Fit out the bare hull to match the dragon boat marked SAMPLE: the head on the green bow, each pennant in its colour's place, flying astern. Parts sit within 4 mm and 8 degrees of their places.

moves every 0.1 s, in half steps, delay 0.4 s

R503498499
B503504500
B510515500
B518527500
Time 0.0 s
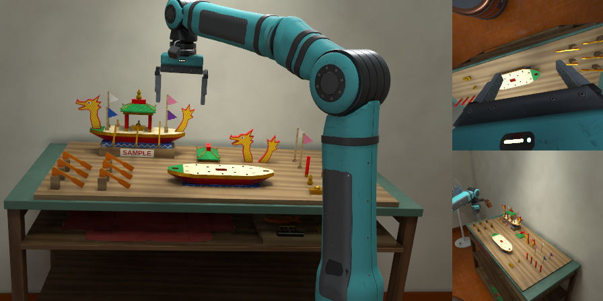C517 R473571588500600500400500495110

B521532500
R499498497 B518527500
B510515500
hold
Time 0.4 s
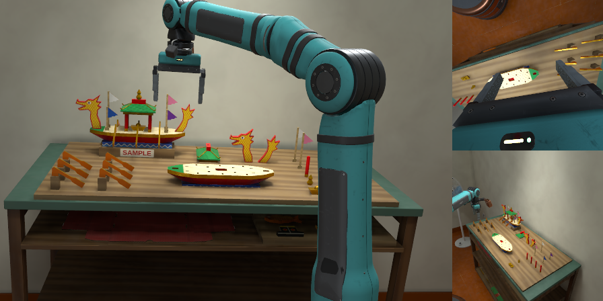C517 R467570592500600500400500495110

hold
hold
hold
hold
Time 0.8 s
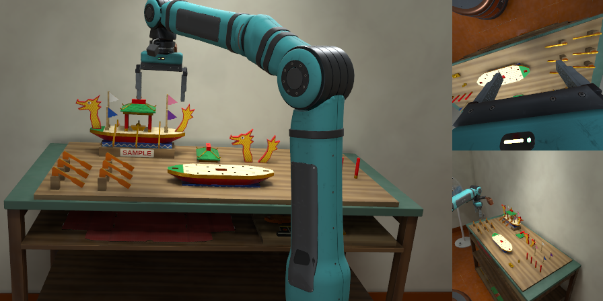C517 R459570596500600500400500495110

hold
R507484498500500500464
R515474501
R542472507
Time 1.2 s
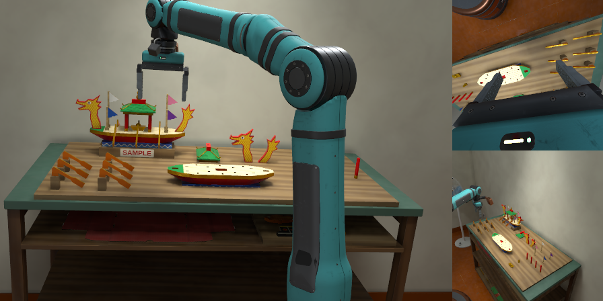C517 R459571596500600500400500495110

R573480514
R607502520500498500500
R628524525
R638544529
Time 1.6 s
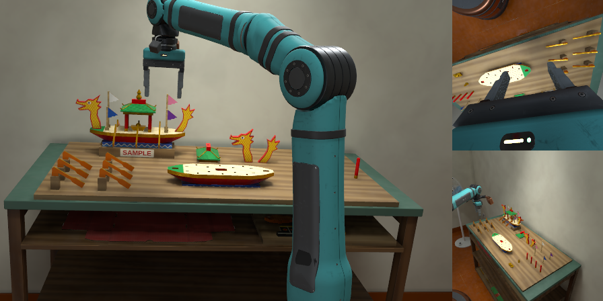C517 R462568597500600500400500495074

R640554529502498501500
R638558529502496501500
R639560527
R640562529501498498500
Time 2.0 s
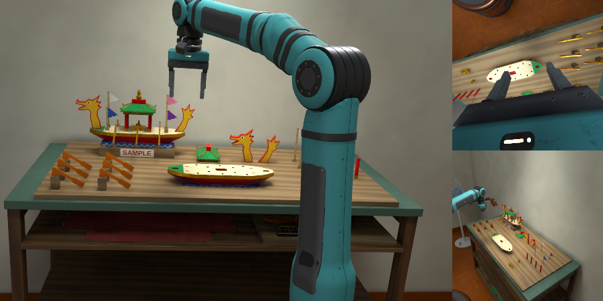C517 R482571601500600499400500494074

R640564529501498498500
R638564529
R638562529501496498500
R638562529
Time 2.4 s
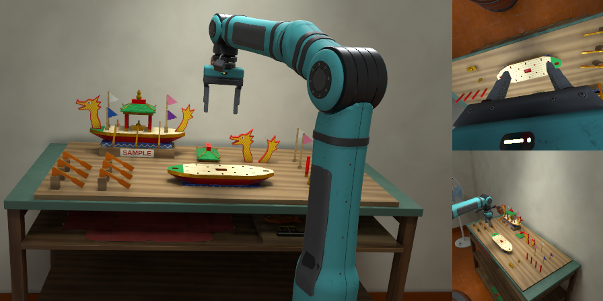C517 R507582606499600500400499493074

R638562529
R638564529503498499500
R638566529
R636570528501498498500
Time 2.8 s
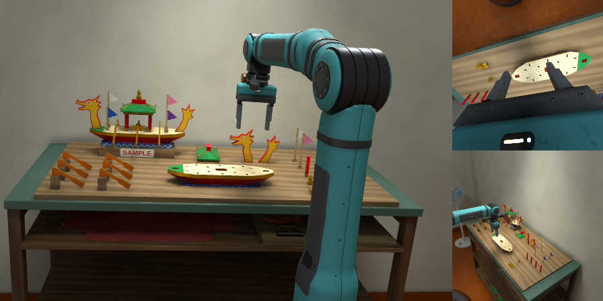C517 R531593612499600499400499491074

R632574529501498498500
R626582527
R616592525501498496500
R592598520
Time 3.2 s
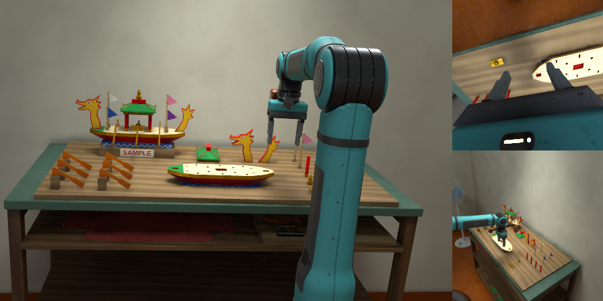C517 R556606617499600500401499490074

R567596514501498498500
R536578506
R516554501
R504528499
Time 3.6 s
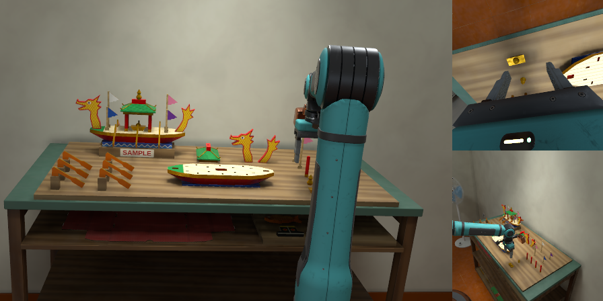C517 R577622621499600500401499489074

hold
hold
hold
hold
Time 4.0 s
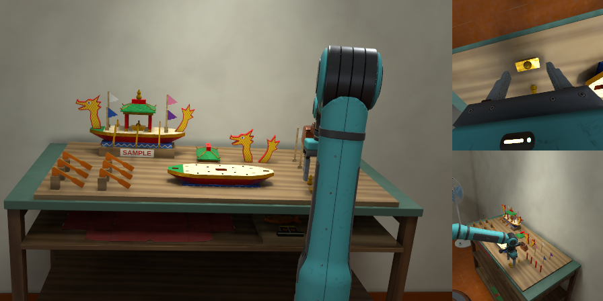C517 R582633622499600500401499488074

hold
R499496497
R497496497
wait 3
R499506497
R499514497
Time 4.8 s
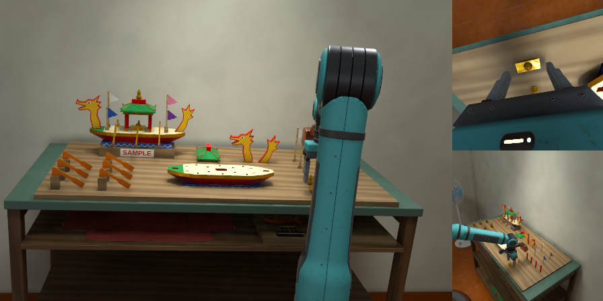C517 R581633622500600500401500488074

R499526497
R498530499
R498526499
R499518497
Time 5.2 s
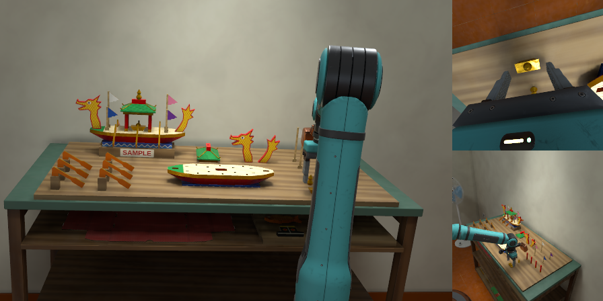C517 R581635622500600500401500488074

R499508497
hold
hold
R499498497501500498473
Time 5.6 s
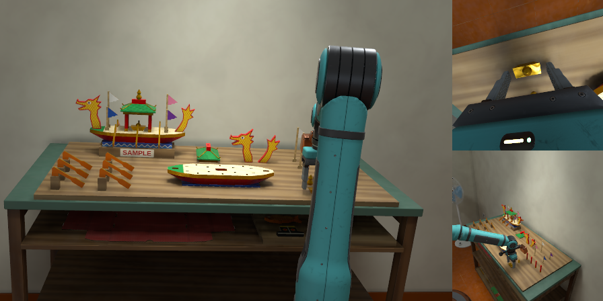C517 R581640622500600500401500488074

hold
hold
R498498499
hold
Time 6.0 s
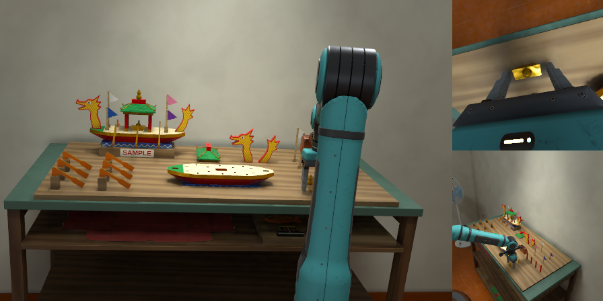C517 R581640622500600500401500488069

hold
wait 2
R499488497
R498474499
R490452499
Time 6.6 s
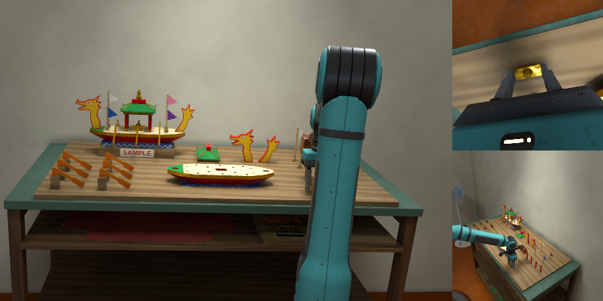C517 R581640622501600500401501488052

R477436501
R444428505
R412428511
R383438516
R368448518499500502500
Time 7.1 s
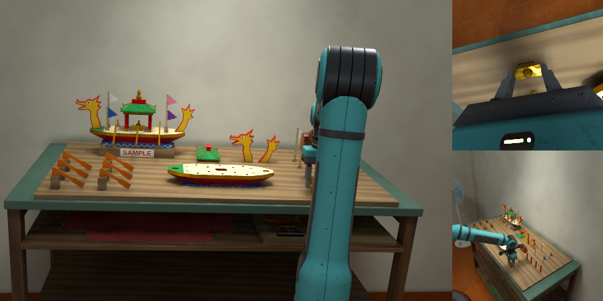C517 R580635622500600500401500488052

R362458518
R360466517
R358470516
R357472518
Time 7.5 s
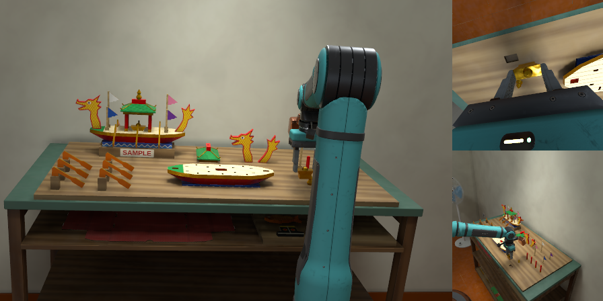C517 R564623625501600500401501488052

R355476518
R357484518
R363500518
R377514516
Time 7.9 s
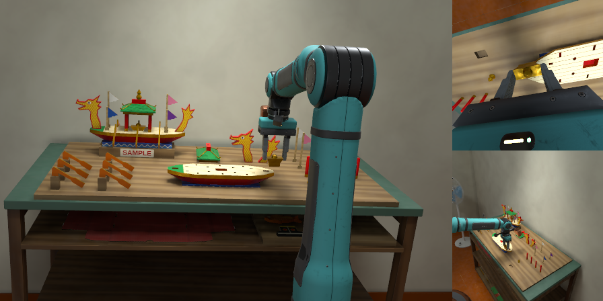C517 R539617628501600500401501488052

R410534510
R446544505
R479544501
R494532500
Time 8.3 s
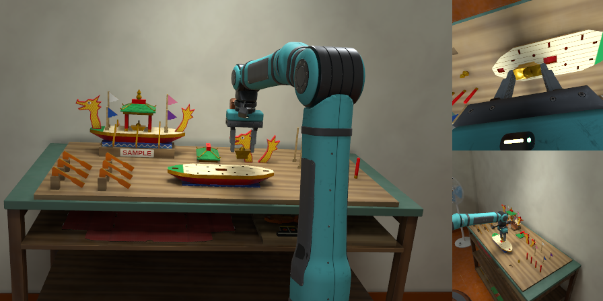C517 R514615632501600500401501488052

R500516500
hold
hold
hold
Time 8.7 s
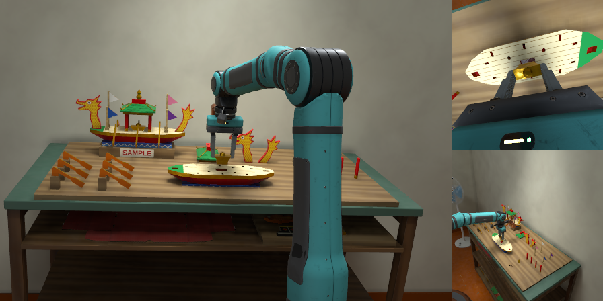C517 R504623633500600500401500488052

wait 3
R503498497
hold
hold
R503496499
hold
hold
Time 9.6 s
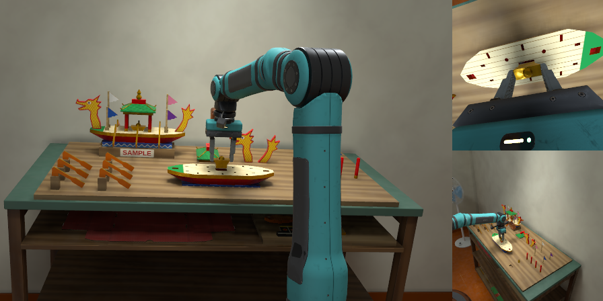C517 R504624633500600500401500489052

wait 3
R503502499
R503506499501500503500
R502510501
R500510500
R501508498
R501506498
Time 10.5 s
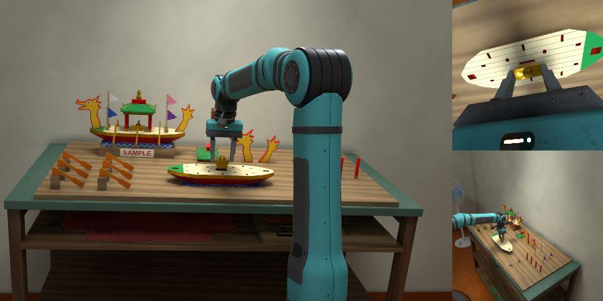C517 R505625633500600500401500488052

hold
hold
hold
R503502499
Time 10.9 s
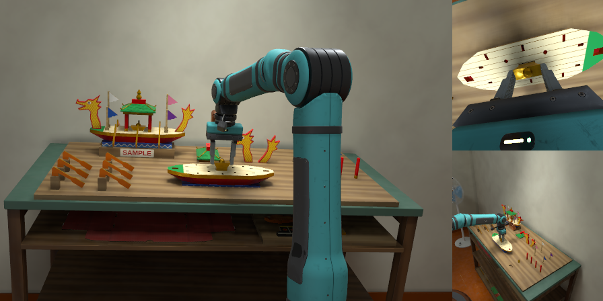C517 R505627633499600500401499489052

R503506499
R501510498
R501510498
hold
hold
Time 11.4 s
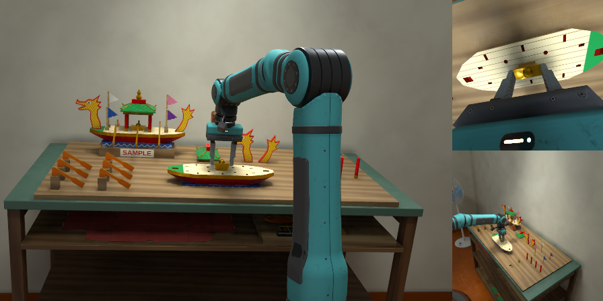C517 R505628634499600500401499489052

hold
R501498498500500500522
hold
hold
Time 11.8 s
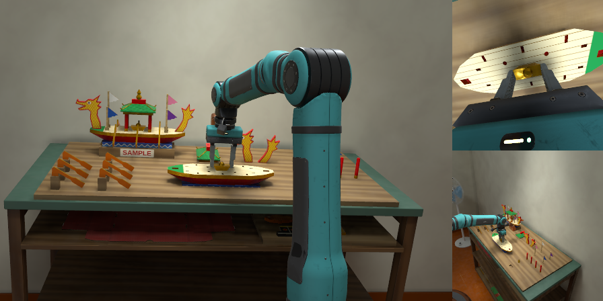C517 R505629634499600500401499489052

hold
R503498499
hold
hold
R501484498
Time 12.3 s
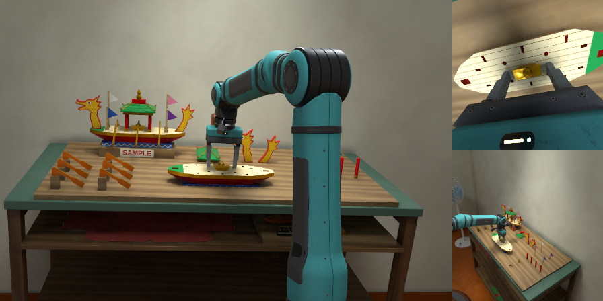C517 R505630634499600500401499489074

R499468497
R485442499500504500500
R465426499500510500500
R430424502500528500500
R401434505500548500500
R380454507500564500500
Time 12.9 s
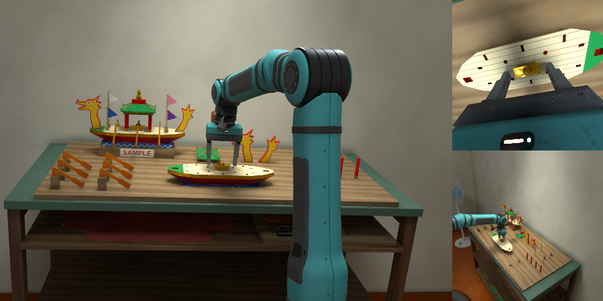C517 R504626634499600500401499489074

R374472507500570500500
R374484507500570500500
R374490507500568500460
R374494507500568500460
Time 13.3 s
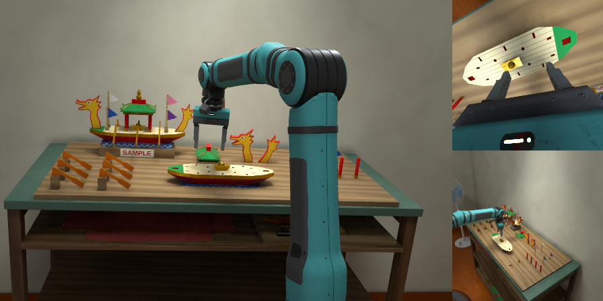C517 R488613635499600501401499514074

R374496505499570502460
R374496505499570502500
R374496505499570502500
R374498507499568502500
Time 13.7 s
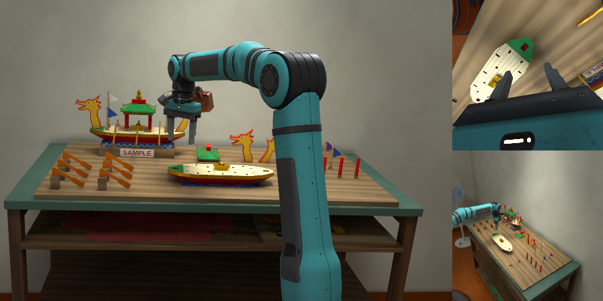C517 R468611636500600501414500550055

R374502507499568502500
R374508507499568502500
R376518506500566500500
R391536504500548500500
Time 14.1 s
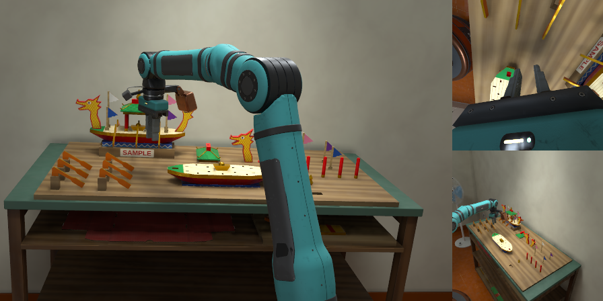C517 R442611638500600501448500585026

R413550503
R447550501499508502500
R477540501
R496522499
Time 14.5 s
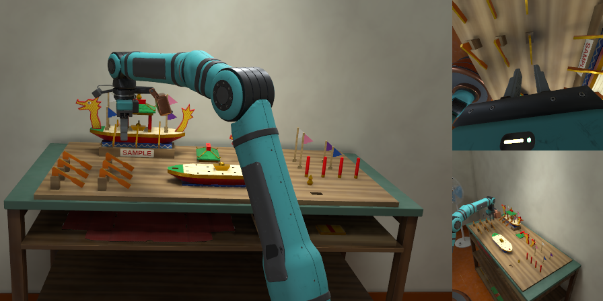C517 R420615640501600501485500599026

hold
hold
hold
R502506501
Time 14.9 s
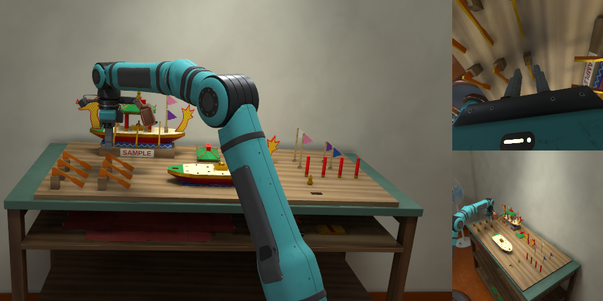C517 R413623640500600500489500599026

R504516501
R506530502
R504534501
R504530501
R503520499
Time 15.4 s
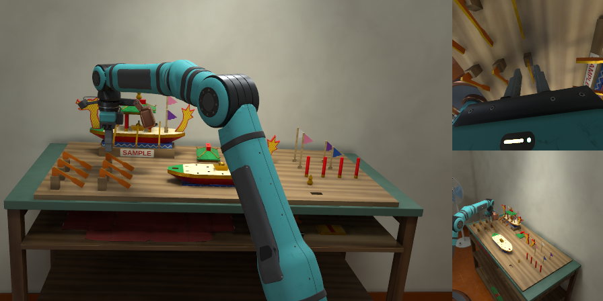C517 R413624640500600500488500599026

R503508499
hold
hold
R503498499500500500474
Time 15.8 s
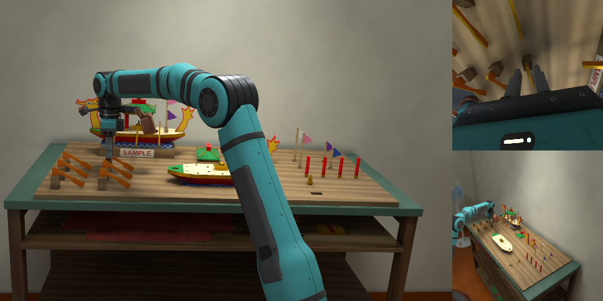C517 R413630641500600500488500599026

hold
hold
hold
hold
hold
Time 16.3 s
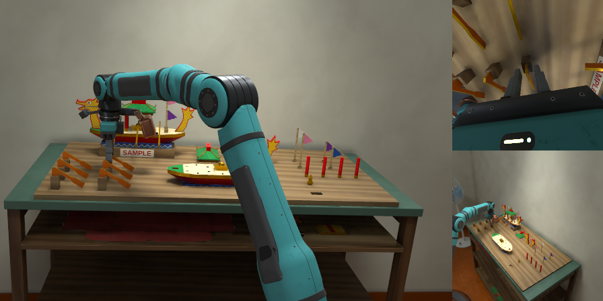C517 R413631641500600500488500599016

R501484498501500496500
R503470497501500492500
R515448499501496492500
R532434498501488496500
R561432501500468500500
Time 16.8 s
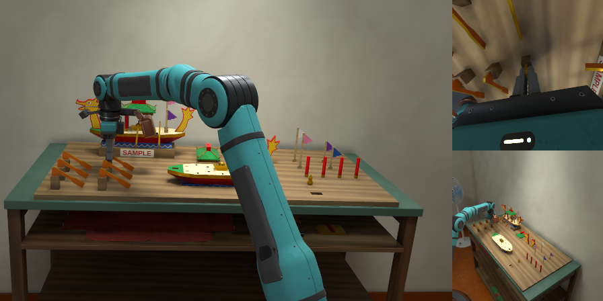C517 R413631641501600500488500599004

R583442502500448500500
R598460503500436500500
R602470502500430500500
R602478502502430501500
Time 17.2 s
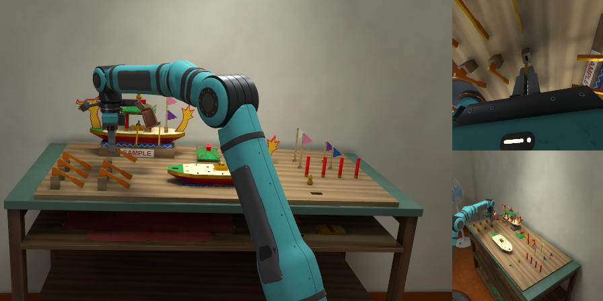C517 R418621641504600501480500598004

R602482502502428501500
R605486501503428499500
R605488501501428498500
R605492501501430498500
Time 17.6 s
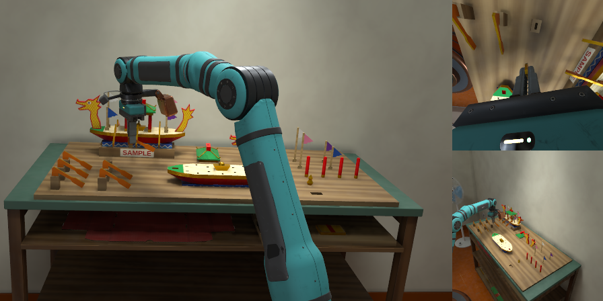C517 R433616641503600502447500584004

R602494502500430500500
R602498502500428500500
R602502502500428500500
R602512502500434500500
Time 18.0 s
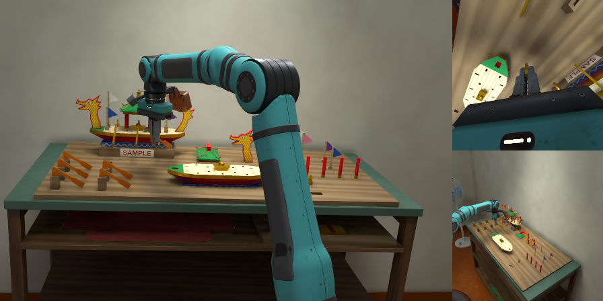C517 R452614642502600503415500553004

R599524501502442501500
R582538500502462501500
R557550500
R530546499
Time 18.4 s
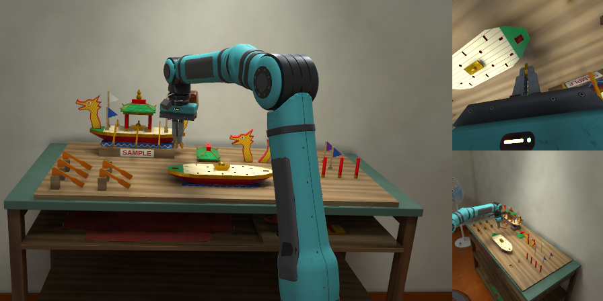C517 R470614642500600504401500510004

R513534498
R505516497
hold
hold
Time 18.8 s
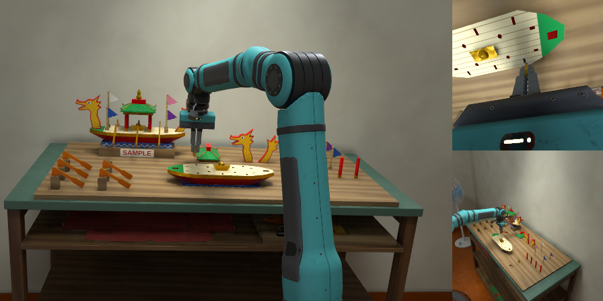C517 R483623643499600504401500489004

hold
R503502499500498500500
R503508499
R503510499
R501510498
R501510498
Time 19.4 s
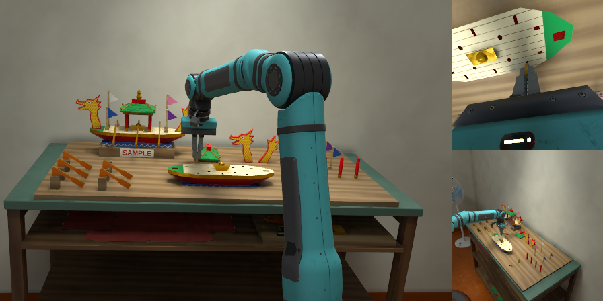C517 R484626643499600504401500489004

R501512498
R503512499
R503514499
hold
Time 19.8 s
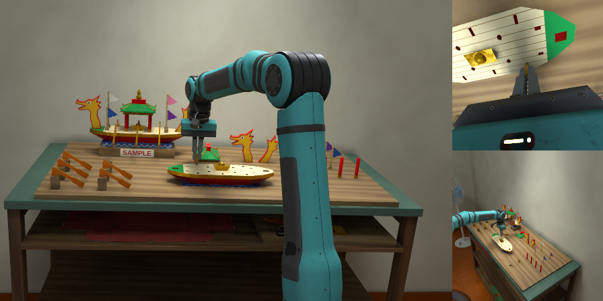C517 R484628643499600504401500488004

hold
hold
R501498498502500501522
hold
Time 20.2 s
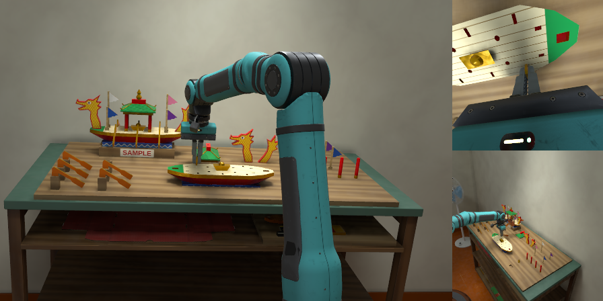C517 R484630643499600504401500488004

hold
hold
hold
hold
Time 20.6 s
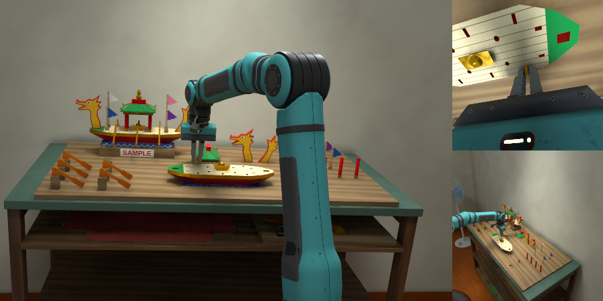C517 R484631643499600505401500488026

R503486499
R499470497500502500500
R487442494500506500500
R470422488500512500500
R447418481498532499500
R427428474498550499500
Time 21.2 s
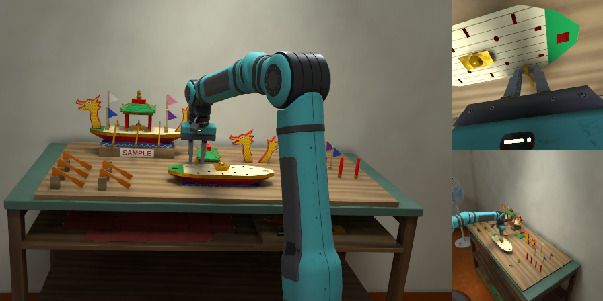C517 R484629643499600505401500488026

R413448469498562499500
R409464468497566501500
R409476468497568501500
R409486468497568501500
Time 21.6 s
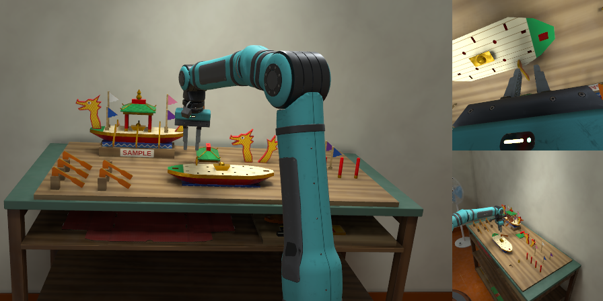C517 R475616640500600505400500506026

R409492468497568501500
R409496468497568503500
R409496468497568503500
R408500467497568501500
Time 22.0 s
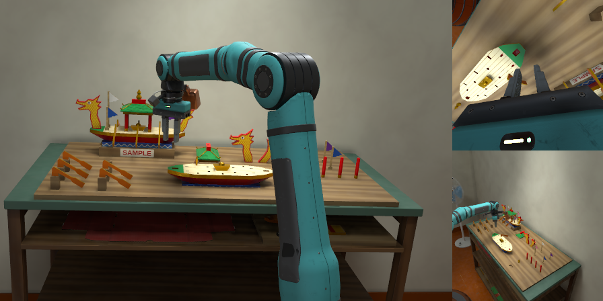C517 R461611635502600503409500541026

R409502468499568502500
R409506468499568502500
R409512468499568504500
R411520469499564504500
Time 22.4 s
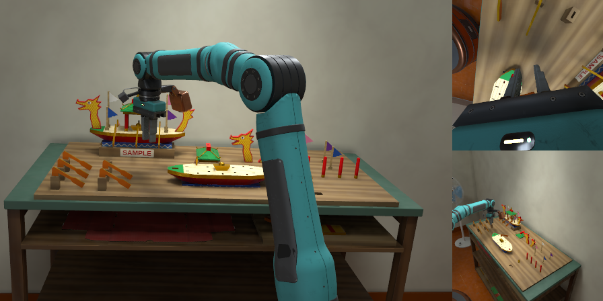C517 R442611629502600501438500579026

R419536471499546502500
R430548475499528502500
R457548484
R480540491
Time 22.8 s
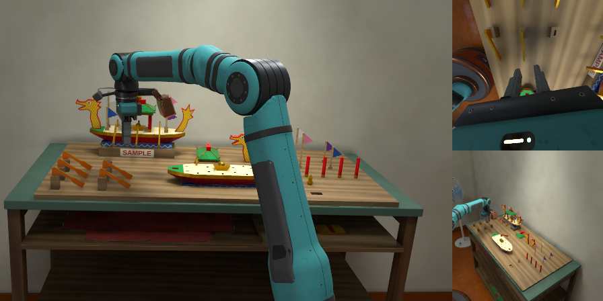C517 R425613624501600500476500597026

R497520497
hold
hold
hold
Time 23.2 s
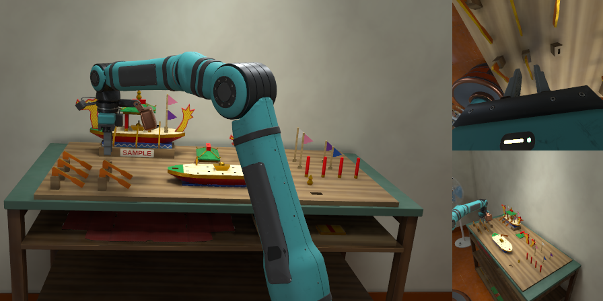C517 R416622621500600500489500599026

R503508499
R501518498
R501530498
R501534498
R503530497
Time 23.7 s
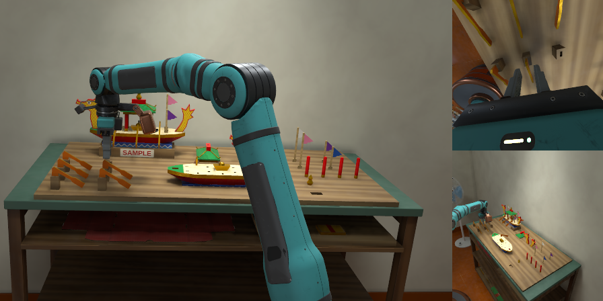C517 R415623621500600500489500599026

R503522497
R503510499
hold
hold
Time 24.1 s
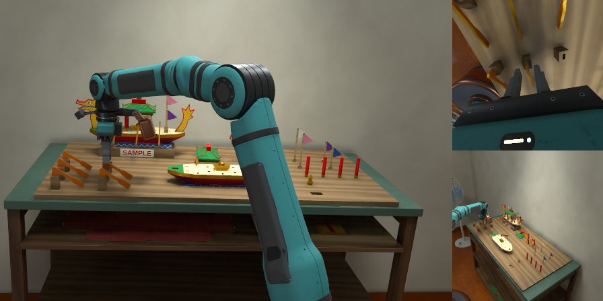C517 R415629621500600500489500599026

R501496498500500500474
hold
hold
hold
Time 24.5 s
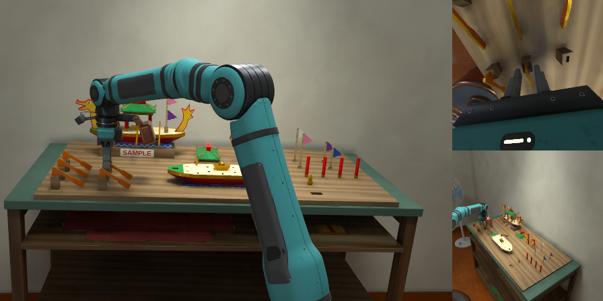C517 R415631621500600500489500599026

hold
hold
R503484499501500496500
R504470499502500494500
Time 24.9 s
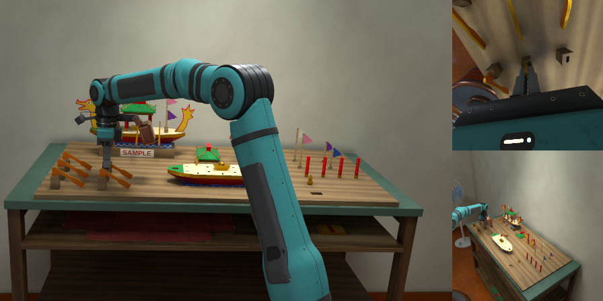C517 R415631621500600500489500599004

R518448504502496494500
R537434508501490498500
R572430517500470500500
R603440526500448500500
R622458532500434500500
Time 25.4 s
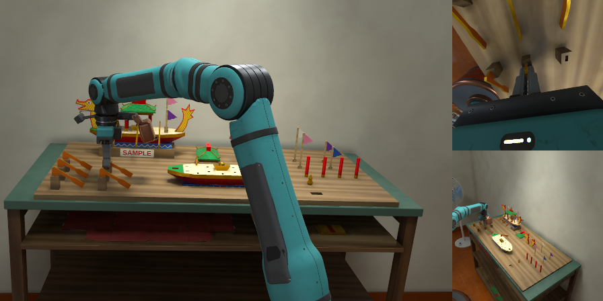C517 R415628621502600501488500599004

R630470534501430498500
R630482534501428498500
R630486534503428499500
R630490534502428501500
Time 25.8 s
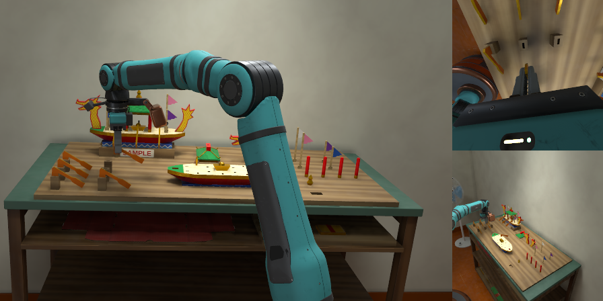C517 R426619624502600501472500596004

R630490534502428501500
R630490534500426500500
R630492534501426498500
R630494534501426498500
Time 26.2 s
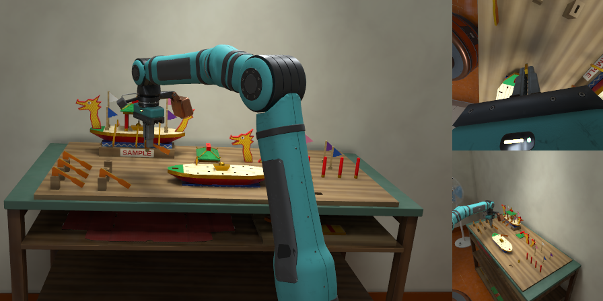C517 R452615631502600502429500570004

R630500534503428499500
R628512534502434501500
R622526532500444500500
R597542524500464500500
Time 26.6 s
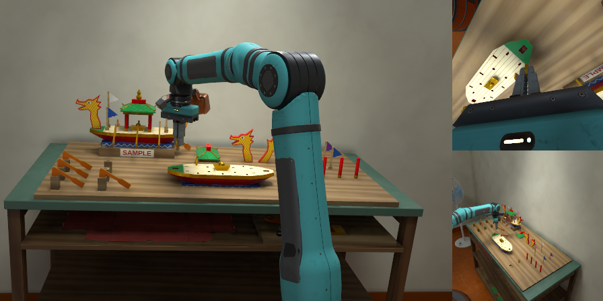C517 R475614637501600502405500531004

R565552515
R534548507
R512536502
R504518499
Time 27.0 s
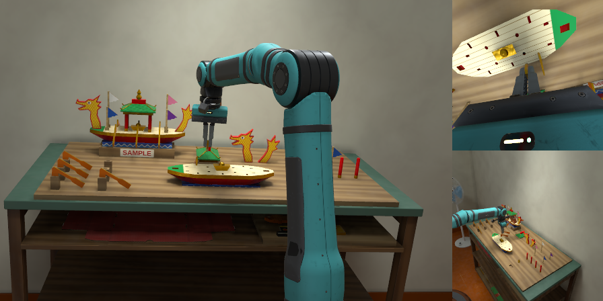C517 R497617643499600503400499492004

hold
hold
hold
R501502498
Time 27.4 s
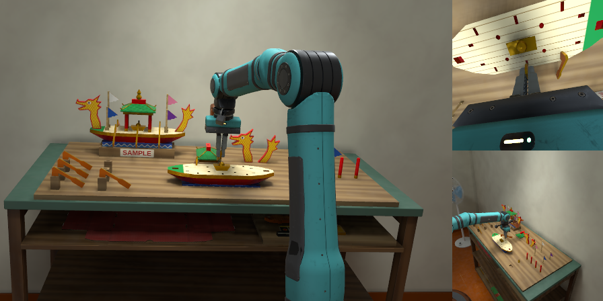C517 R503625645499600503401500489004

R501506498
R501510498
R501510498
R501512498
R501512498502500501500
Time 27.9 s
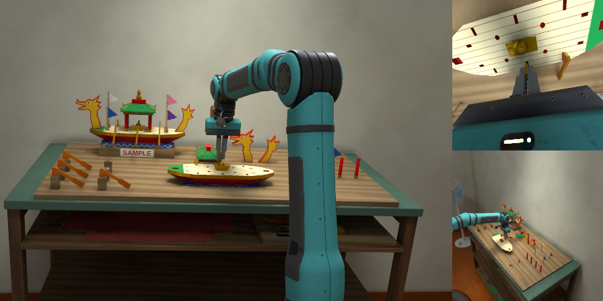C517 R503626645499600503401500489004

R503512499
R503510499
hold
hold
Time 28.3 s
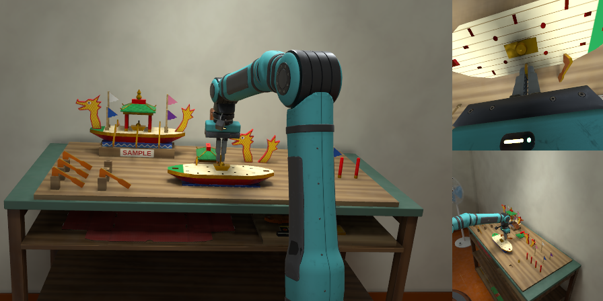C517 R503629645499600503401500489004

hold
R501498498500500500522
hold
hold
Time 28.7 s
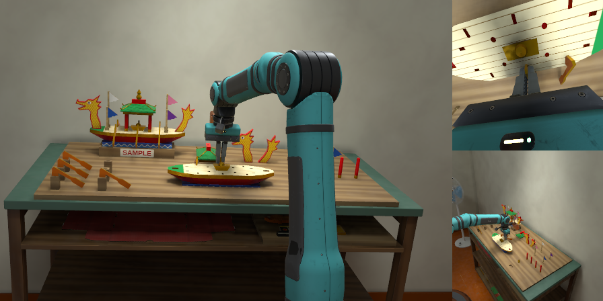C517 R503630645499600503401500489004

hold
hold
hold
R501484498
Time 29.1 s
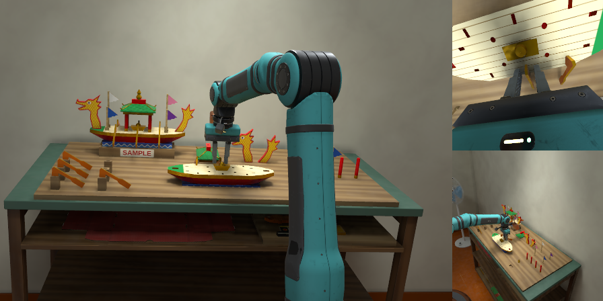C517 R503631645499600503401500489026

R499468497
R492438493
R478414484500504500500
R445406467500522500500
R416414454500544500500
R392438443498562499500
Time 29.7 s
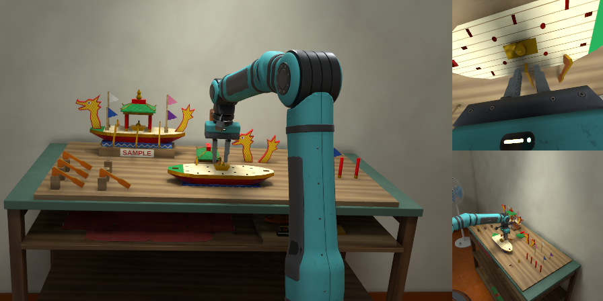C517 R503626645499600503401500489026

R383462438498568499500
R380482435497570501500
R381492433497572501500
R383498434497572501500
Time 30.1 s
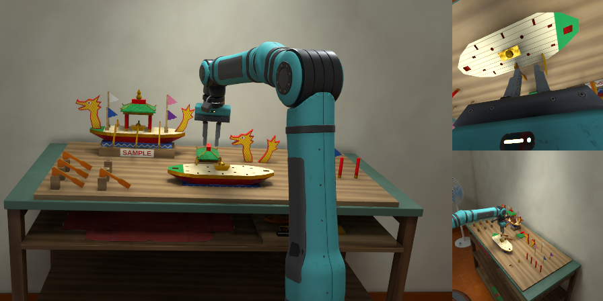C517 R490611638500600503401500511026

R382500436497572501500
R380502435499570502500
R380502435499570504500
R381502433499570504500
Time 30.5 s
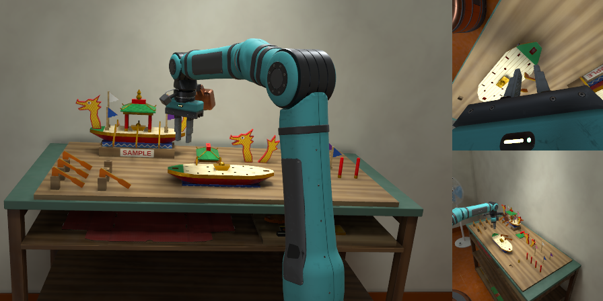C517 R468609627502600502415500553026

R380506435499572504500
R380514435497572501500
R381524438497568501500
R396540445499548502500
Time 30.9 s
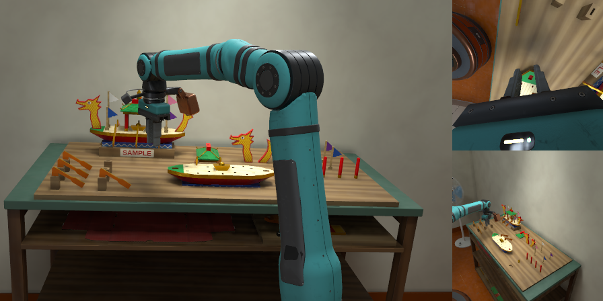C517 R446610615501600501446500584026

R416554454499526502500
R449554470
R477544486
R495524496
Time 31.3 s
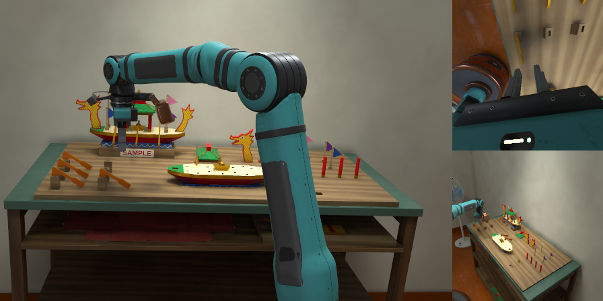C517 R427613606501600500482500598026

R501508498499500502500
hold
R503498499
hold
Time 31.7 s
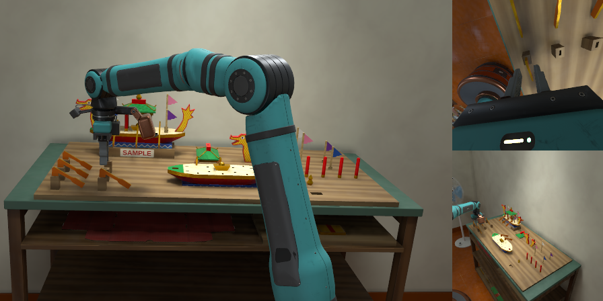C517 R418623601501600500489500599026

hold
R503506499
R501518498
R501530498
R501536498
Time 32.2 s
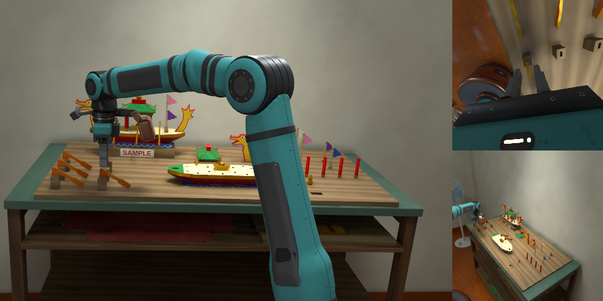C517 R418623601500600500489500599026

R503530499
R503522499
hold
hold
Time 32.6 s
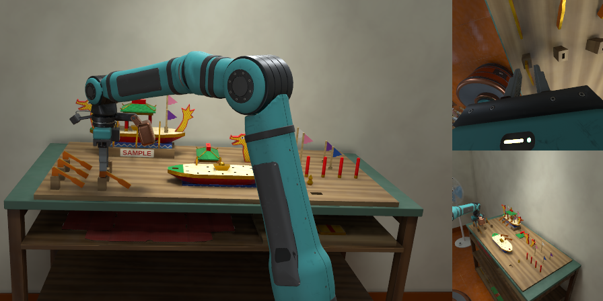C517 R418628601500600500489500599026

hold
R501496498500500500474
hold
hold
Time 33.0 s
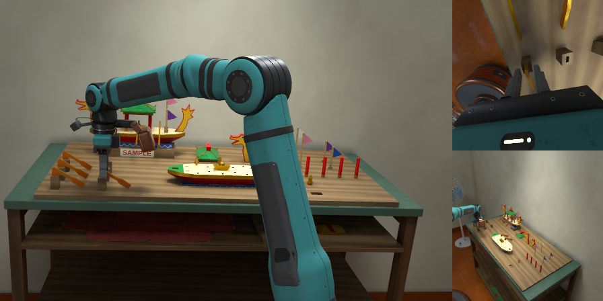C517 R418631601500600500489500599026

hold
hold
hold
hold
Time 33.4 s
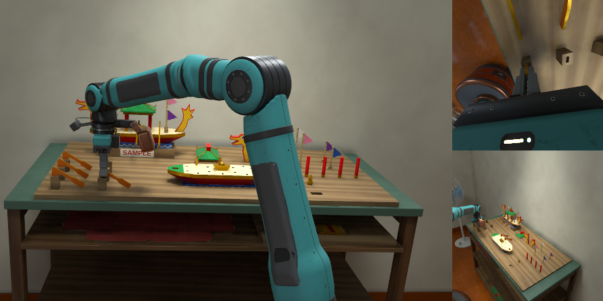C517 R418631601500600500489500599004

hold
R503486499501500496500
R503472499503500492500
R508450501
R519432506501498496500
R551422519500486500500
R582424533500470500500
R609438546500454500500
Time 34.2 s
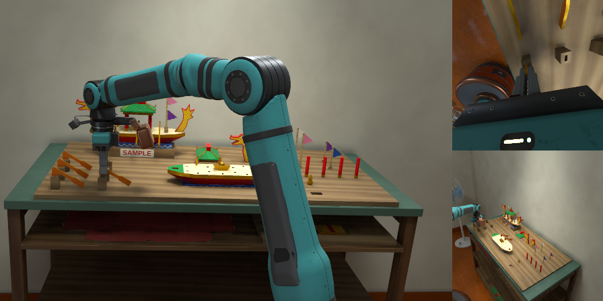C517 R418629601503600500489500599004

R624454553500444500500
R631472556500440500500
R634484559501438498500
R635490557503438499500
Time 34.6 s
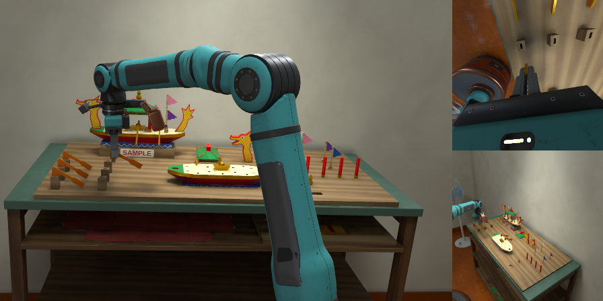C517 R430615607503600501473500596004

R634492559503436499500
R635492557502436501500
R634492559503436499500
R637492558503438499500
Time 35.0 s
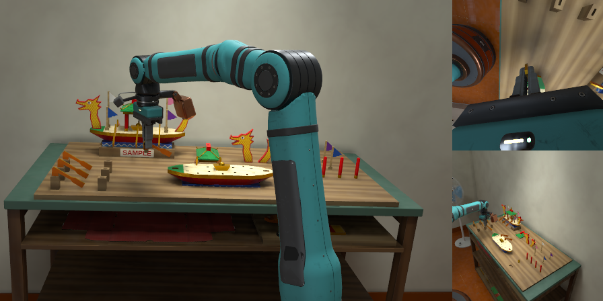C517 R453611617503600502439500579004

R637492558503436499500
R637494558500436500500
R634496559500436500500
R634504559501438498500
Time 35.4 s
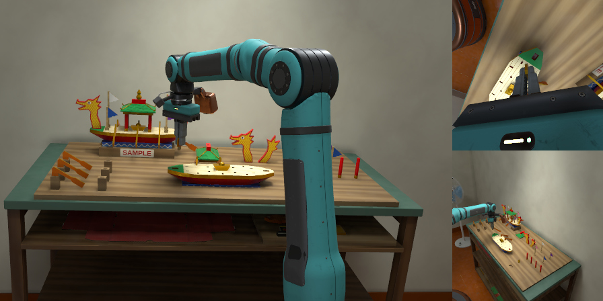C517 R477610627501600503413500549004

R632514558503440499500
R622534553503454499500
R608552544502470501500
R574564531
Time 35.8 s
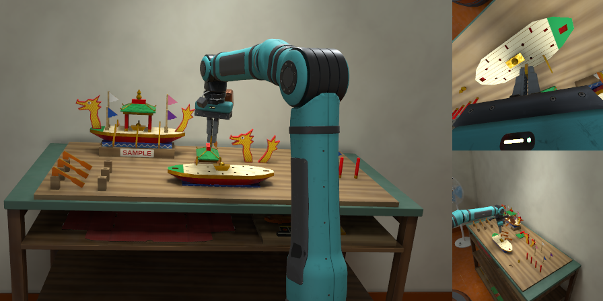C517 R498610637500600503401499516004

R543564516
R515550505501500498500
R504534499
R501516498
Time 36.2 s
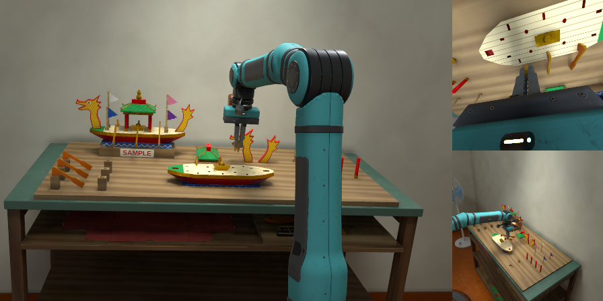C517 R521618646499600504401499489004

hold
hold
hold
R501502498
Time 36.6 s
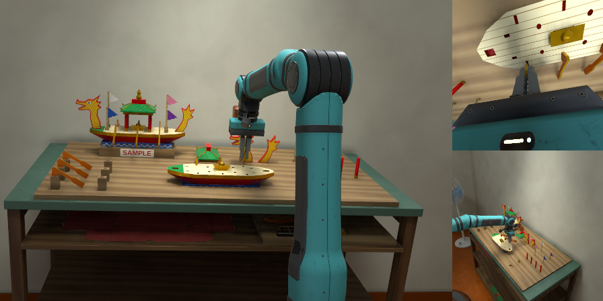C517 R523626647499600504401500489004

R501508498
R501510498
R501512498
R501512498
R501512498
R501514498
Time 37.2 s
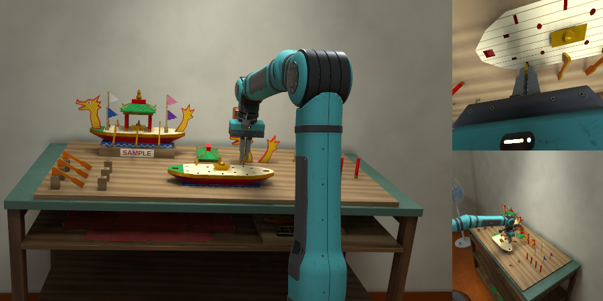C517 R523627647499600504401500489004

R501510498
R501504498
hold
hold
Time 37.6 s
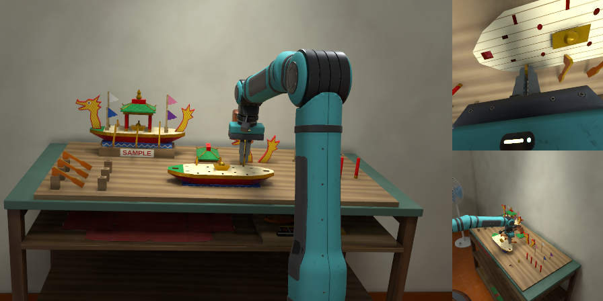C517 R523629647499600504401500489004

R501500498500500500522
hold
hold
hold
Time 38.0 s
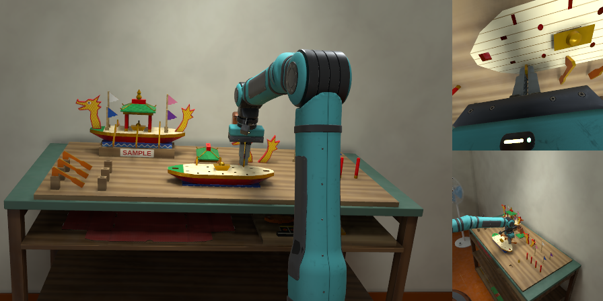C517 R523630647499600504401500489004

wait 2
R500484500
R500468500
R490438499
R474416496502498501500
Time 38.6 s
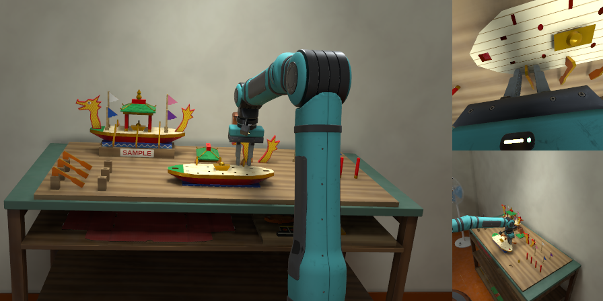C517 R523631647499600504401500489026

R439408493500486500500
R406414490500474500500
R375436488498460499500
R361458488498454499500
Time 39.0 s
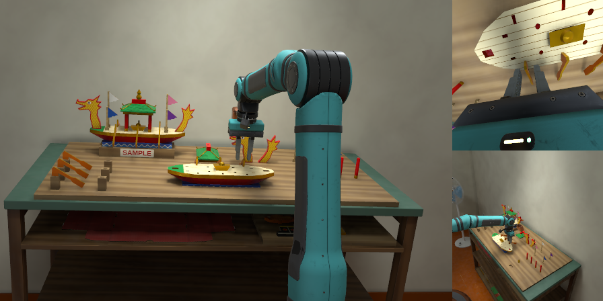C517 R521622647499600504401500488026

R353480485498448499500
R349492486499448502500
R349498484499448502500
R349500486497448501500
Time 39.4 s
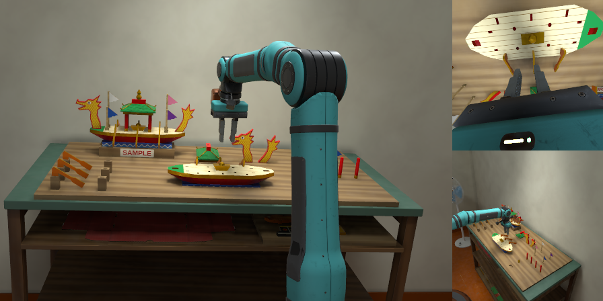C517 R501610646499600504405501468026

R349500486498446499500
R349502486497446501500
R351502485499448502500
R351502485499448502500
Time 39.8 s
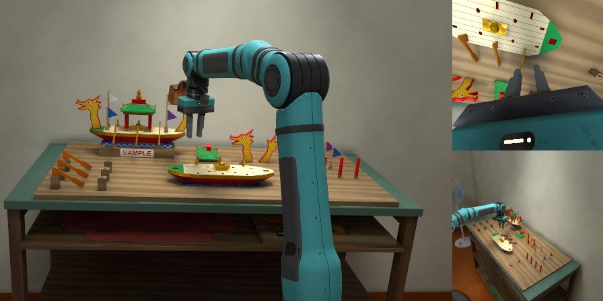C517 R474609644499600503421501439026

R351502487500448500500
R349500486498446499500
R351500487498446499500
R351500487498448499500
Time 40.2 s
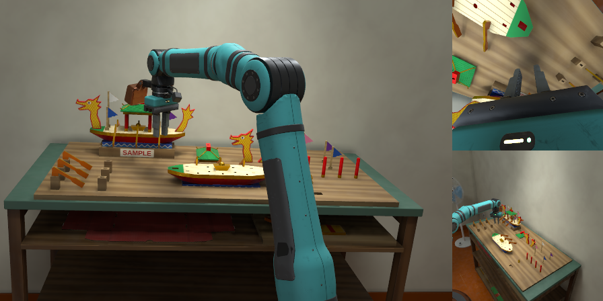C517 R447609642499600502445501417026

R351502487500448500500
R351506487500448500500
R353514487499452502500
R359524487500458500500
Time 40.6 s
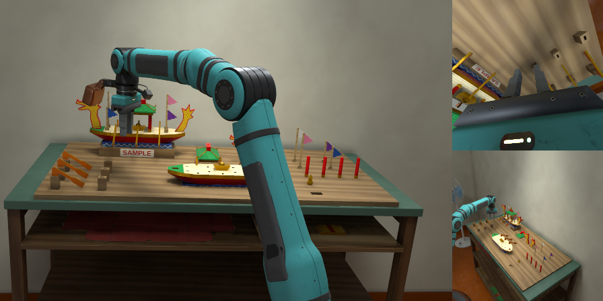C517 R420610640500600500475500403026

R378542487500472500500
R404554490
R445552495
R476540496
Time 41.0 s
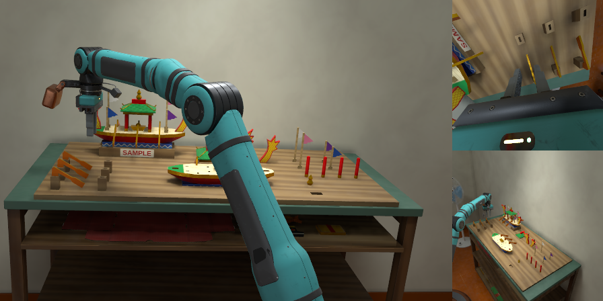C517 R393612638500600500506500400026

R494522498
hold
hold
R503498499
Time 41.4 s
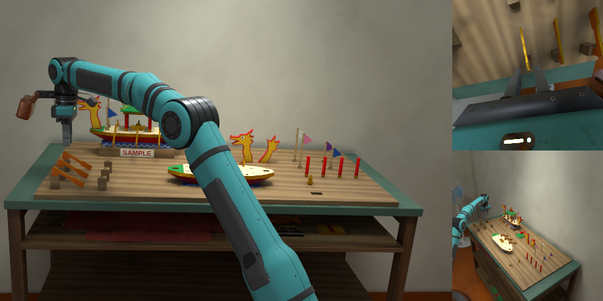C517 R380622637501600500512500401026

hold
R503498499
R503506499
R503516499
R501528498
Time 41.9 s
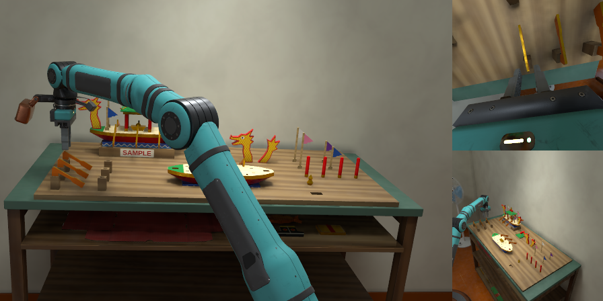C517 R379623637500600500512500401026

R501536498
R501532498
R503522499
hold
hold
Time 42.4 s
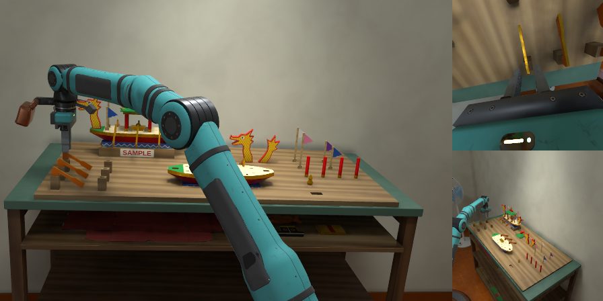C517 R379627637500600500512500401026

hold
R503496499500500500474
hold
hold
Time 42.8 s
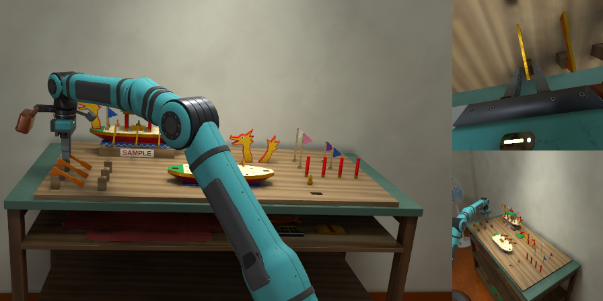C517 R379631637500600500512500401026

hold
hold
hold
hold
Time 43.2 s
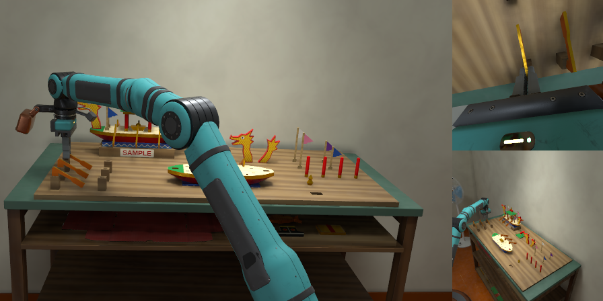C517 R379631637500600500512500401004

hold
R501486498501500498500
R503472499500500494500
R512450496
R529436495501504496500
R567432488501520498500
R604438484500540500500
R631454480500556500500
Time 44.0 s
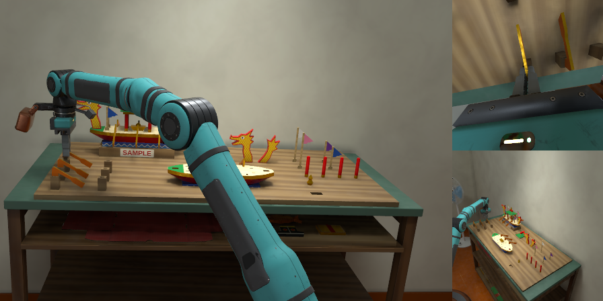C517 R380628637503600500512500401004

R643466475500564500500
R645480476500568500500
R647486475500568500500
R649488477500568500500
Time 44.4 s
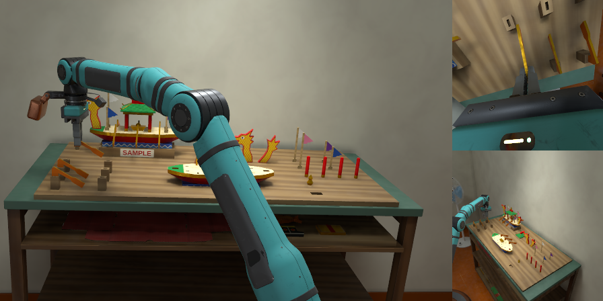C517 R392618635503600500496500400004

R649490477501566498500
R647490477501566498500
R647490477501568498500
R647490475500568500500
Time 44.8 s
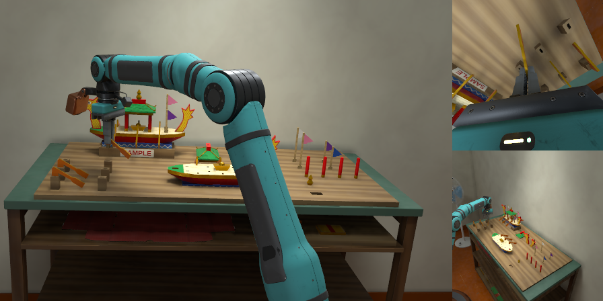C517 R421615631502600498450499413004

R647492475500568500500
R647496477501566498500
R646502479501564498500
R642516479501554498500
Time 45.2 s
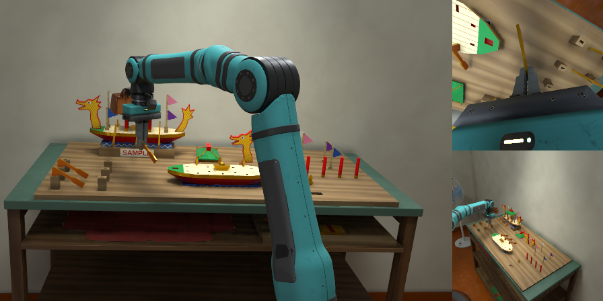C517 R448614626501600497419499442004

R628530481501542498500
R595544485501524498500
R560552490
R527546494
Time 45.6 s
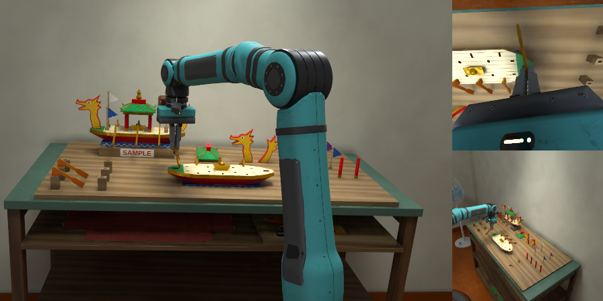C517 R473615622500600497402499478004

R511534497
hold
hold
hold
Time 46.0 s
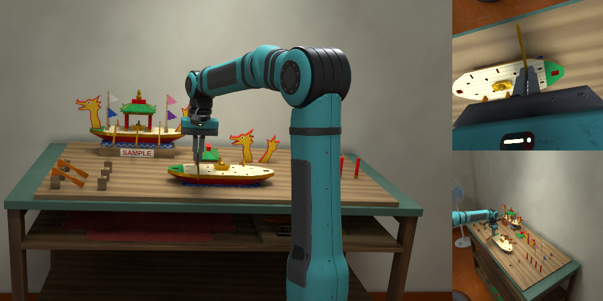C517 R486624620500600497401500489004

hold
hold
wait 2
R501502498
R500508500
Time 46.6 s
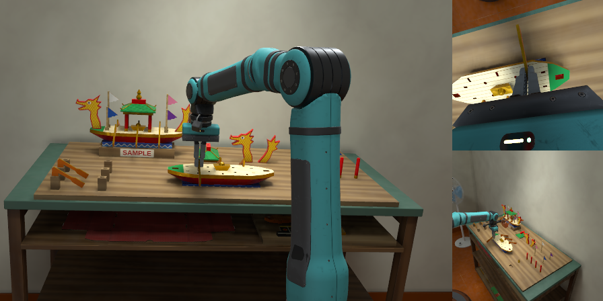C517 R487626620500600497401500488004

R500512500
R503512499
R503510499
R503510499
R503512499
R503510499
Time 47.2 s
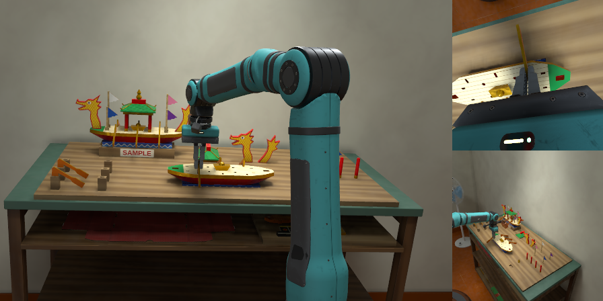C517 R487628620500600497401500488004

hold
R501502498
hold
hold
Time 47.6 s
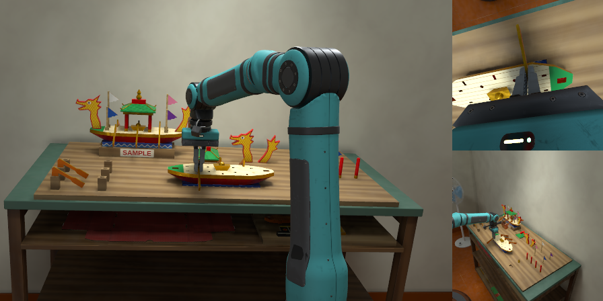C517 R487630620500600497401500488004

R501500498500500500522
hold
hold
hold
hold
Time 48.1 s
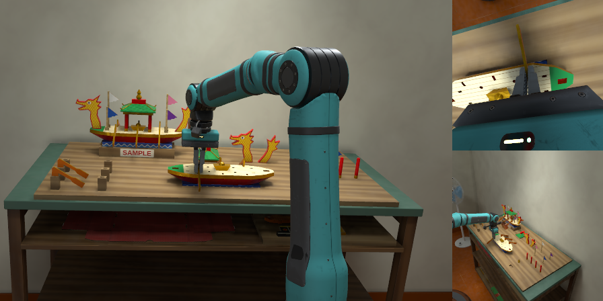C517 R487630620500600497401500488007

hold
R503482499
R501466498
R491436497
R472414497500496500500
R436406496500478500500
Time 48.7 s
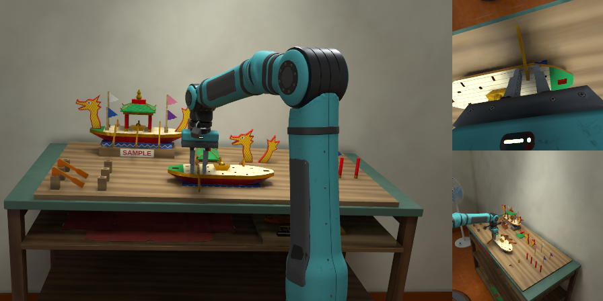C517 R486631620501600497401500488026

R401414495500456500500
R372440494502440501500
R357462493501432503500
R351482493501428503500
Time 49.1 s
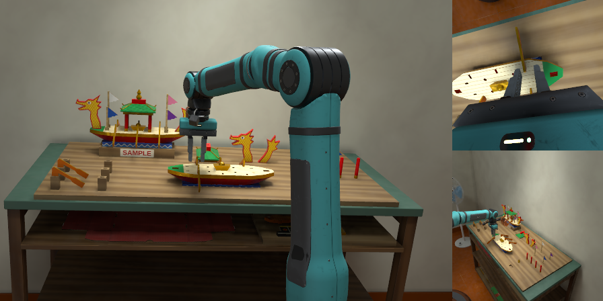C517 R482617620501600497401500484026

R349494492499428502500
R349500492499428502500
R349502492501428503500
R349502492501426504500
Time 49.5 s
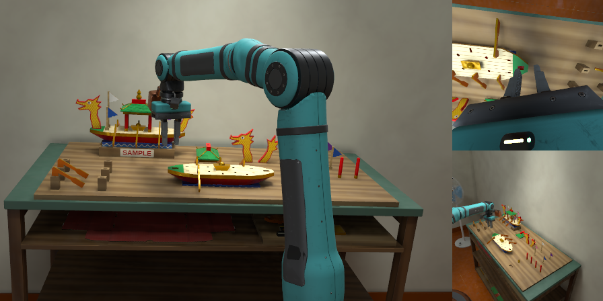C517 R457609620502600498415501447026

R347502492501426504500
R349504492499428504500
R349506492499428502500
R349514492499428502500
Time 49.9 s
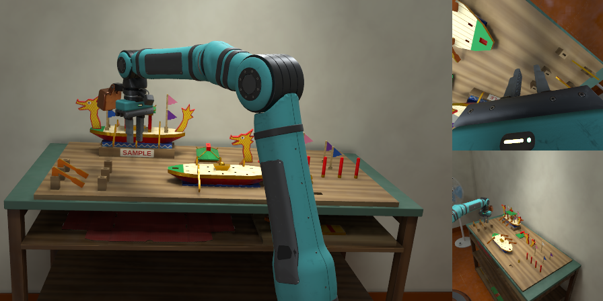C517 R430609619502600500447501415026

R351524491501432504500
R372542492499452504500
R399556494499474502500
R438556496
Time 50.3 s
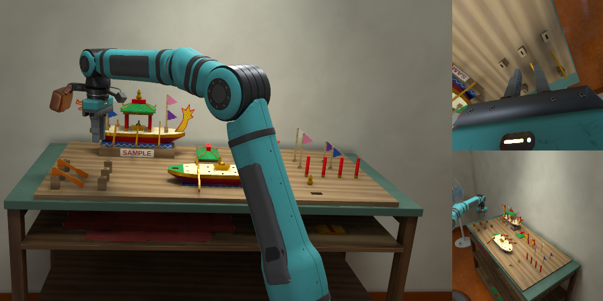C517 R403611618501600500489500401026

R470544496
R493522496
R501508498
hold
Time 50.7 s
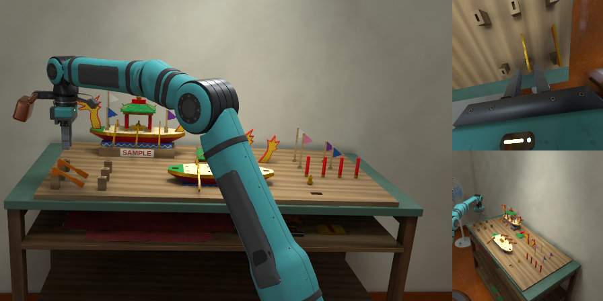C517 R383620618501600500511500401026

hold
hold
R503506499
R503518499
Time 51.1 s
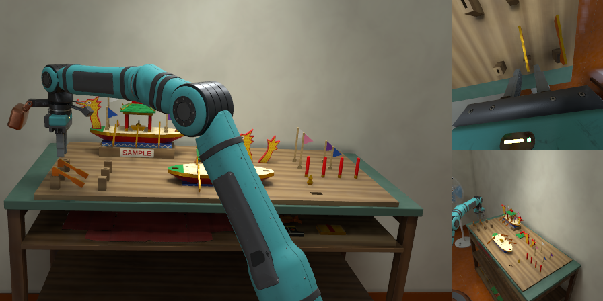C517 R382623617500600500511500401026

R503530499
R501536498
R501532498
R501522498
hold
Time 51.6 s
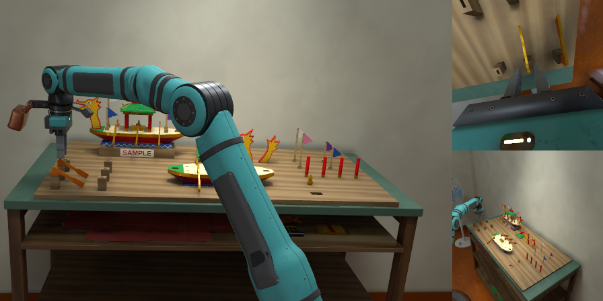C517 R382625617500600500511500401026

hold
hold
R503496497500500500474
hold
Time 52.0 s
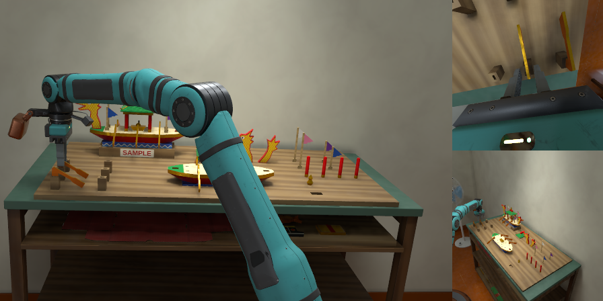C517 R382631617500600500511500401026

hold
hold
hold
hold
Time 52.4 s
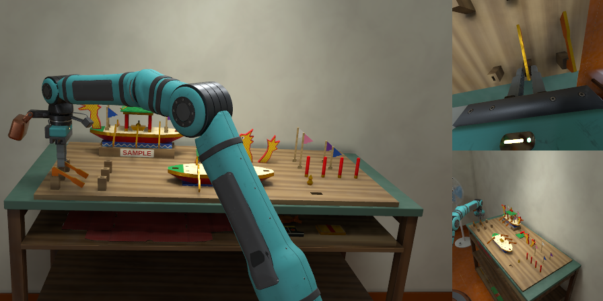C517 R382631617500600500511500401004

R501486498501500498500
R503472499502500494500
R515450501502500494500
R534434501501502496500
R571430502501518498500
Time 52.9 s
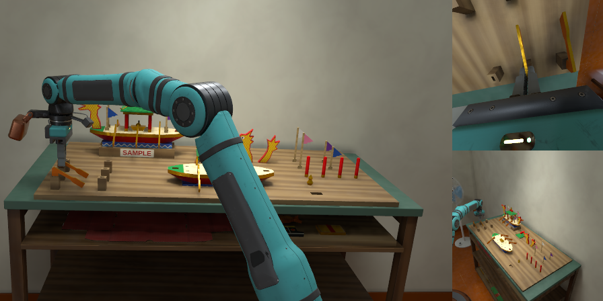C517 R382631617501600500511500401004

R606440503500536500500
R633456504500550500500
R647470506500556500500
R650480505500560500500
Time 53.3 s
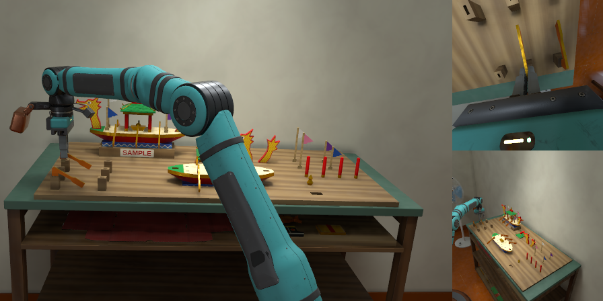C517 R387621618503600500508500400004

R652486506501560498500
R652490506501560498500
R652492506501560498500
R652492506500560500500
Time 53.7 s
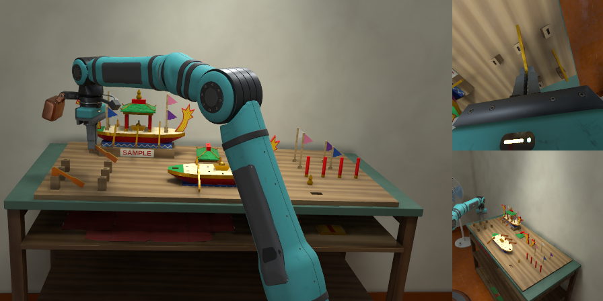C517 R412616619503600499475500403004

R650490505500560500500
R650490505501560498500
R650490505501560498500
R652492506501558498500
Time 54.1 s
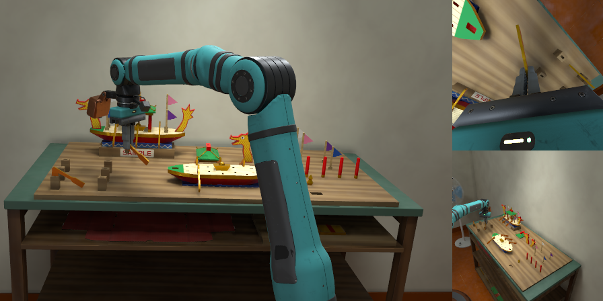C517 R439615620502600498441499420004

R652492506501558498500
R652496506501560498500
R649502507501558498500
R645516508501548498500
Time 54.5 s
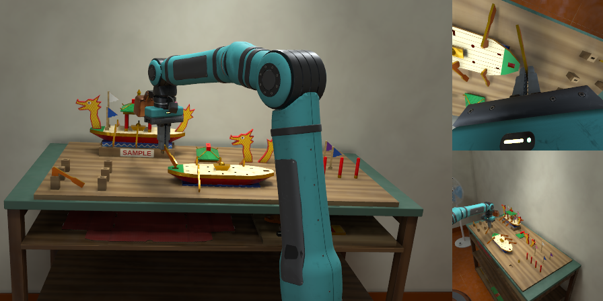C517 R466613621501600497415499447004

R633532506501534498500
R600546503501520498500
R565554502
R531546502
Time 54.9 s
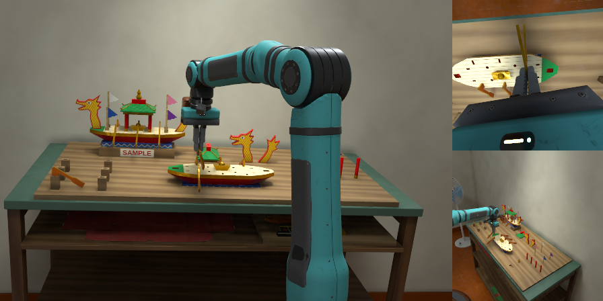C517 R492614622500600496402499480004

R510534501
R503516499
hold
hold
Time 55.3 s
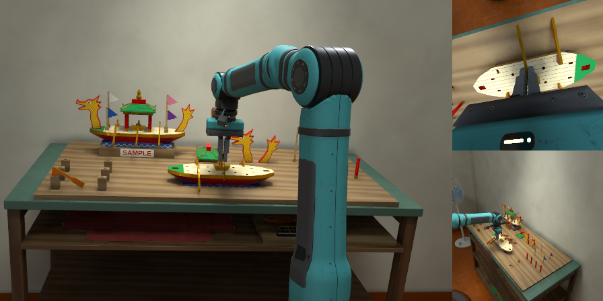C517 R506623622500600496401500489004

hold
R501502498
R501508498
R501512498
R503512499
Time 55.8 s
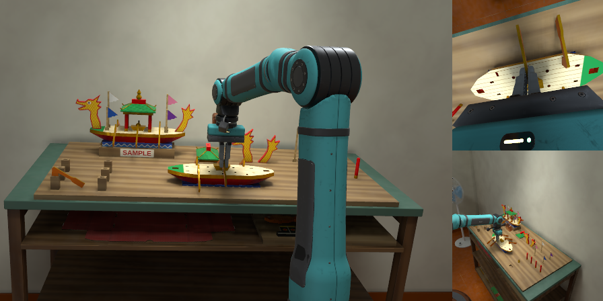C517 R506626622500600497401500489004

R503512499
R503512499
R501512498
R501510498
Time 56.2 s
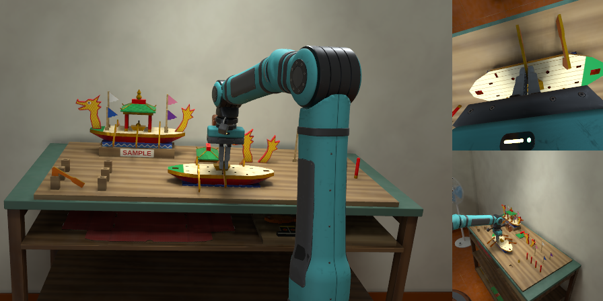C517 R506628622500600496401500489004

hold
hold
hold
R503500499502500501522
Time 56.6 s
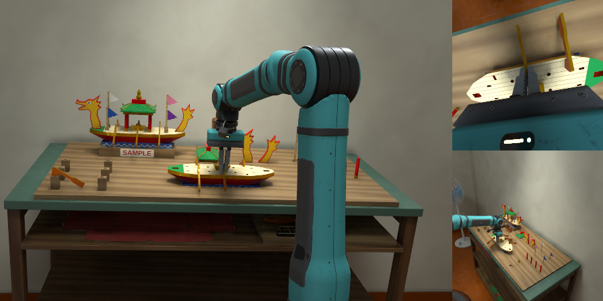C517 R506630622500600496401500489004

hold
hold
R500498500500500500500
hold
R501496498
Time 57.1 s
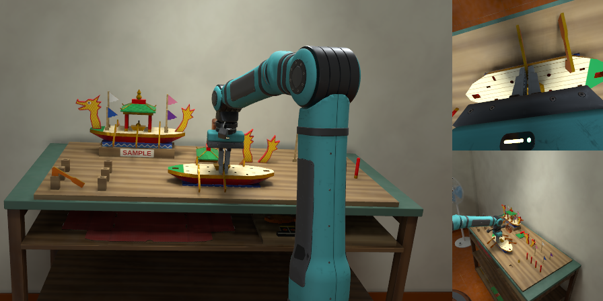C517 R506631622500600497401500489026

hold
hold
hold
R501486498
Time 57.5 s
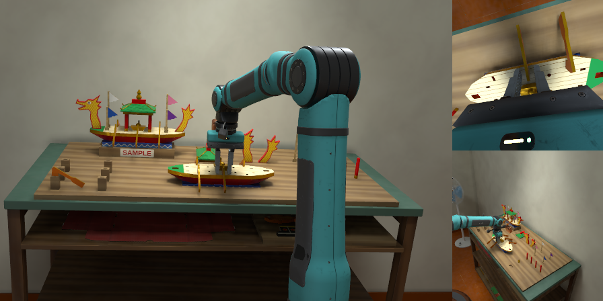C517 R506631623500600497401500489026

R501470498
R492442497
R479420493500498500500
R447410487500486500500
R414414480500472500500
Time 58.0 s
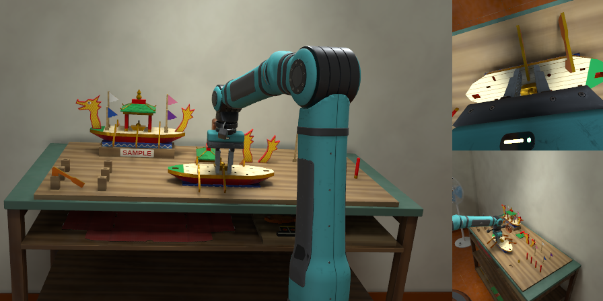C517 R506630623500600497401500489026

R384434475500456500500
R369456470502448501500
R361476467501442503500
R359490466501442503500
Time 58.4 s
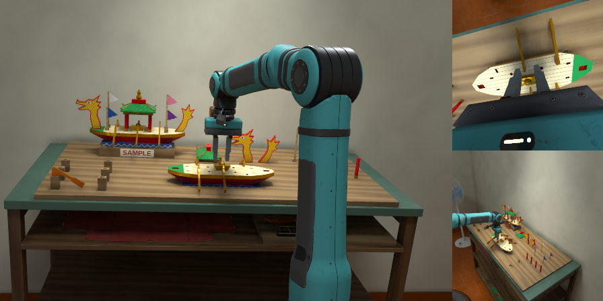C517 R500616621501600497401500484026

R359498468499442502500
R357500468499442502500
R357502468499440502500
R358502466499440502500
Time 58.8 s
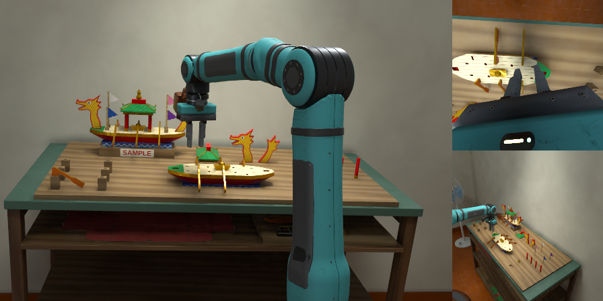C517 R477609617502600498412501453026

R358502466499440502500
R358502466501442504500
R357502468501442504500
R357502468499442504500
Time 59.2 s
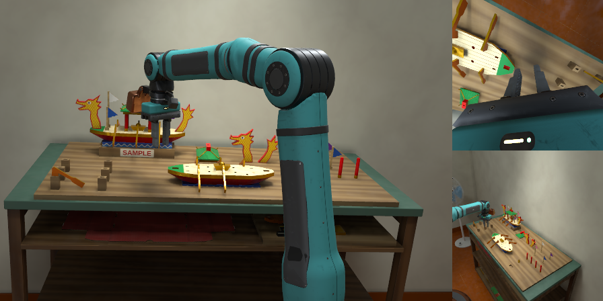C517 R451609611502600499434501425026

R357504468499440502500
R357508468499442502500
R359516468499444502500
R365528470499452504500
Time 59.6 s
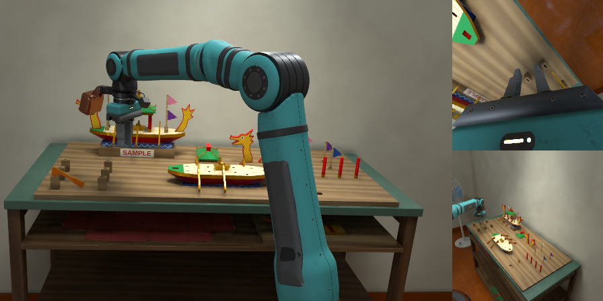C517 R425609606501600500466501406026

R387544473499468504500
R412554479499484502500
R449552488
R477542492
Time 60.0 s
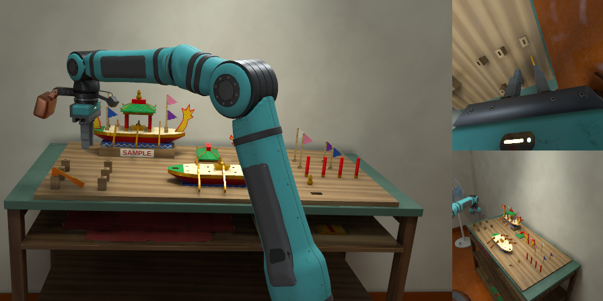C517 R399611600501600500501500400026

R497522497
hold
hold
hold
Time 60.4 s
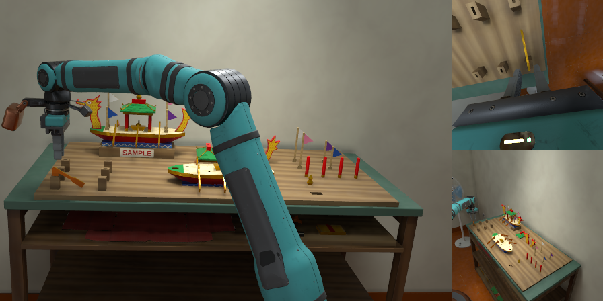C517 R384621597501600500512500401026

R501508498
R501518498
R501532498
R501536498
R501532498
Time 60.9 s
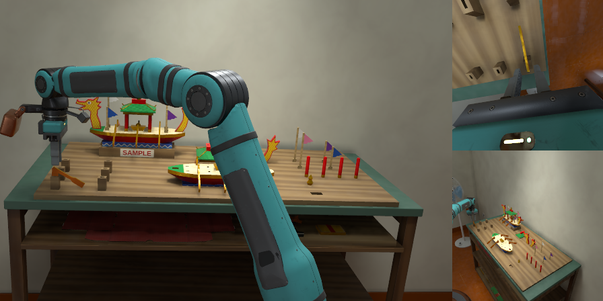C517 R384623597500600500512500401026

R503522499
hold
hold
hold
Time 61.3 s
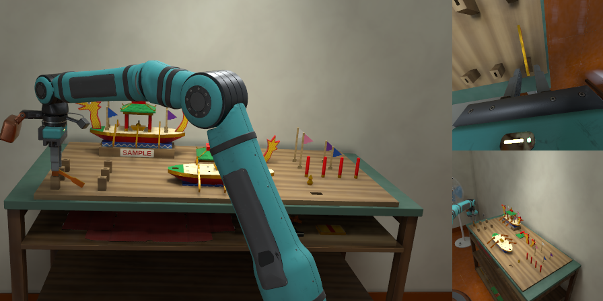C517 R384629597500600500512500401026

R501496498500500500474
hold
hold
hold
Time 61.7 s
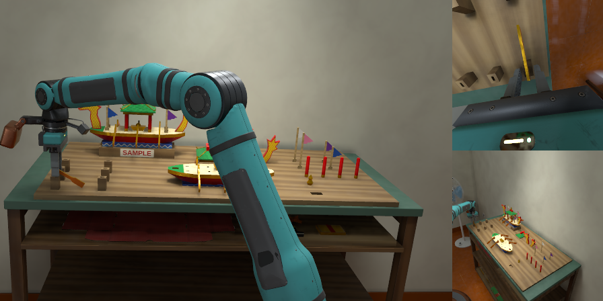C517 R384631597500600500512500401026

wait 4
R503486499501500498500
R504470499502500494500
R516448501
R536434506501504496500
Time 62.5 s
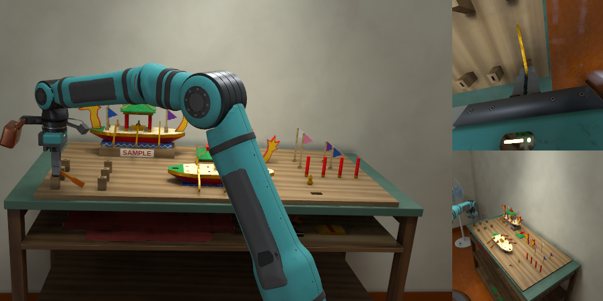C517 R384631597500600500512500401004

R575432514500518500500
R613440520500534500500
R639458525500546500500
R649472528500550500500
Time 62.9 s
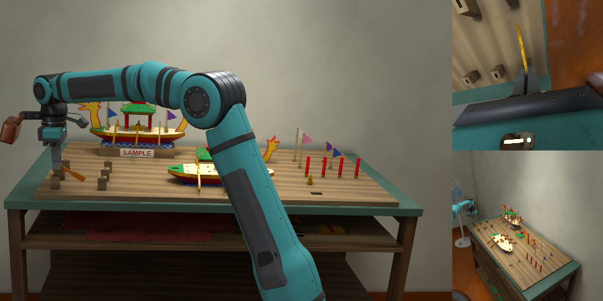C517 R386624598503600500511500401004

R651484529501552498500
R653488529501552498500
R655490528501554498500
R655492528500554500500
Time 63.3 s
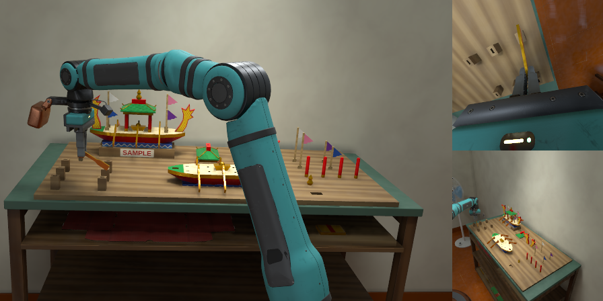C517 R408616602502600499486500401004

R655492528501554498500
R653494527501554498500
R653494529501554498500
R654492530501554498500
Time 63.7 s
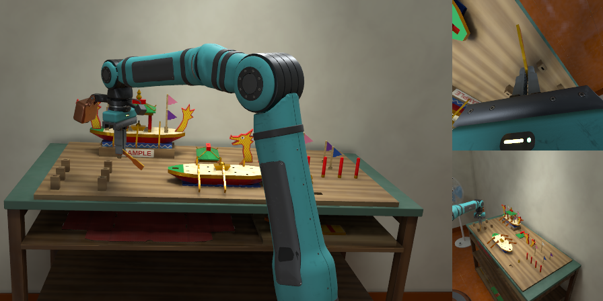C517 R436615607502600498455499411004

R654492530501552498500
R654492530501552498500
R654494530501554498500
R654494530501554498500
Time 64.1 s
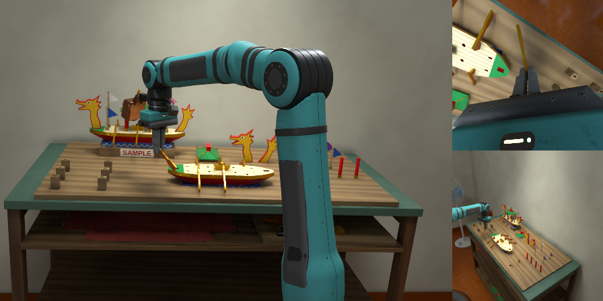C517 R463614613502600497427499431004

R654496530501554498500
R653502529501552498500
R649516528501542498500
R639530527501530498500
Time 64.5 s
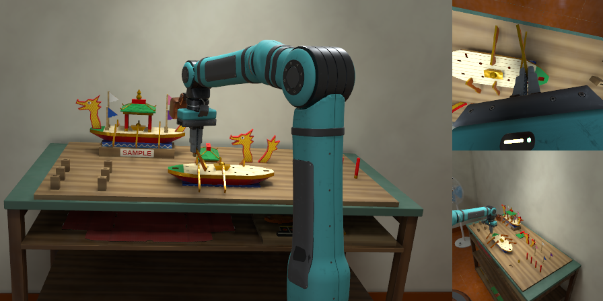C517 R490613618500600497409499459004

R605546520501516498500
R570554512
R534550505
R512538502
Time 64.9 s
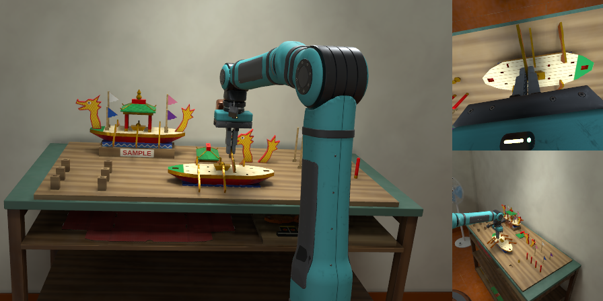C517 R517616623499600496401499485004

hold
R500506500
hold
hold
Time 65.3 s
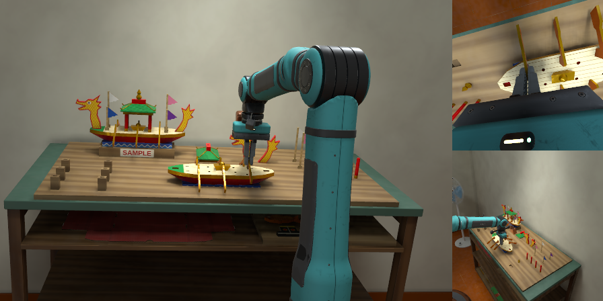C517 R526624624500600496401500488004

R501502498
R501508498
R501510498
R501512498
R501512498
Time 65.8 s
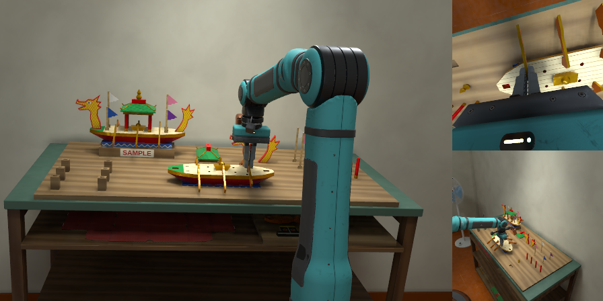C517 R526626625500600497401500488004

R501512498
R501512498
R501510498
R501506498
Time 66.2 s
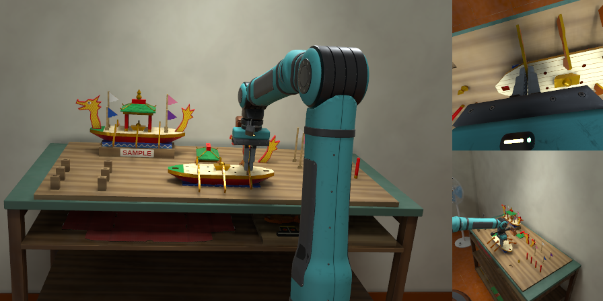C517 R526628625500600497401500488004

hold
hold
R501498498500500500522
hold
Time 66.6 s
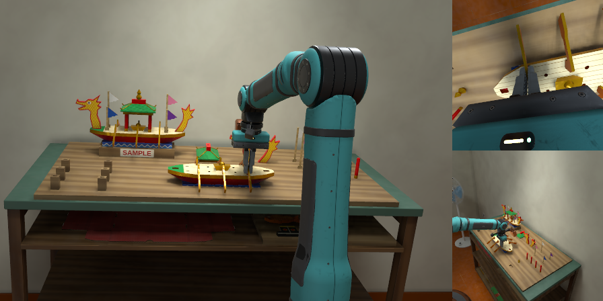C517 R525630625500600497401500488004

hold
hold
hold
hold
R503486499
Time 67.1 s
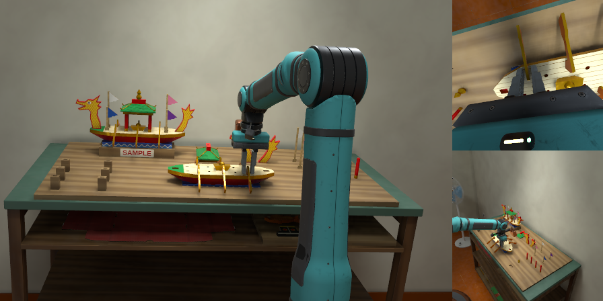C517 R525630625500600496401500488026

R504472501502502501500
R515444507502506501500
R526426517500514500500
R545420530500532500500
R558430540500550500500
R568446548503562499500
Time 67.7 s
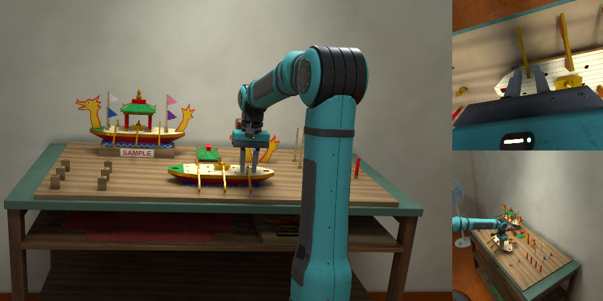C517 R526628625500600497401500489026

R572460549503566499500
R572474551503568499500
R574482552501568498504
R572490551501568498500
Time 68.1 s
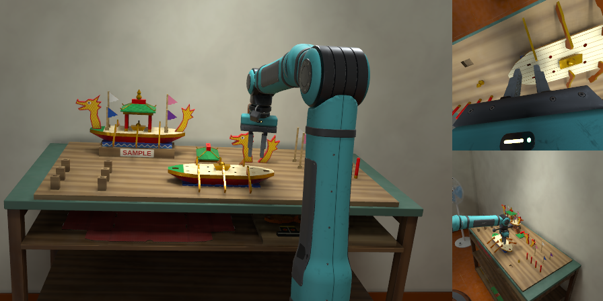C517 R534615631499600497401499511026

R572494549501566498500
R572498549501566498500
R572500549501566498500
R574502552501568498500
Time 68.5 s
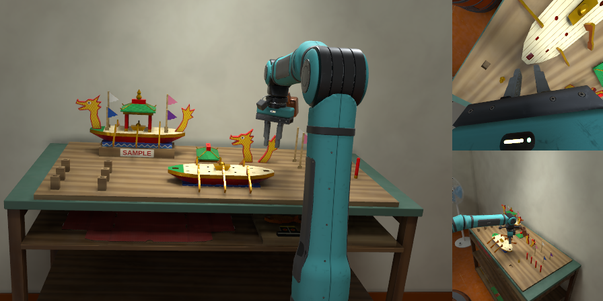C517 R547610640499600498414500551030

R572506549501568498500
R572510549501566496500
R570520548501564496500
R565534545501548498500
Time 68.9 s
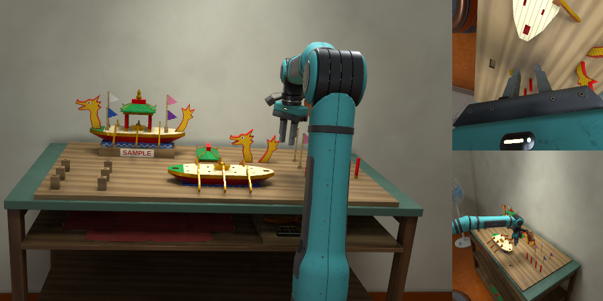C517 R560610649498600499442500582030

R555548537500528500500
R536548525500512500500
R518538510
R504520501
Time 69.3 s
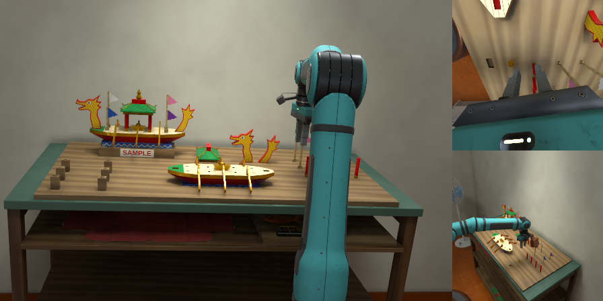C517 R573613658500600500480500598030

hold
hold
hold
hold
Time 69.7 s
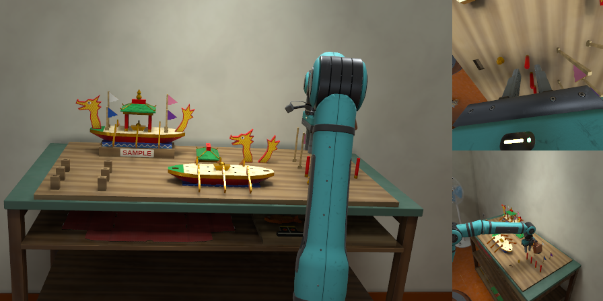C517 R580621663499600500489500599030

hold
R496498499
hold
R496498499
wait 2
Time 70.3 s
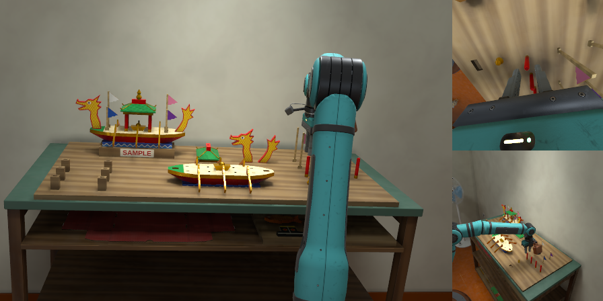C517 R579622662499600500489500599030

R499508497
R499520496
R499536496
R499544497
R499538497
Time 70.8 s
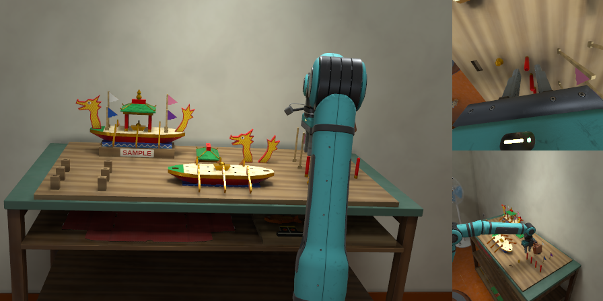C517 R579622663499600500489500599030

R499526497
hold
R499502497
hold
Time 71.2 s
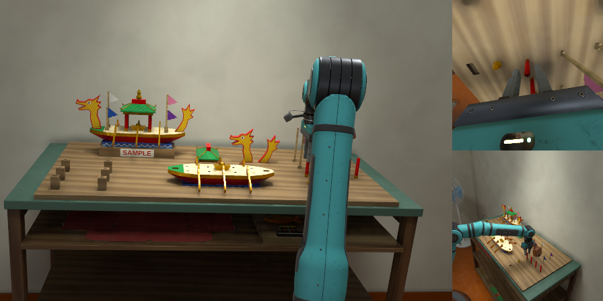C517 R579629662499600500489500599030

R498498499501500498477
hold
hold
hold
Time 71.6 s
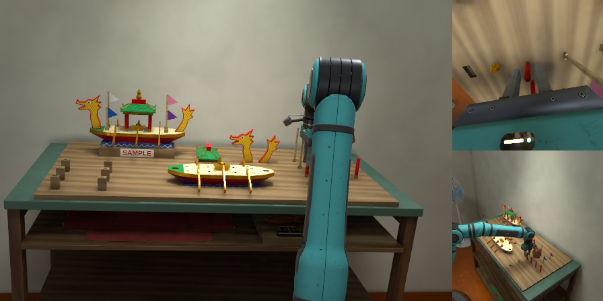C517 R579631662499600500489500599030

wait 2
R501486498
R499472497
R489452494
R475436487
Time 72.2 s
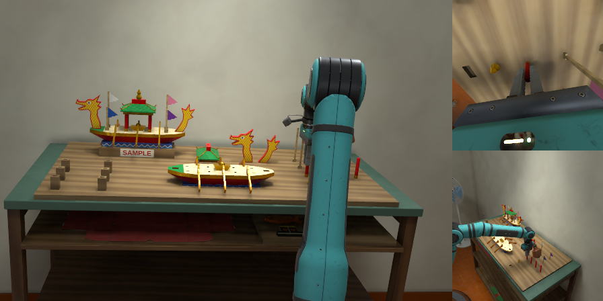C517 R579631662500600500489500599011

R444428473
R414430461
R388440450
R375452444
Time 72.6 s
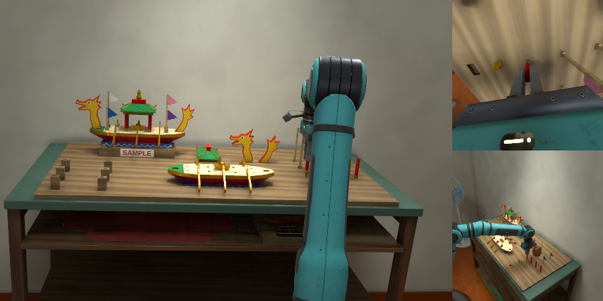C517 R577625662500600500489500599011

R369464442
R368470442
R368474442
R368474442
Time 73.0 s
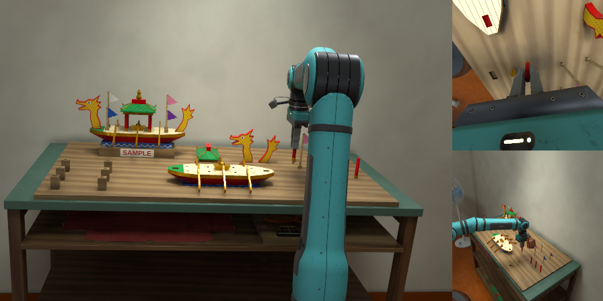C517 R559614654501600500489500599011

R368476440
R368478442
R368482442
R368488442
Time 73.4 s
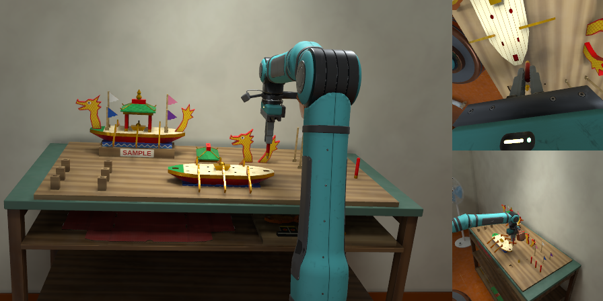C517 R536609644501600500489500599011

R373504444
R387518448
R418536462
R449546477
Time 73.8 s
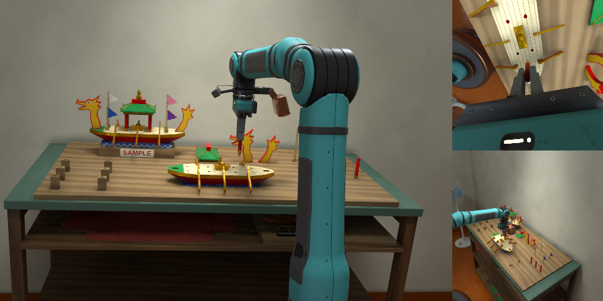C517 R512606634501600500489500599011

R478544489
R494532494
R501516498
hold
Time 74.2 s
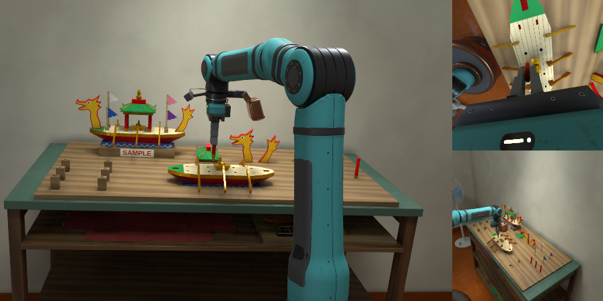C517 R496610627501600500489500599011

hold
hold
hold
hold
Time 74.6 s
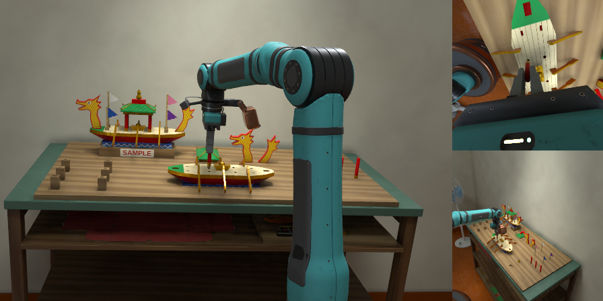C517 R494616627500600500489500599011

R503496497
R505496497
hold
hold
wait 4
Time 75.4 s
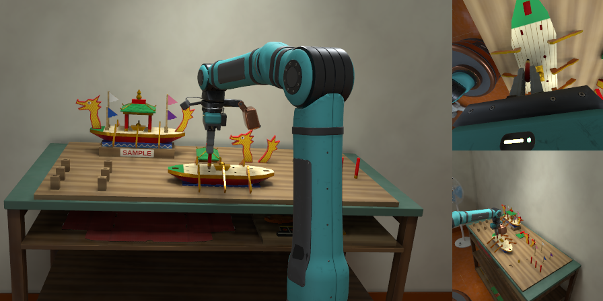C517 R495616627500600500489500599011

R503502499
R502508501
R502512501
R502512501
R503510499
R503510499
R501512498
R501510498
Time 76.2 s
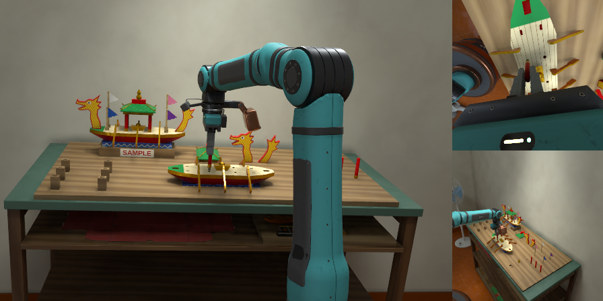C517 R495618627500600500489500599011

R501506498
hold
hold
R503500499500500500519
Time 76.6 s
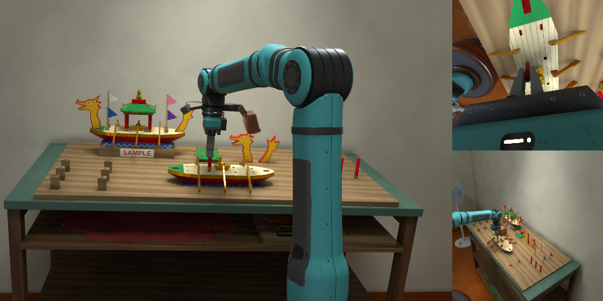C517 R495620627500600500489500599011

hold
hold
hold
hold
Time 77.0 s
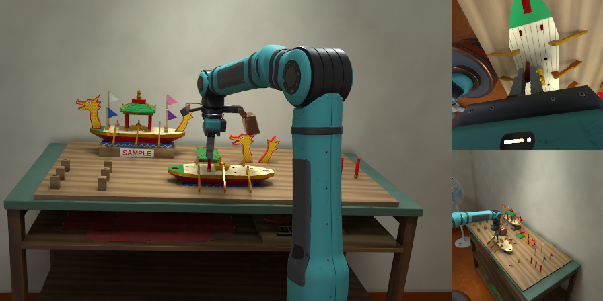C517 R494620627500600500489500599013

hold
R501482496
R503468499
R514444502
R532432511
R568432523
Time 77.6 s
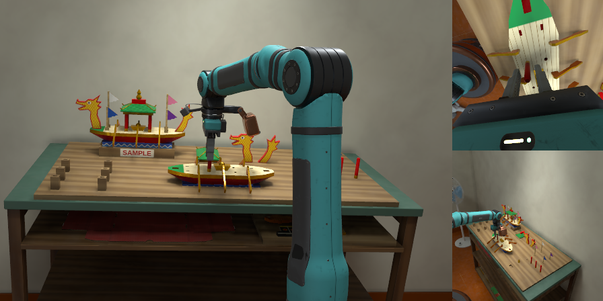C517 R495620627500600500489500599030

R602446536
R628466546
R641482553
R645494552
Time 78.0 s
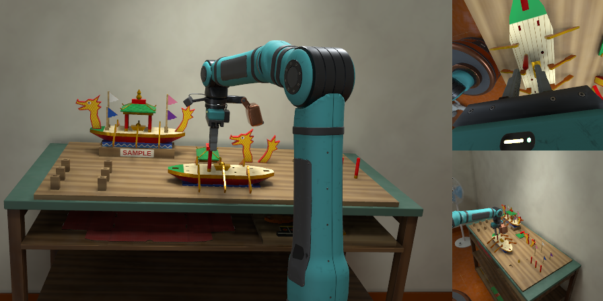C517 R500610629500600500489500599030

R647502553
R647504553
R646506554
R645506552
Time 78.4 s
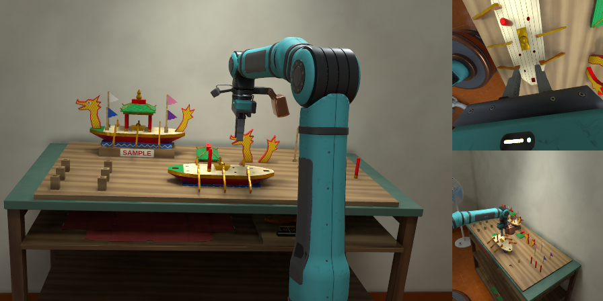C517 R523606638500600500489500599030

R645506552
R647508553
R646510554
R644518554
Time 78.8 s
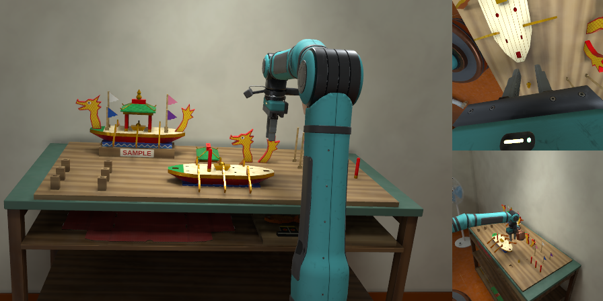C517 R549607647500600499489500599030

R637528551
R618546543
R594558535
R556556521
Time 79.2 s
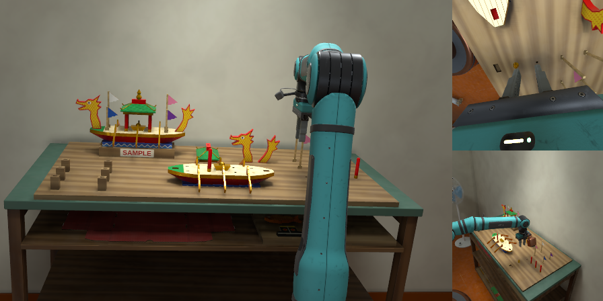C517 R575609657500600500489500599030

R527546509
R506524500
hold
hold
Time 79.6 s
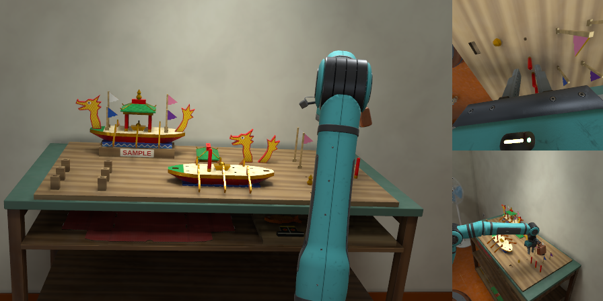C517 R594618664500600499489501599030

hold
hold
hold
R496498499
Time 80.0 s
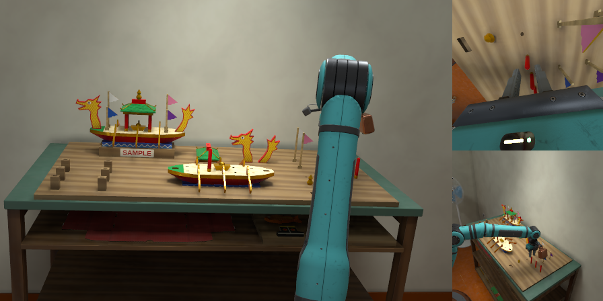C517 R595622664500600500489500599030

hold
hold
R497498497
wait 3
R499508497
R499520497
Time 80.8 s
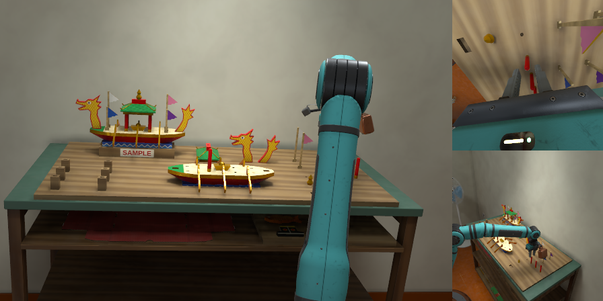C517 R594622664500600500489500599030

R499536497
R498542499
R498536499
R499526497
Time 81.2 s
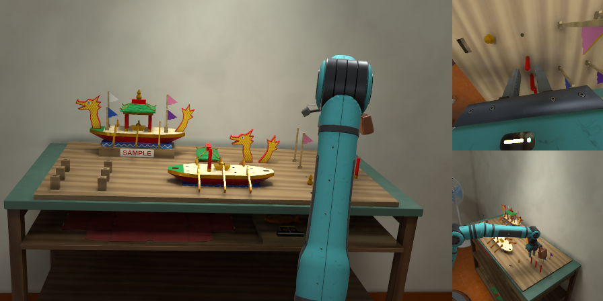C517 R594623664500600500489500599030

R499512497
hold
hold
R499496497502500501478
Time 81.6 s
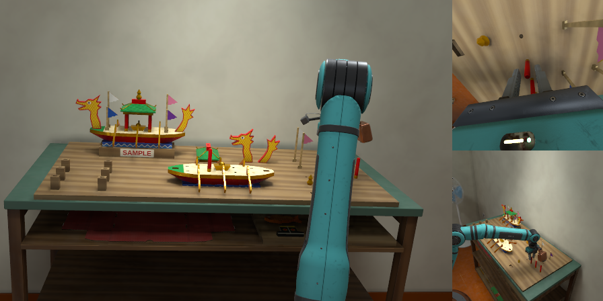C517 R594630664500600500489500599030

hold
hold
R498498499
hold
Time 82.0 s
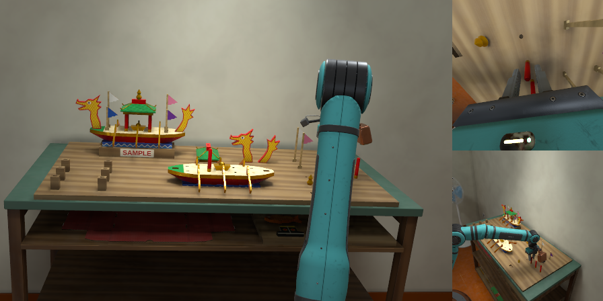C517 R594631664500600500489500599030

R498498499500500500496
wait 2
R499486497
R497474497
R489452496
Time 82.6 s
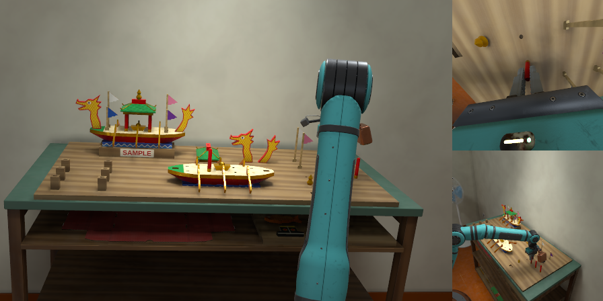C517 R594631664500600500489500599011

R475438492
R442430483
R409430474
R380440469
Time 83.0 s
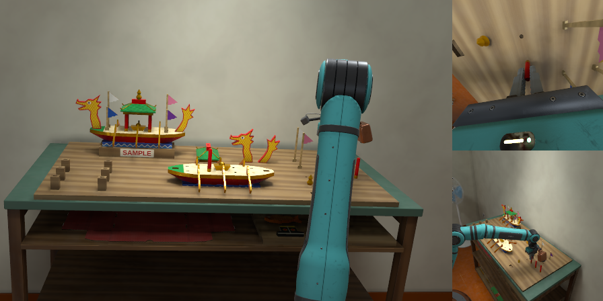C517 R594627664500600500489500599011

R368454465
R363466463
R361472461
R361476461
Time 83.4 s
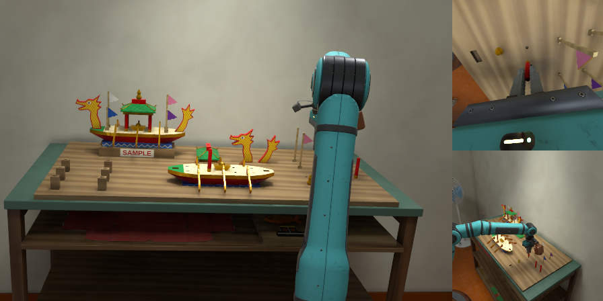C517 R580616660500600501489499599011

R361478461
R361478463
R359478462
R359478462
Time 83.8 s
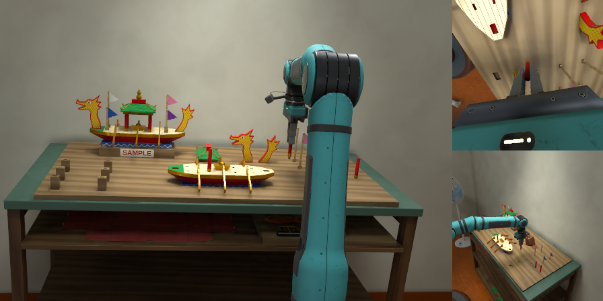C517 R555611654501600501489499599011

R361480463
R361484463
R361492463
R367506463
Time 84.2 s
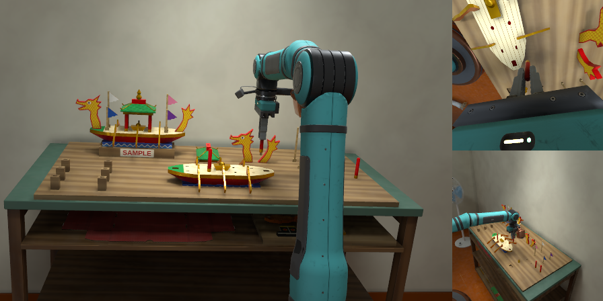C517 R533607649501600501489499599011

R382520468
R415536476
R448546485
R477544492
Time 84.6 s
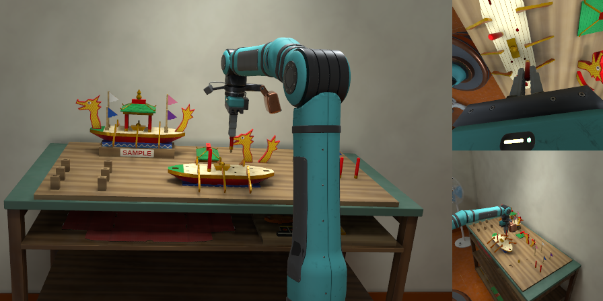C517 R505606642501600501489499599011

R493532496
R501516498
hold
hold
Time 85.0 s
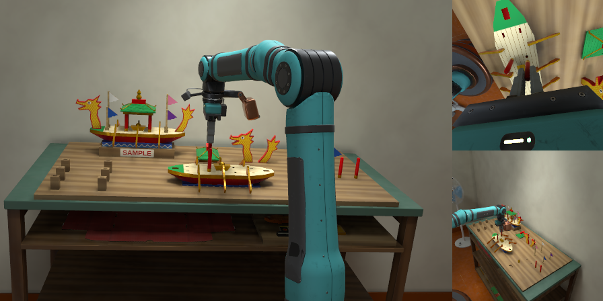C517 R493613639500600500489500599011

hold
hold
hold
hold
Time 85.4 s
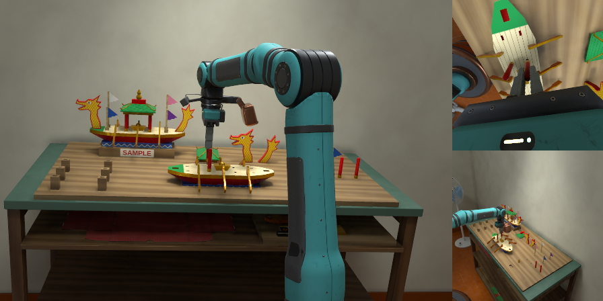C517 R493615638500600500489500599011

R504498499
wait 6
R503500497
R503506497
R501510496
R501510498
R501510498
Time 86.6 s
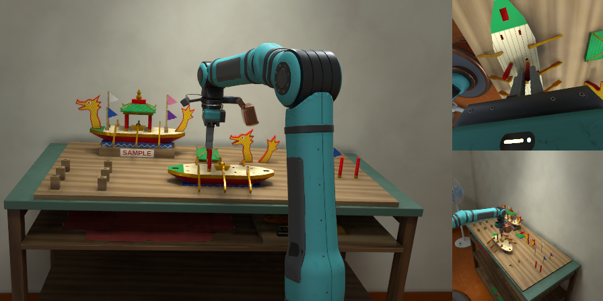C517 R493616639500600500489500599011

R503510499
R503512499
R503510499
R501506498
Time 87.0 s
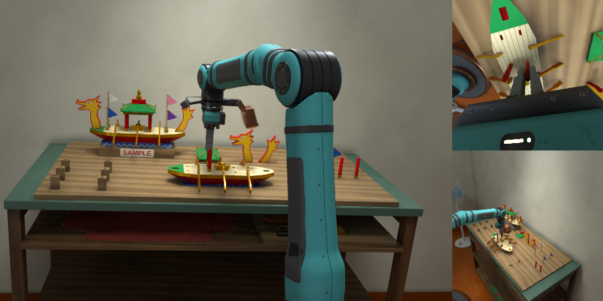C517 R493618638500600500489500599011

hold
hold
R503498499500500500519
hold
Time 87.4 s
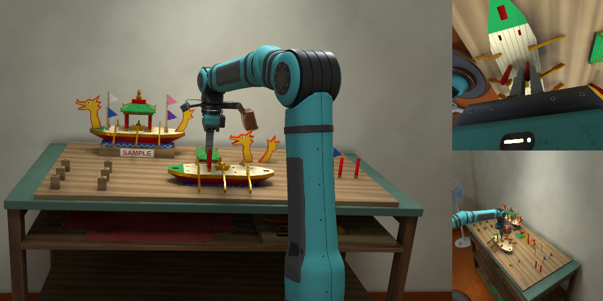C517 R494620638500600500489500599011

hold
hold
hold
hold
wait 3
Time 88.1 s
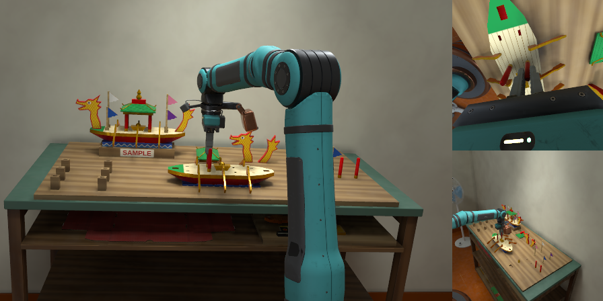C517 R494620638500600500489500599019

hold
R503484499
R506468500
R520442502
R540422507
R575418516
R608430525
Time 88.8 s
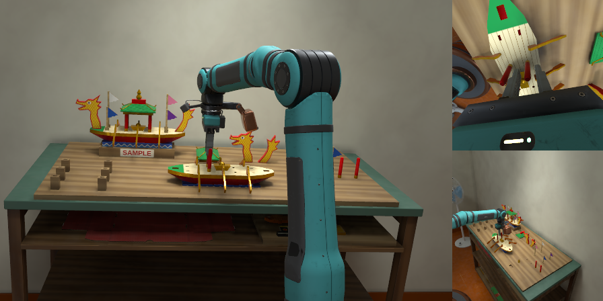C517 R494619639500600500489500599030

R633456531
R643476532
R647494532500500500500
R649504532
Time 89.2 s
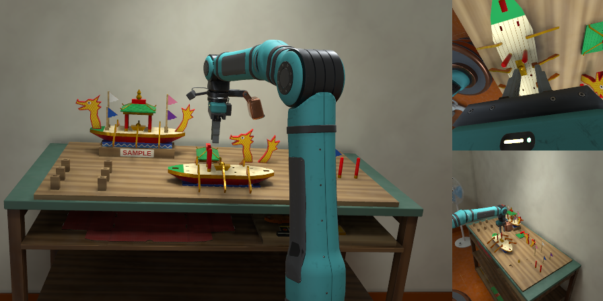C517 R502607640500600500489500599030

R649508534
R649510534
R649510534
R651510535
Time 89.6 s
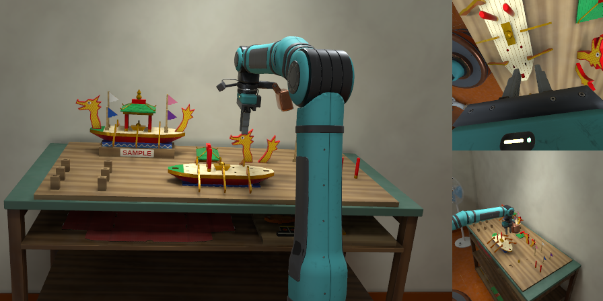C517 R527603646499600500489500599030

R649510534
R649512534
R647514534
R648516536
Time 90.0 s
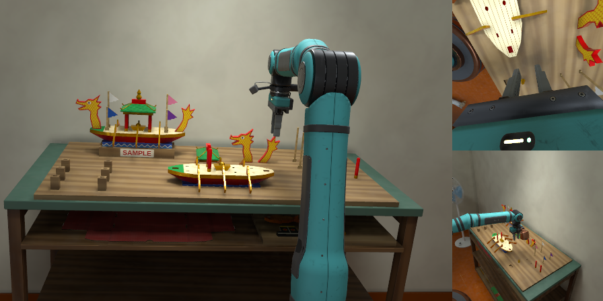C517 R554605653499600500489500599030

R646522535
R641534534
R620550527
R592562522
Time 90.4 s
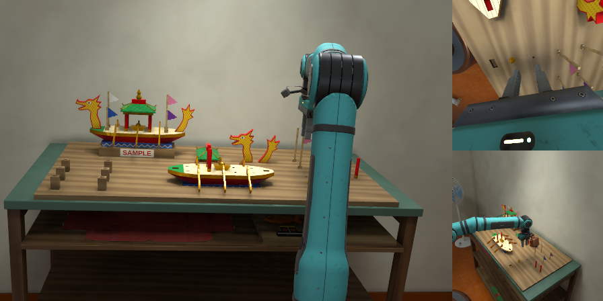C517 R580607659499600500489500599030

R555558512
R526544504
R506524500
hold
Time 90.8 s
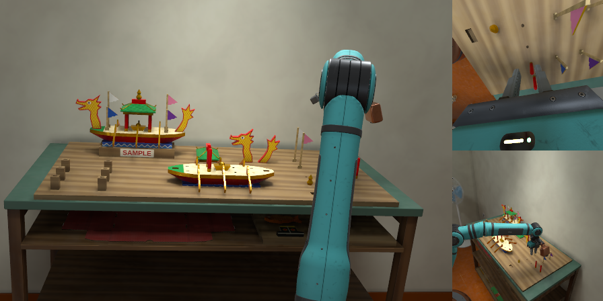C517 R604614664499600500489500599030

hold
hold
hold
hold
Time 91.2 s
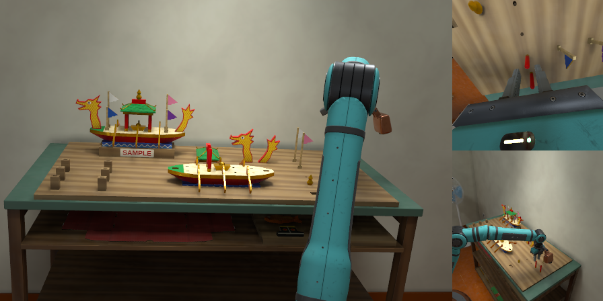C517 R610621666499600500489500599030

hold
R494496498
hold
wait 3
R499508497
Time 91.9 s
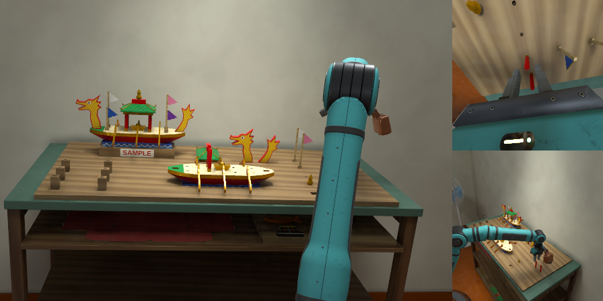C517 R609622666500600500489500599030

R497522497
R497536497
R497542497
R499536497
R498526499
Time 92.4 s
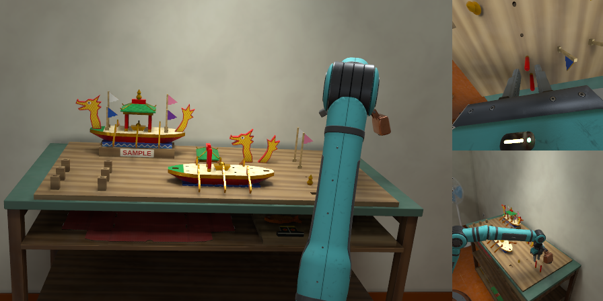C517 R609624666500600500489500599030

R498512499
hold
R499498497
R499496497500500500478
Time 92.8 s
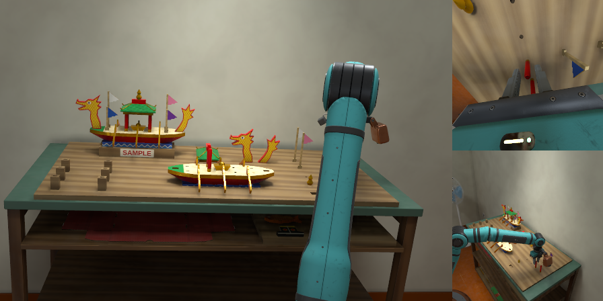C517 R609630666500600500489500599030

hold
hold
hold
hold
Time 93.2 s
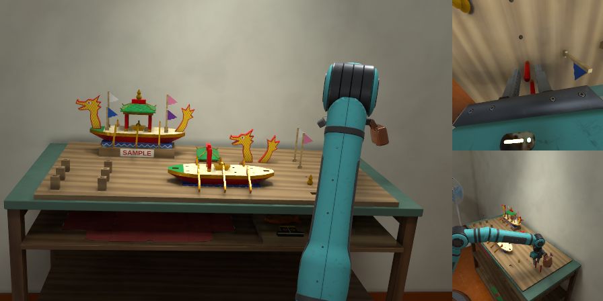C517 R609631666500600500489500599018

R499498497500500500496
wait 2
R499486497
R497470497
R485448493
R466430487
R431424473
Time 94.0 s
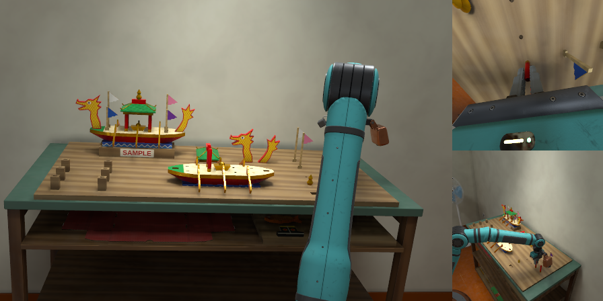C517 R609631666499600500489500599011

R400428459
R374442448
R364456445
R359466443
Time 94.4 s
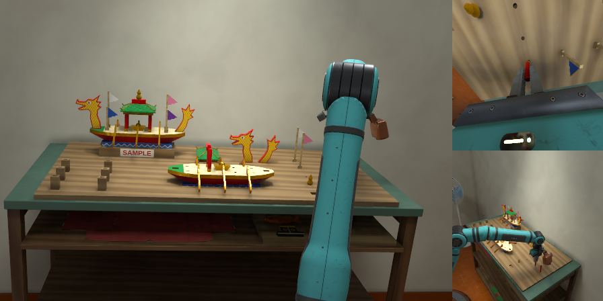C517 R605622664500600500489500599011

R357472442
R357474440
R357476440
R357476440
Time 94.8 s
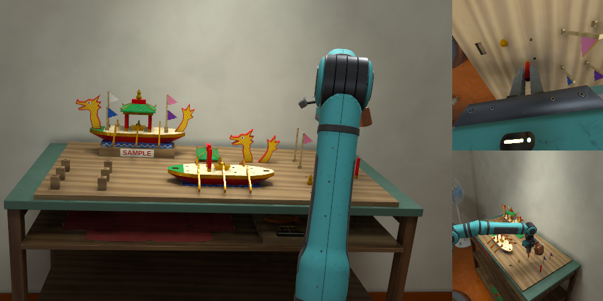C517 R584613656500600500489500599011

R355476442
R355480442
R357486442
R363500444
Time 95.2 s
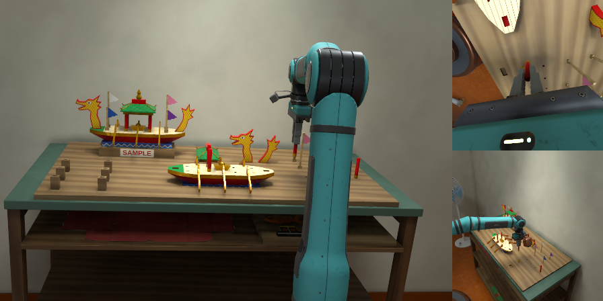C517 R558608646500600500489500599011

R372514447
R402534459
R437548473
R471546486
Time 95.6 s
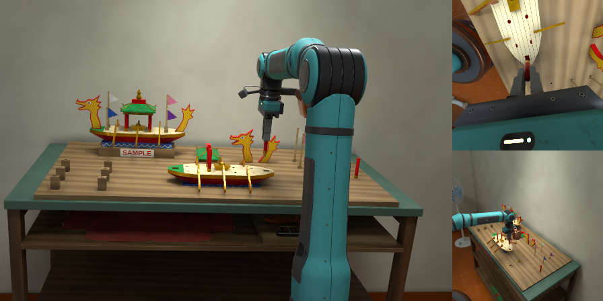C517 R532606636500600500489500599011

R489536494
R499518497
hold
hold
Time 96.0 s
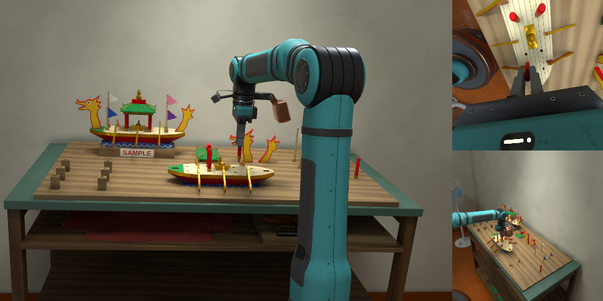C517 R516612629500600500489500599011

hold
hold
hold
R503498499
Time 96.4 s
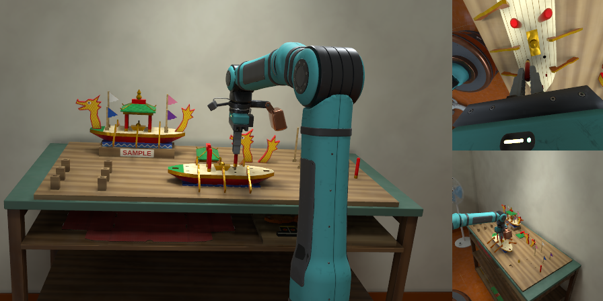C517 R515616629500600500489500599011

R504498499
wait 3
R501502498
R503506499
R503510499
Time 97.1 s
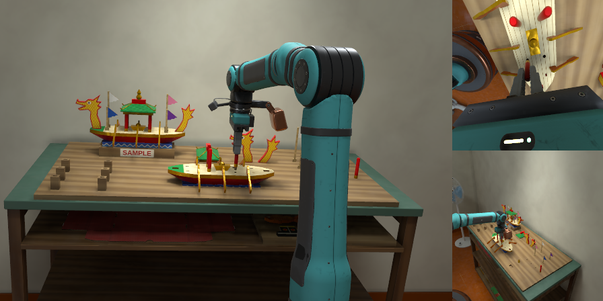C517 R516616629500600500489500599011

R503510499
R501512498
R501512498
R501512498
R501514498
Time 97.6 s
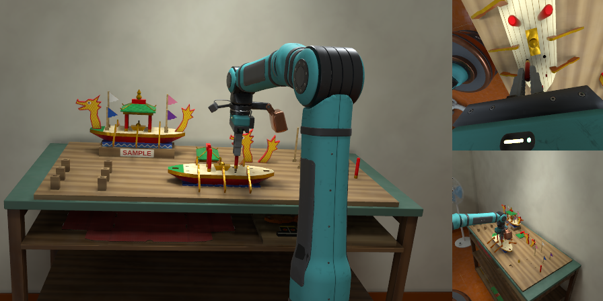C517 R516617629500600500489500599011

hold
hold
hold
R503498499500500500519
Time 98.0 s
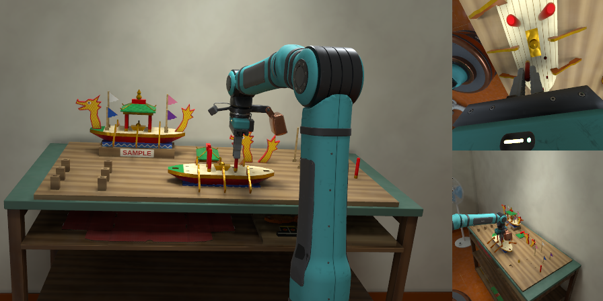C517 R516620629500600500489500599011

hold
hold
R501498498
hold
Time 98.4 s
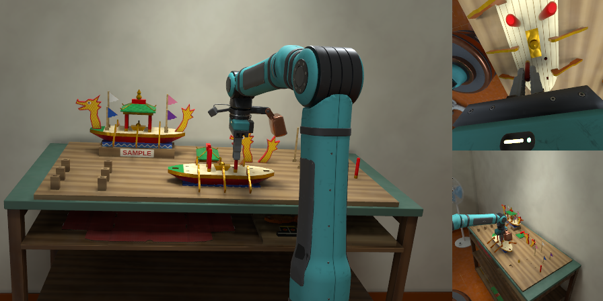C517 R516620629500600500489500599021

hold
R503486499
R504470499
R518444504
R535424509
R568420523
R599430533
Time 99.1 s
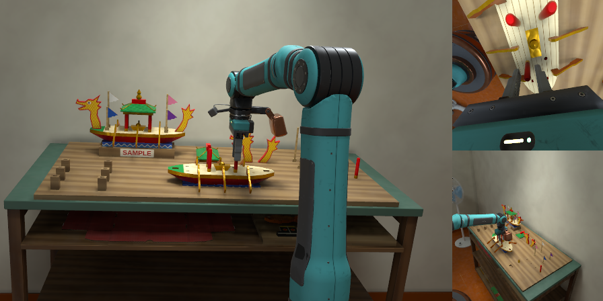C517 R516619629500600500489500599030

R623454543
R634474546
R638492548
R640504548
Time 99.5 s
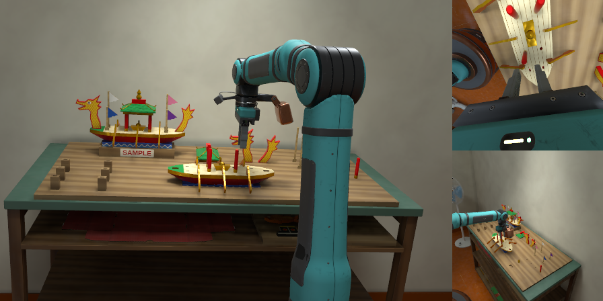C517 R524607632500600500489500599030

R640508548
R642510549
R640510548
R640510548
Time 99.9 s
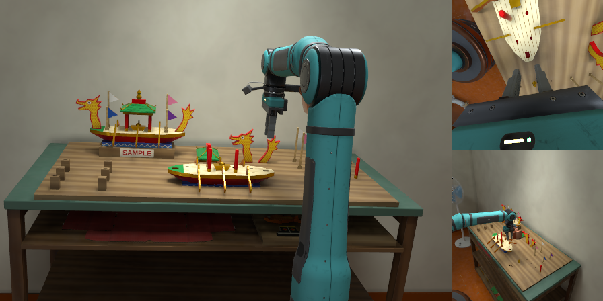C517 R547603640499600499489500599030

R640512548
R640512548
R640512548
R638516548
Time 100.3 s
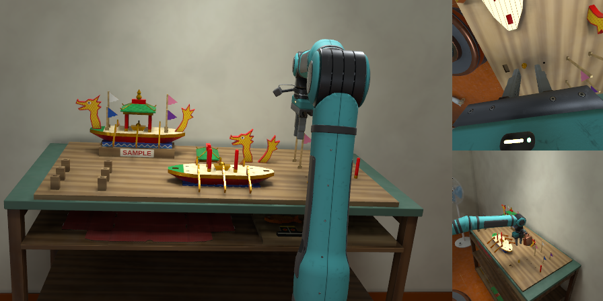C517 R572605649499600499489500599030

R636524547
R630536545
R611550539
R585560530
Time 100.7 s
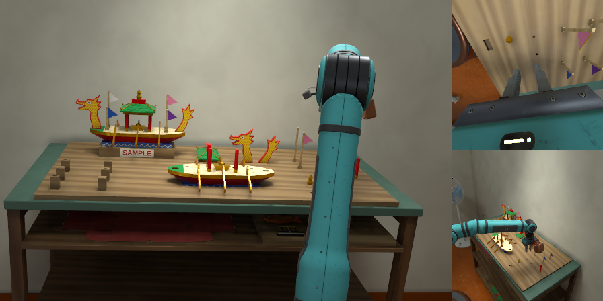C517 R598607658499600500489500599030

R547556516
R521542507
R504524499
hold
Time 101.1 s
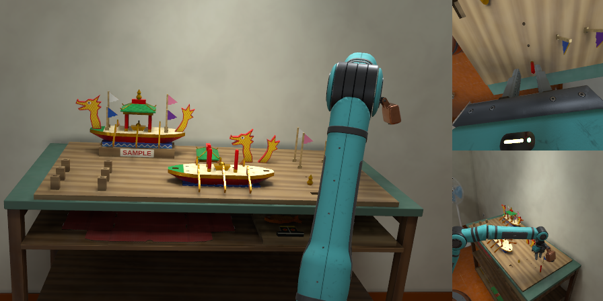C517 R620614666499600499489500599030

hold
hold
hold
hold
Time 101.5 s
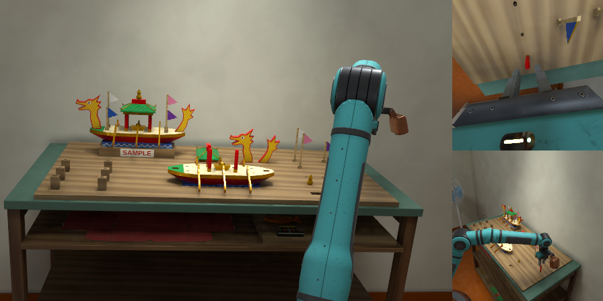C517 R625622667499600500489500599030

R496496499
R494496498
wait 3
R496508499
R496520499
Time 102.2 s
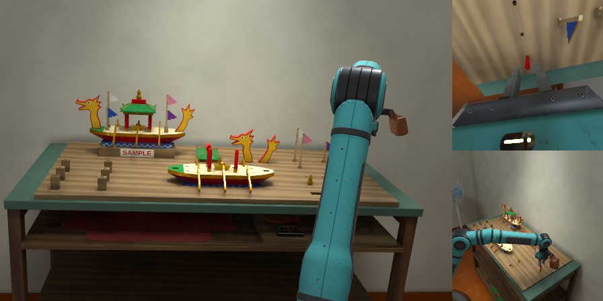C517 R624622667500600500489500599030

R496536499
R499542497
R499536497
R499524497
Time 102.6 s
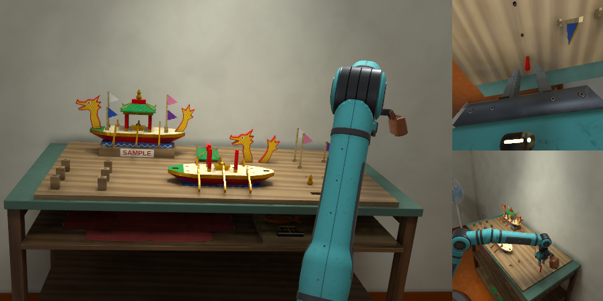C517 R624624667500600500489500599030

R499510497
hold
hold
R498498499500500500478
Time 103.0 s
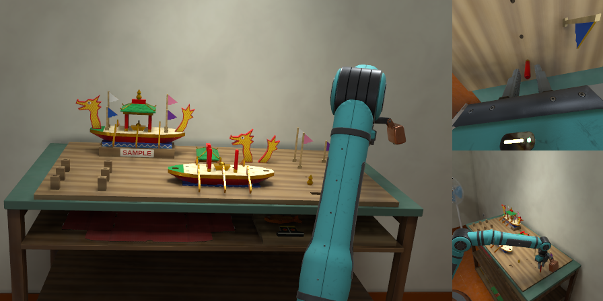C517 R624630667500600500489500599030

hold
hold
hold
hold
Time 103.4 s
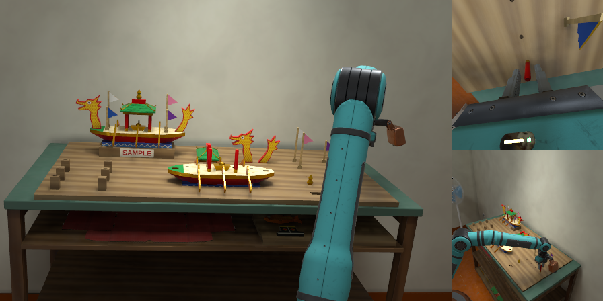C517 R624631667500600500489500599018

R499496497503500499496
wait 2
R499498497500500500500
hold
R498496499
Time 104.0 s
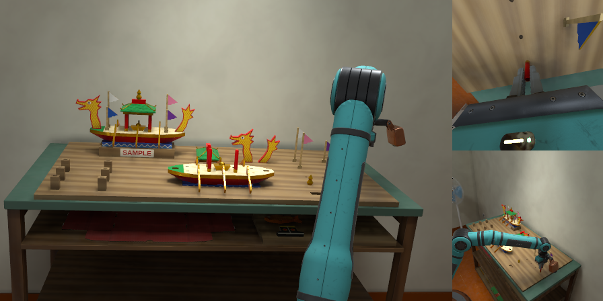C517 R624631667500600500489500599011

R498486499
R494470498
R485448495
R468432489
R430426481
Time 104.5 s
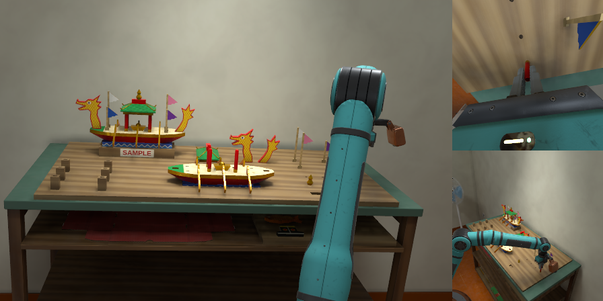C517 R624631667500600500489500599011

R396432472
R370444466
R359456462
R354468463
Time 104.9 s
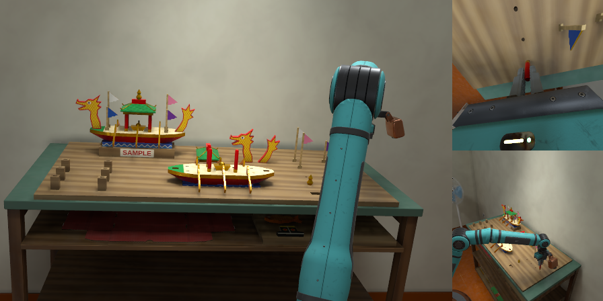C517 R619621666500600500489500599011

R352474462
R351478461
R351478461
R351478461
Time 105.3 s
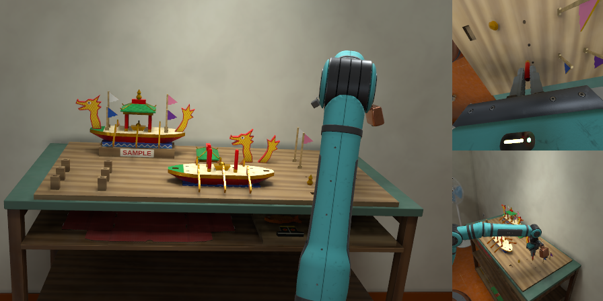C517 R594612660500600500489500599011

R352478462
R353478460
R353480460
R351482461
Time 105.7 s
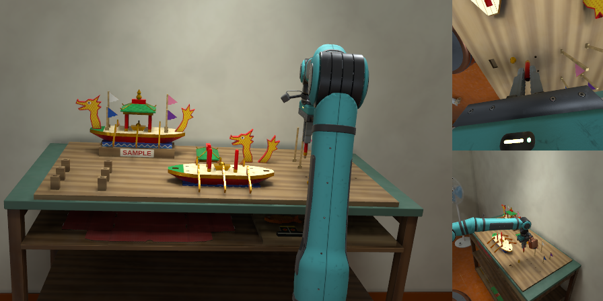C517 R568609654501600500489500599011

R351488461
R356502463
R368520465
R401538474
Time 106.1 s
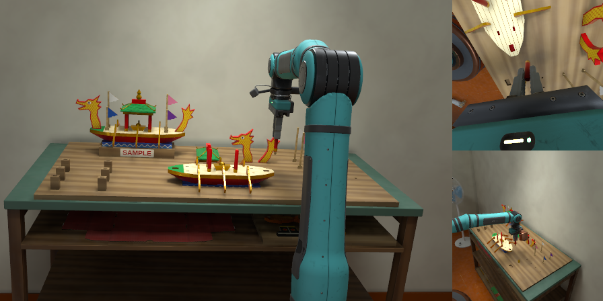C517 R541605647501600501489499599011

R436550483
R471546493
R489534496
R499518497
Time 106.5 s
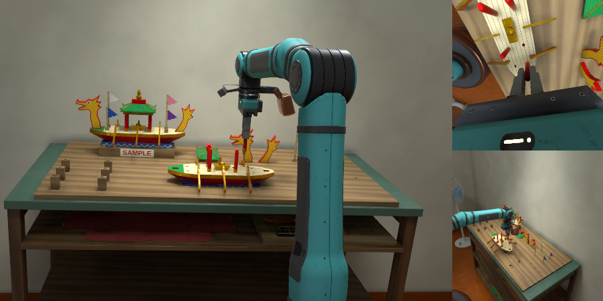C517 R518608641501600500489500599011

hold
hold
hold
hold
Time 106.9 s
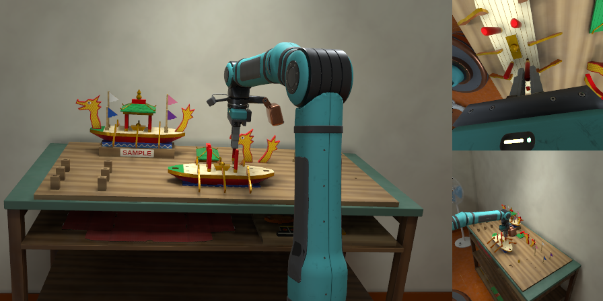C517 R514615641500600500489500599011

hold
R503498499
R504498499
hold
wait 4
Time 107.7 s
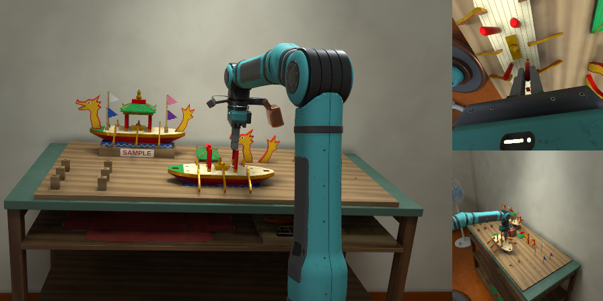C517 R514616641500600500489500599011

hold
R501502498
R501506498499500502500
R501510498
R501510498
R501510498
R503512499
R503512499
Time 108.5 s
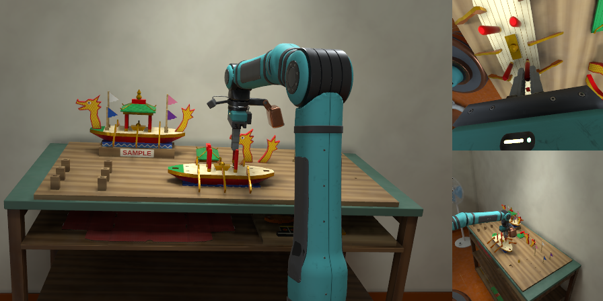C517 R514617641499600500489500599011

R503514499
R501506498
hold
hold
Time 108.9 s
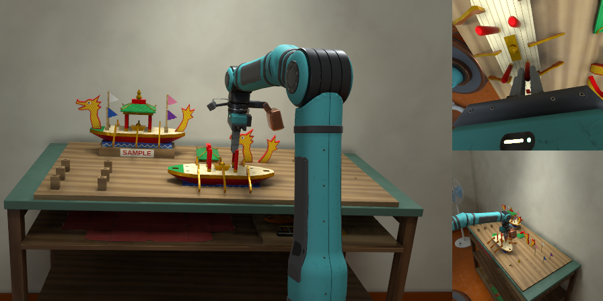C517 R514619641499600500489500599011

R501498498500500500519
hold
hold
hold
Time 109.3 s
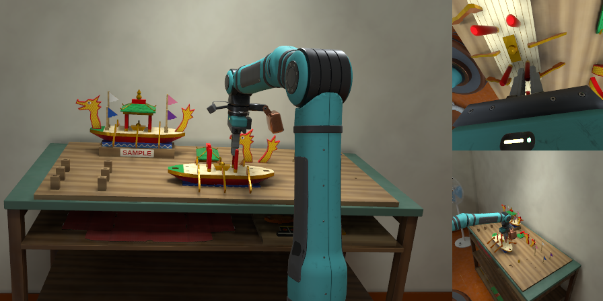C517 R514620641499600500489500599011

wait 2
R501484498
R503468499
R512440502
R526418511
R556410527
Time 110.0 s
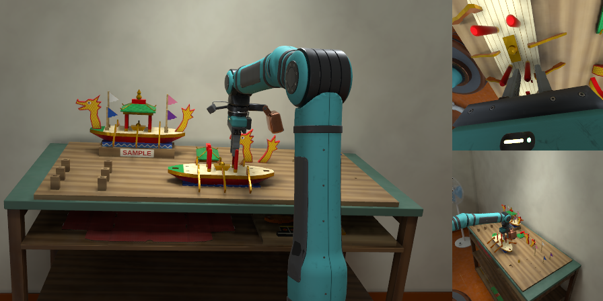C517 R514620641499600500489500599030

R587420543
R613446558
R628468565
R636488568
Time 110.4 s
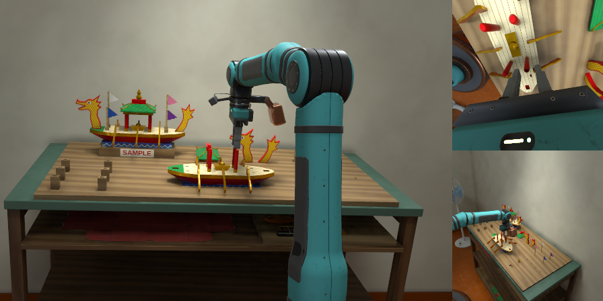C517 R517609642499600500489500599030

R638502568501500498496
R636508568
R635510570
R635510570
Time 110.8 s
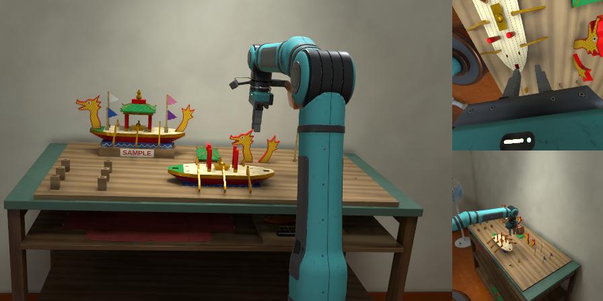C517 R537600652499600500489500599030

R635512570
R636514568
R634516567
R632524567
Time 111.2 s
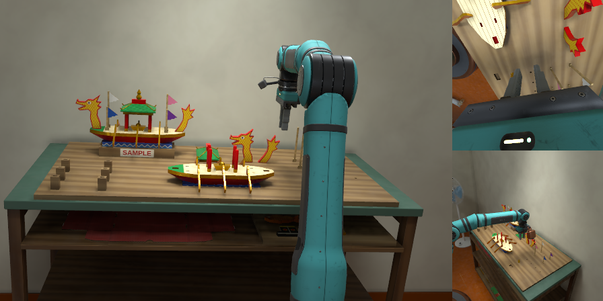C517 R561602665499600499489500599026

R626534565
R608550557
R585560543
R549556524
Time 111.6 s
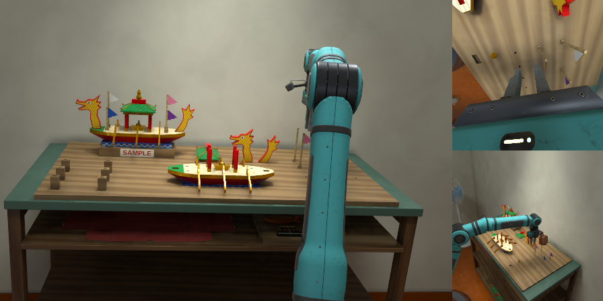C517 R585604677499600500489500599026

R522542509
R504522501
hold
hold
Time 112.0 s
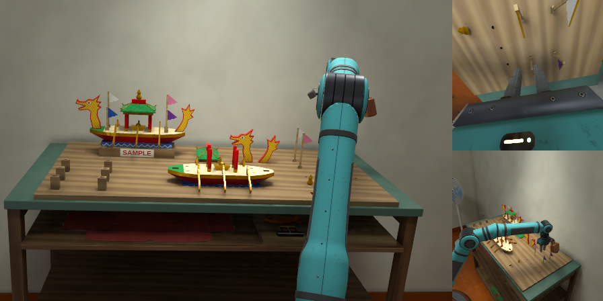C517 R604614687499600499489500599026

R498498499
hold
hold
hold
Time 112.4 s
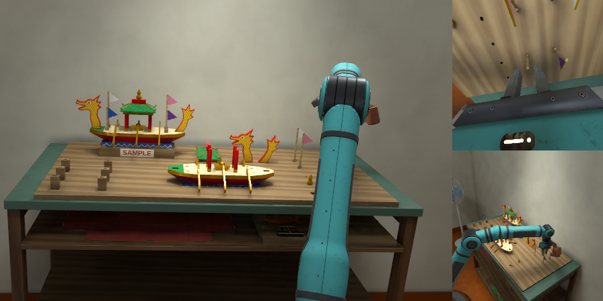C517 R606618688500600500489500599026

R497496497
R495496496
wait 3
R498510499
R498526499
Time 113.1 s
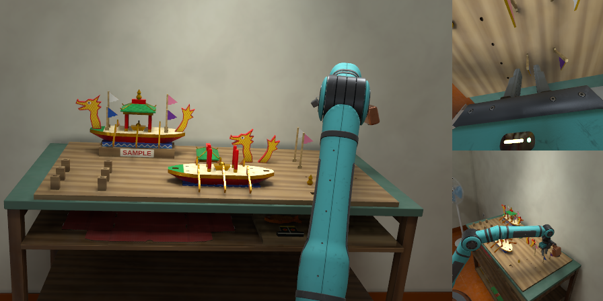C517 R605618688500600500489500599026

R498544499
R497552497
R497546497
R499532497
hold
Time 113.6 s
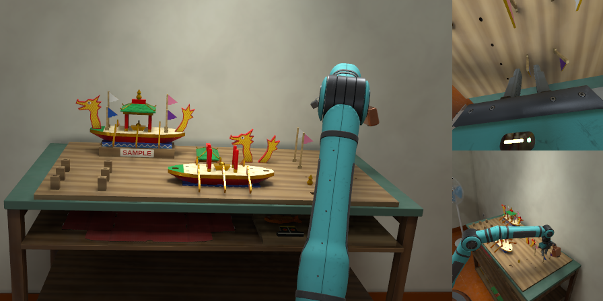C517 R605621688500600500489500599026

R499504497
hold
R499496497500500500474
hold
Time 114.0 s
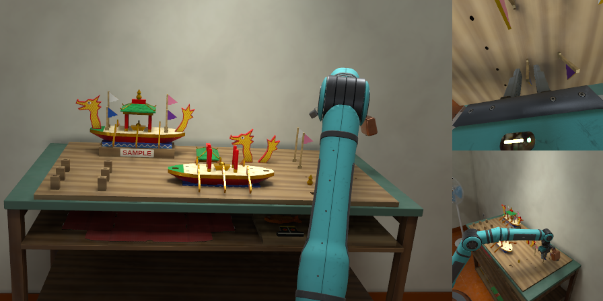C517 R605629688500600500489500599026

hold
hold
hold
hold
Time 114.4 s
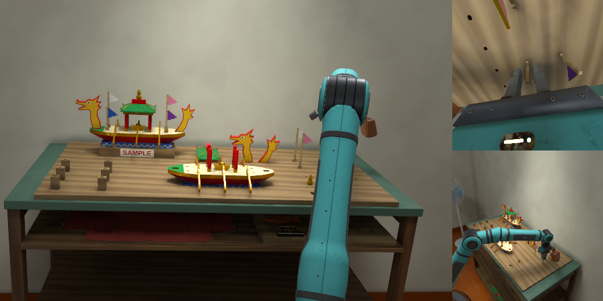C517 R605630688500600500489500599005

R498486499
R496470499
R493444496
R484420491
R458402475
R428394464
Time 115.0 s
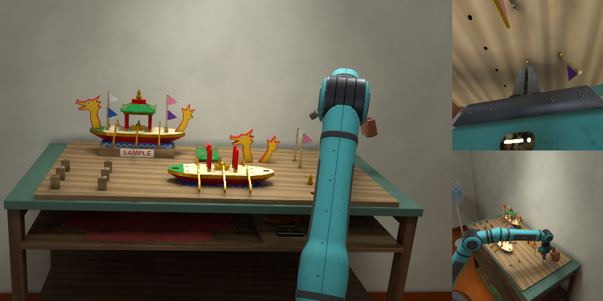C517 R605629688499600500489500599004

R399408448
R381426440
R370448434
R365462430
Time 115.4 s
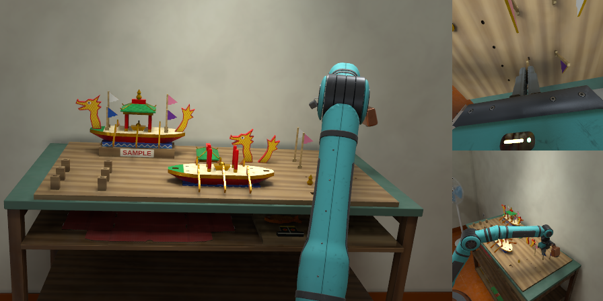C517 R601615685500600500489500599004

R361470429
R361474429
R361476429
R361478429
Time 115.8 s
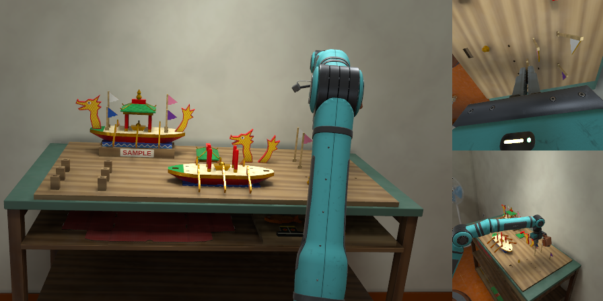C517 R580603675500600500489500599004

R361476429
R361476429
R364476428
R363476430
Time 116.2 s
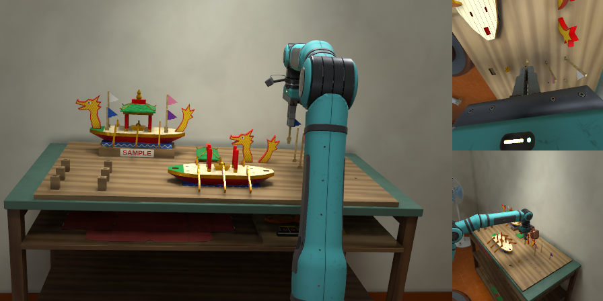C517 R555598663500600500489500599004

R361476429
R361478429
R361480429
R363486430
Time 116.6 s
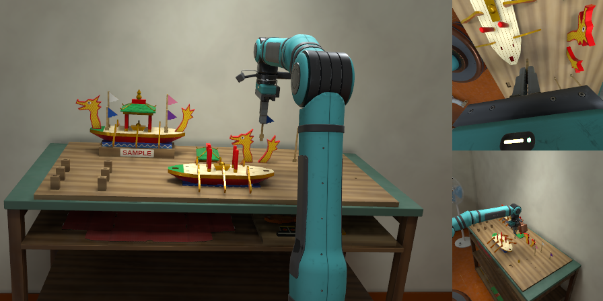C517 R530594651500600500489500599004

R363504430
R368528433
R388562442
R414588455
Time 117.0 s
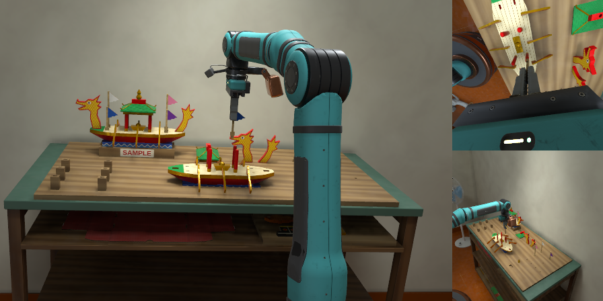C517 R508591640500600500489500599004

R448596472
R475586486
R491562495
R499540497
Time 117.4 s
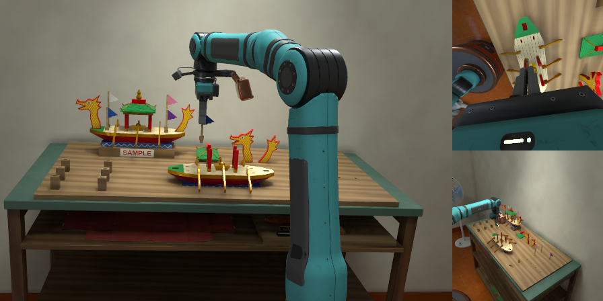C517 R483598627500600500489500599004

R501518498
R503506499
hold
hold
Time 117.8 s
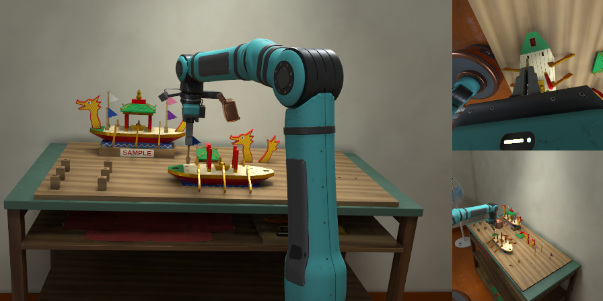C517 R478611625500600500489500599004

hold
hold
R505498497
R507498498
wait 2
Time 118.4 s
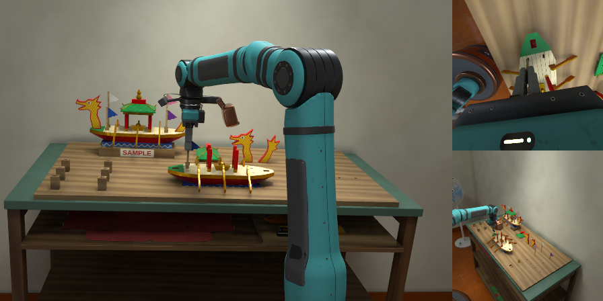C517 R477614625500600500489500599004

hold
R503502499
R503506499
R502510501
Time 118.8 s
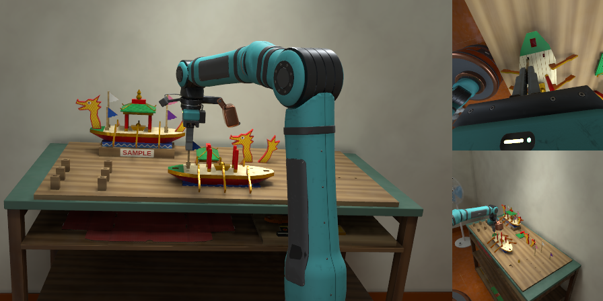C517 R478614625500600500489500599004

R503510499
R501512498
R501512498
R503514499
R503516499500500500500
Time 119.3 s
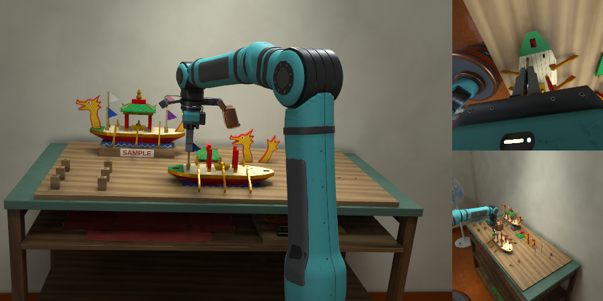C517 R478616625500600500489500599004

hold
hold
hold
R503498499500500500522
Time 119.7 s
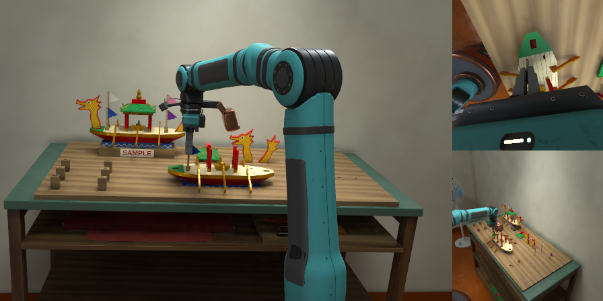C517 R478619625500600500489500599004

hold
hold
hold
hold
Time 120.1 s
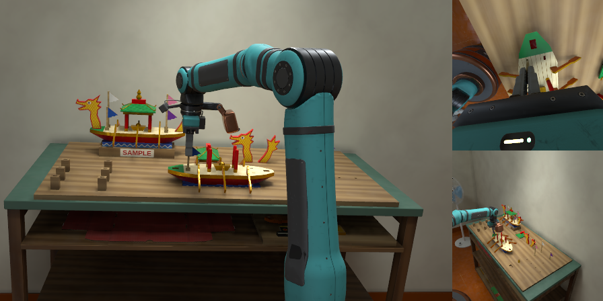C517 R478619625499600500489500599005

hold
R501484498
R503466499
R513436504
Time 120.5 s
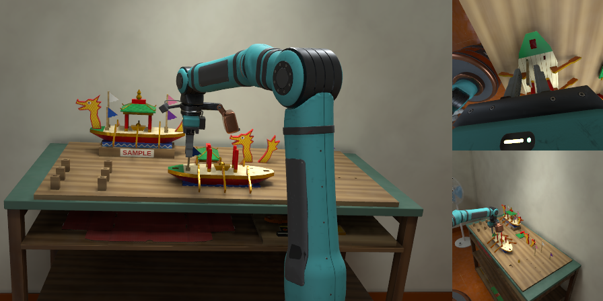C517 R478619625499600500489500599026

R529412516
R560406536
R589418557
R613446573
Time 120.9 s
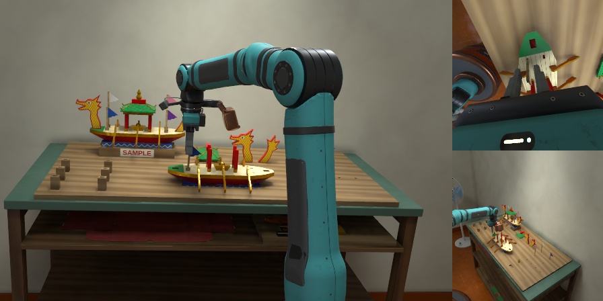C517 R479614626499600500489500599026

R625470581
R630490585
R632500586
R634506584
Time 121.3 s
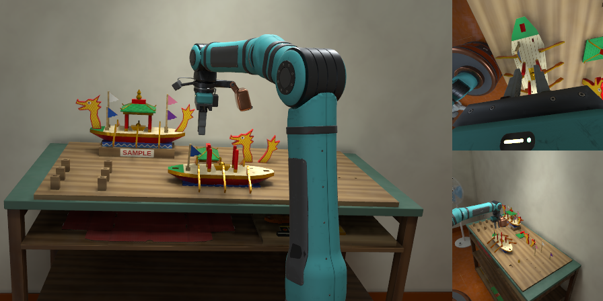C517 R492600634499600500489500599026

R634510584
R634510586
R632510586
R631508587
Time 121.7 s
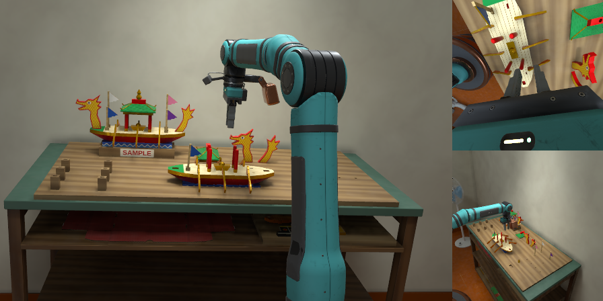C517 R515599650499600500489500599026

R632508586
R632510586
R632510586
R632510586
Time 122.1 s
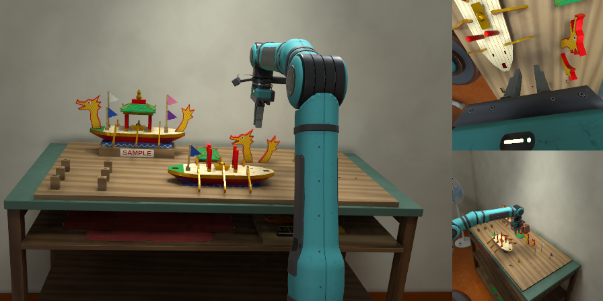C517 R539601665499600500488500599026

R631510587
R631510587
R630512585
R628520584
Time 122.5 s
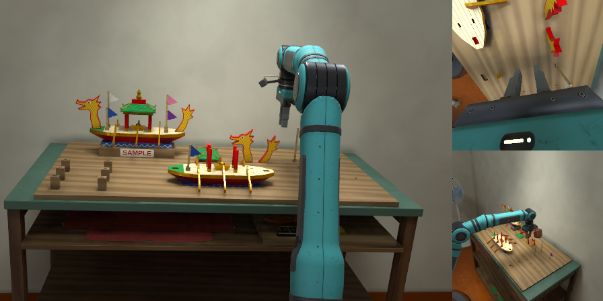C517 R559602679499600500489500599026

R625530581501500498500
R607548571
R585560555
R551558531
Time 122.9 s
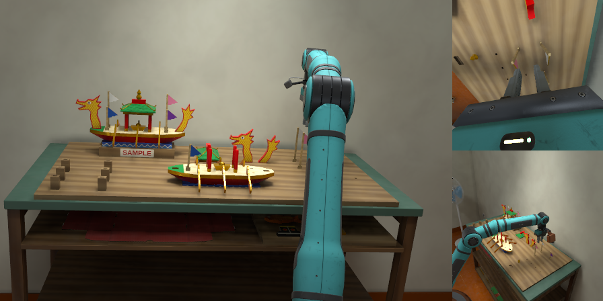C517 R586605696499600500489500599026

R523544514
R506524502
hold
hold
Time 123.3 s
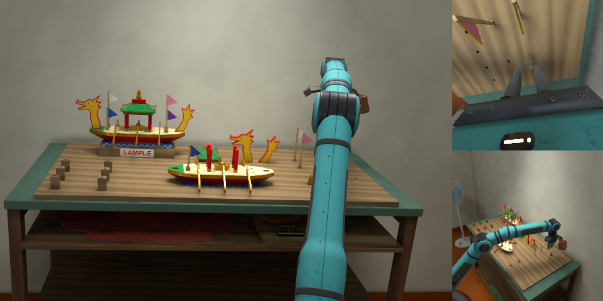C517 R603615707499600499489500599026

hold
hold
hold
R494496498
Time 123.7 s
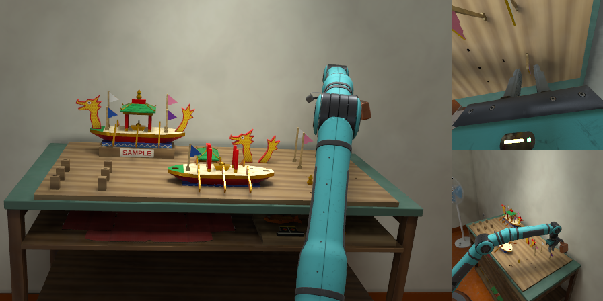C517 R604618708500600500489500599026

R492496497
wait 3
R499510497
R497526497
R497544497
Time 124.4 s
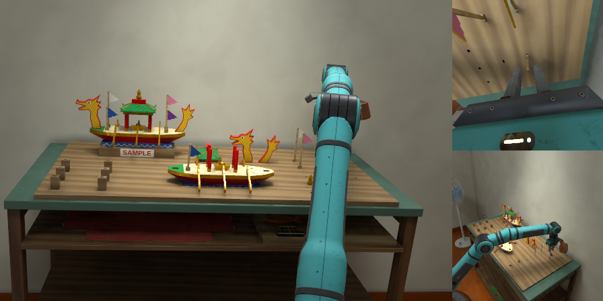C517 R603618708500600500489500599026

R499552497
R499546497
R499530497
R498514499
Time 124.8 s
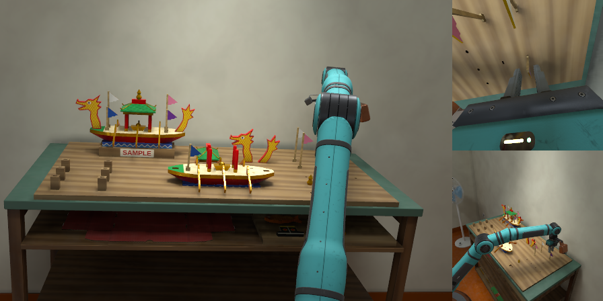C517 R603623707500600500489500599026

hold
hold
R499496497500500500474
hold
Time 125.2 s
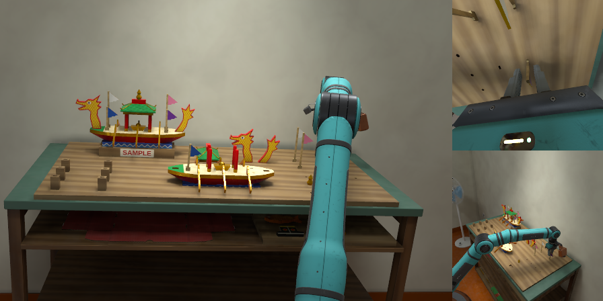C517 R603629707499600500489500599026

hold
hold
hold
hold
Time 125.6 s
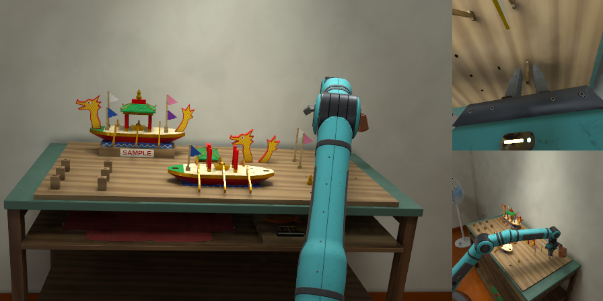C517 R603630708499600500489500599012

R499486497
R499470497
R497442497
R497418497
R491388489
R482368479
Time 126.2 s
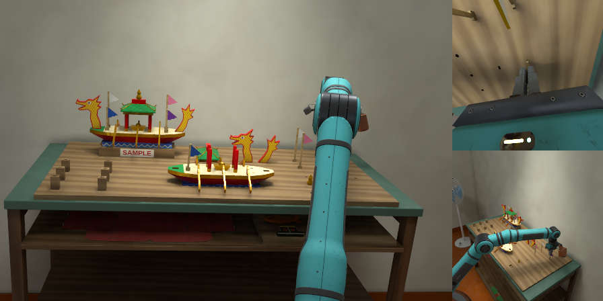C517 R603628707499600500489500599004

R461362458
R442374439
R422402417
R408430402
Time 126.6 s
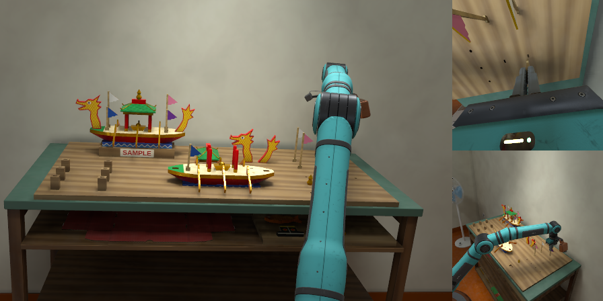C517 R602614707499600500489500599004

R399460391
R393480385
R391494382
R391498384
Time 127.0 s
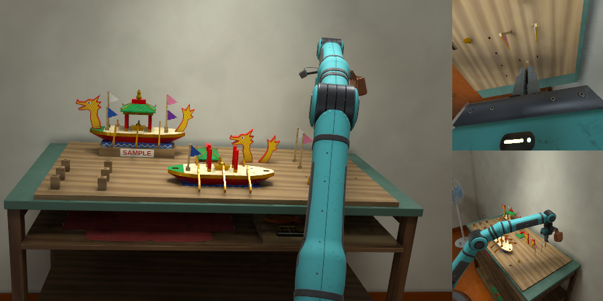C517 R589592693500600500489500599004

R393500385
R393502385
R393504383
R393506385
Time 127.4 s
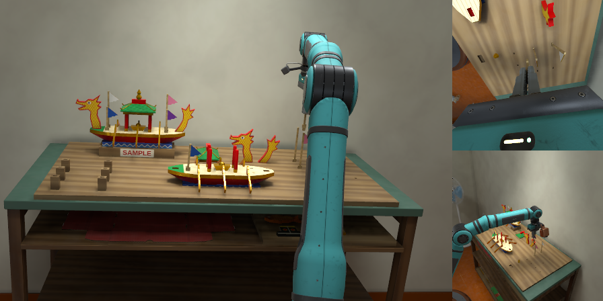C517 R570590673500600500489500599004

R395516385
R398532388
R409558400
R424580418
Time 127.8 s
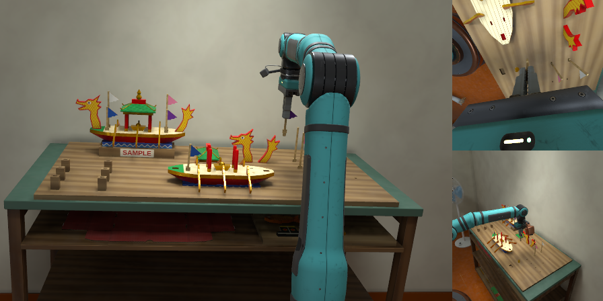C517 R551591653500600500489500599004

R450588446
R474582470
R490560486
R498538493
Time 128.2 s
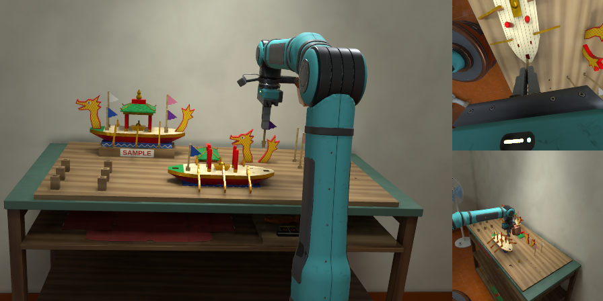C517 R534600635500600500489500599004

R501518498
hold
hold
hold
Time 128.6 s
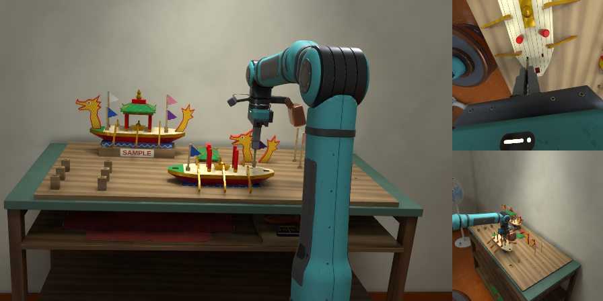C517 R530613631499600500489500599004

hold
hold
R503498499
hold
R503498497
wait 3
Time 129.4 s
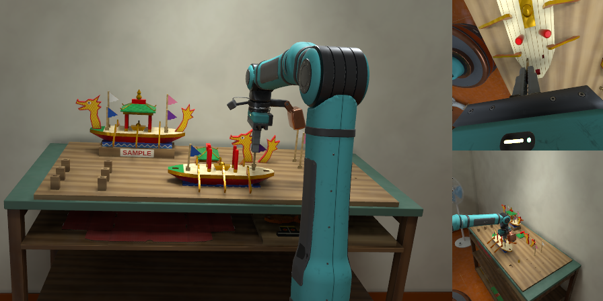C517 R530614631500600500489500599004

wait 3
R501502498
R501506498
R501510498
R500510500
R501512498
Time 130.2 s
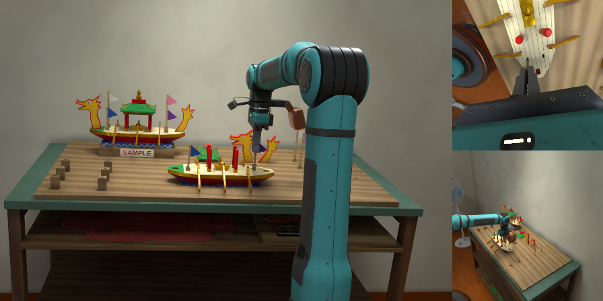C517 R530614631500600500489500599004

R501512498
R501512498
R501510498
R501506498
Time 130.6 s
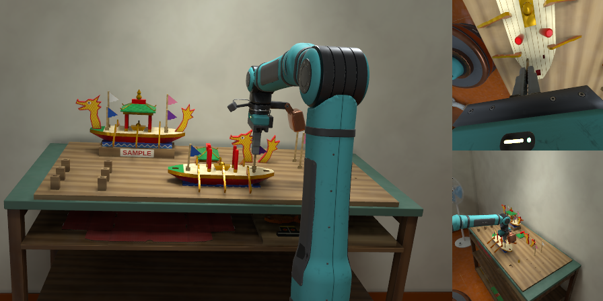C517 R530616631500600500489500599004

hold
hold
R501498498500500500522
hold
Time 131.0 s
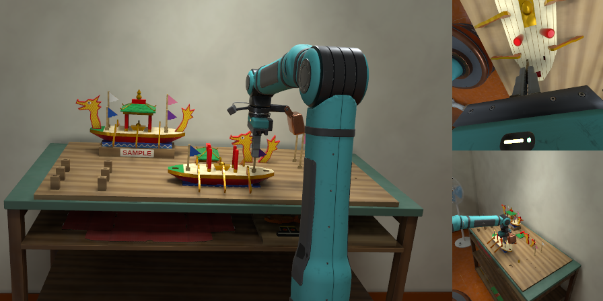C517 R530619631500600500489500599004

hold
hold
hold
hold
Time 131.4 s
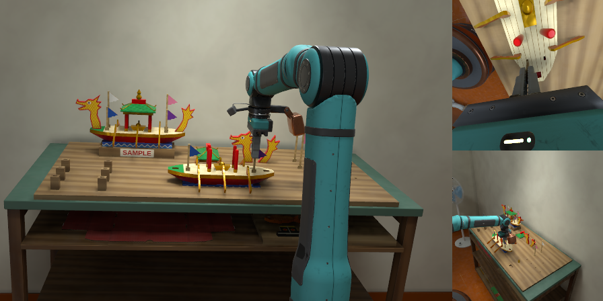C517 R530619631500600500489500599016

hold
R501486498
R503470499
R505440504
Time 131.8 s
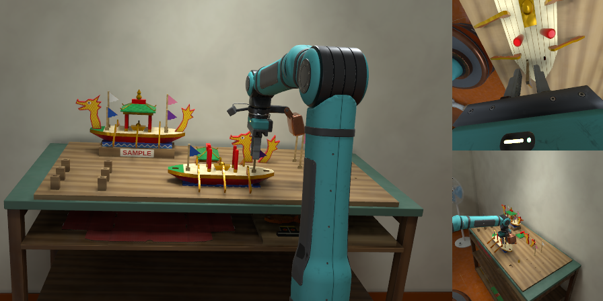C517 R530619631500600500489500599026

R511416510
R529400533
R551402557
R572422583
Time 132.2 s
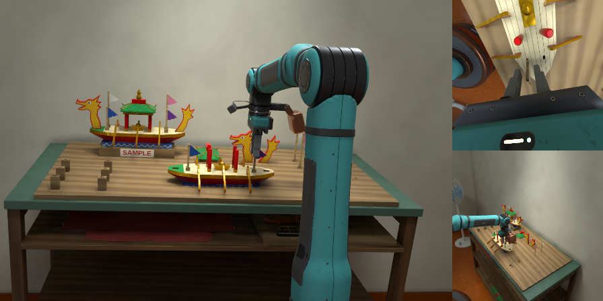C517 R531614631500600500489500599026

R588446598
R595470607
R598486612
R598498612
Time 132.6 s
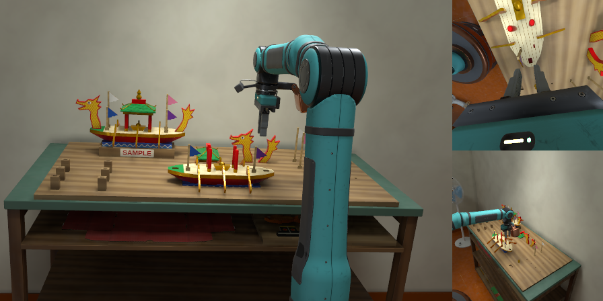C517 R538598640499600500489500599026

R598504612
R598514610
R595524607503500499500
R581542592
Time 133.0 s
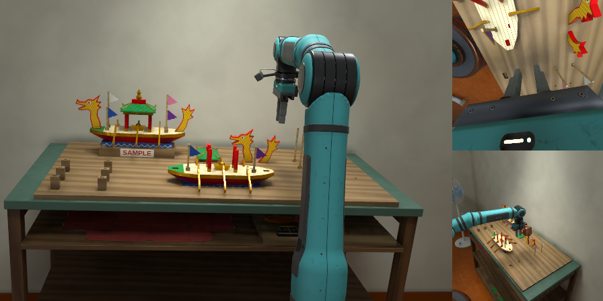C517 R555594660499600499488501599026

R563554571
R537552542
R515542518
R503522503
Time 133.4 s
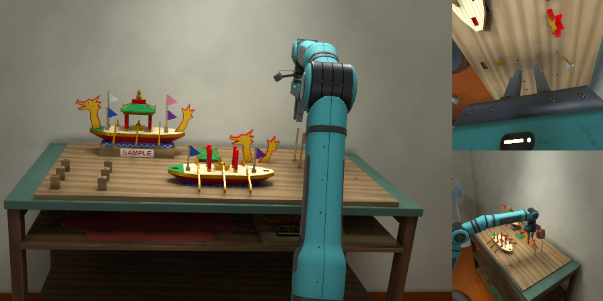C517 R572598679499600500488500599026

hold
hold
R499498497
hold
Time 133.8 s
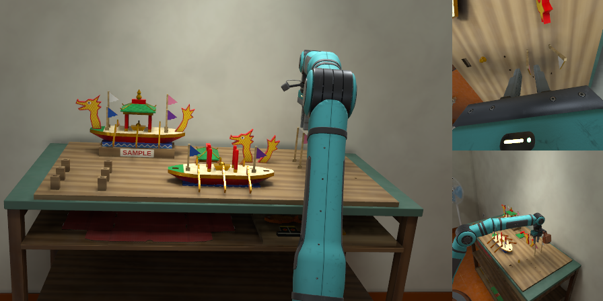C517 R577606684499600500488500599026

R499500497
R499512497
R499526497
R499548497
R498562499
R498568499
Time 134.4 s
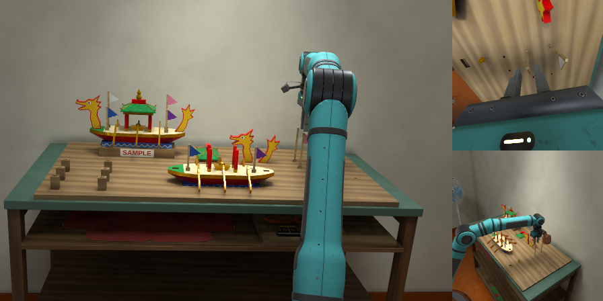C517 R577607685500600500488500599026

R499564497
R499550497
R499532497
R499516497
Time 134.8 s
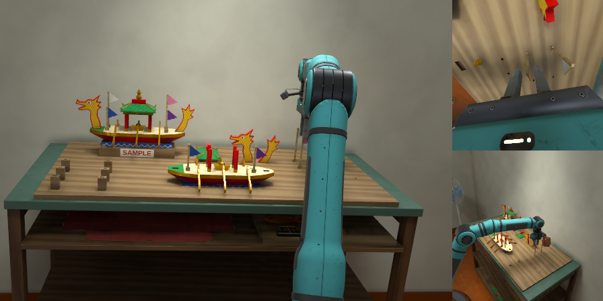C517 R577616685500600500488500599026

hold
hold
R500496500500500500474
hold
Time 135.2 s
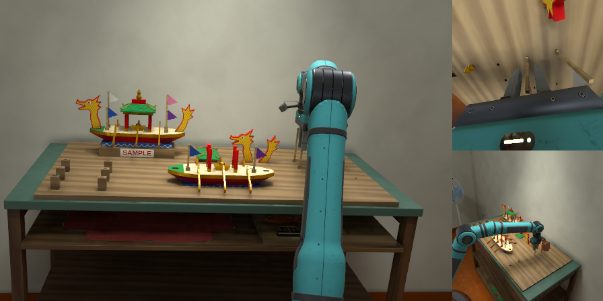C517 R577625685500600500488500599026

hold
R499498497
hold
hold
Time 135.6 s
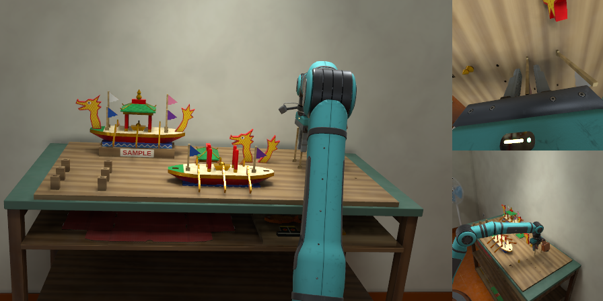C517 R577625684500600500488500599025

hold
hold
hold
R496498499
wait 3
R499488497
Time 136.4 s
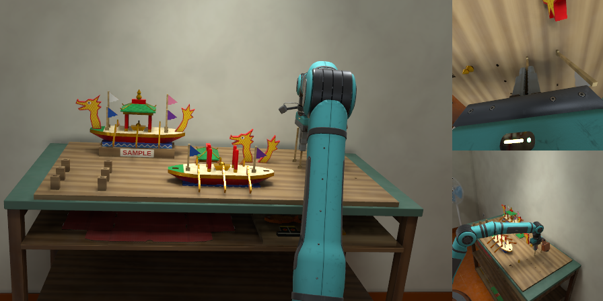C517 R577625685500600500488500599004

R497474497
R490452492
R480434483
R458424461
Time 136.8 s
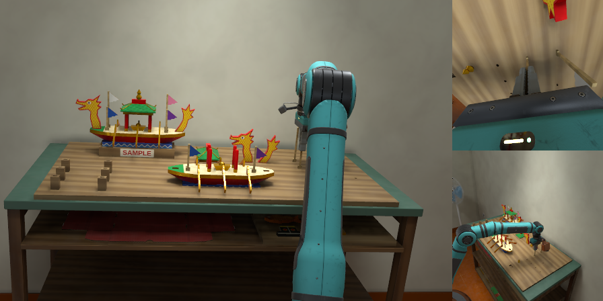C517 R577625685500600500488500599004

R434422438
R413432419
R404442409
R398454406
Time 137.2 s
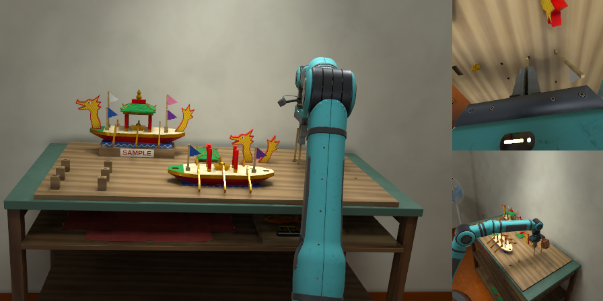C517 R574616682500600500489500599004

R397460405
R395470402
R395478402
R400494408
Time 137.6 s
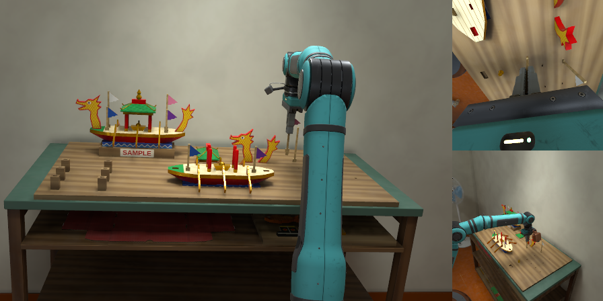C517 R557605667500600501489499599004

R411510418
R436530439
R462542462
R485542482
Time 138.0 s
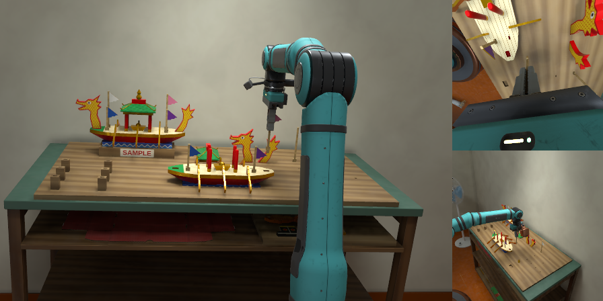C517 R538601650500600501489499599004

R496530494
R499516497
R501504498
hold
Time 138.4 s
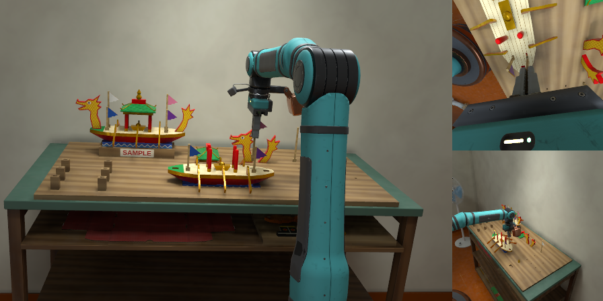C517 R530608642500600500488500599004

hold
hold
hold
hold
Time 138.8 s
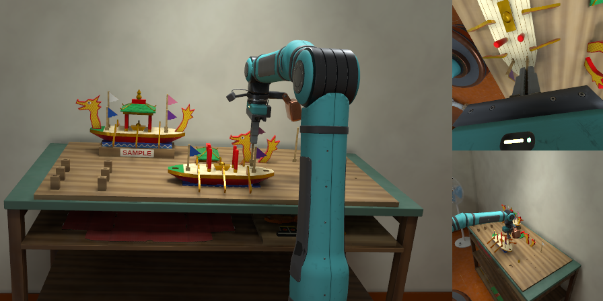C517 R529610642500600500488500599004

hold
R503498499
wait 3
R501500498
R501506498
R501510498
R501512498
R501512498
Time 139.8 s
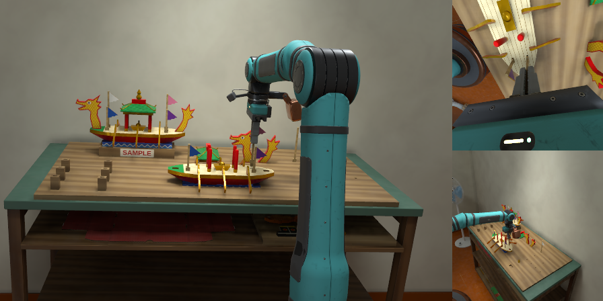C517 R530610642500600500488500599004

R501512498
R501512498
R501510498
hold
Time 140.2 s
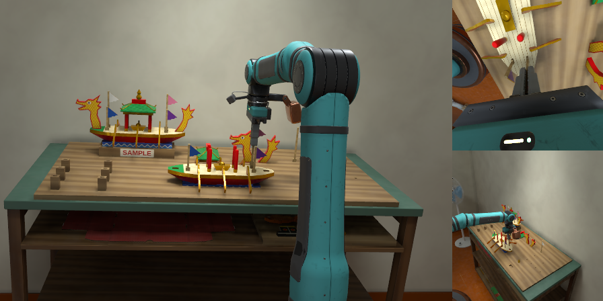C517 R530612642500600500488500599004

hold
hold
R501500498500500500522
hold
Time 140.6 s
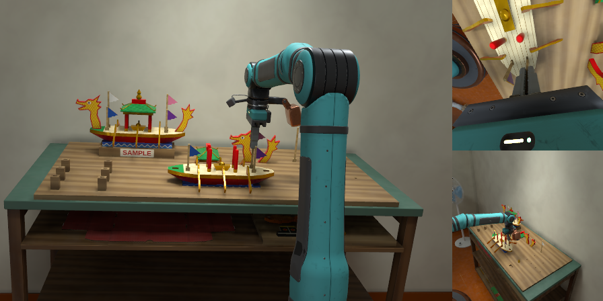C517 R530614642500600500488500599004

hold
hold
hold
hold
hold
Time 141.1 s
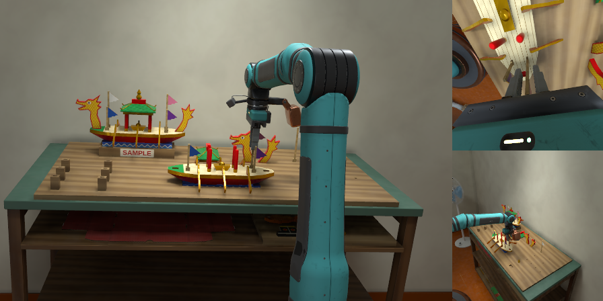C517 R530615642500600500488500599026

R501484498
R501466498
R501436498
R504410501
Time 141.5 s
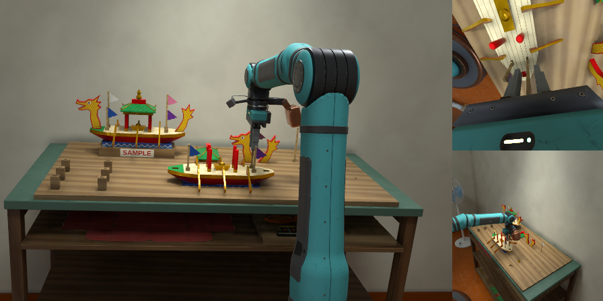C517 R530615642500600500488500599026

R513390513
R524386531
R545404561
R564432588
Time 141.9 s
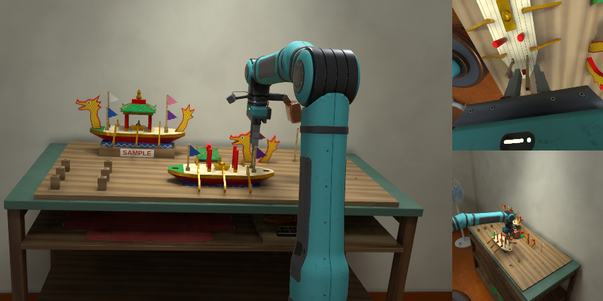C517 R530608642500600500488500599026

R579466610
R585490619
R589508620
R591518620
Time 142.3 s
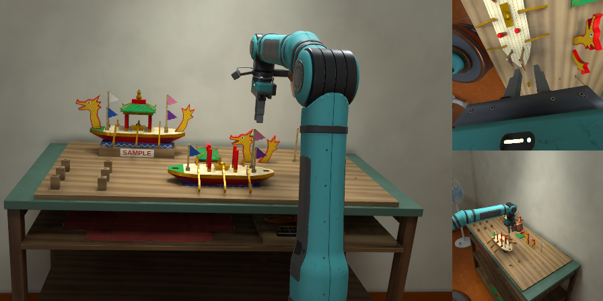C517 R535589649500600500488500599026

R589526620
R586530621
R585538619
R583546614
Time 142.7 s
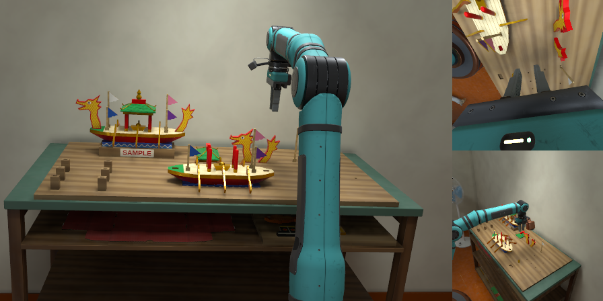C517 R550587670499600500488500599026

R568560594
R552566572
R531558542
R515544518
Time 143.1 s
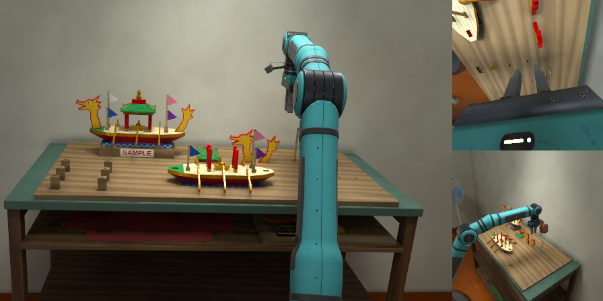C517 R565593692499600500488500599026

R503524503
hold
hold
hold
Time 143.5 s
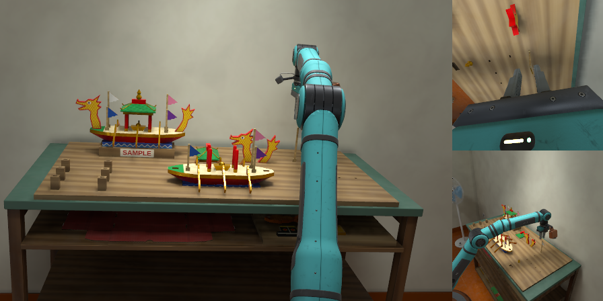C517 R574604704499600500488500599026

hold
hold
hold
hold
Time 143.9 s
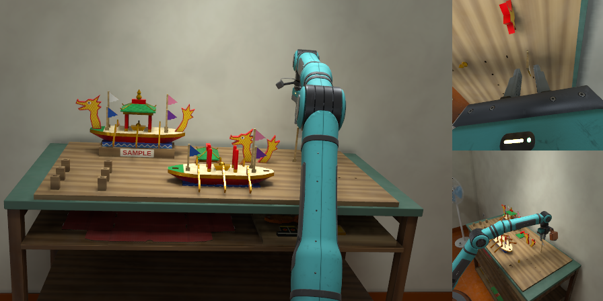C517 R574607704500600500488500599026

R499496497
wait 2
R499510497
R499528497
R499550497
R499562497
R499568497
R499564497
R499548497
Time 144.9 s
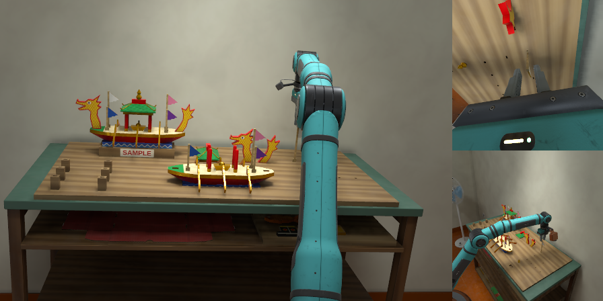C517 R574610704500600500488500599026

R499532497
hold
R499504497
hold
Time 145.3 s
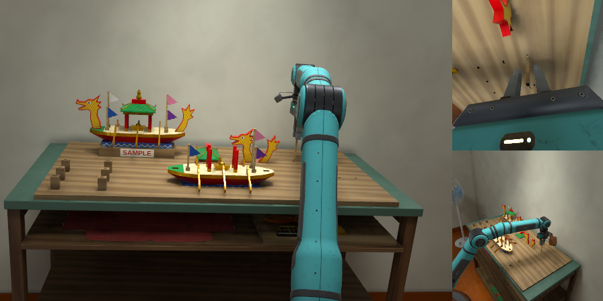C517 R574622704499600500488500599026

R499498497500500500474
hold
hold
hold
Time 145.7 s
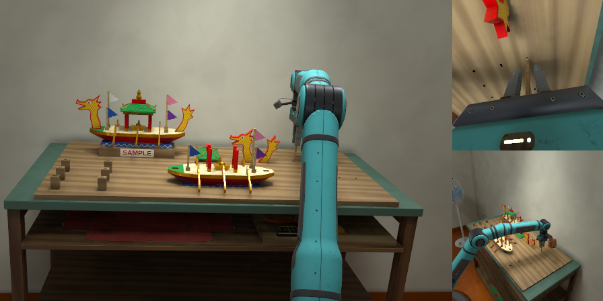C517 R574625704500600500488500599026

hold
hold
R501486498
R501472498
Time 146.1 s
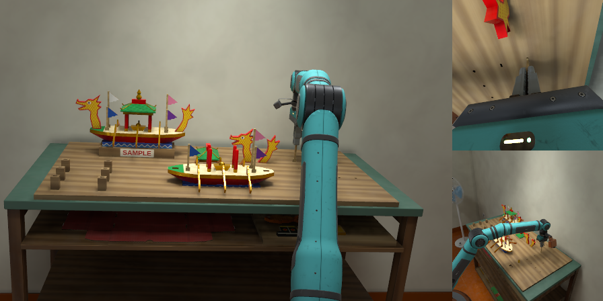C517 R574625704499600500488500599004

R499448497
R495426496501500498500
R485396487
R470380477
R447378462
R425392446
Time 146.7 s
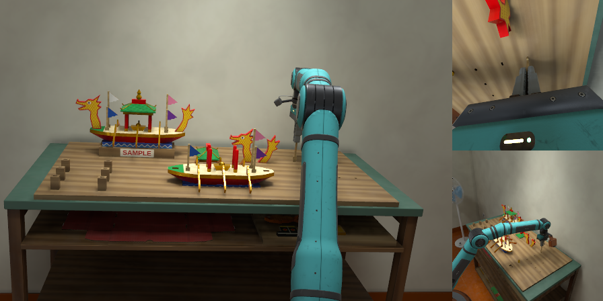C517 R574620704499600500488500599004

R404422433
R391446422
R383474415
R381490413
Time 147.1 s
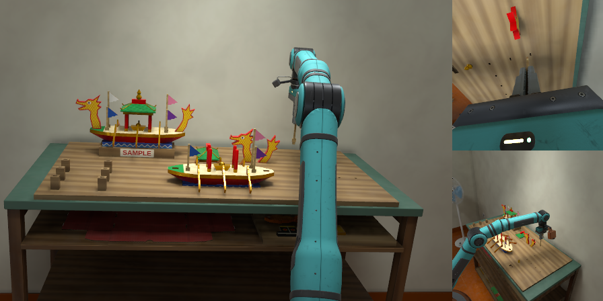C517 R568600700500600500489500599004

R381500413
R381504414499500502500
R379506414
R379506412
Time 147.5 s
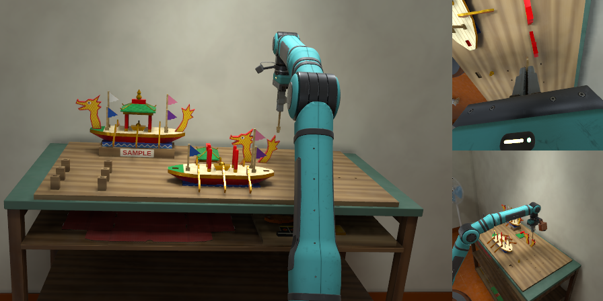C517 R549591686500600500489500599004

R379504412
R381504413
R381506413
R381508413
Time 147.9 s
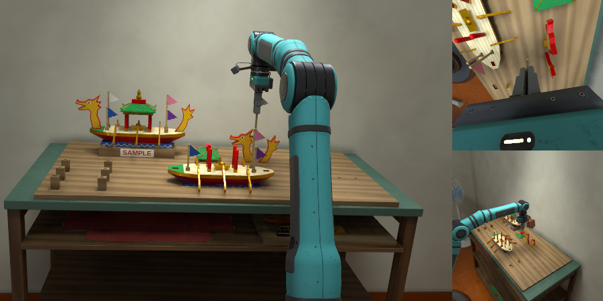C517 R530592673500600500489500599004

R381512413
R383516415
R390530419
R402542428
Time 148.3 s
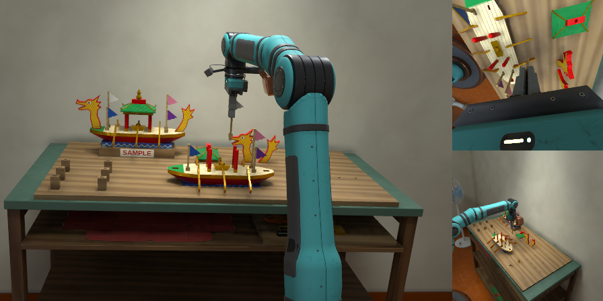C517 R505594656500600500489500599004

R429554447
R458556467
R482548486
R496532494
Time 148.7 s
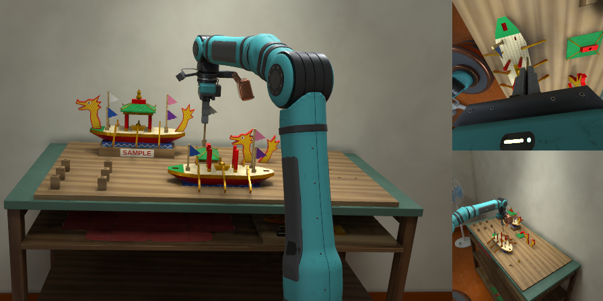C517 R484598641500600500489500599004

R501516498
hold
hold
hold
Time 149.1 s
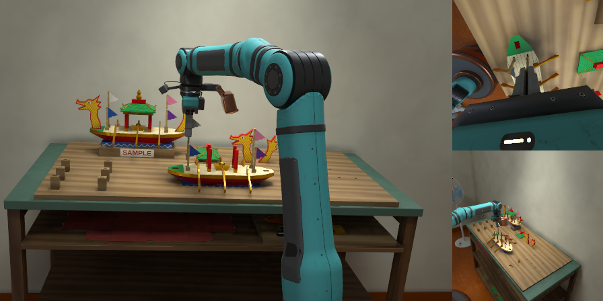C517 R476608636500600500489500599004

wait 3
R505496497
hold
hold
R503498499
hold
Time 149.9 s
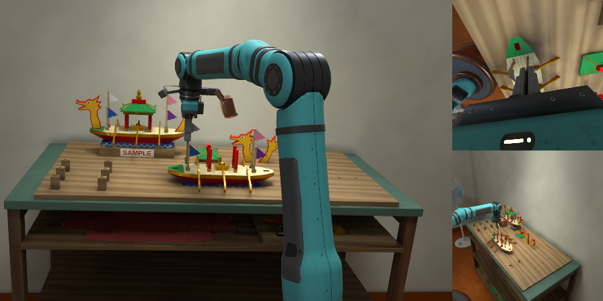C517 R476610636500600500489500599004

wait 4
R503502499
R503506499
R502510501
R501510498
R501512498
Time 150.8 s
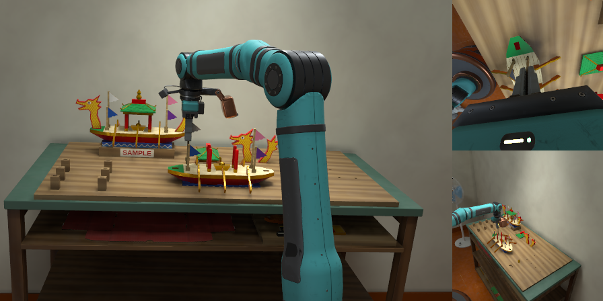C517 R476610636500600500489500599004

R503512499
R503512499
R503510499
hold
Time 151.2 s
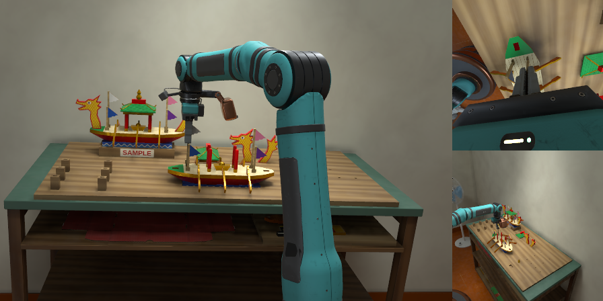C517 R476612636500600500489500599004

hold
R501498498
hold
hold
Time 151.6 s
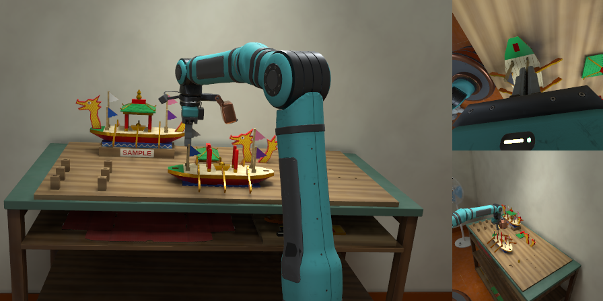C517 R476614636500600500489500599004

R503498499500500500522
hold
hold
hold
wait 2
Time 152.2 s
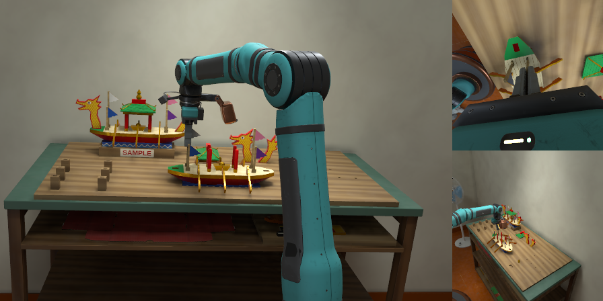C517 R476614636500600500489500599025

hold
R501484498
R501466498
R501434498
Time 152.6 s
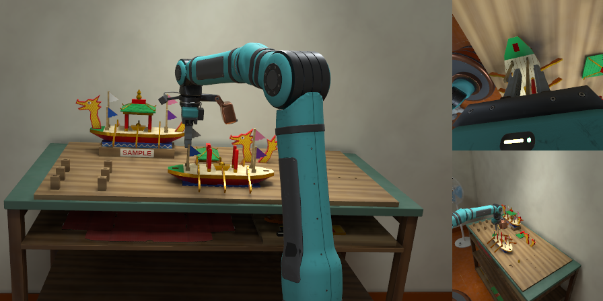C517 R476614636500600500489500599026

R504408499
R515390511
R530388529
R555408558
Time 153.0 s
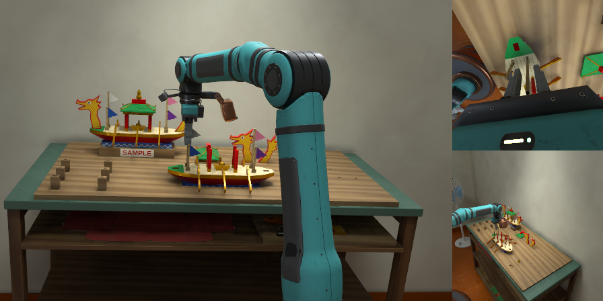C517 R476611636500600500489500599026

R577436584
R593468602
R600494611500500500508
R602512612
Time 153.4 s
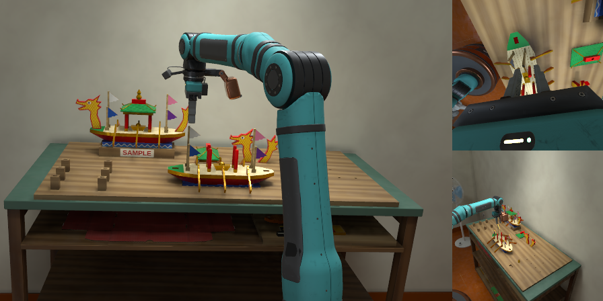C517 R481591641500600500489500599026

R604522612
R602526612
R602530612
R601540609
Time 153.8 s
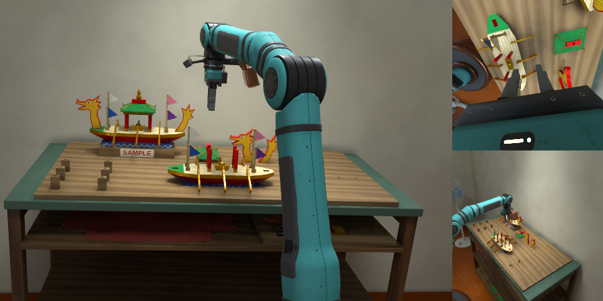C517 R497588660500600500488500599034

R597550603
R581562588
R562568567
R537560540
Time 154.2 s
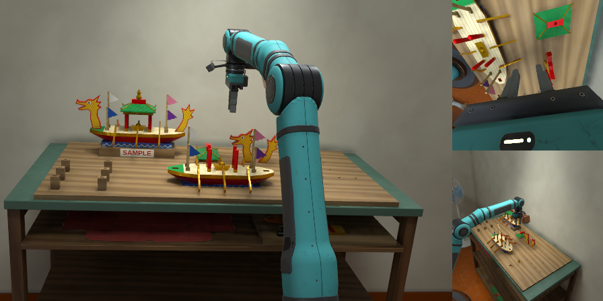C517 R513592678500600499488500599034

R520546517
R505524504
R501508498
hold
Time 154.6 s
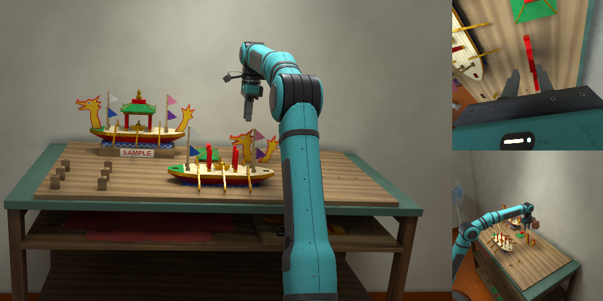C517 R528605693500600499488500599034

hold
hold
hold
R499498497
hold
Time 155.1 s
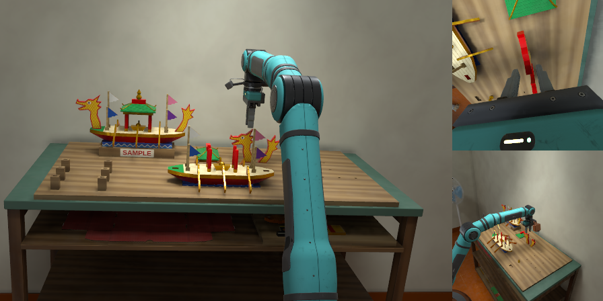C517 R528609694500600500489500599034

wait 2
R501510498
R499526497
R499548497
R499562497
R501566498
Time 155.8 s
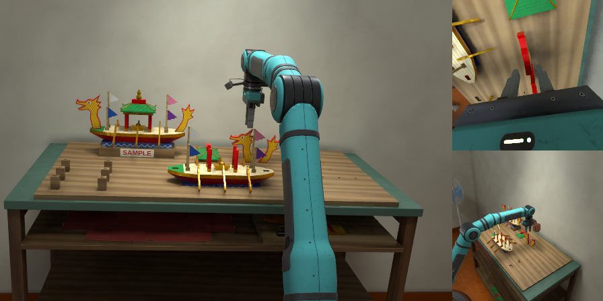C517 R528609694500600500488500599034

R501562498
R501546498
R501530498
hold
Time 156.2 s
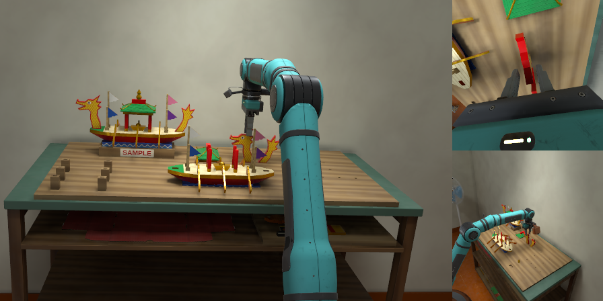C517 R528619694500600500488500599034

R501504498
hold
R501498498500498500474
hold
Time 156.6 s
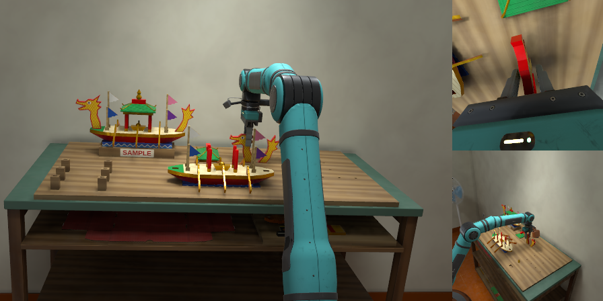C517 R528626694500600500488500599034

hold
hold
hold
hold
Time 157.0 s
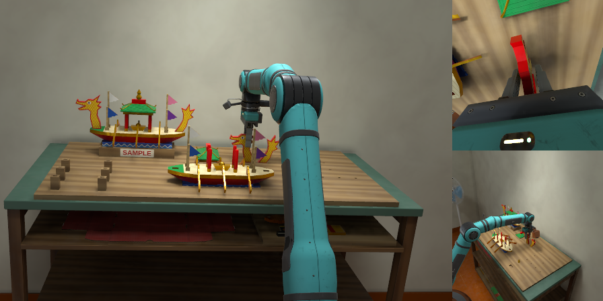C517 R528627694500600500488500599014

R503486499501500504500
R505470497499500508500
R502446494
R492426487
R472408470
R456396450
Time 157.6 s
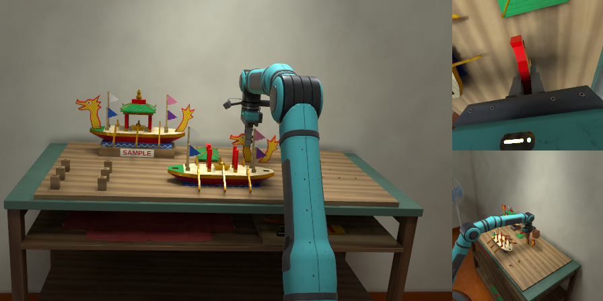C517 R528625694498600500488500599013

R438394431
R428398419
R419410412
R416416409
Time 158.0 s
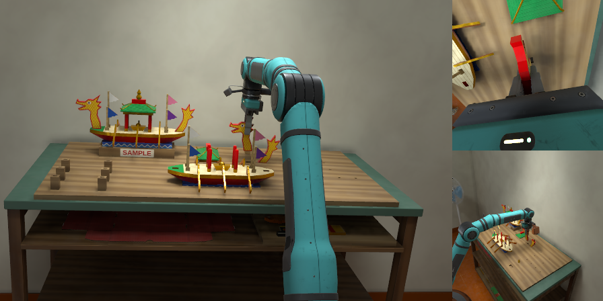C517 R525613691496600500488500599013

R413422406
R413424406
R412426404
R412426404499502502500
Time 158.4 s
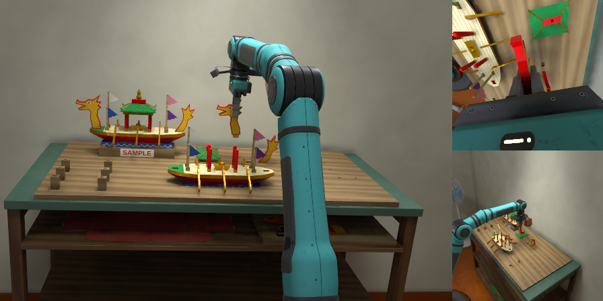C517 R510594675497600500488500599013

R410428403
R410432403
R409448400
R409470399
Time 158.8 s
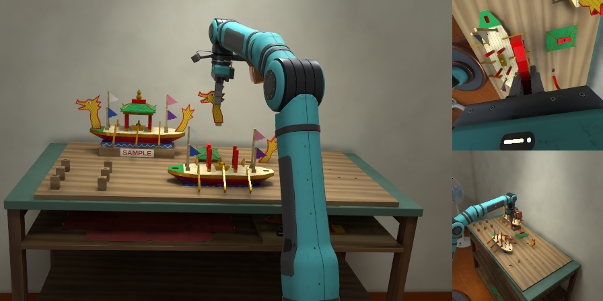C517 R494581658497600500488500599013

R419508408
R433546423
R452590448
R471620467
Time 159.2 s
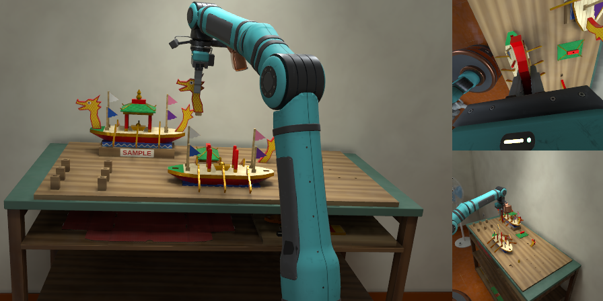C517 R477571641497600500489499599013

R487634483
R497630491
R501608496
R503586497
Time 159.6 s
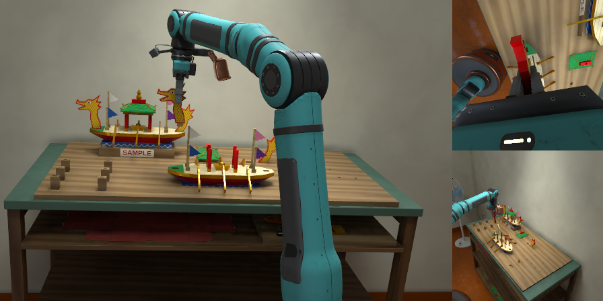C517 R466585630496600500489500599013

R503556499
R503536497
hold
hold
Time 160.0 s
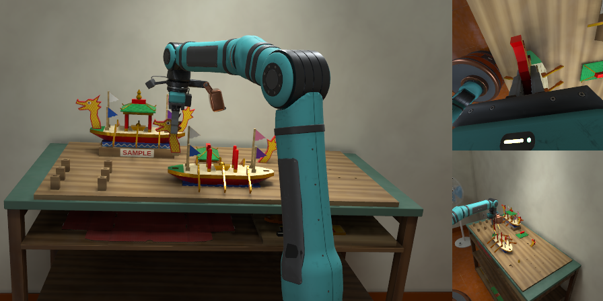C517 R465606629496600499489500599013

hold
hold
hold
hold
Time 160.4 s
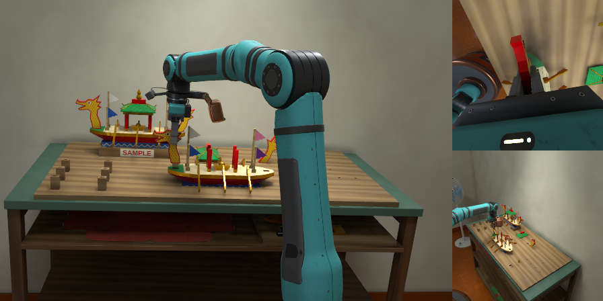C517 R466611629496600500489500599013

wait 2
R502502501
R502506501499500502500
R502510501
R503508499
R503508499
R503506497
hold
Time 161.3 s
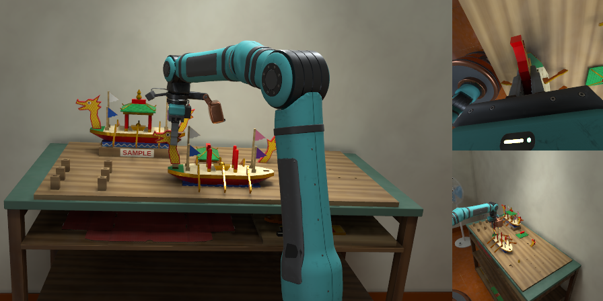C517 R466612630495600499489500599013

R503502499
hold
R503498499
hold
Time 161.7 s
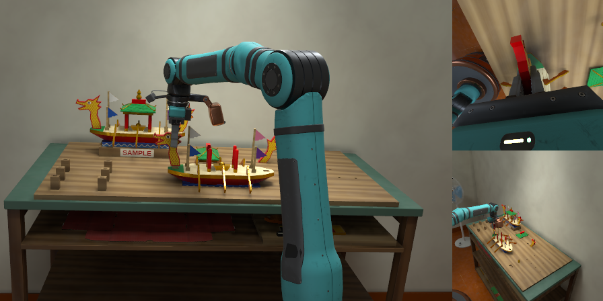C517 R466614629495600499489500599013

hold
R501500498
R501502498
R503506499
R503508499
hold
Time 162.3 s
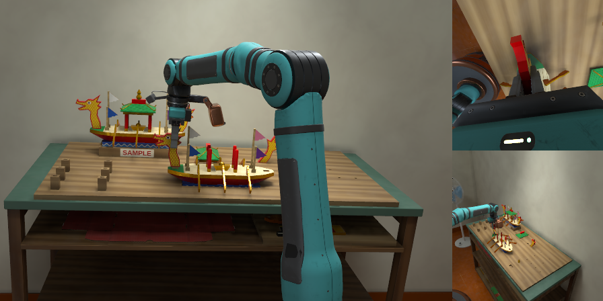C517 R466614630495600499489500599013

hold
hold
R501498498500500500521
hold
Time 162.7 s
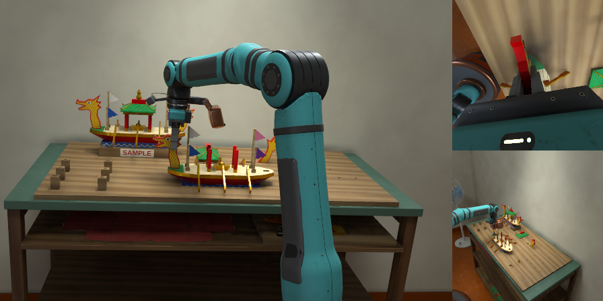C517 R466616630495600499489500599013

hold
hold
hold
hold
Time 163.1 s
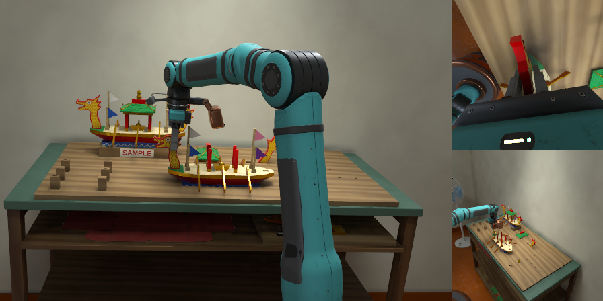C517 R466616630495600499489500599033

R503484499
R503466499
R503434497
R504408499
R518388510
R536386526
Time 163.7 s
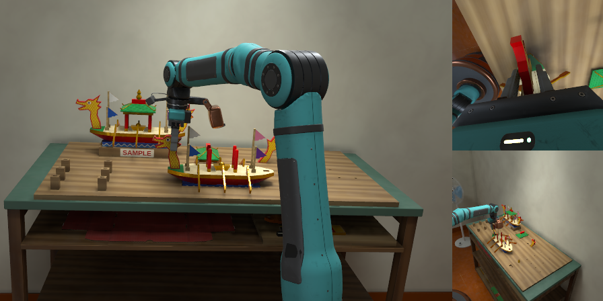C517 R466614630495600499489500599034

R565406551
R588434571
R608468588501500498500
R617492593
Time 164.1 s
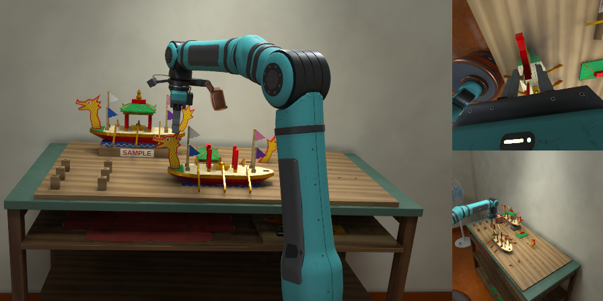C517 R468596631495600499489500599034

R620508596501500496500
R621518594
R620524596
R618524596501500496500
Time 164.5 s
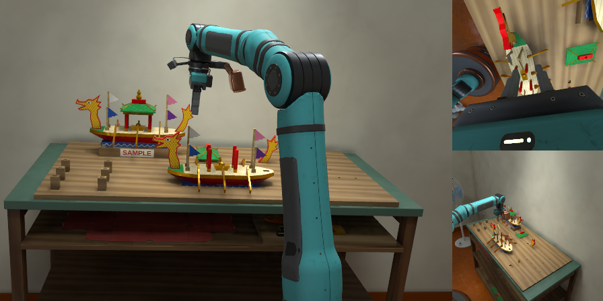C517 R485588646496600499489500599034

R618524596
R618524596
R621526594
R619530594501500496500
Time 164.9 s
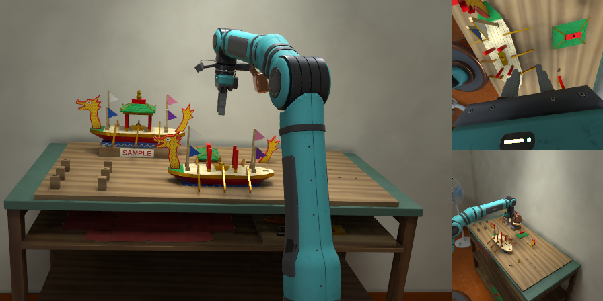C517 R506592663497600499488500599034

R617538593
R610548589
R595560577
R572568557503500499500
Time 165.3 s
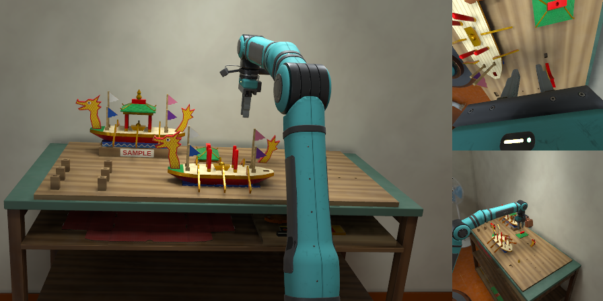C517 R528597680498600499488501599034

R542562533
R520546515
R505524504
hold
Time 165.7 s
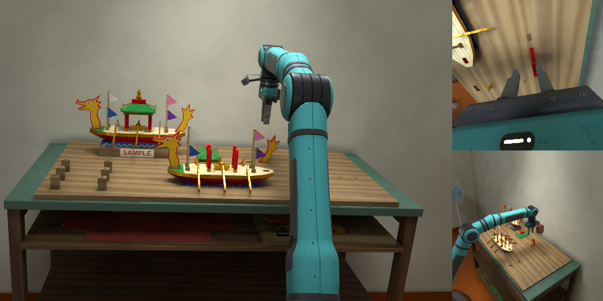C517 R545607694499600499488501599034

R499500497
hold
hold
hold
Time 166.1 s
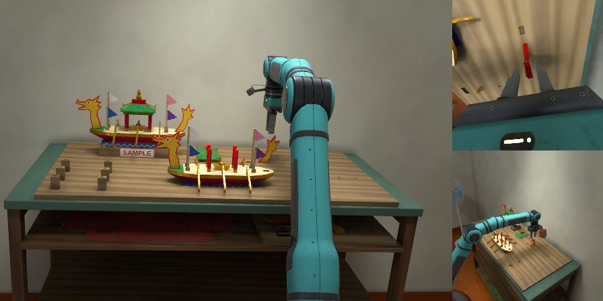C517 R548614697500600500488500599034

hold
R499498497
R497498497
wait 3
R501510498
R501524498
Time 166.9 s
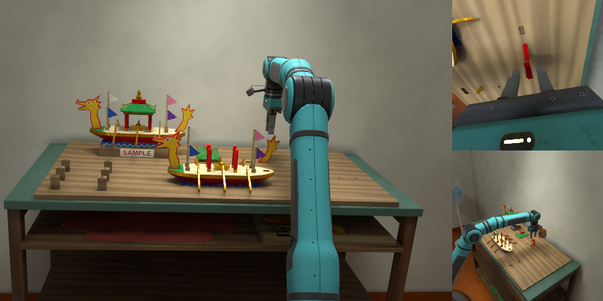C517 R547614696500600500488500599034

R501544498
R501556498
R501562498
R501558498
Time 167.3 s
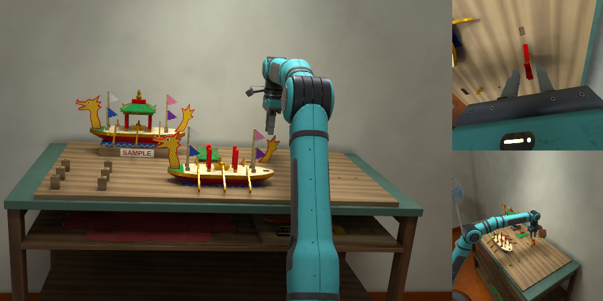C517 R547615696500600500488500599034

R501542498
R501526498
R501512498
hold
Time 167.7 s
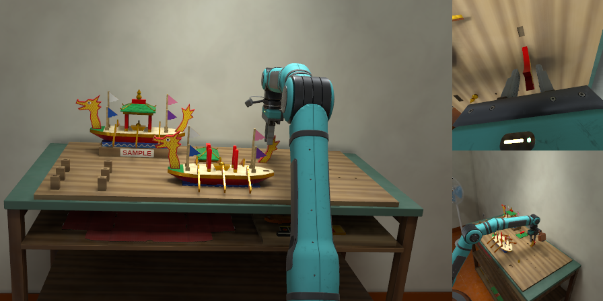C517 R547627696500600500488500599034

hold
R499496497500500500474
hold
hold
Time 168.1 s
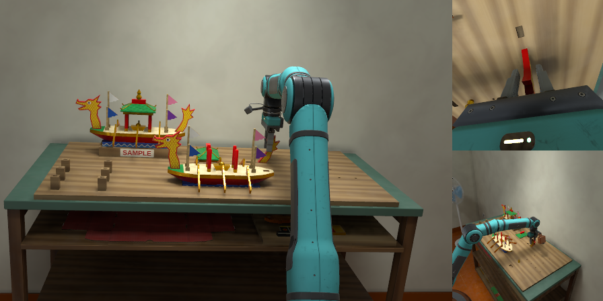C517 R547631696500600500488500599034

R501498498
hold
hold
R499484497502500494500
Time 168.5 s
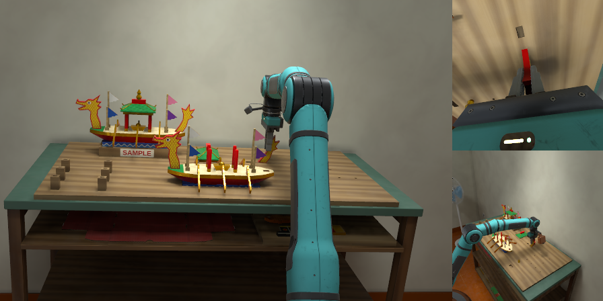C517 R547630696500600500488500599013

R497468497501500490500
R497442491
R498420480
R499398458
R498382434
R498378411
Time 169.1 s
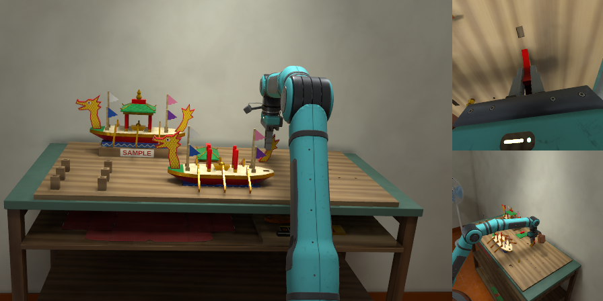C517 R547627696503600501488500599013

R498382396
R498392386
R497398381
R497406375
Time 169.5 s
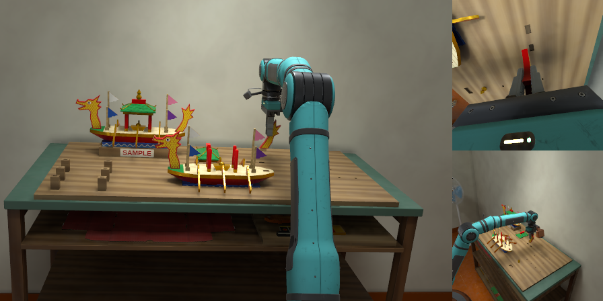C517 R547609688504600501488500599013

R498416371
R498444373
R499480382
R498534403
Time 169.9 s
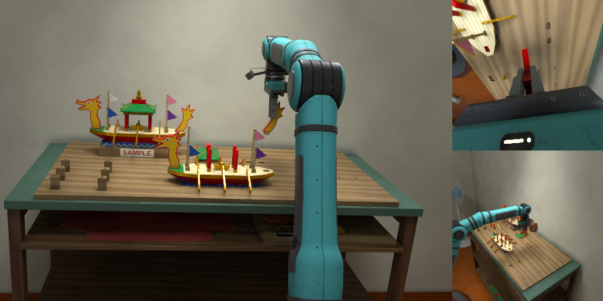C517 R546590668504600501488499599013

R499580426
R500616456
R501630477
R501618490
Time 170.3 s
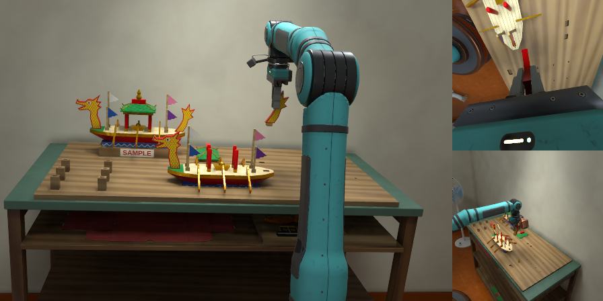C517 R545582646504600501488500599013

R499594496
R499562496
R501538498
R501516498
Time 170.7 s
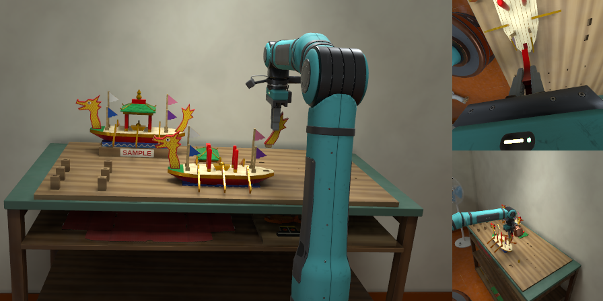C517 R545603639504600500488500599013

R501506498
hold
hold
hold
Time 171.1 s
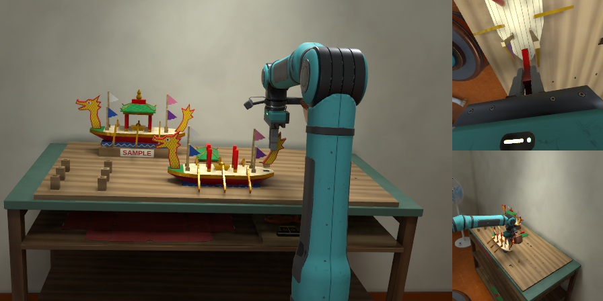C517 R545614638504600500488500599013

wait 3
R501502498
R501506498
R503508499
R501508498
R501508498
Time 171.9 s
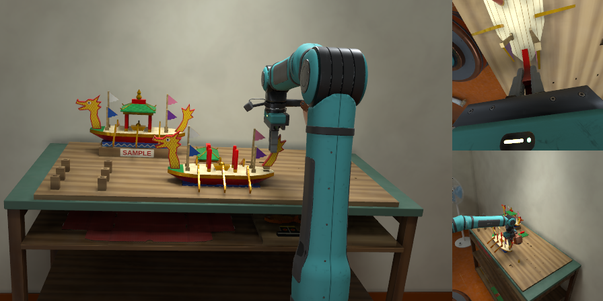C517 R545615638504600500488500599013

R501506498
R501504498
hold
hold
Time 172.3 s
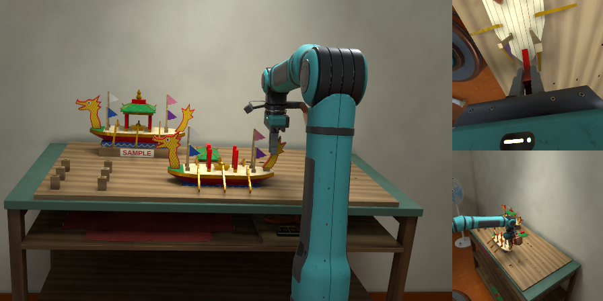C517 R545617638504600500488500599013

hold
R501500498
R501504498
R501506498
R501508498
hold
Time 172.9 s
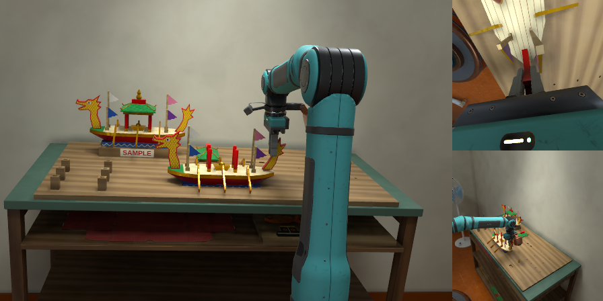C517 R545618638504600500488500599013

hold
hold
hold
R501500498500500500521
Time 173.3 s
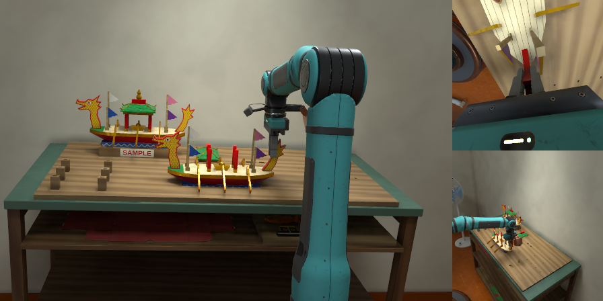C517 R545619638504600500488500599013

hold
hold
hold
hold
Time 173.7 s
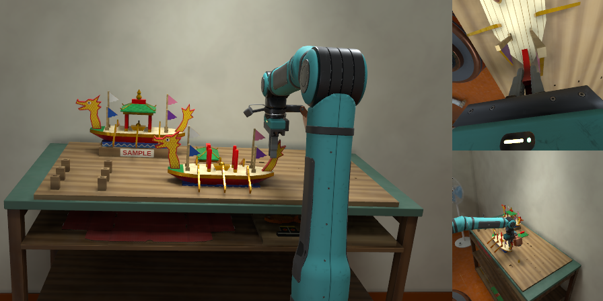C517 R545619638504600500488500599013

hold
R500486500
R498470499
R497442501
R492416504
R481396519501490498500
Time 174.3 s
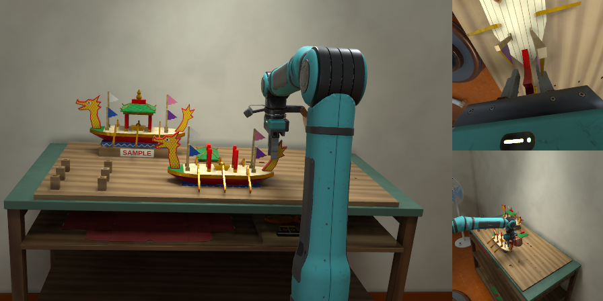C517 R545620638504600500488500599034

R468390534501476498500
R451412553501458496500
R438442566502446494500
R431476574503438492500
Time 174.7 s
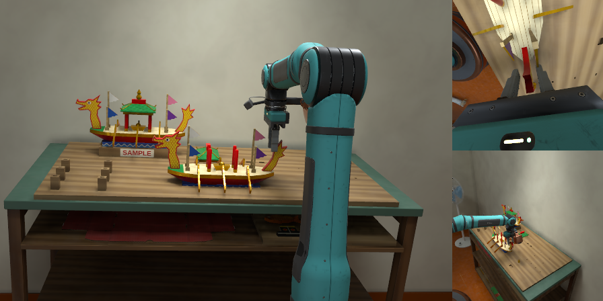C517 R545609639504600501488500599034

R427498575504434493500
R429516576506432494500
R427528575506432494504
R428536577506432494500
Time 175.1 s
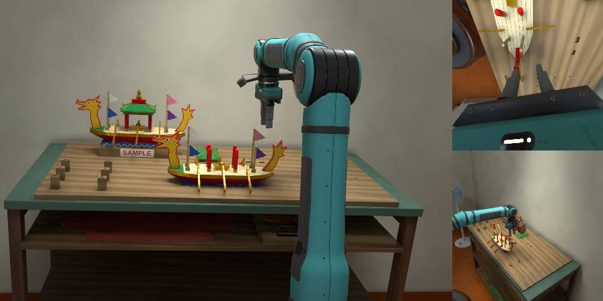C517 R536595649507600503463500593034

R426540579508434496500
R426542579509434497500
R426542577509434499500
R426546577509432499500
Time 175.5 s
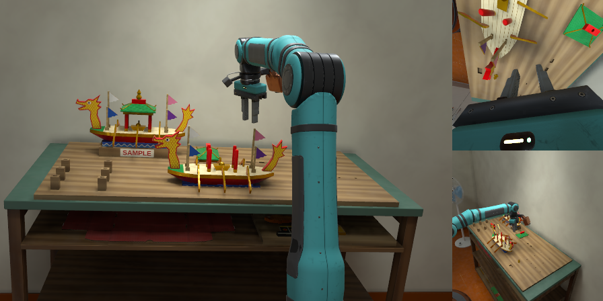C517 R523598663509599509428501570038

R426550577509432499500
R426558577510434501500
R429566576510438501500
R439574564508458503500
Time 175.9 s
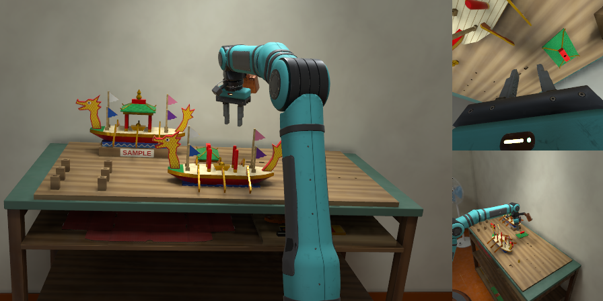C517 R510605677507598516406501535038

R452576550504478501500
R472564527
R488546511
R497522501
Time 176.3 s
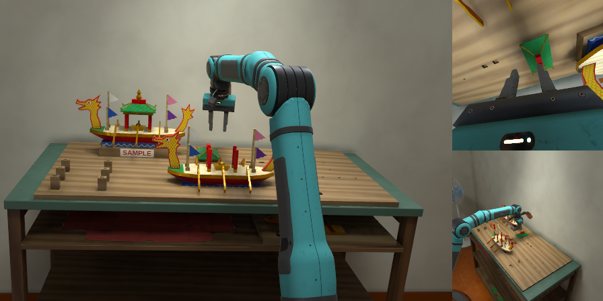C517 R497616691500597522400501495038

hold
hold
R503498499
hold
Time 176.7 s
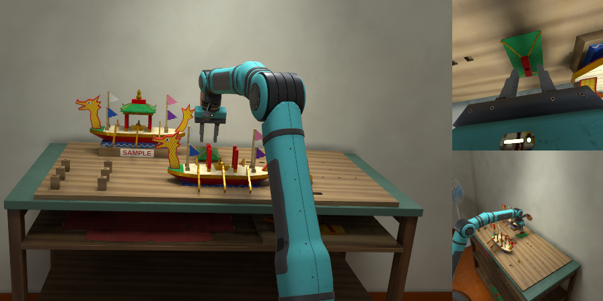C517 R492627696498597523401500490038

hold
hold
R503496499
R504496499
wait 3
R504510499500502500500
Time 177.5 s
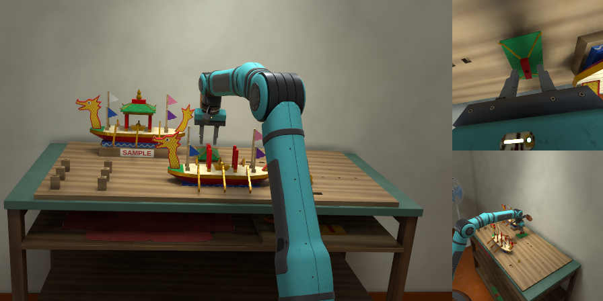C517 R492628697498597523401500490038

R506522500
R506528502
R504524499
hold
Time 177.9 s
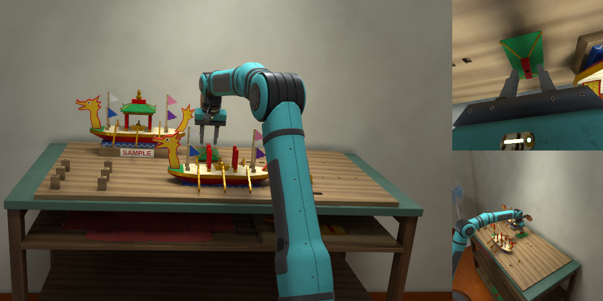C517 R492628697498597523400500490038

hold
hold
R503498499500502500471
hold
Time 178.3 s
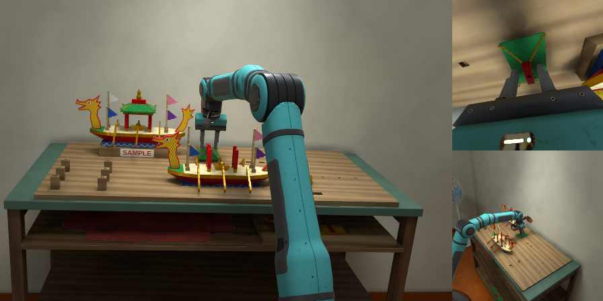C517 R493633697498597523400500491038

hold
R501496498
hold
R501496498502500501494
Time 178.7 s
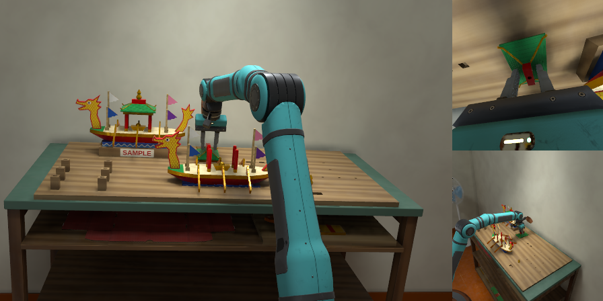C517 R493633697498597523400500492015

hold
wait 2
R503486499
R503470497
R504442489
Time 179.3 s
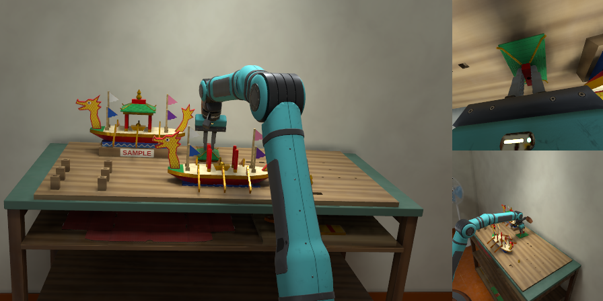C517 R493633697498597524400500492015

R506420477499506502500
R509402453499526502500
R514394431500548500500
R515402415500564500500
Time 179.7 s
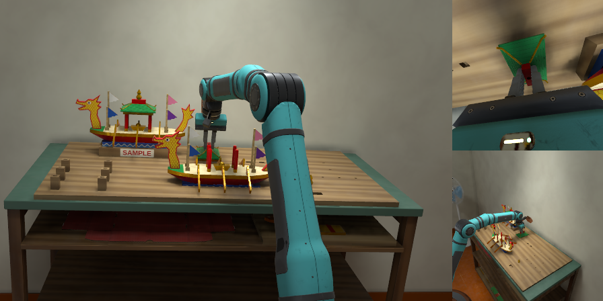C517 R493630697498597524400500492015

R517418409499570497500
R518436407498572499500
R518448407498572499500
R519454405498572499500
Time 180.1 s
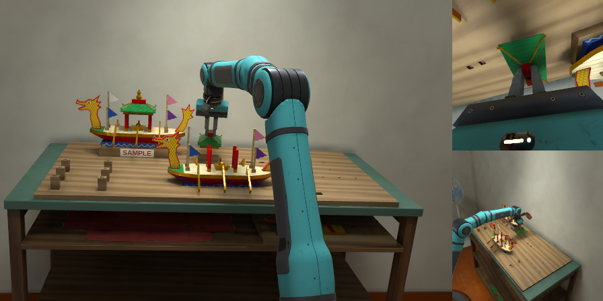C517 R494614688502597524401499511015

R517458403499572497500
R515462402499572497500
R517464403498574499500
R517470403498574499500
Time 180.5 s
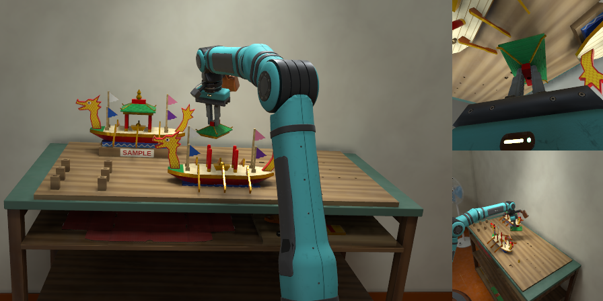C517 R497603672512597520415499553015

R515474402498572499500
R514484406498566499500
R514496412498558499500
R513518428498538499500
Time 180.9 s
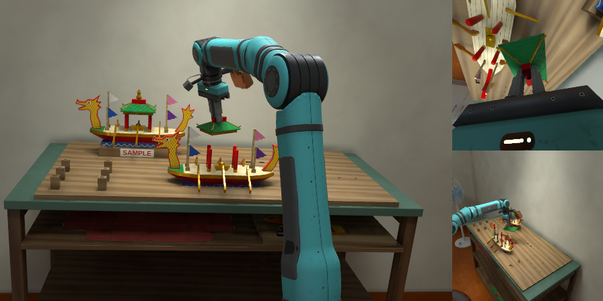C517 R499596655519597513447499585015

R509536448
R506540470
R502532486
R502518494
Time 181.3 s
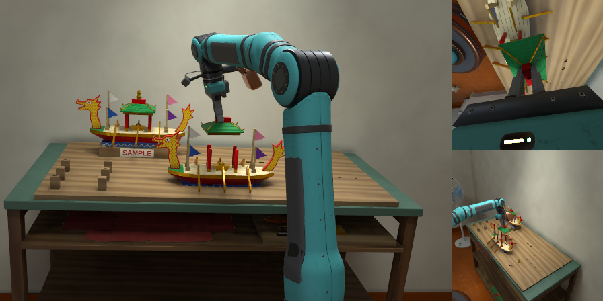C517 R502594638523597505484499599015

hold
hold
hold
R504500499
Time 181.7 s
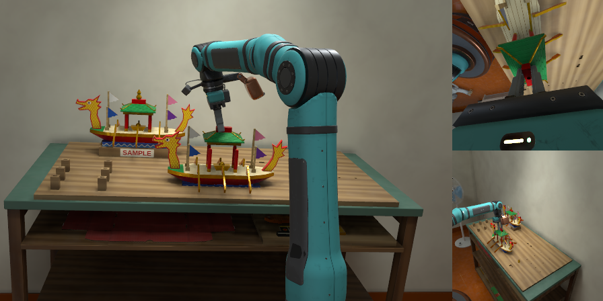C517 R502601633523597503488500599015

R504502499
R504504499
R503506499
R503510499
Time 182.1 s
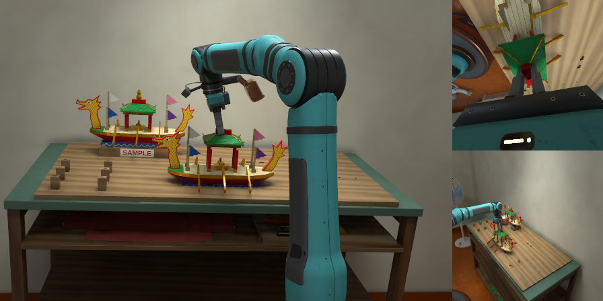C517 R502601633523597503488500599015

R503510499
R503510499
R503510499
R501510498
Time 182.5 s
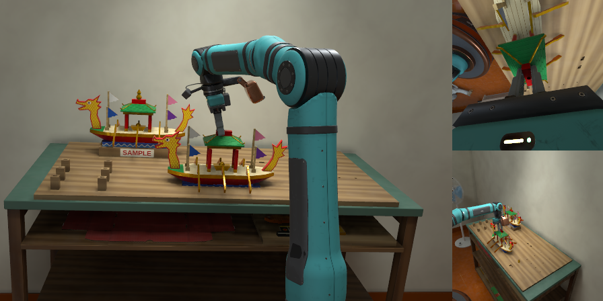C517 R503603634523597503488500599015

R501510498
hold
hold
hold
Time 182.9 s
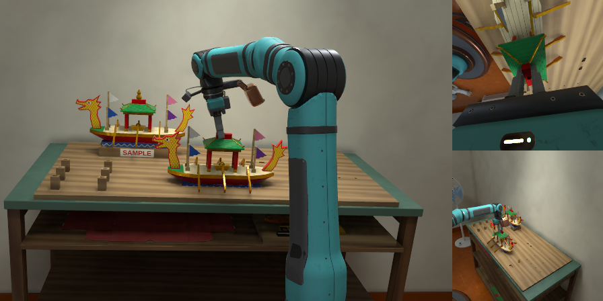C517 R503605634523597503488500599015

R503498499501500498523
hold
hold
hold
hold
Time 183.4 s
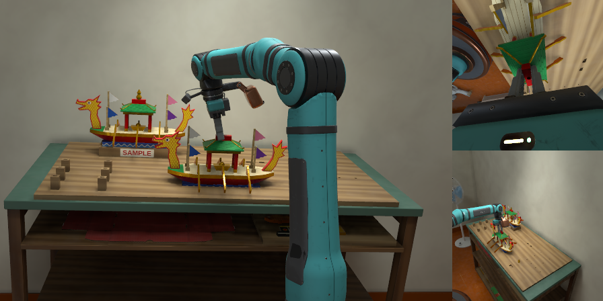C517 R503606634523597503488500599015

hold
R505486497
R509470499
R531448502501504503500
R557436506500506506500
R594440508499512508500
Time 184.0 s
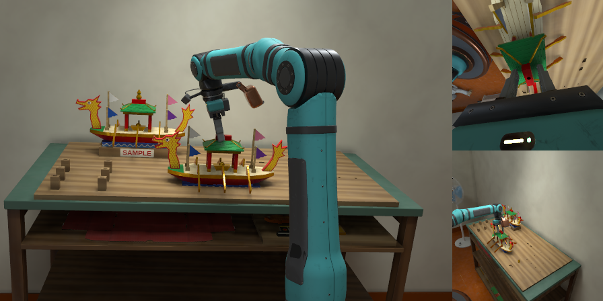C517 R503606634524597503488500599038

R623456511498516512500
R641476513500520513500
R647492515499522515500
R649502515499522515500
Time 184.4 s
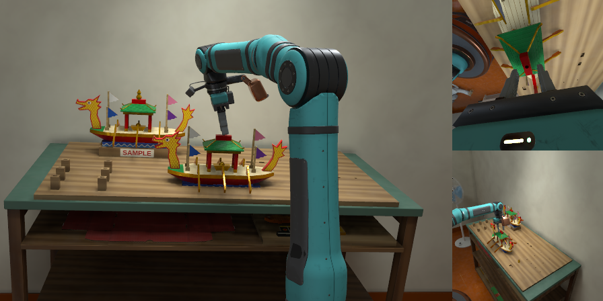C517 R509598634522597502491500600038

R648508517502522513504
R646516517502520513500
R642528515502520513500
R634550515503520511500
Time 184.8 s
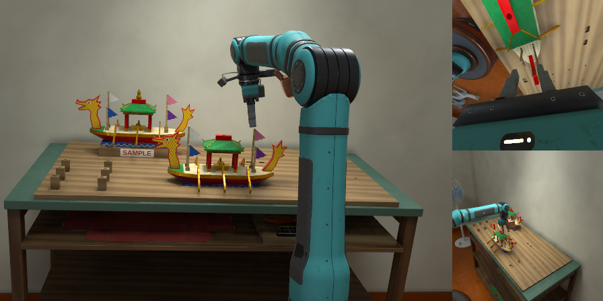C517 R533594637514599499503500600038

R624572513503518509500
R602598510502512507500
R580616507
R549622504
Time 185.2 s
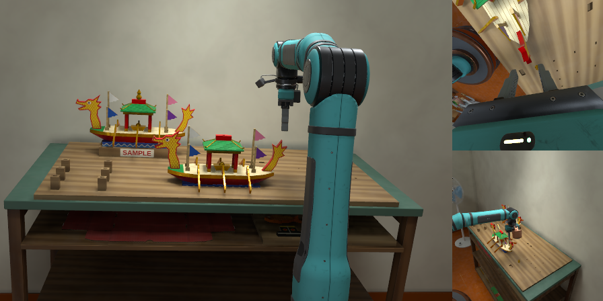C517 R559598640504600499516500599042

R528612503501502498500
R511584499
R504556499
R501528498
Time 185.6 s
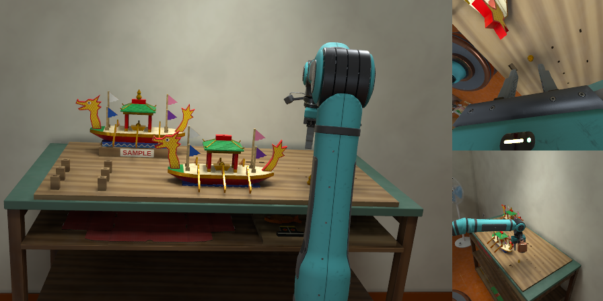C517 R577616642499600500522501597042

hold
hold
hold
hold
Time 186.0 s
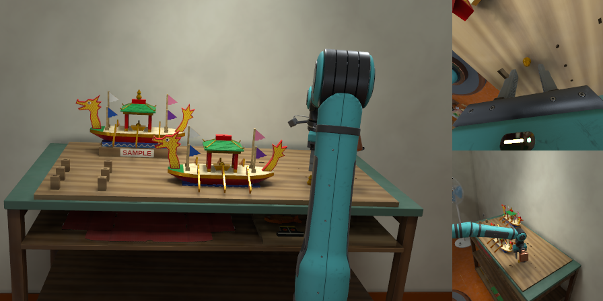C517 R580630642500600500523500597042

hold
R497498497
hold
R496498499
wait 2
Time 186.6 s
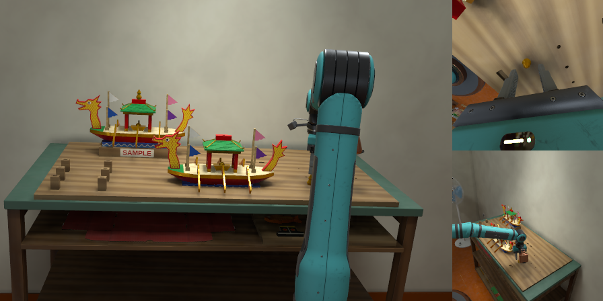C517 R580631642500600500523500597042

hold
R499510497
R497524497
R497542497
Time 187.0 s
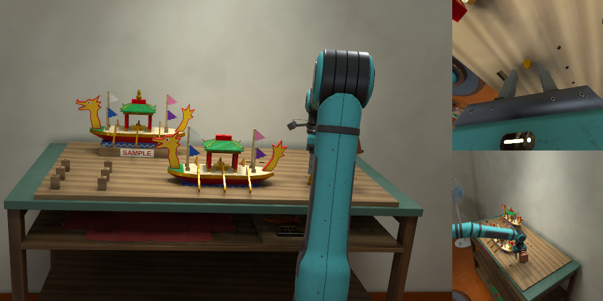C517 R579631642500600500523500597042

R496548499
R498542499
R499528497
R499512497
R499504497
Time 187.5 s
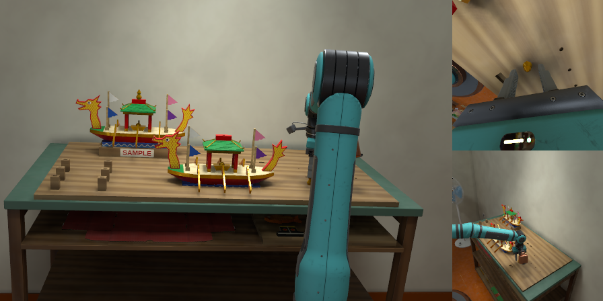C517 R579637642500600500523500597042

hold
R500498500500500500476
hold
hold
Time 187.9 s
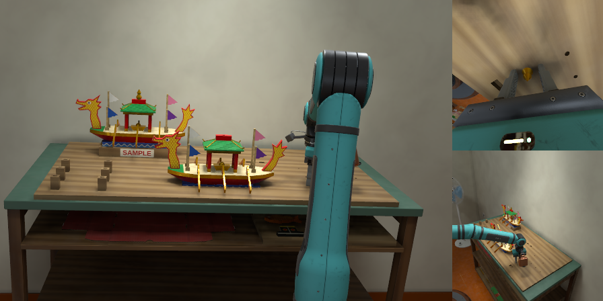C517 R579642642500600500523500597042

R499498497
hold
hold
R501486498
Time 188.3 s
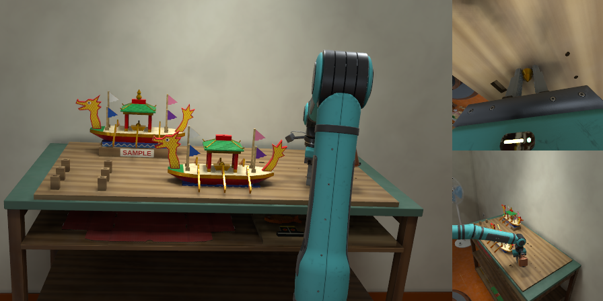C517 R579642642500600500523500597020

R501470498
R499444497
R496420499
R486390498
R472370495
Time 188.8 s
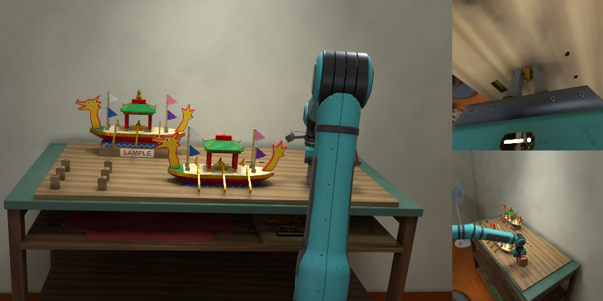C517 R579640642500600500523500597021

R450362492
R428368489
R405382488
R387398486
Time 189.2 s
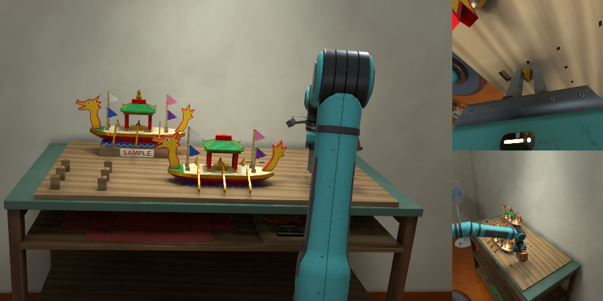C517 R577623642500600500523500597021

R373416483500500500500
R363430480
R355444480
R353452481
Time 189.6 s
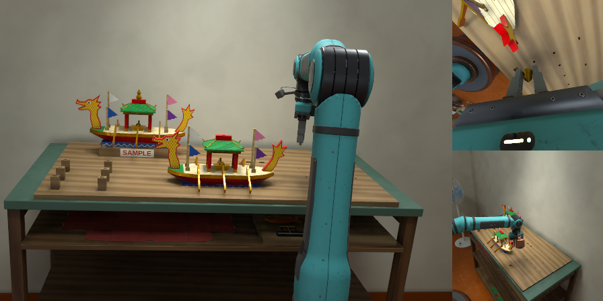C517 R562601640501600500523500597021

R351462480
R351472480498498499500
R357492480
R373514483
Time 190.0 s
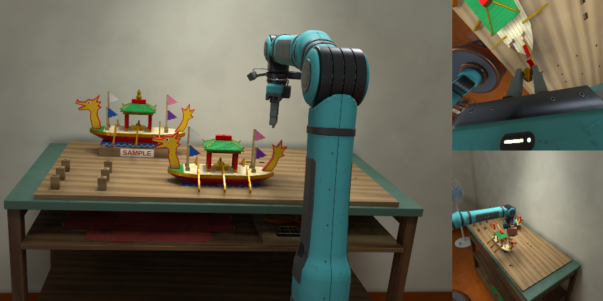C517 R537590637501600500523499597021

R409538489
R446554493
R476552496
R492540497
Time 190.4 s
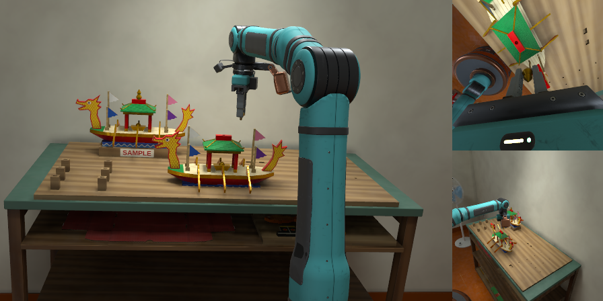C517 R511588634502600500523500597021

hold
R503508497
hold
R501498498
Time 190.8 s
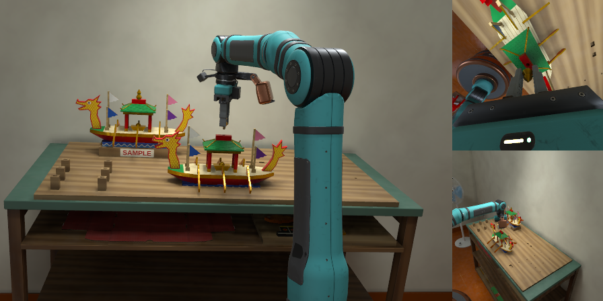C517 R504597634502600499523500597021

hold
hold
hold
R503496497
R505496497
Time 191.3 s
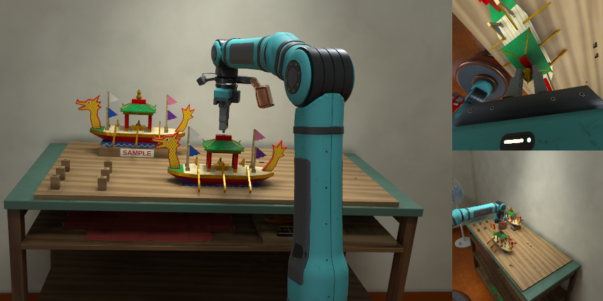C517 R504598634502600499523500597021

hold
R503498499
hold
hold
R503502499503500499500
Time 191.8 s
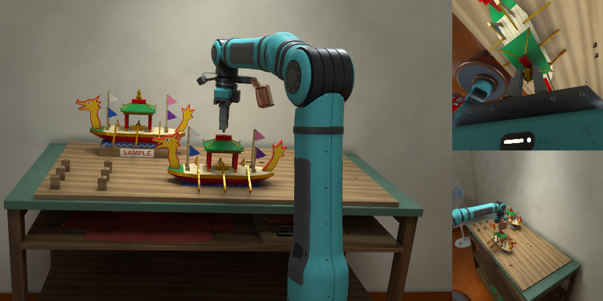C517 R504598634502600499523500597021

R503506499503500497500
R503510499
R501510498
R501508498501500498500
R501506498
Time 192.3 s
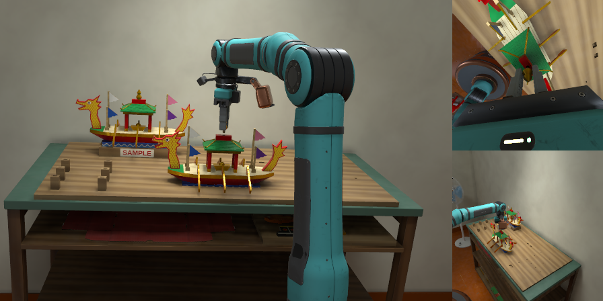C517 R504598634502600500523499597021

hold
hold
R503498499
hold
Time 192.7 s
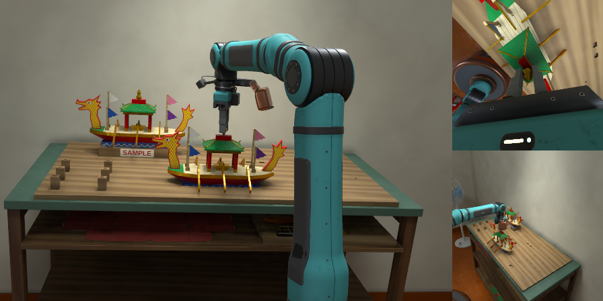C517 R504600634504600501523498597021

hold
R501500498
R501504498
R501508498
R503508497
R503504497
hold
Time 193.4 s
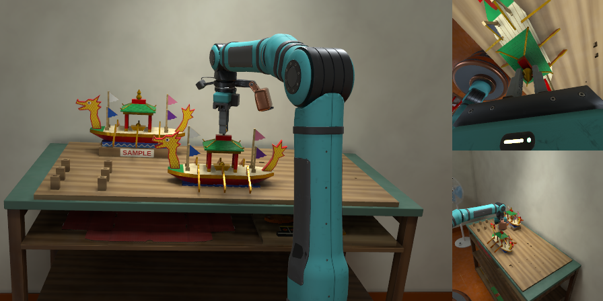C517 R504601634504600501523498597021

hold
R501498498500500500521
hold
hold
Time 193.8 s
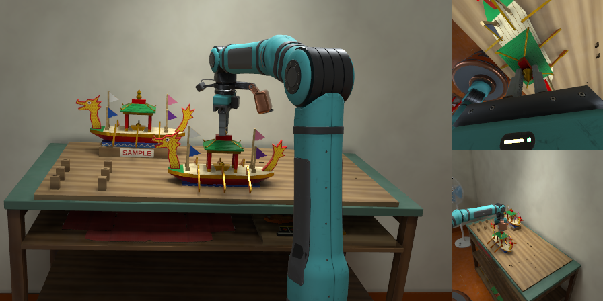C517 R504603634504600501523498597021

hold
hold
hold
R503486499
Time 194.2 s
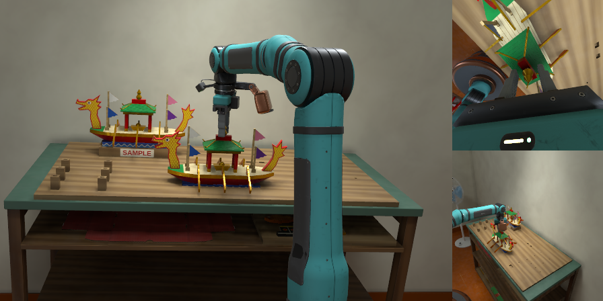C517 R504603634504600501523498597042

R503472499500500500538
R503448499
R501428498
R501414498
R501412498
R503422499
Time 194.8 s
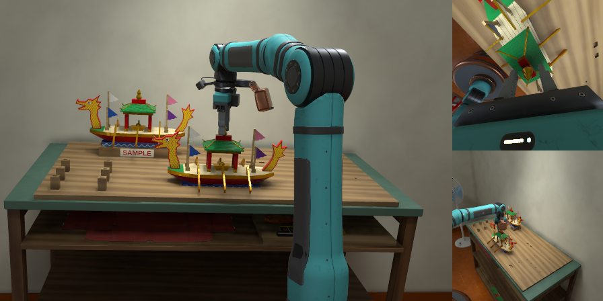C517 R504599634504600501523499597064

R503436499
R503456499
R501470498
hold
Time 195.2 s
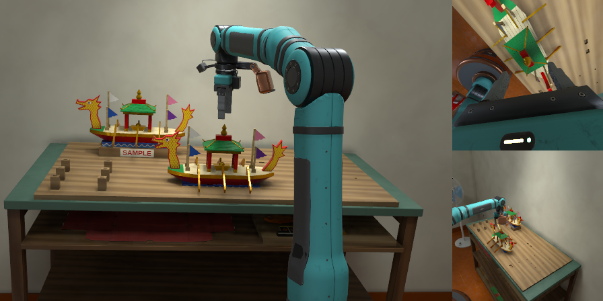C517 R504584634504600501523498597080

hold
hold
hold
hold
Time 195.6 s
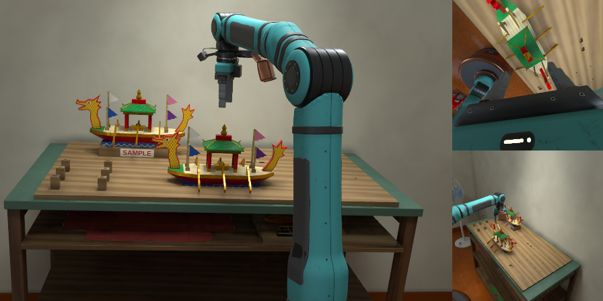C517 R504578634504600501523499597080

hold
hold
hold
hold
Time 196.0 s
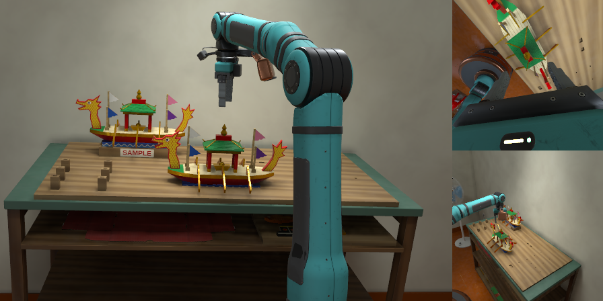C517 R504578634504600501523499597080

hold
hold
hold
hold
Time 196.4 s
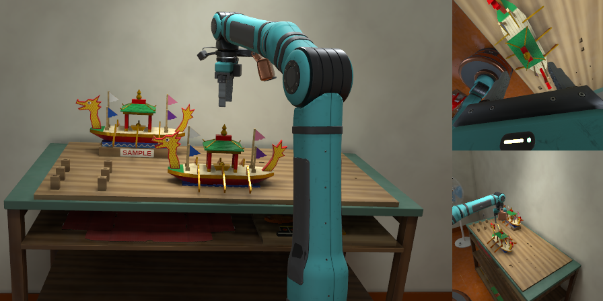C517 R504578634504600501523499597080

done
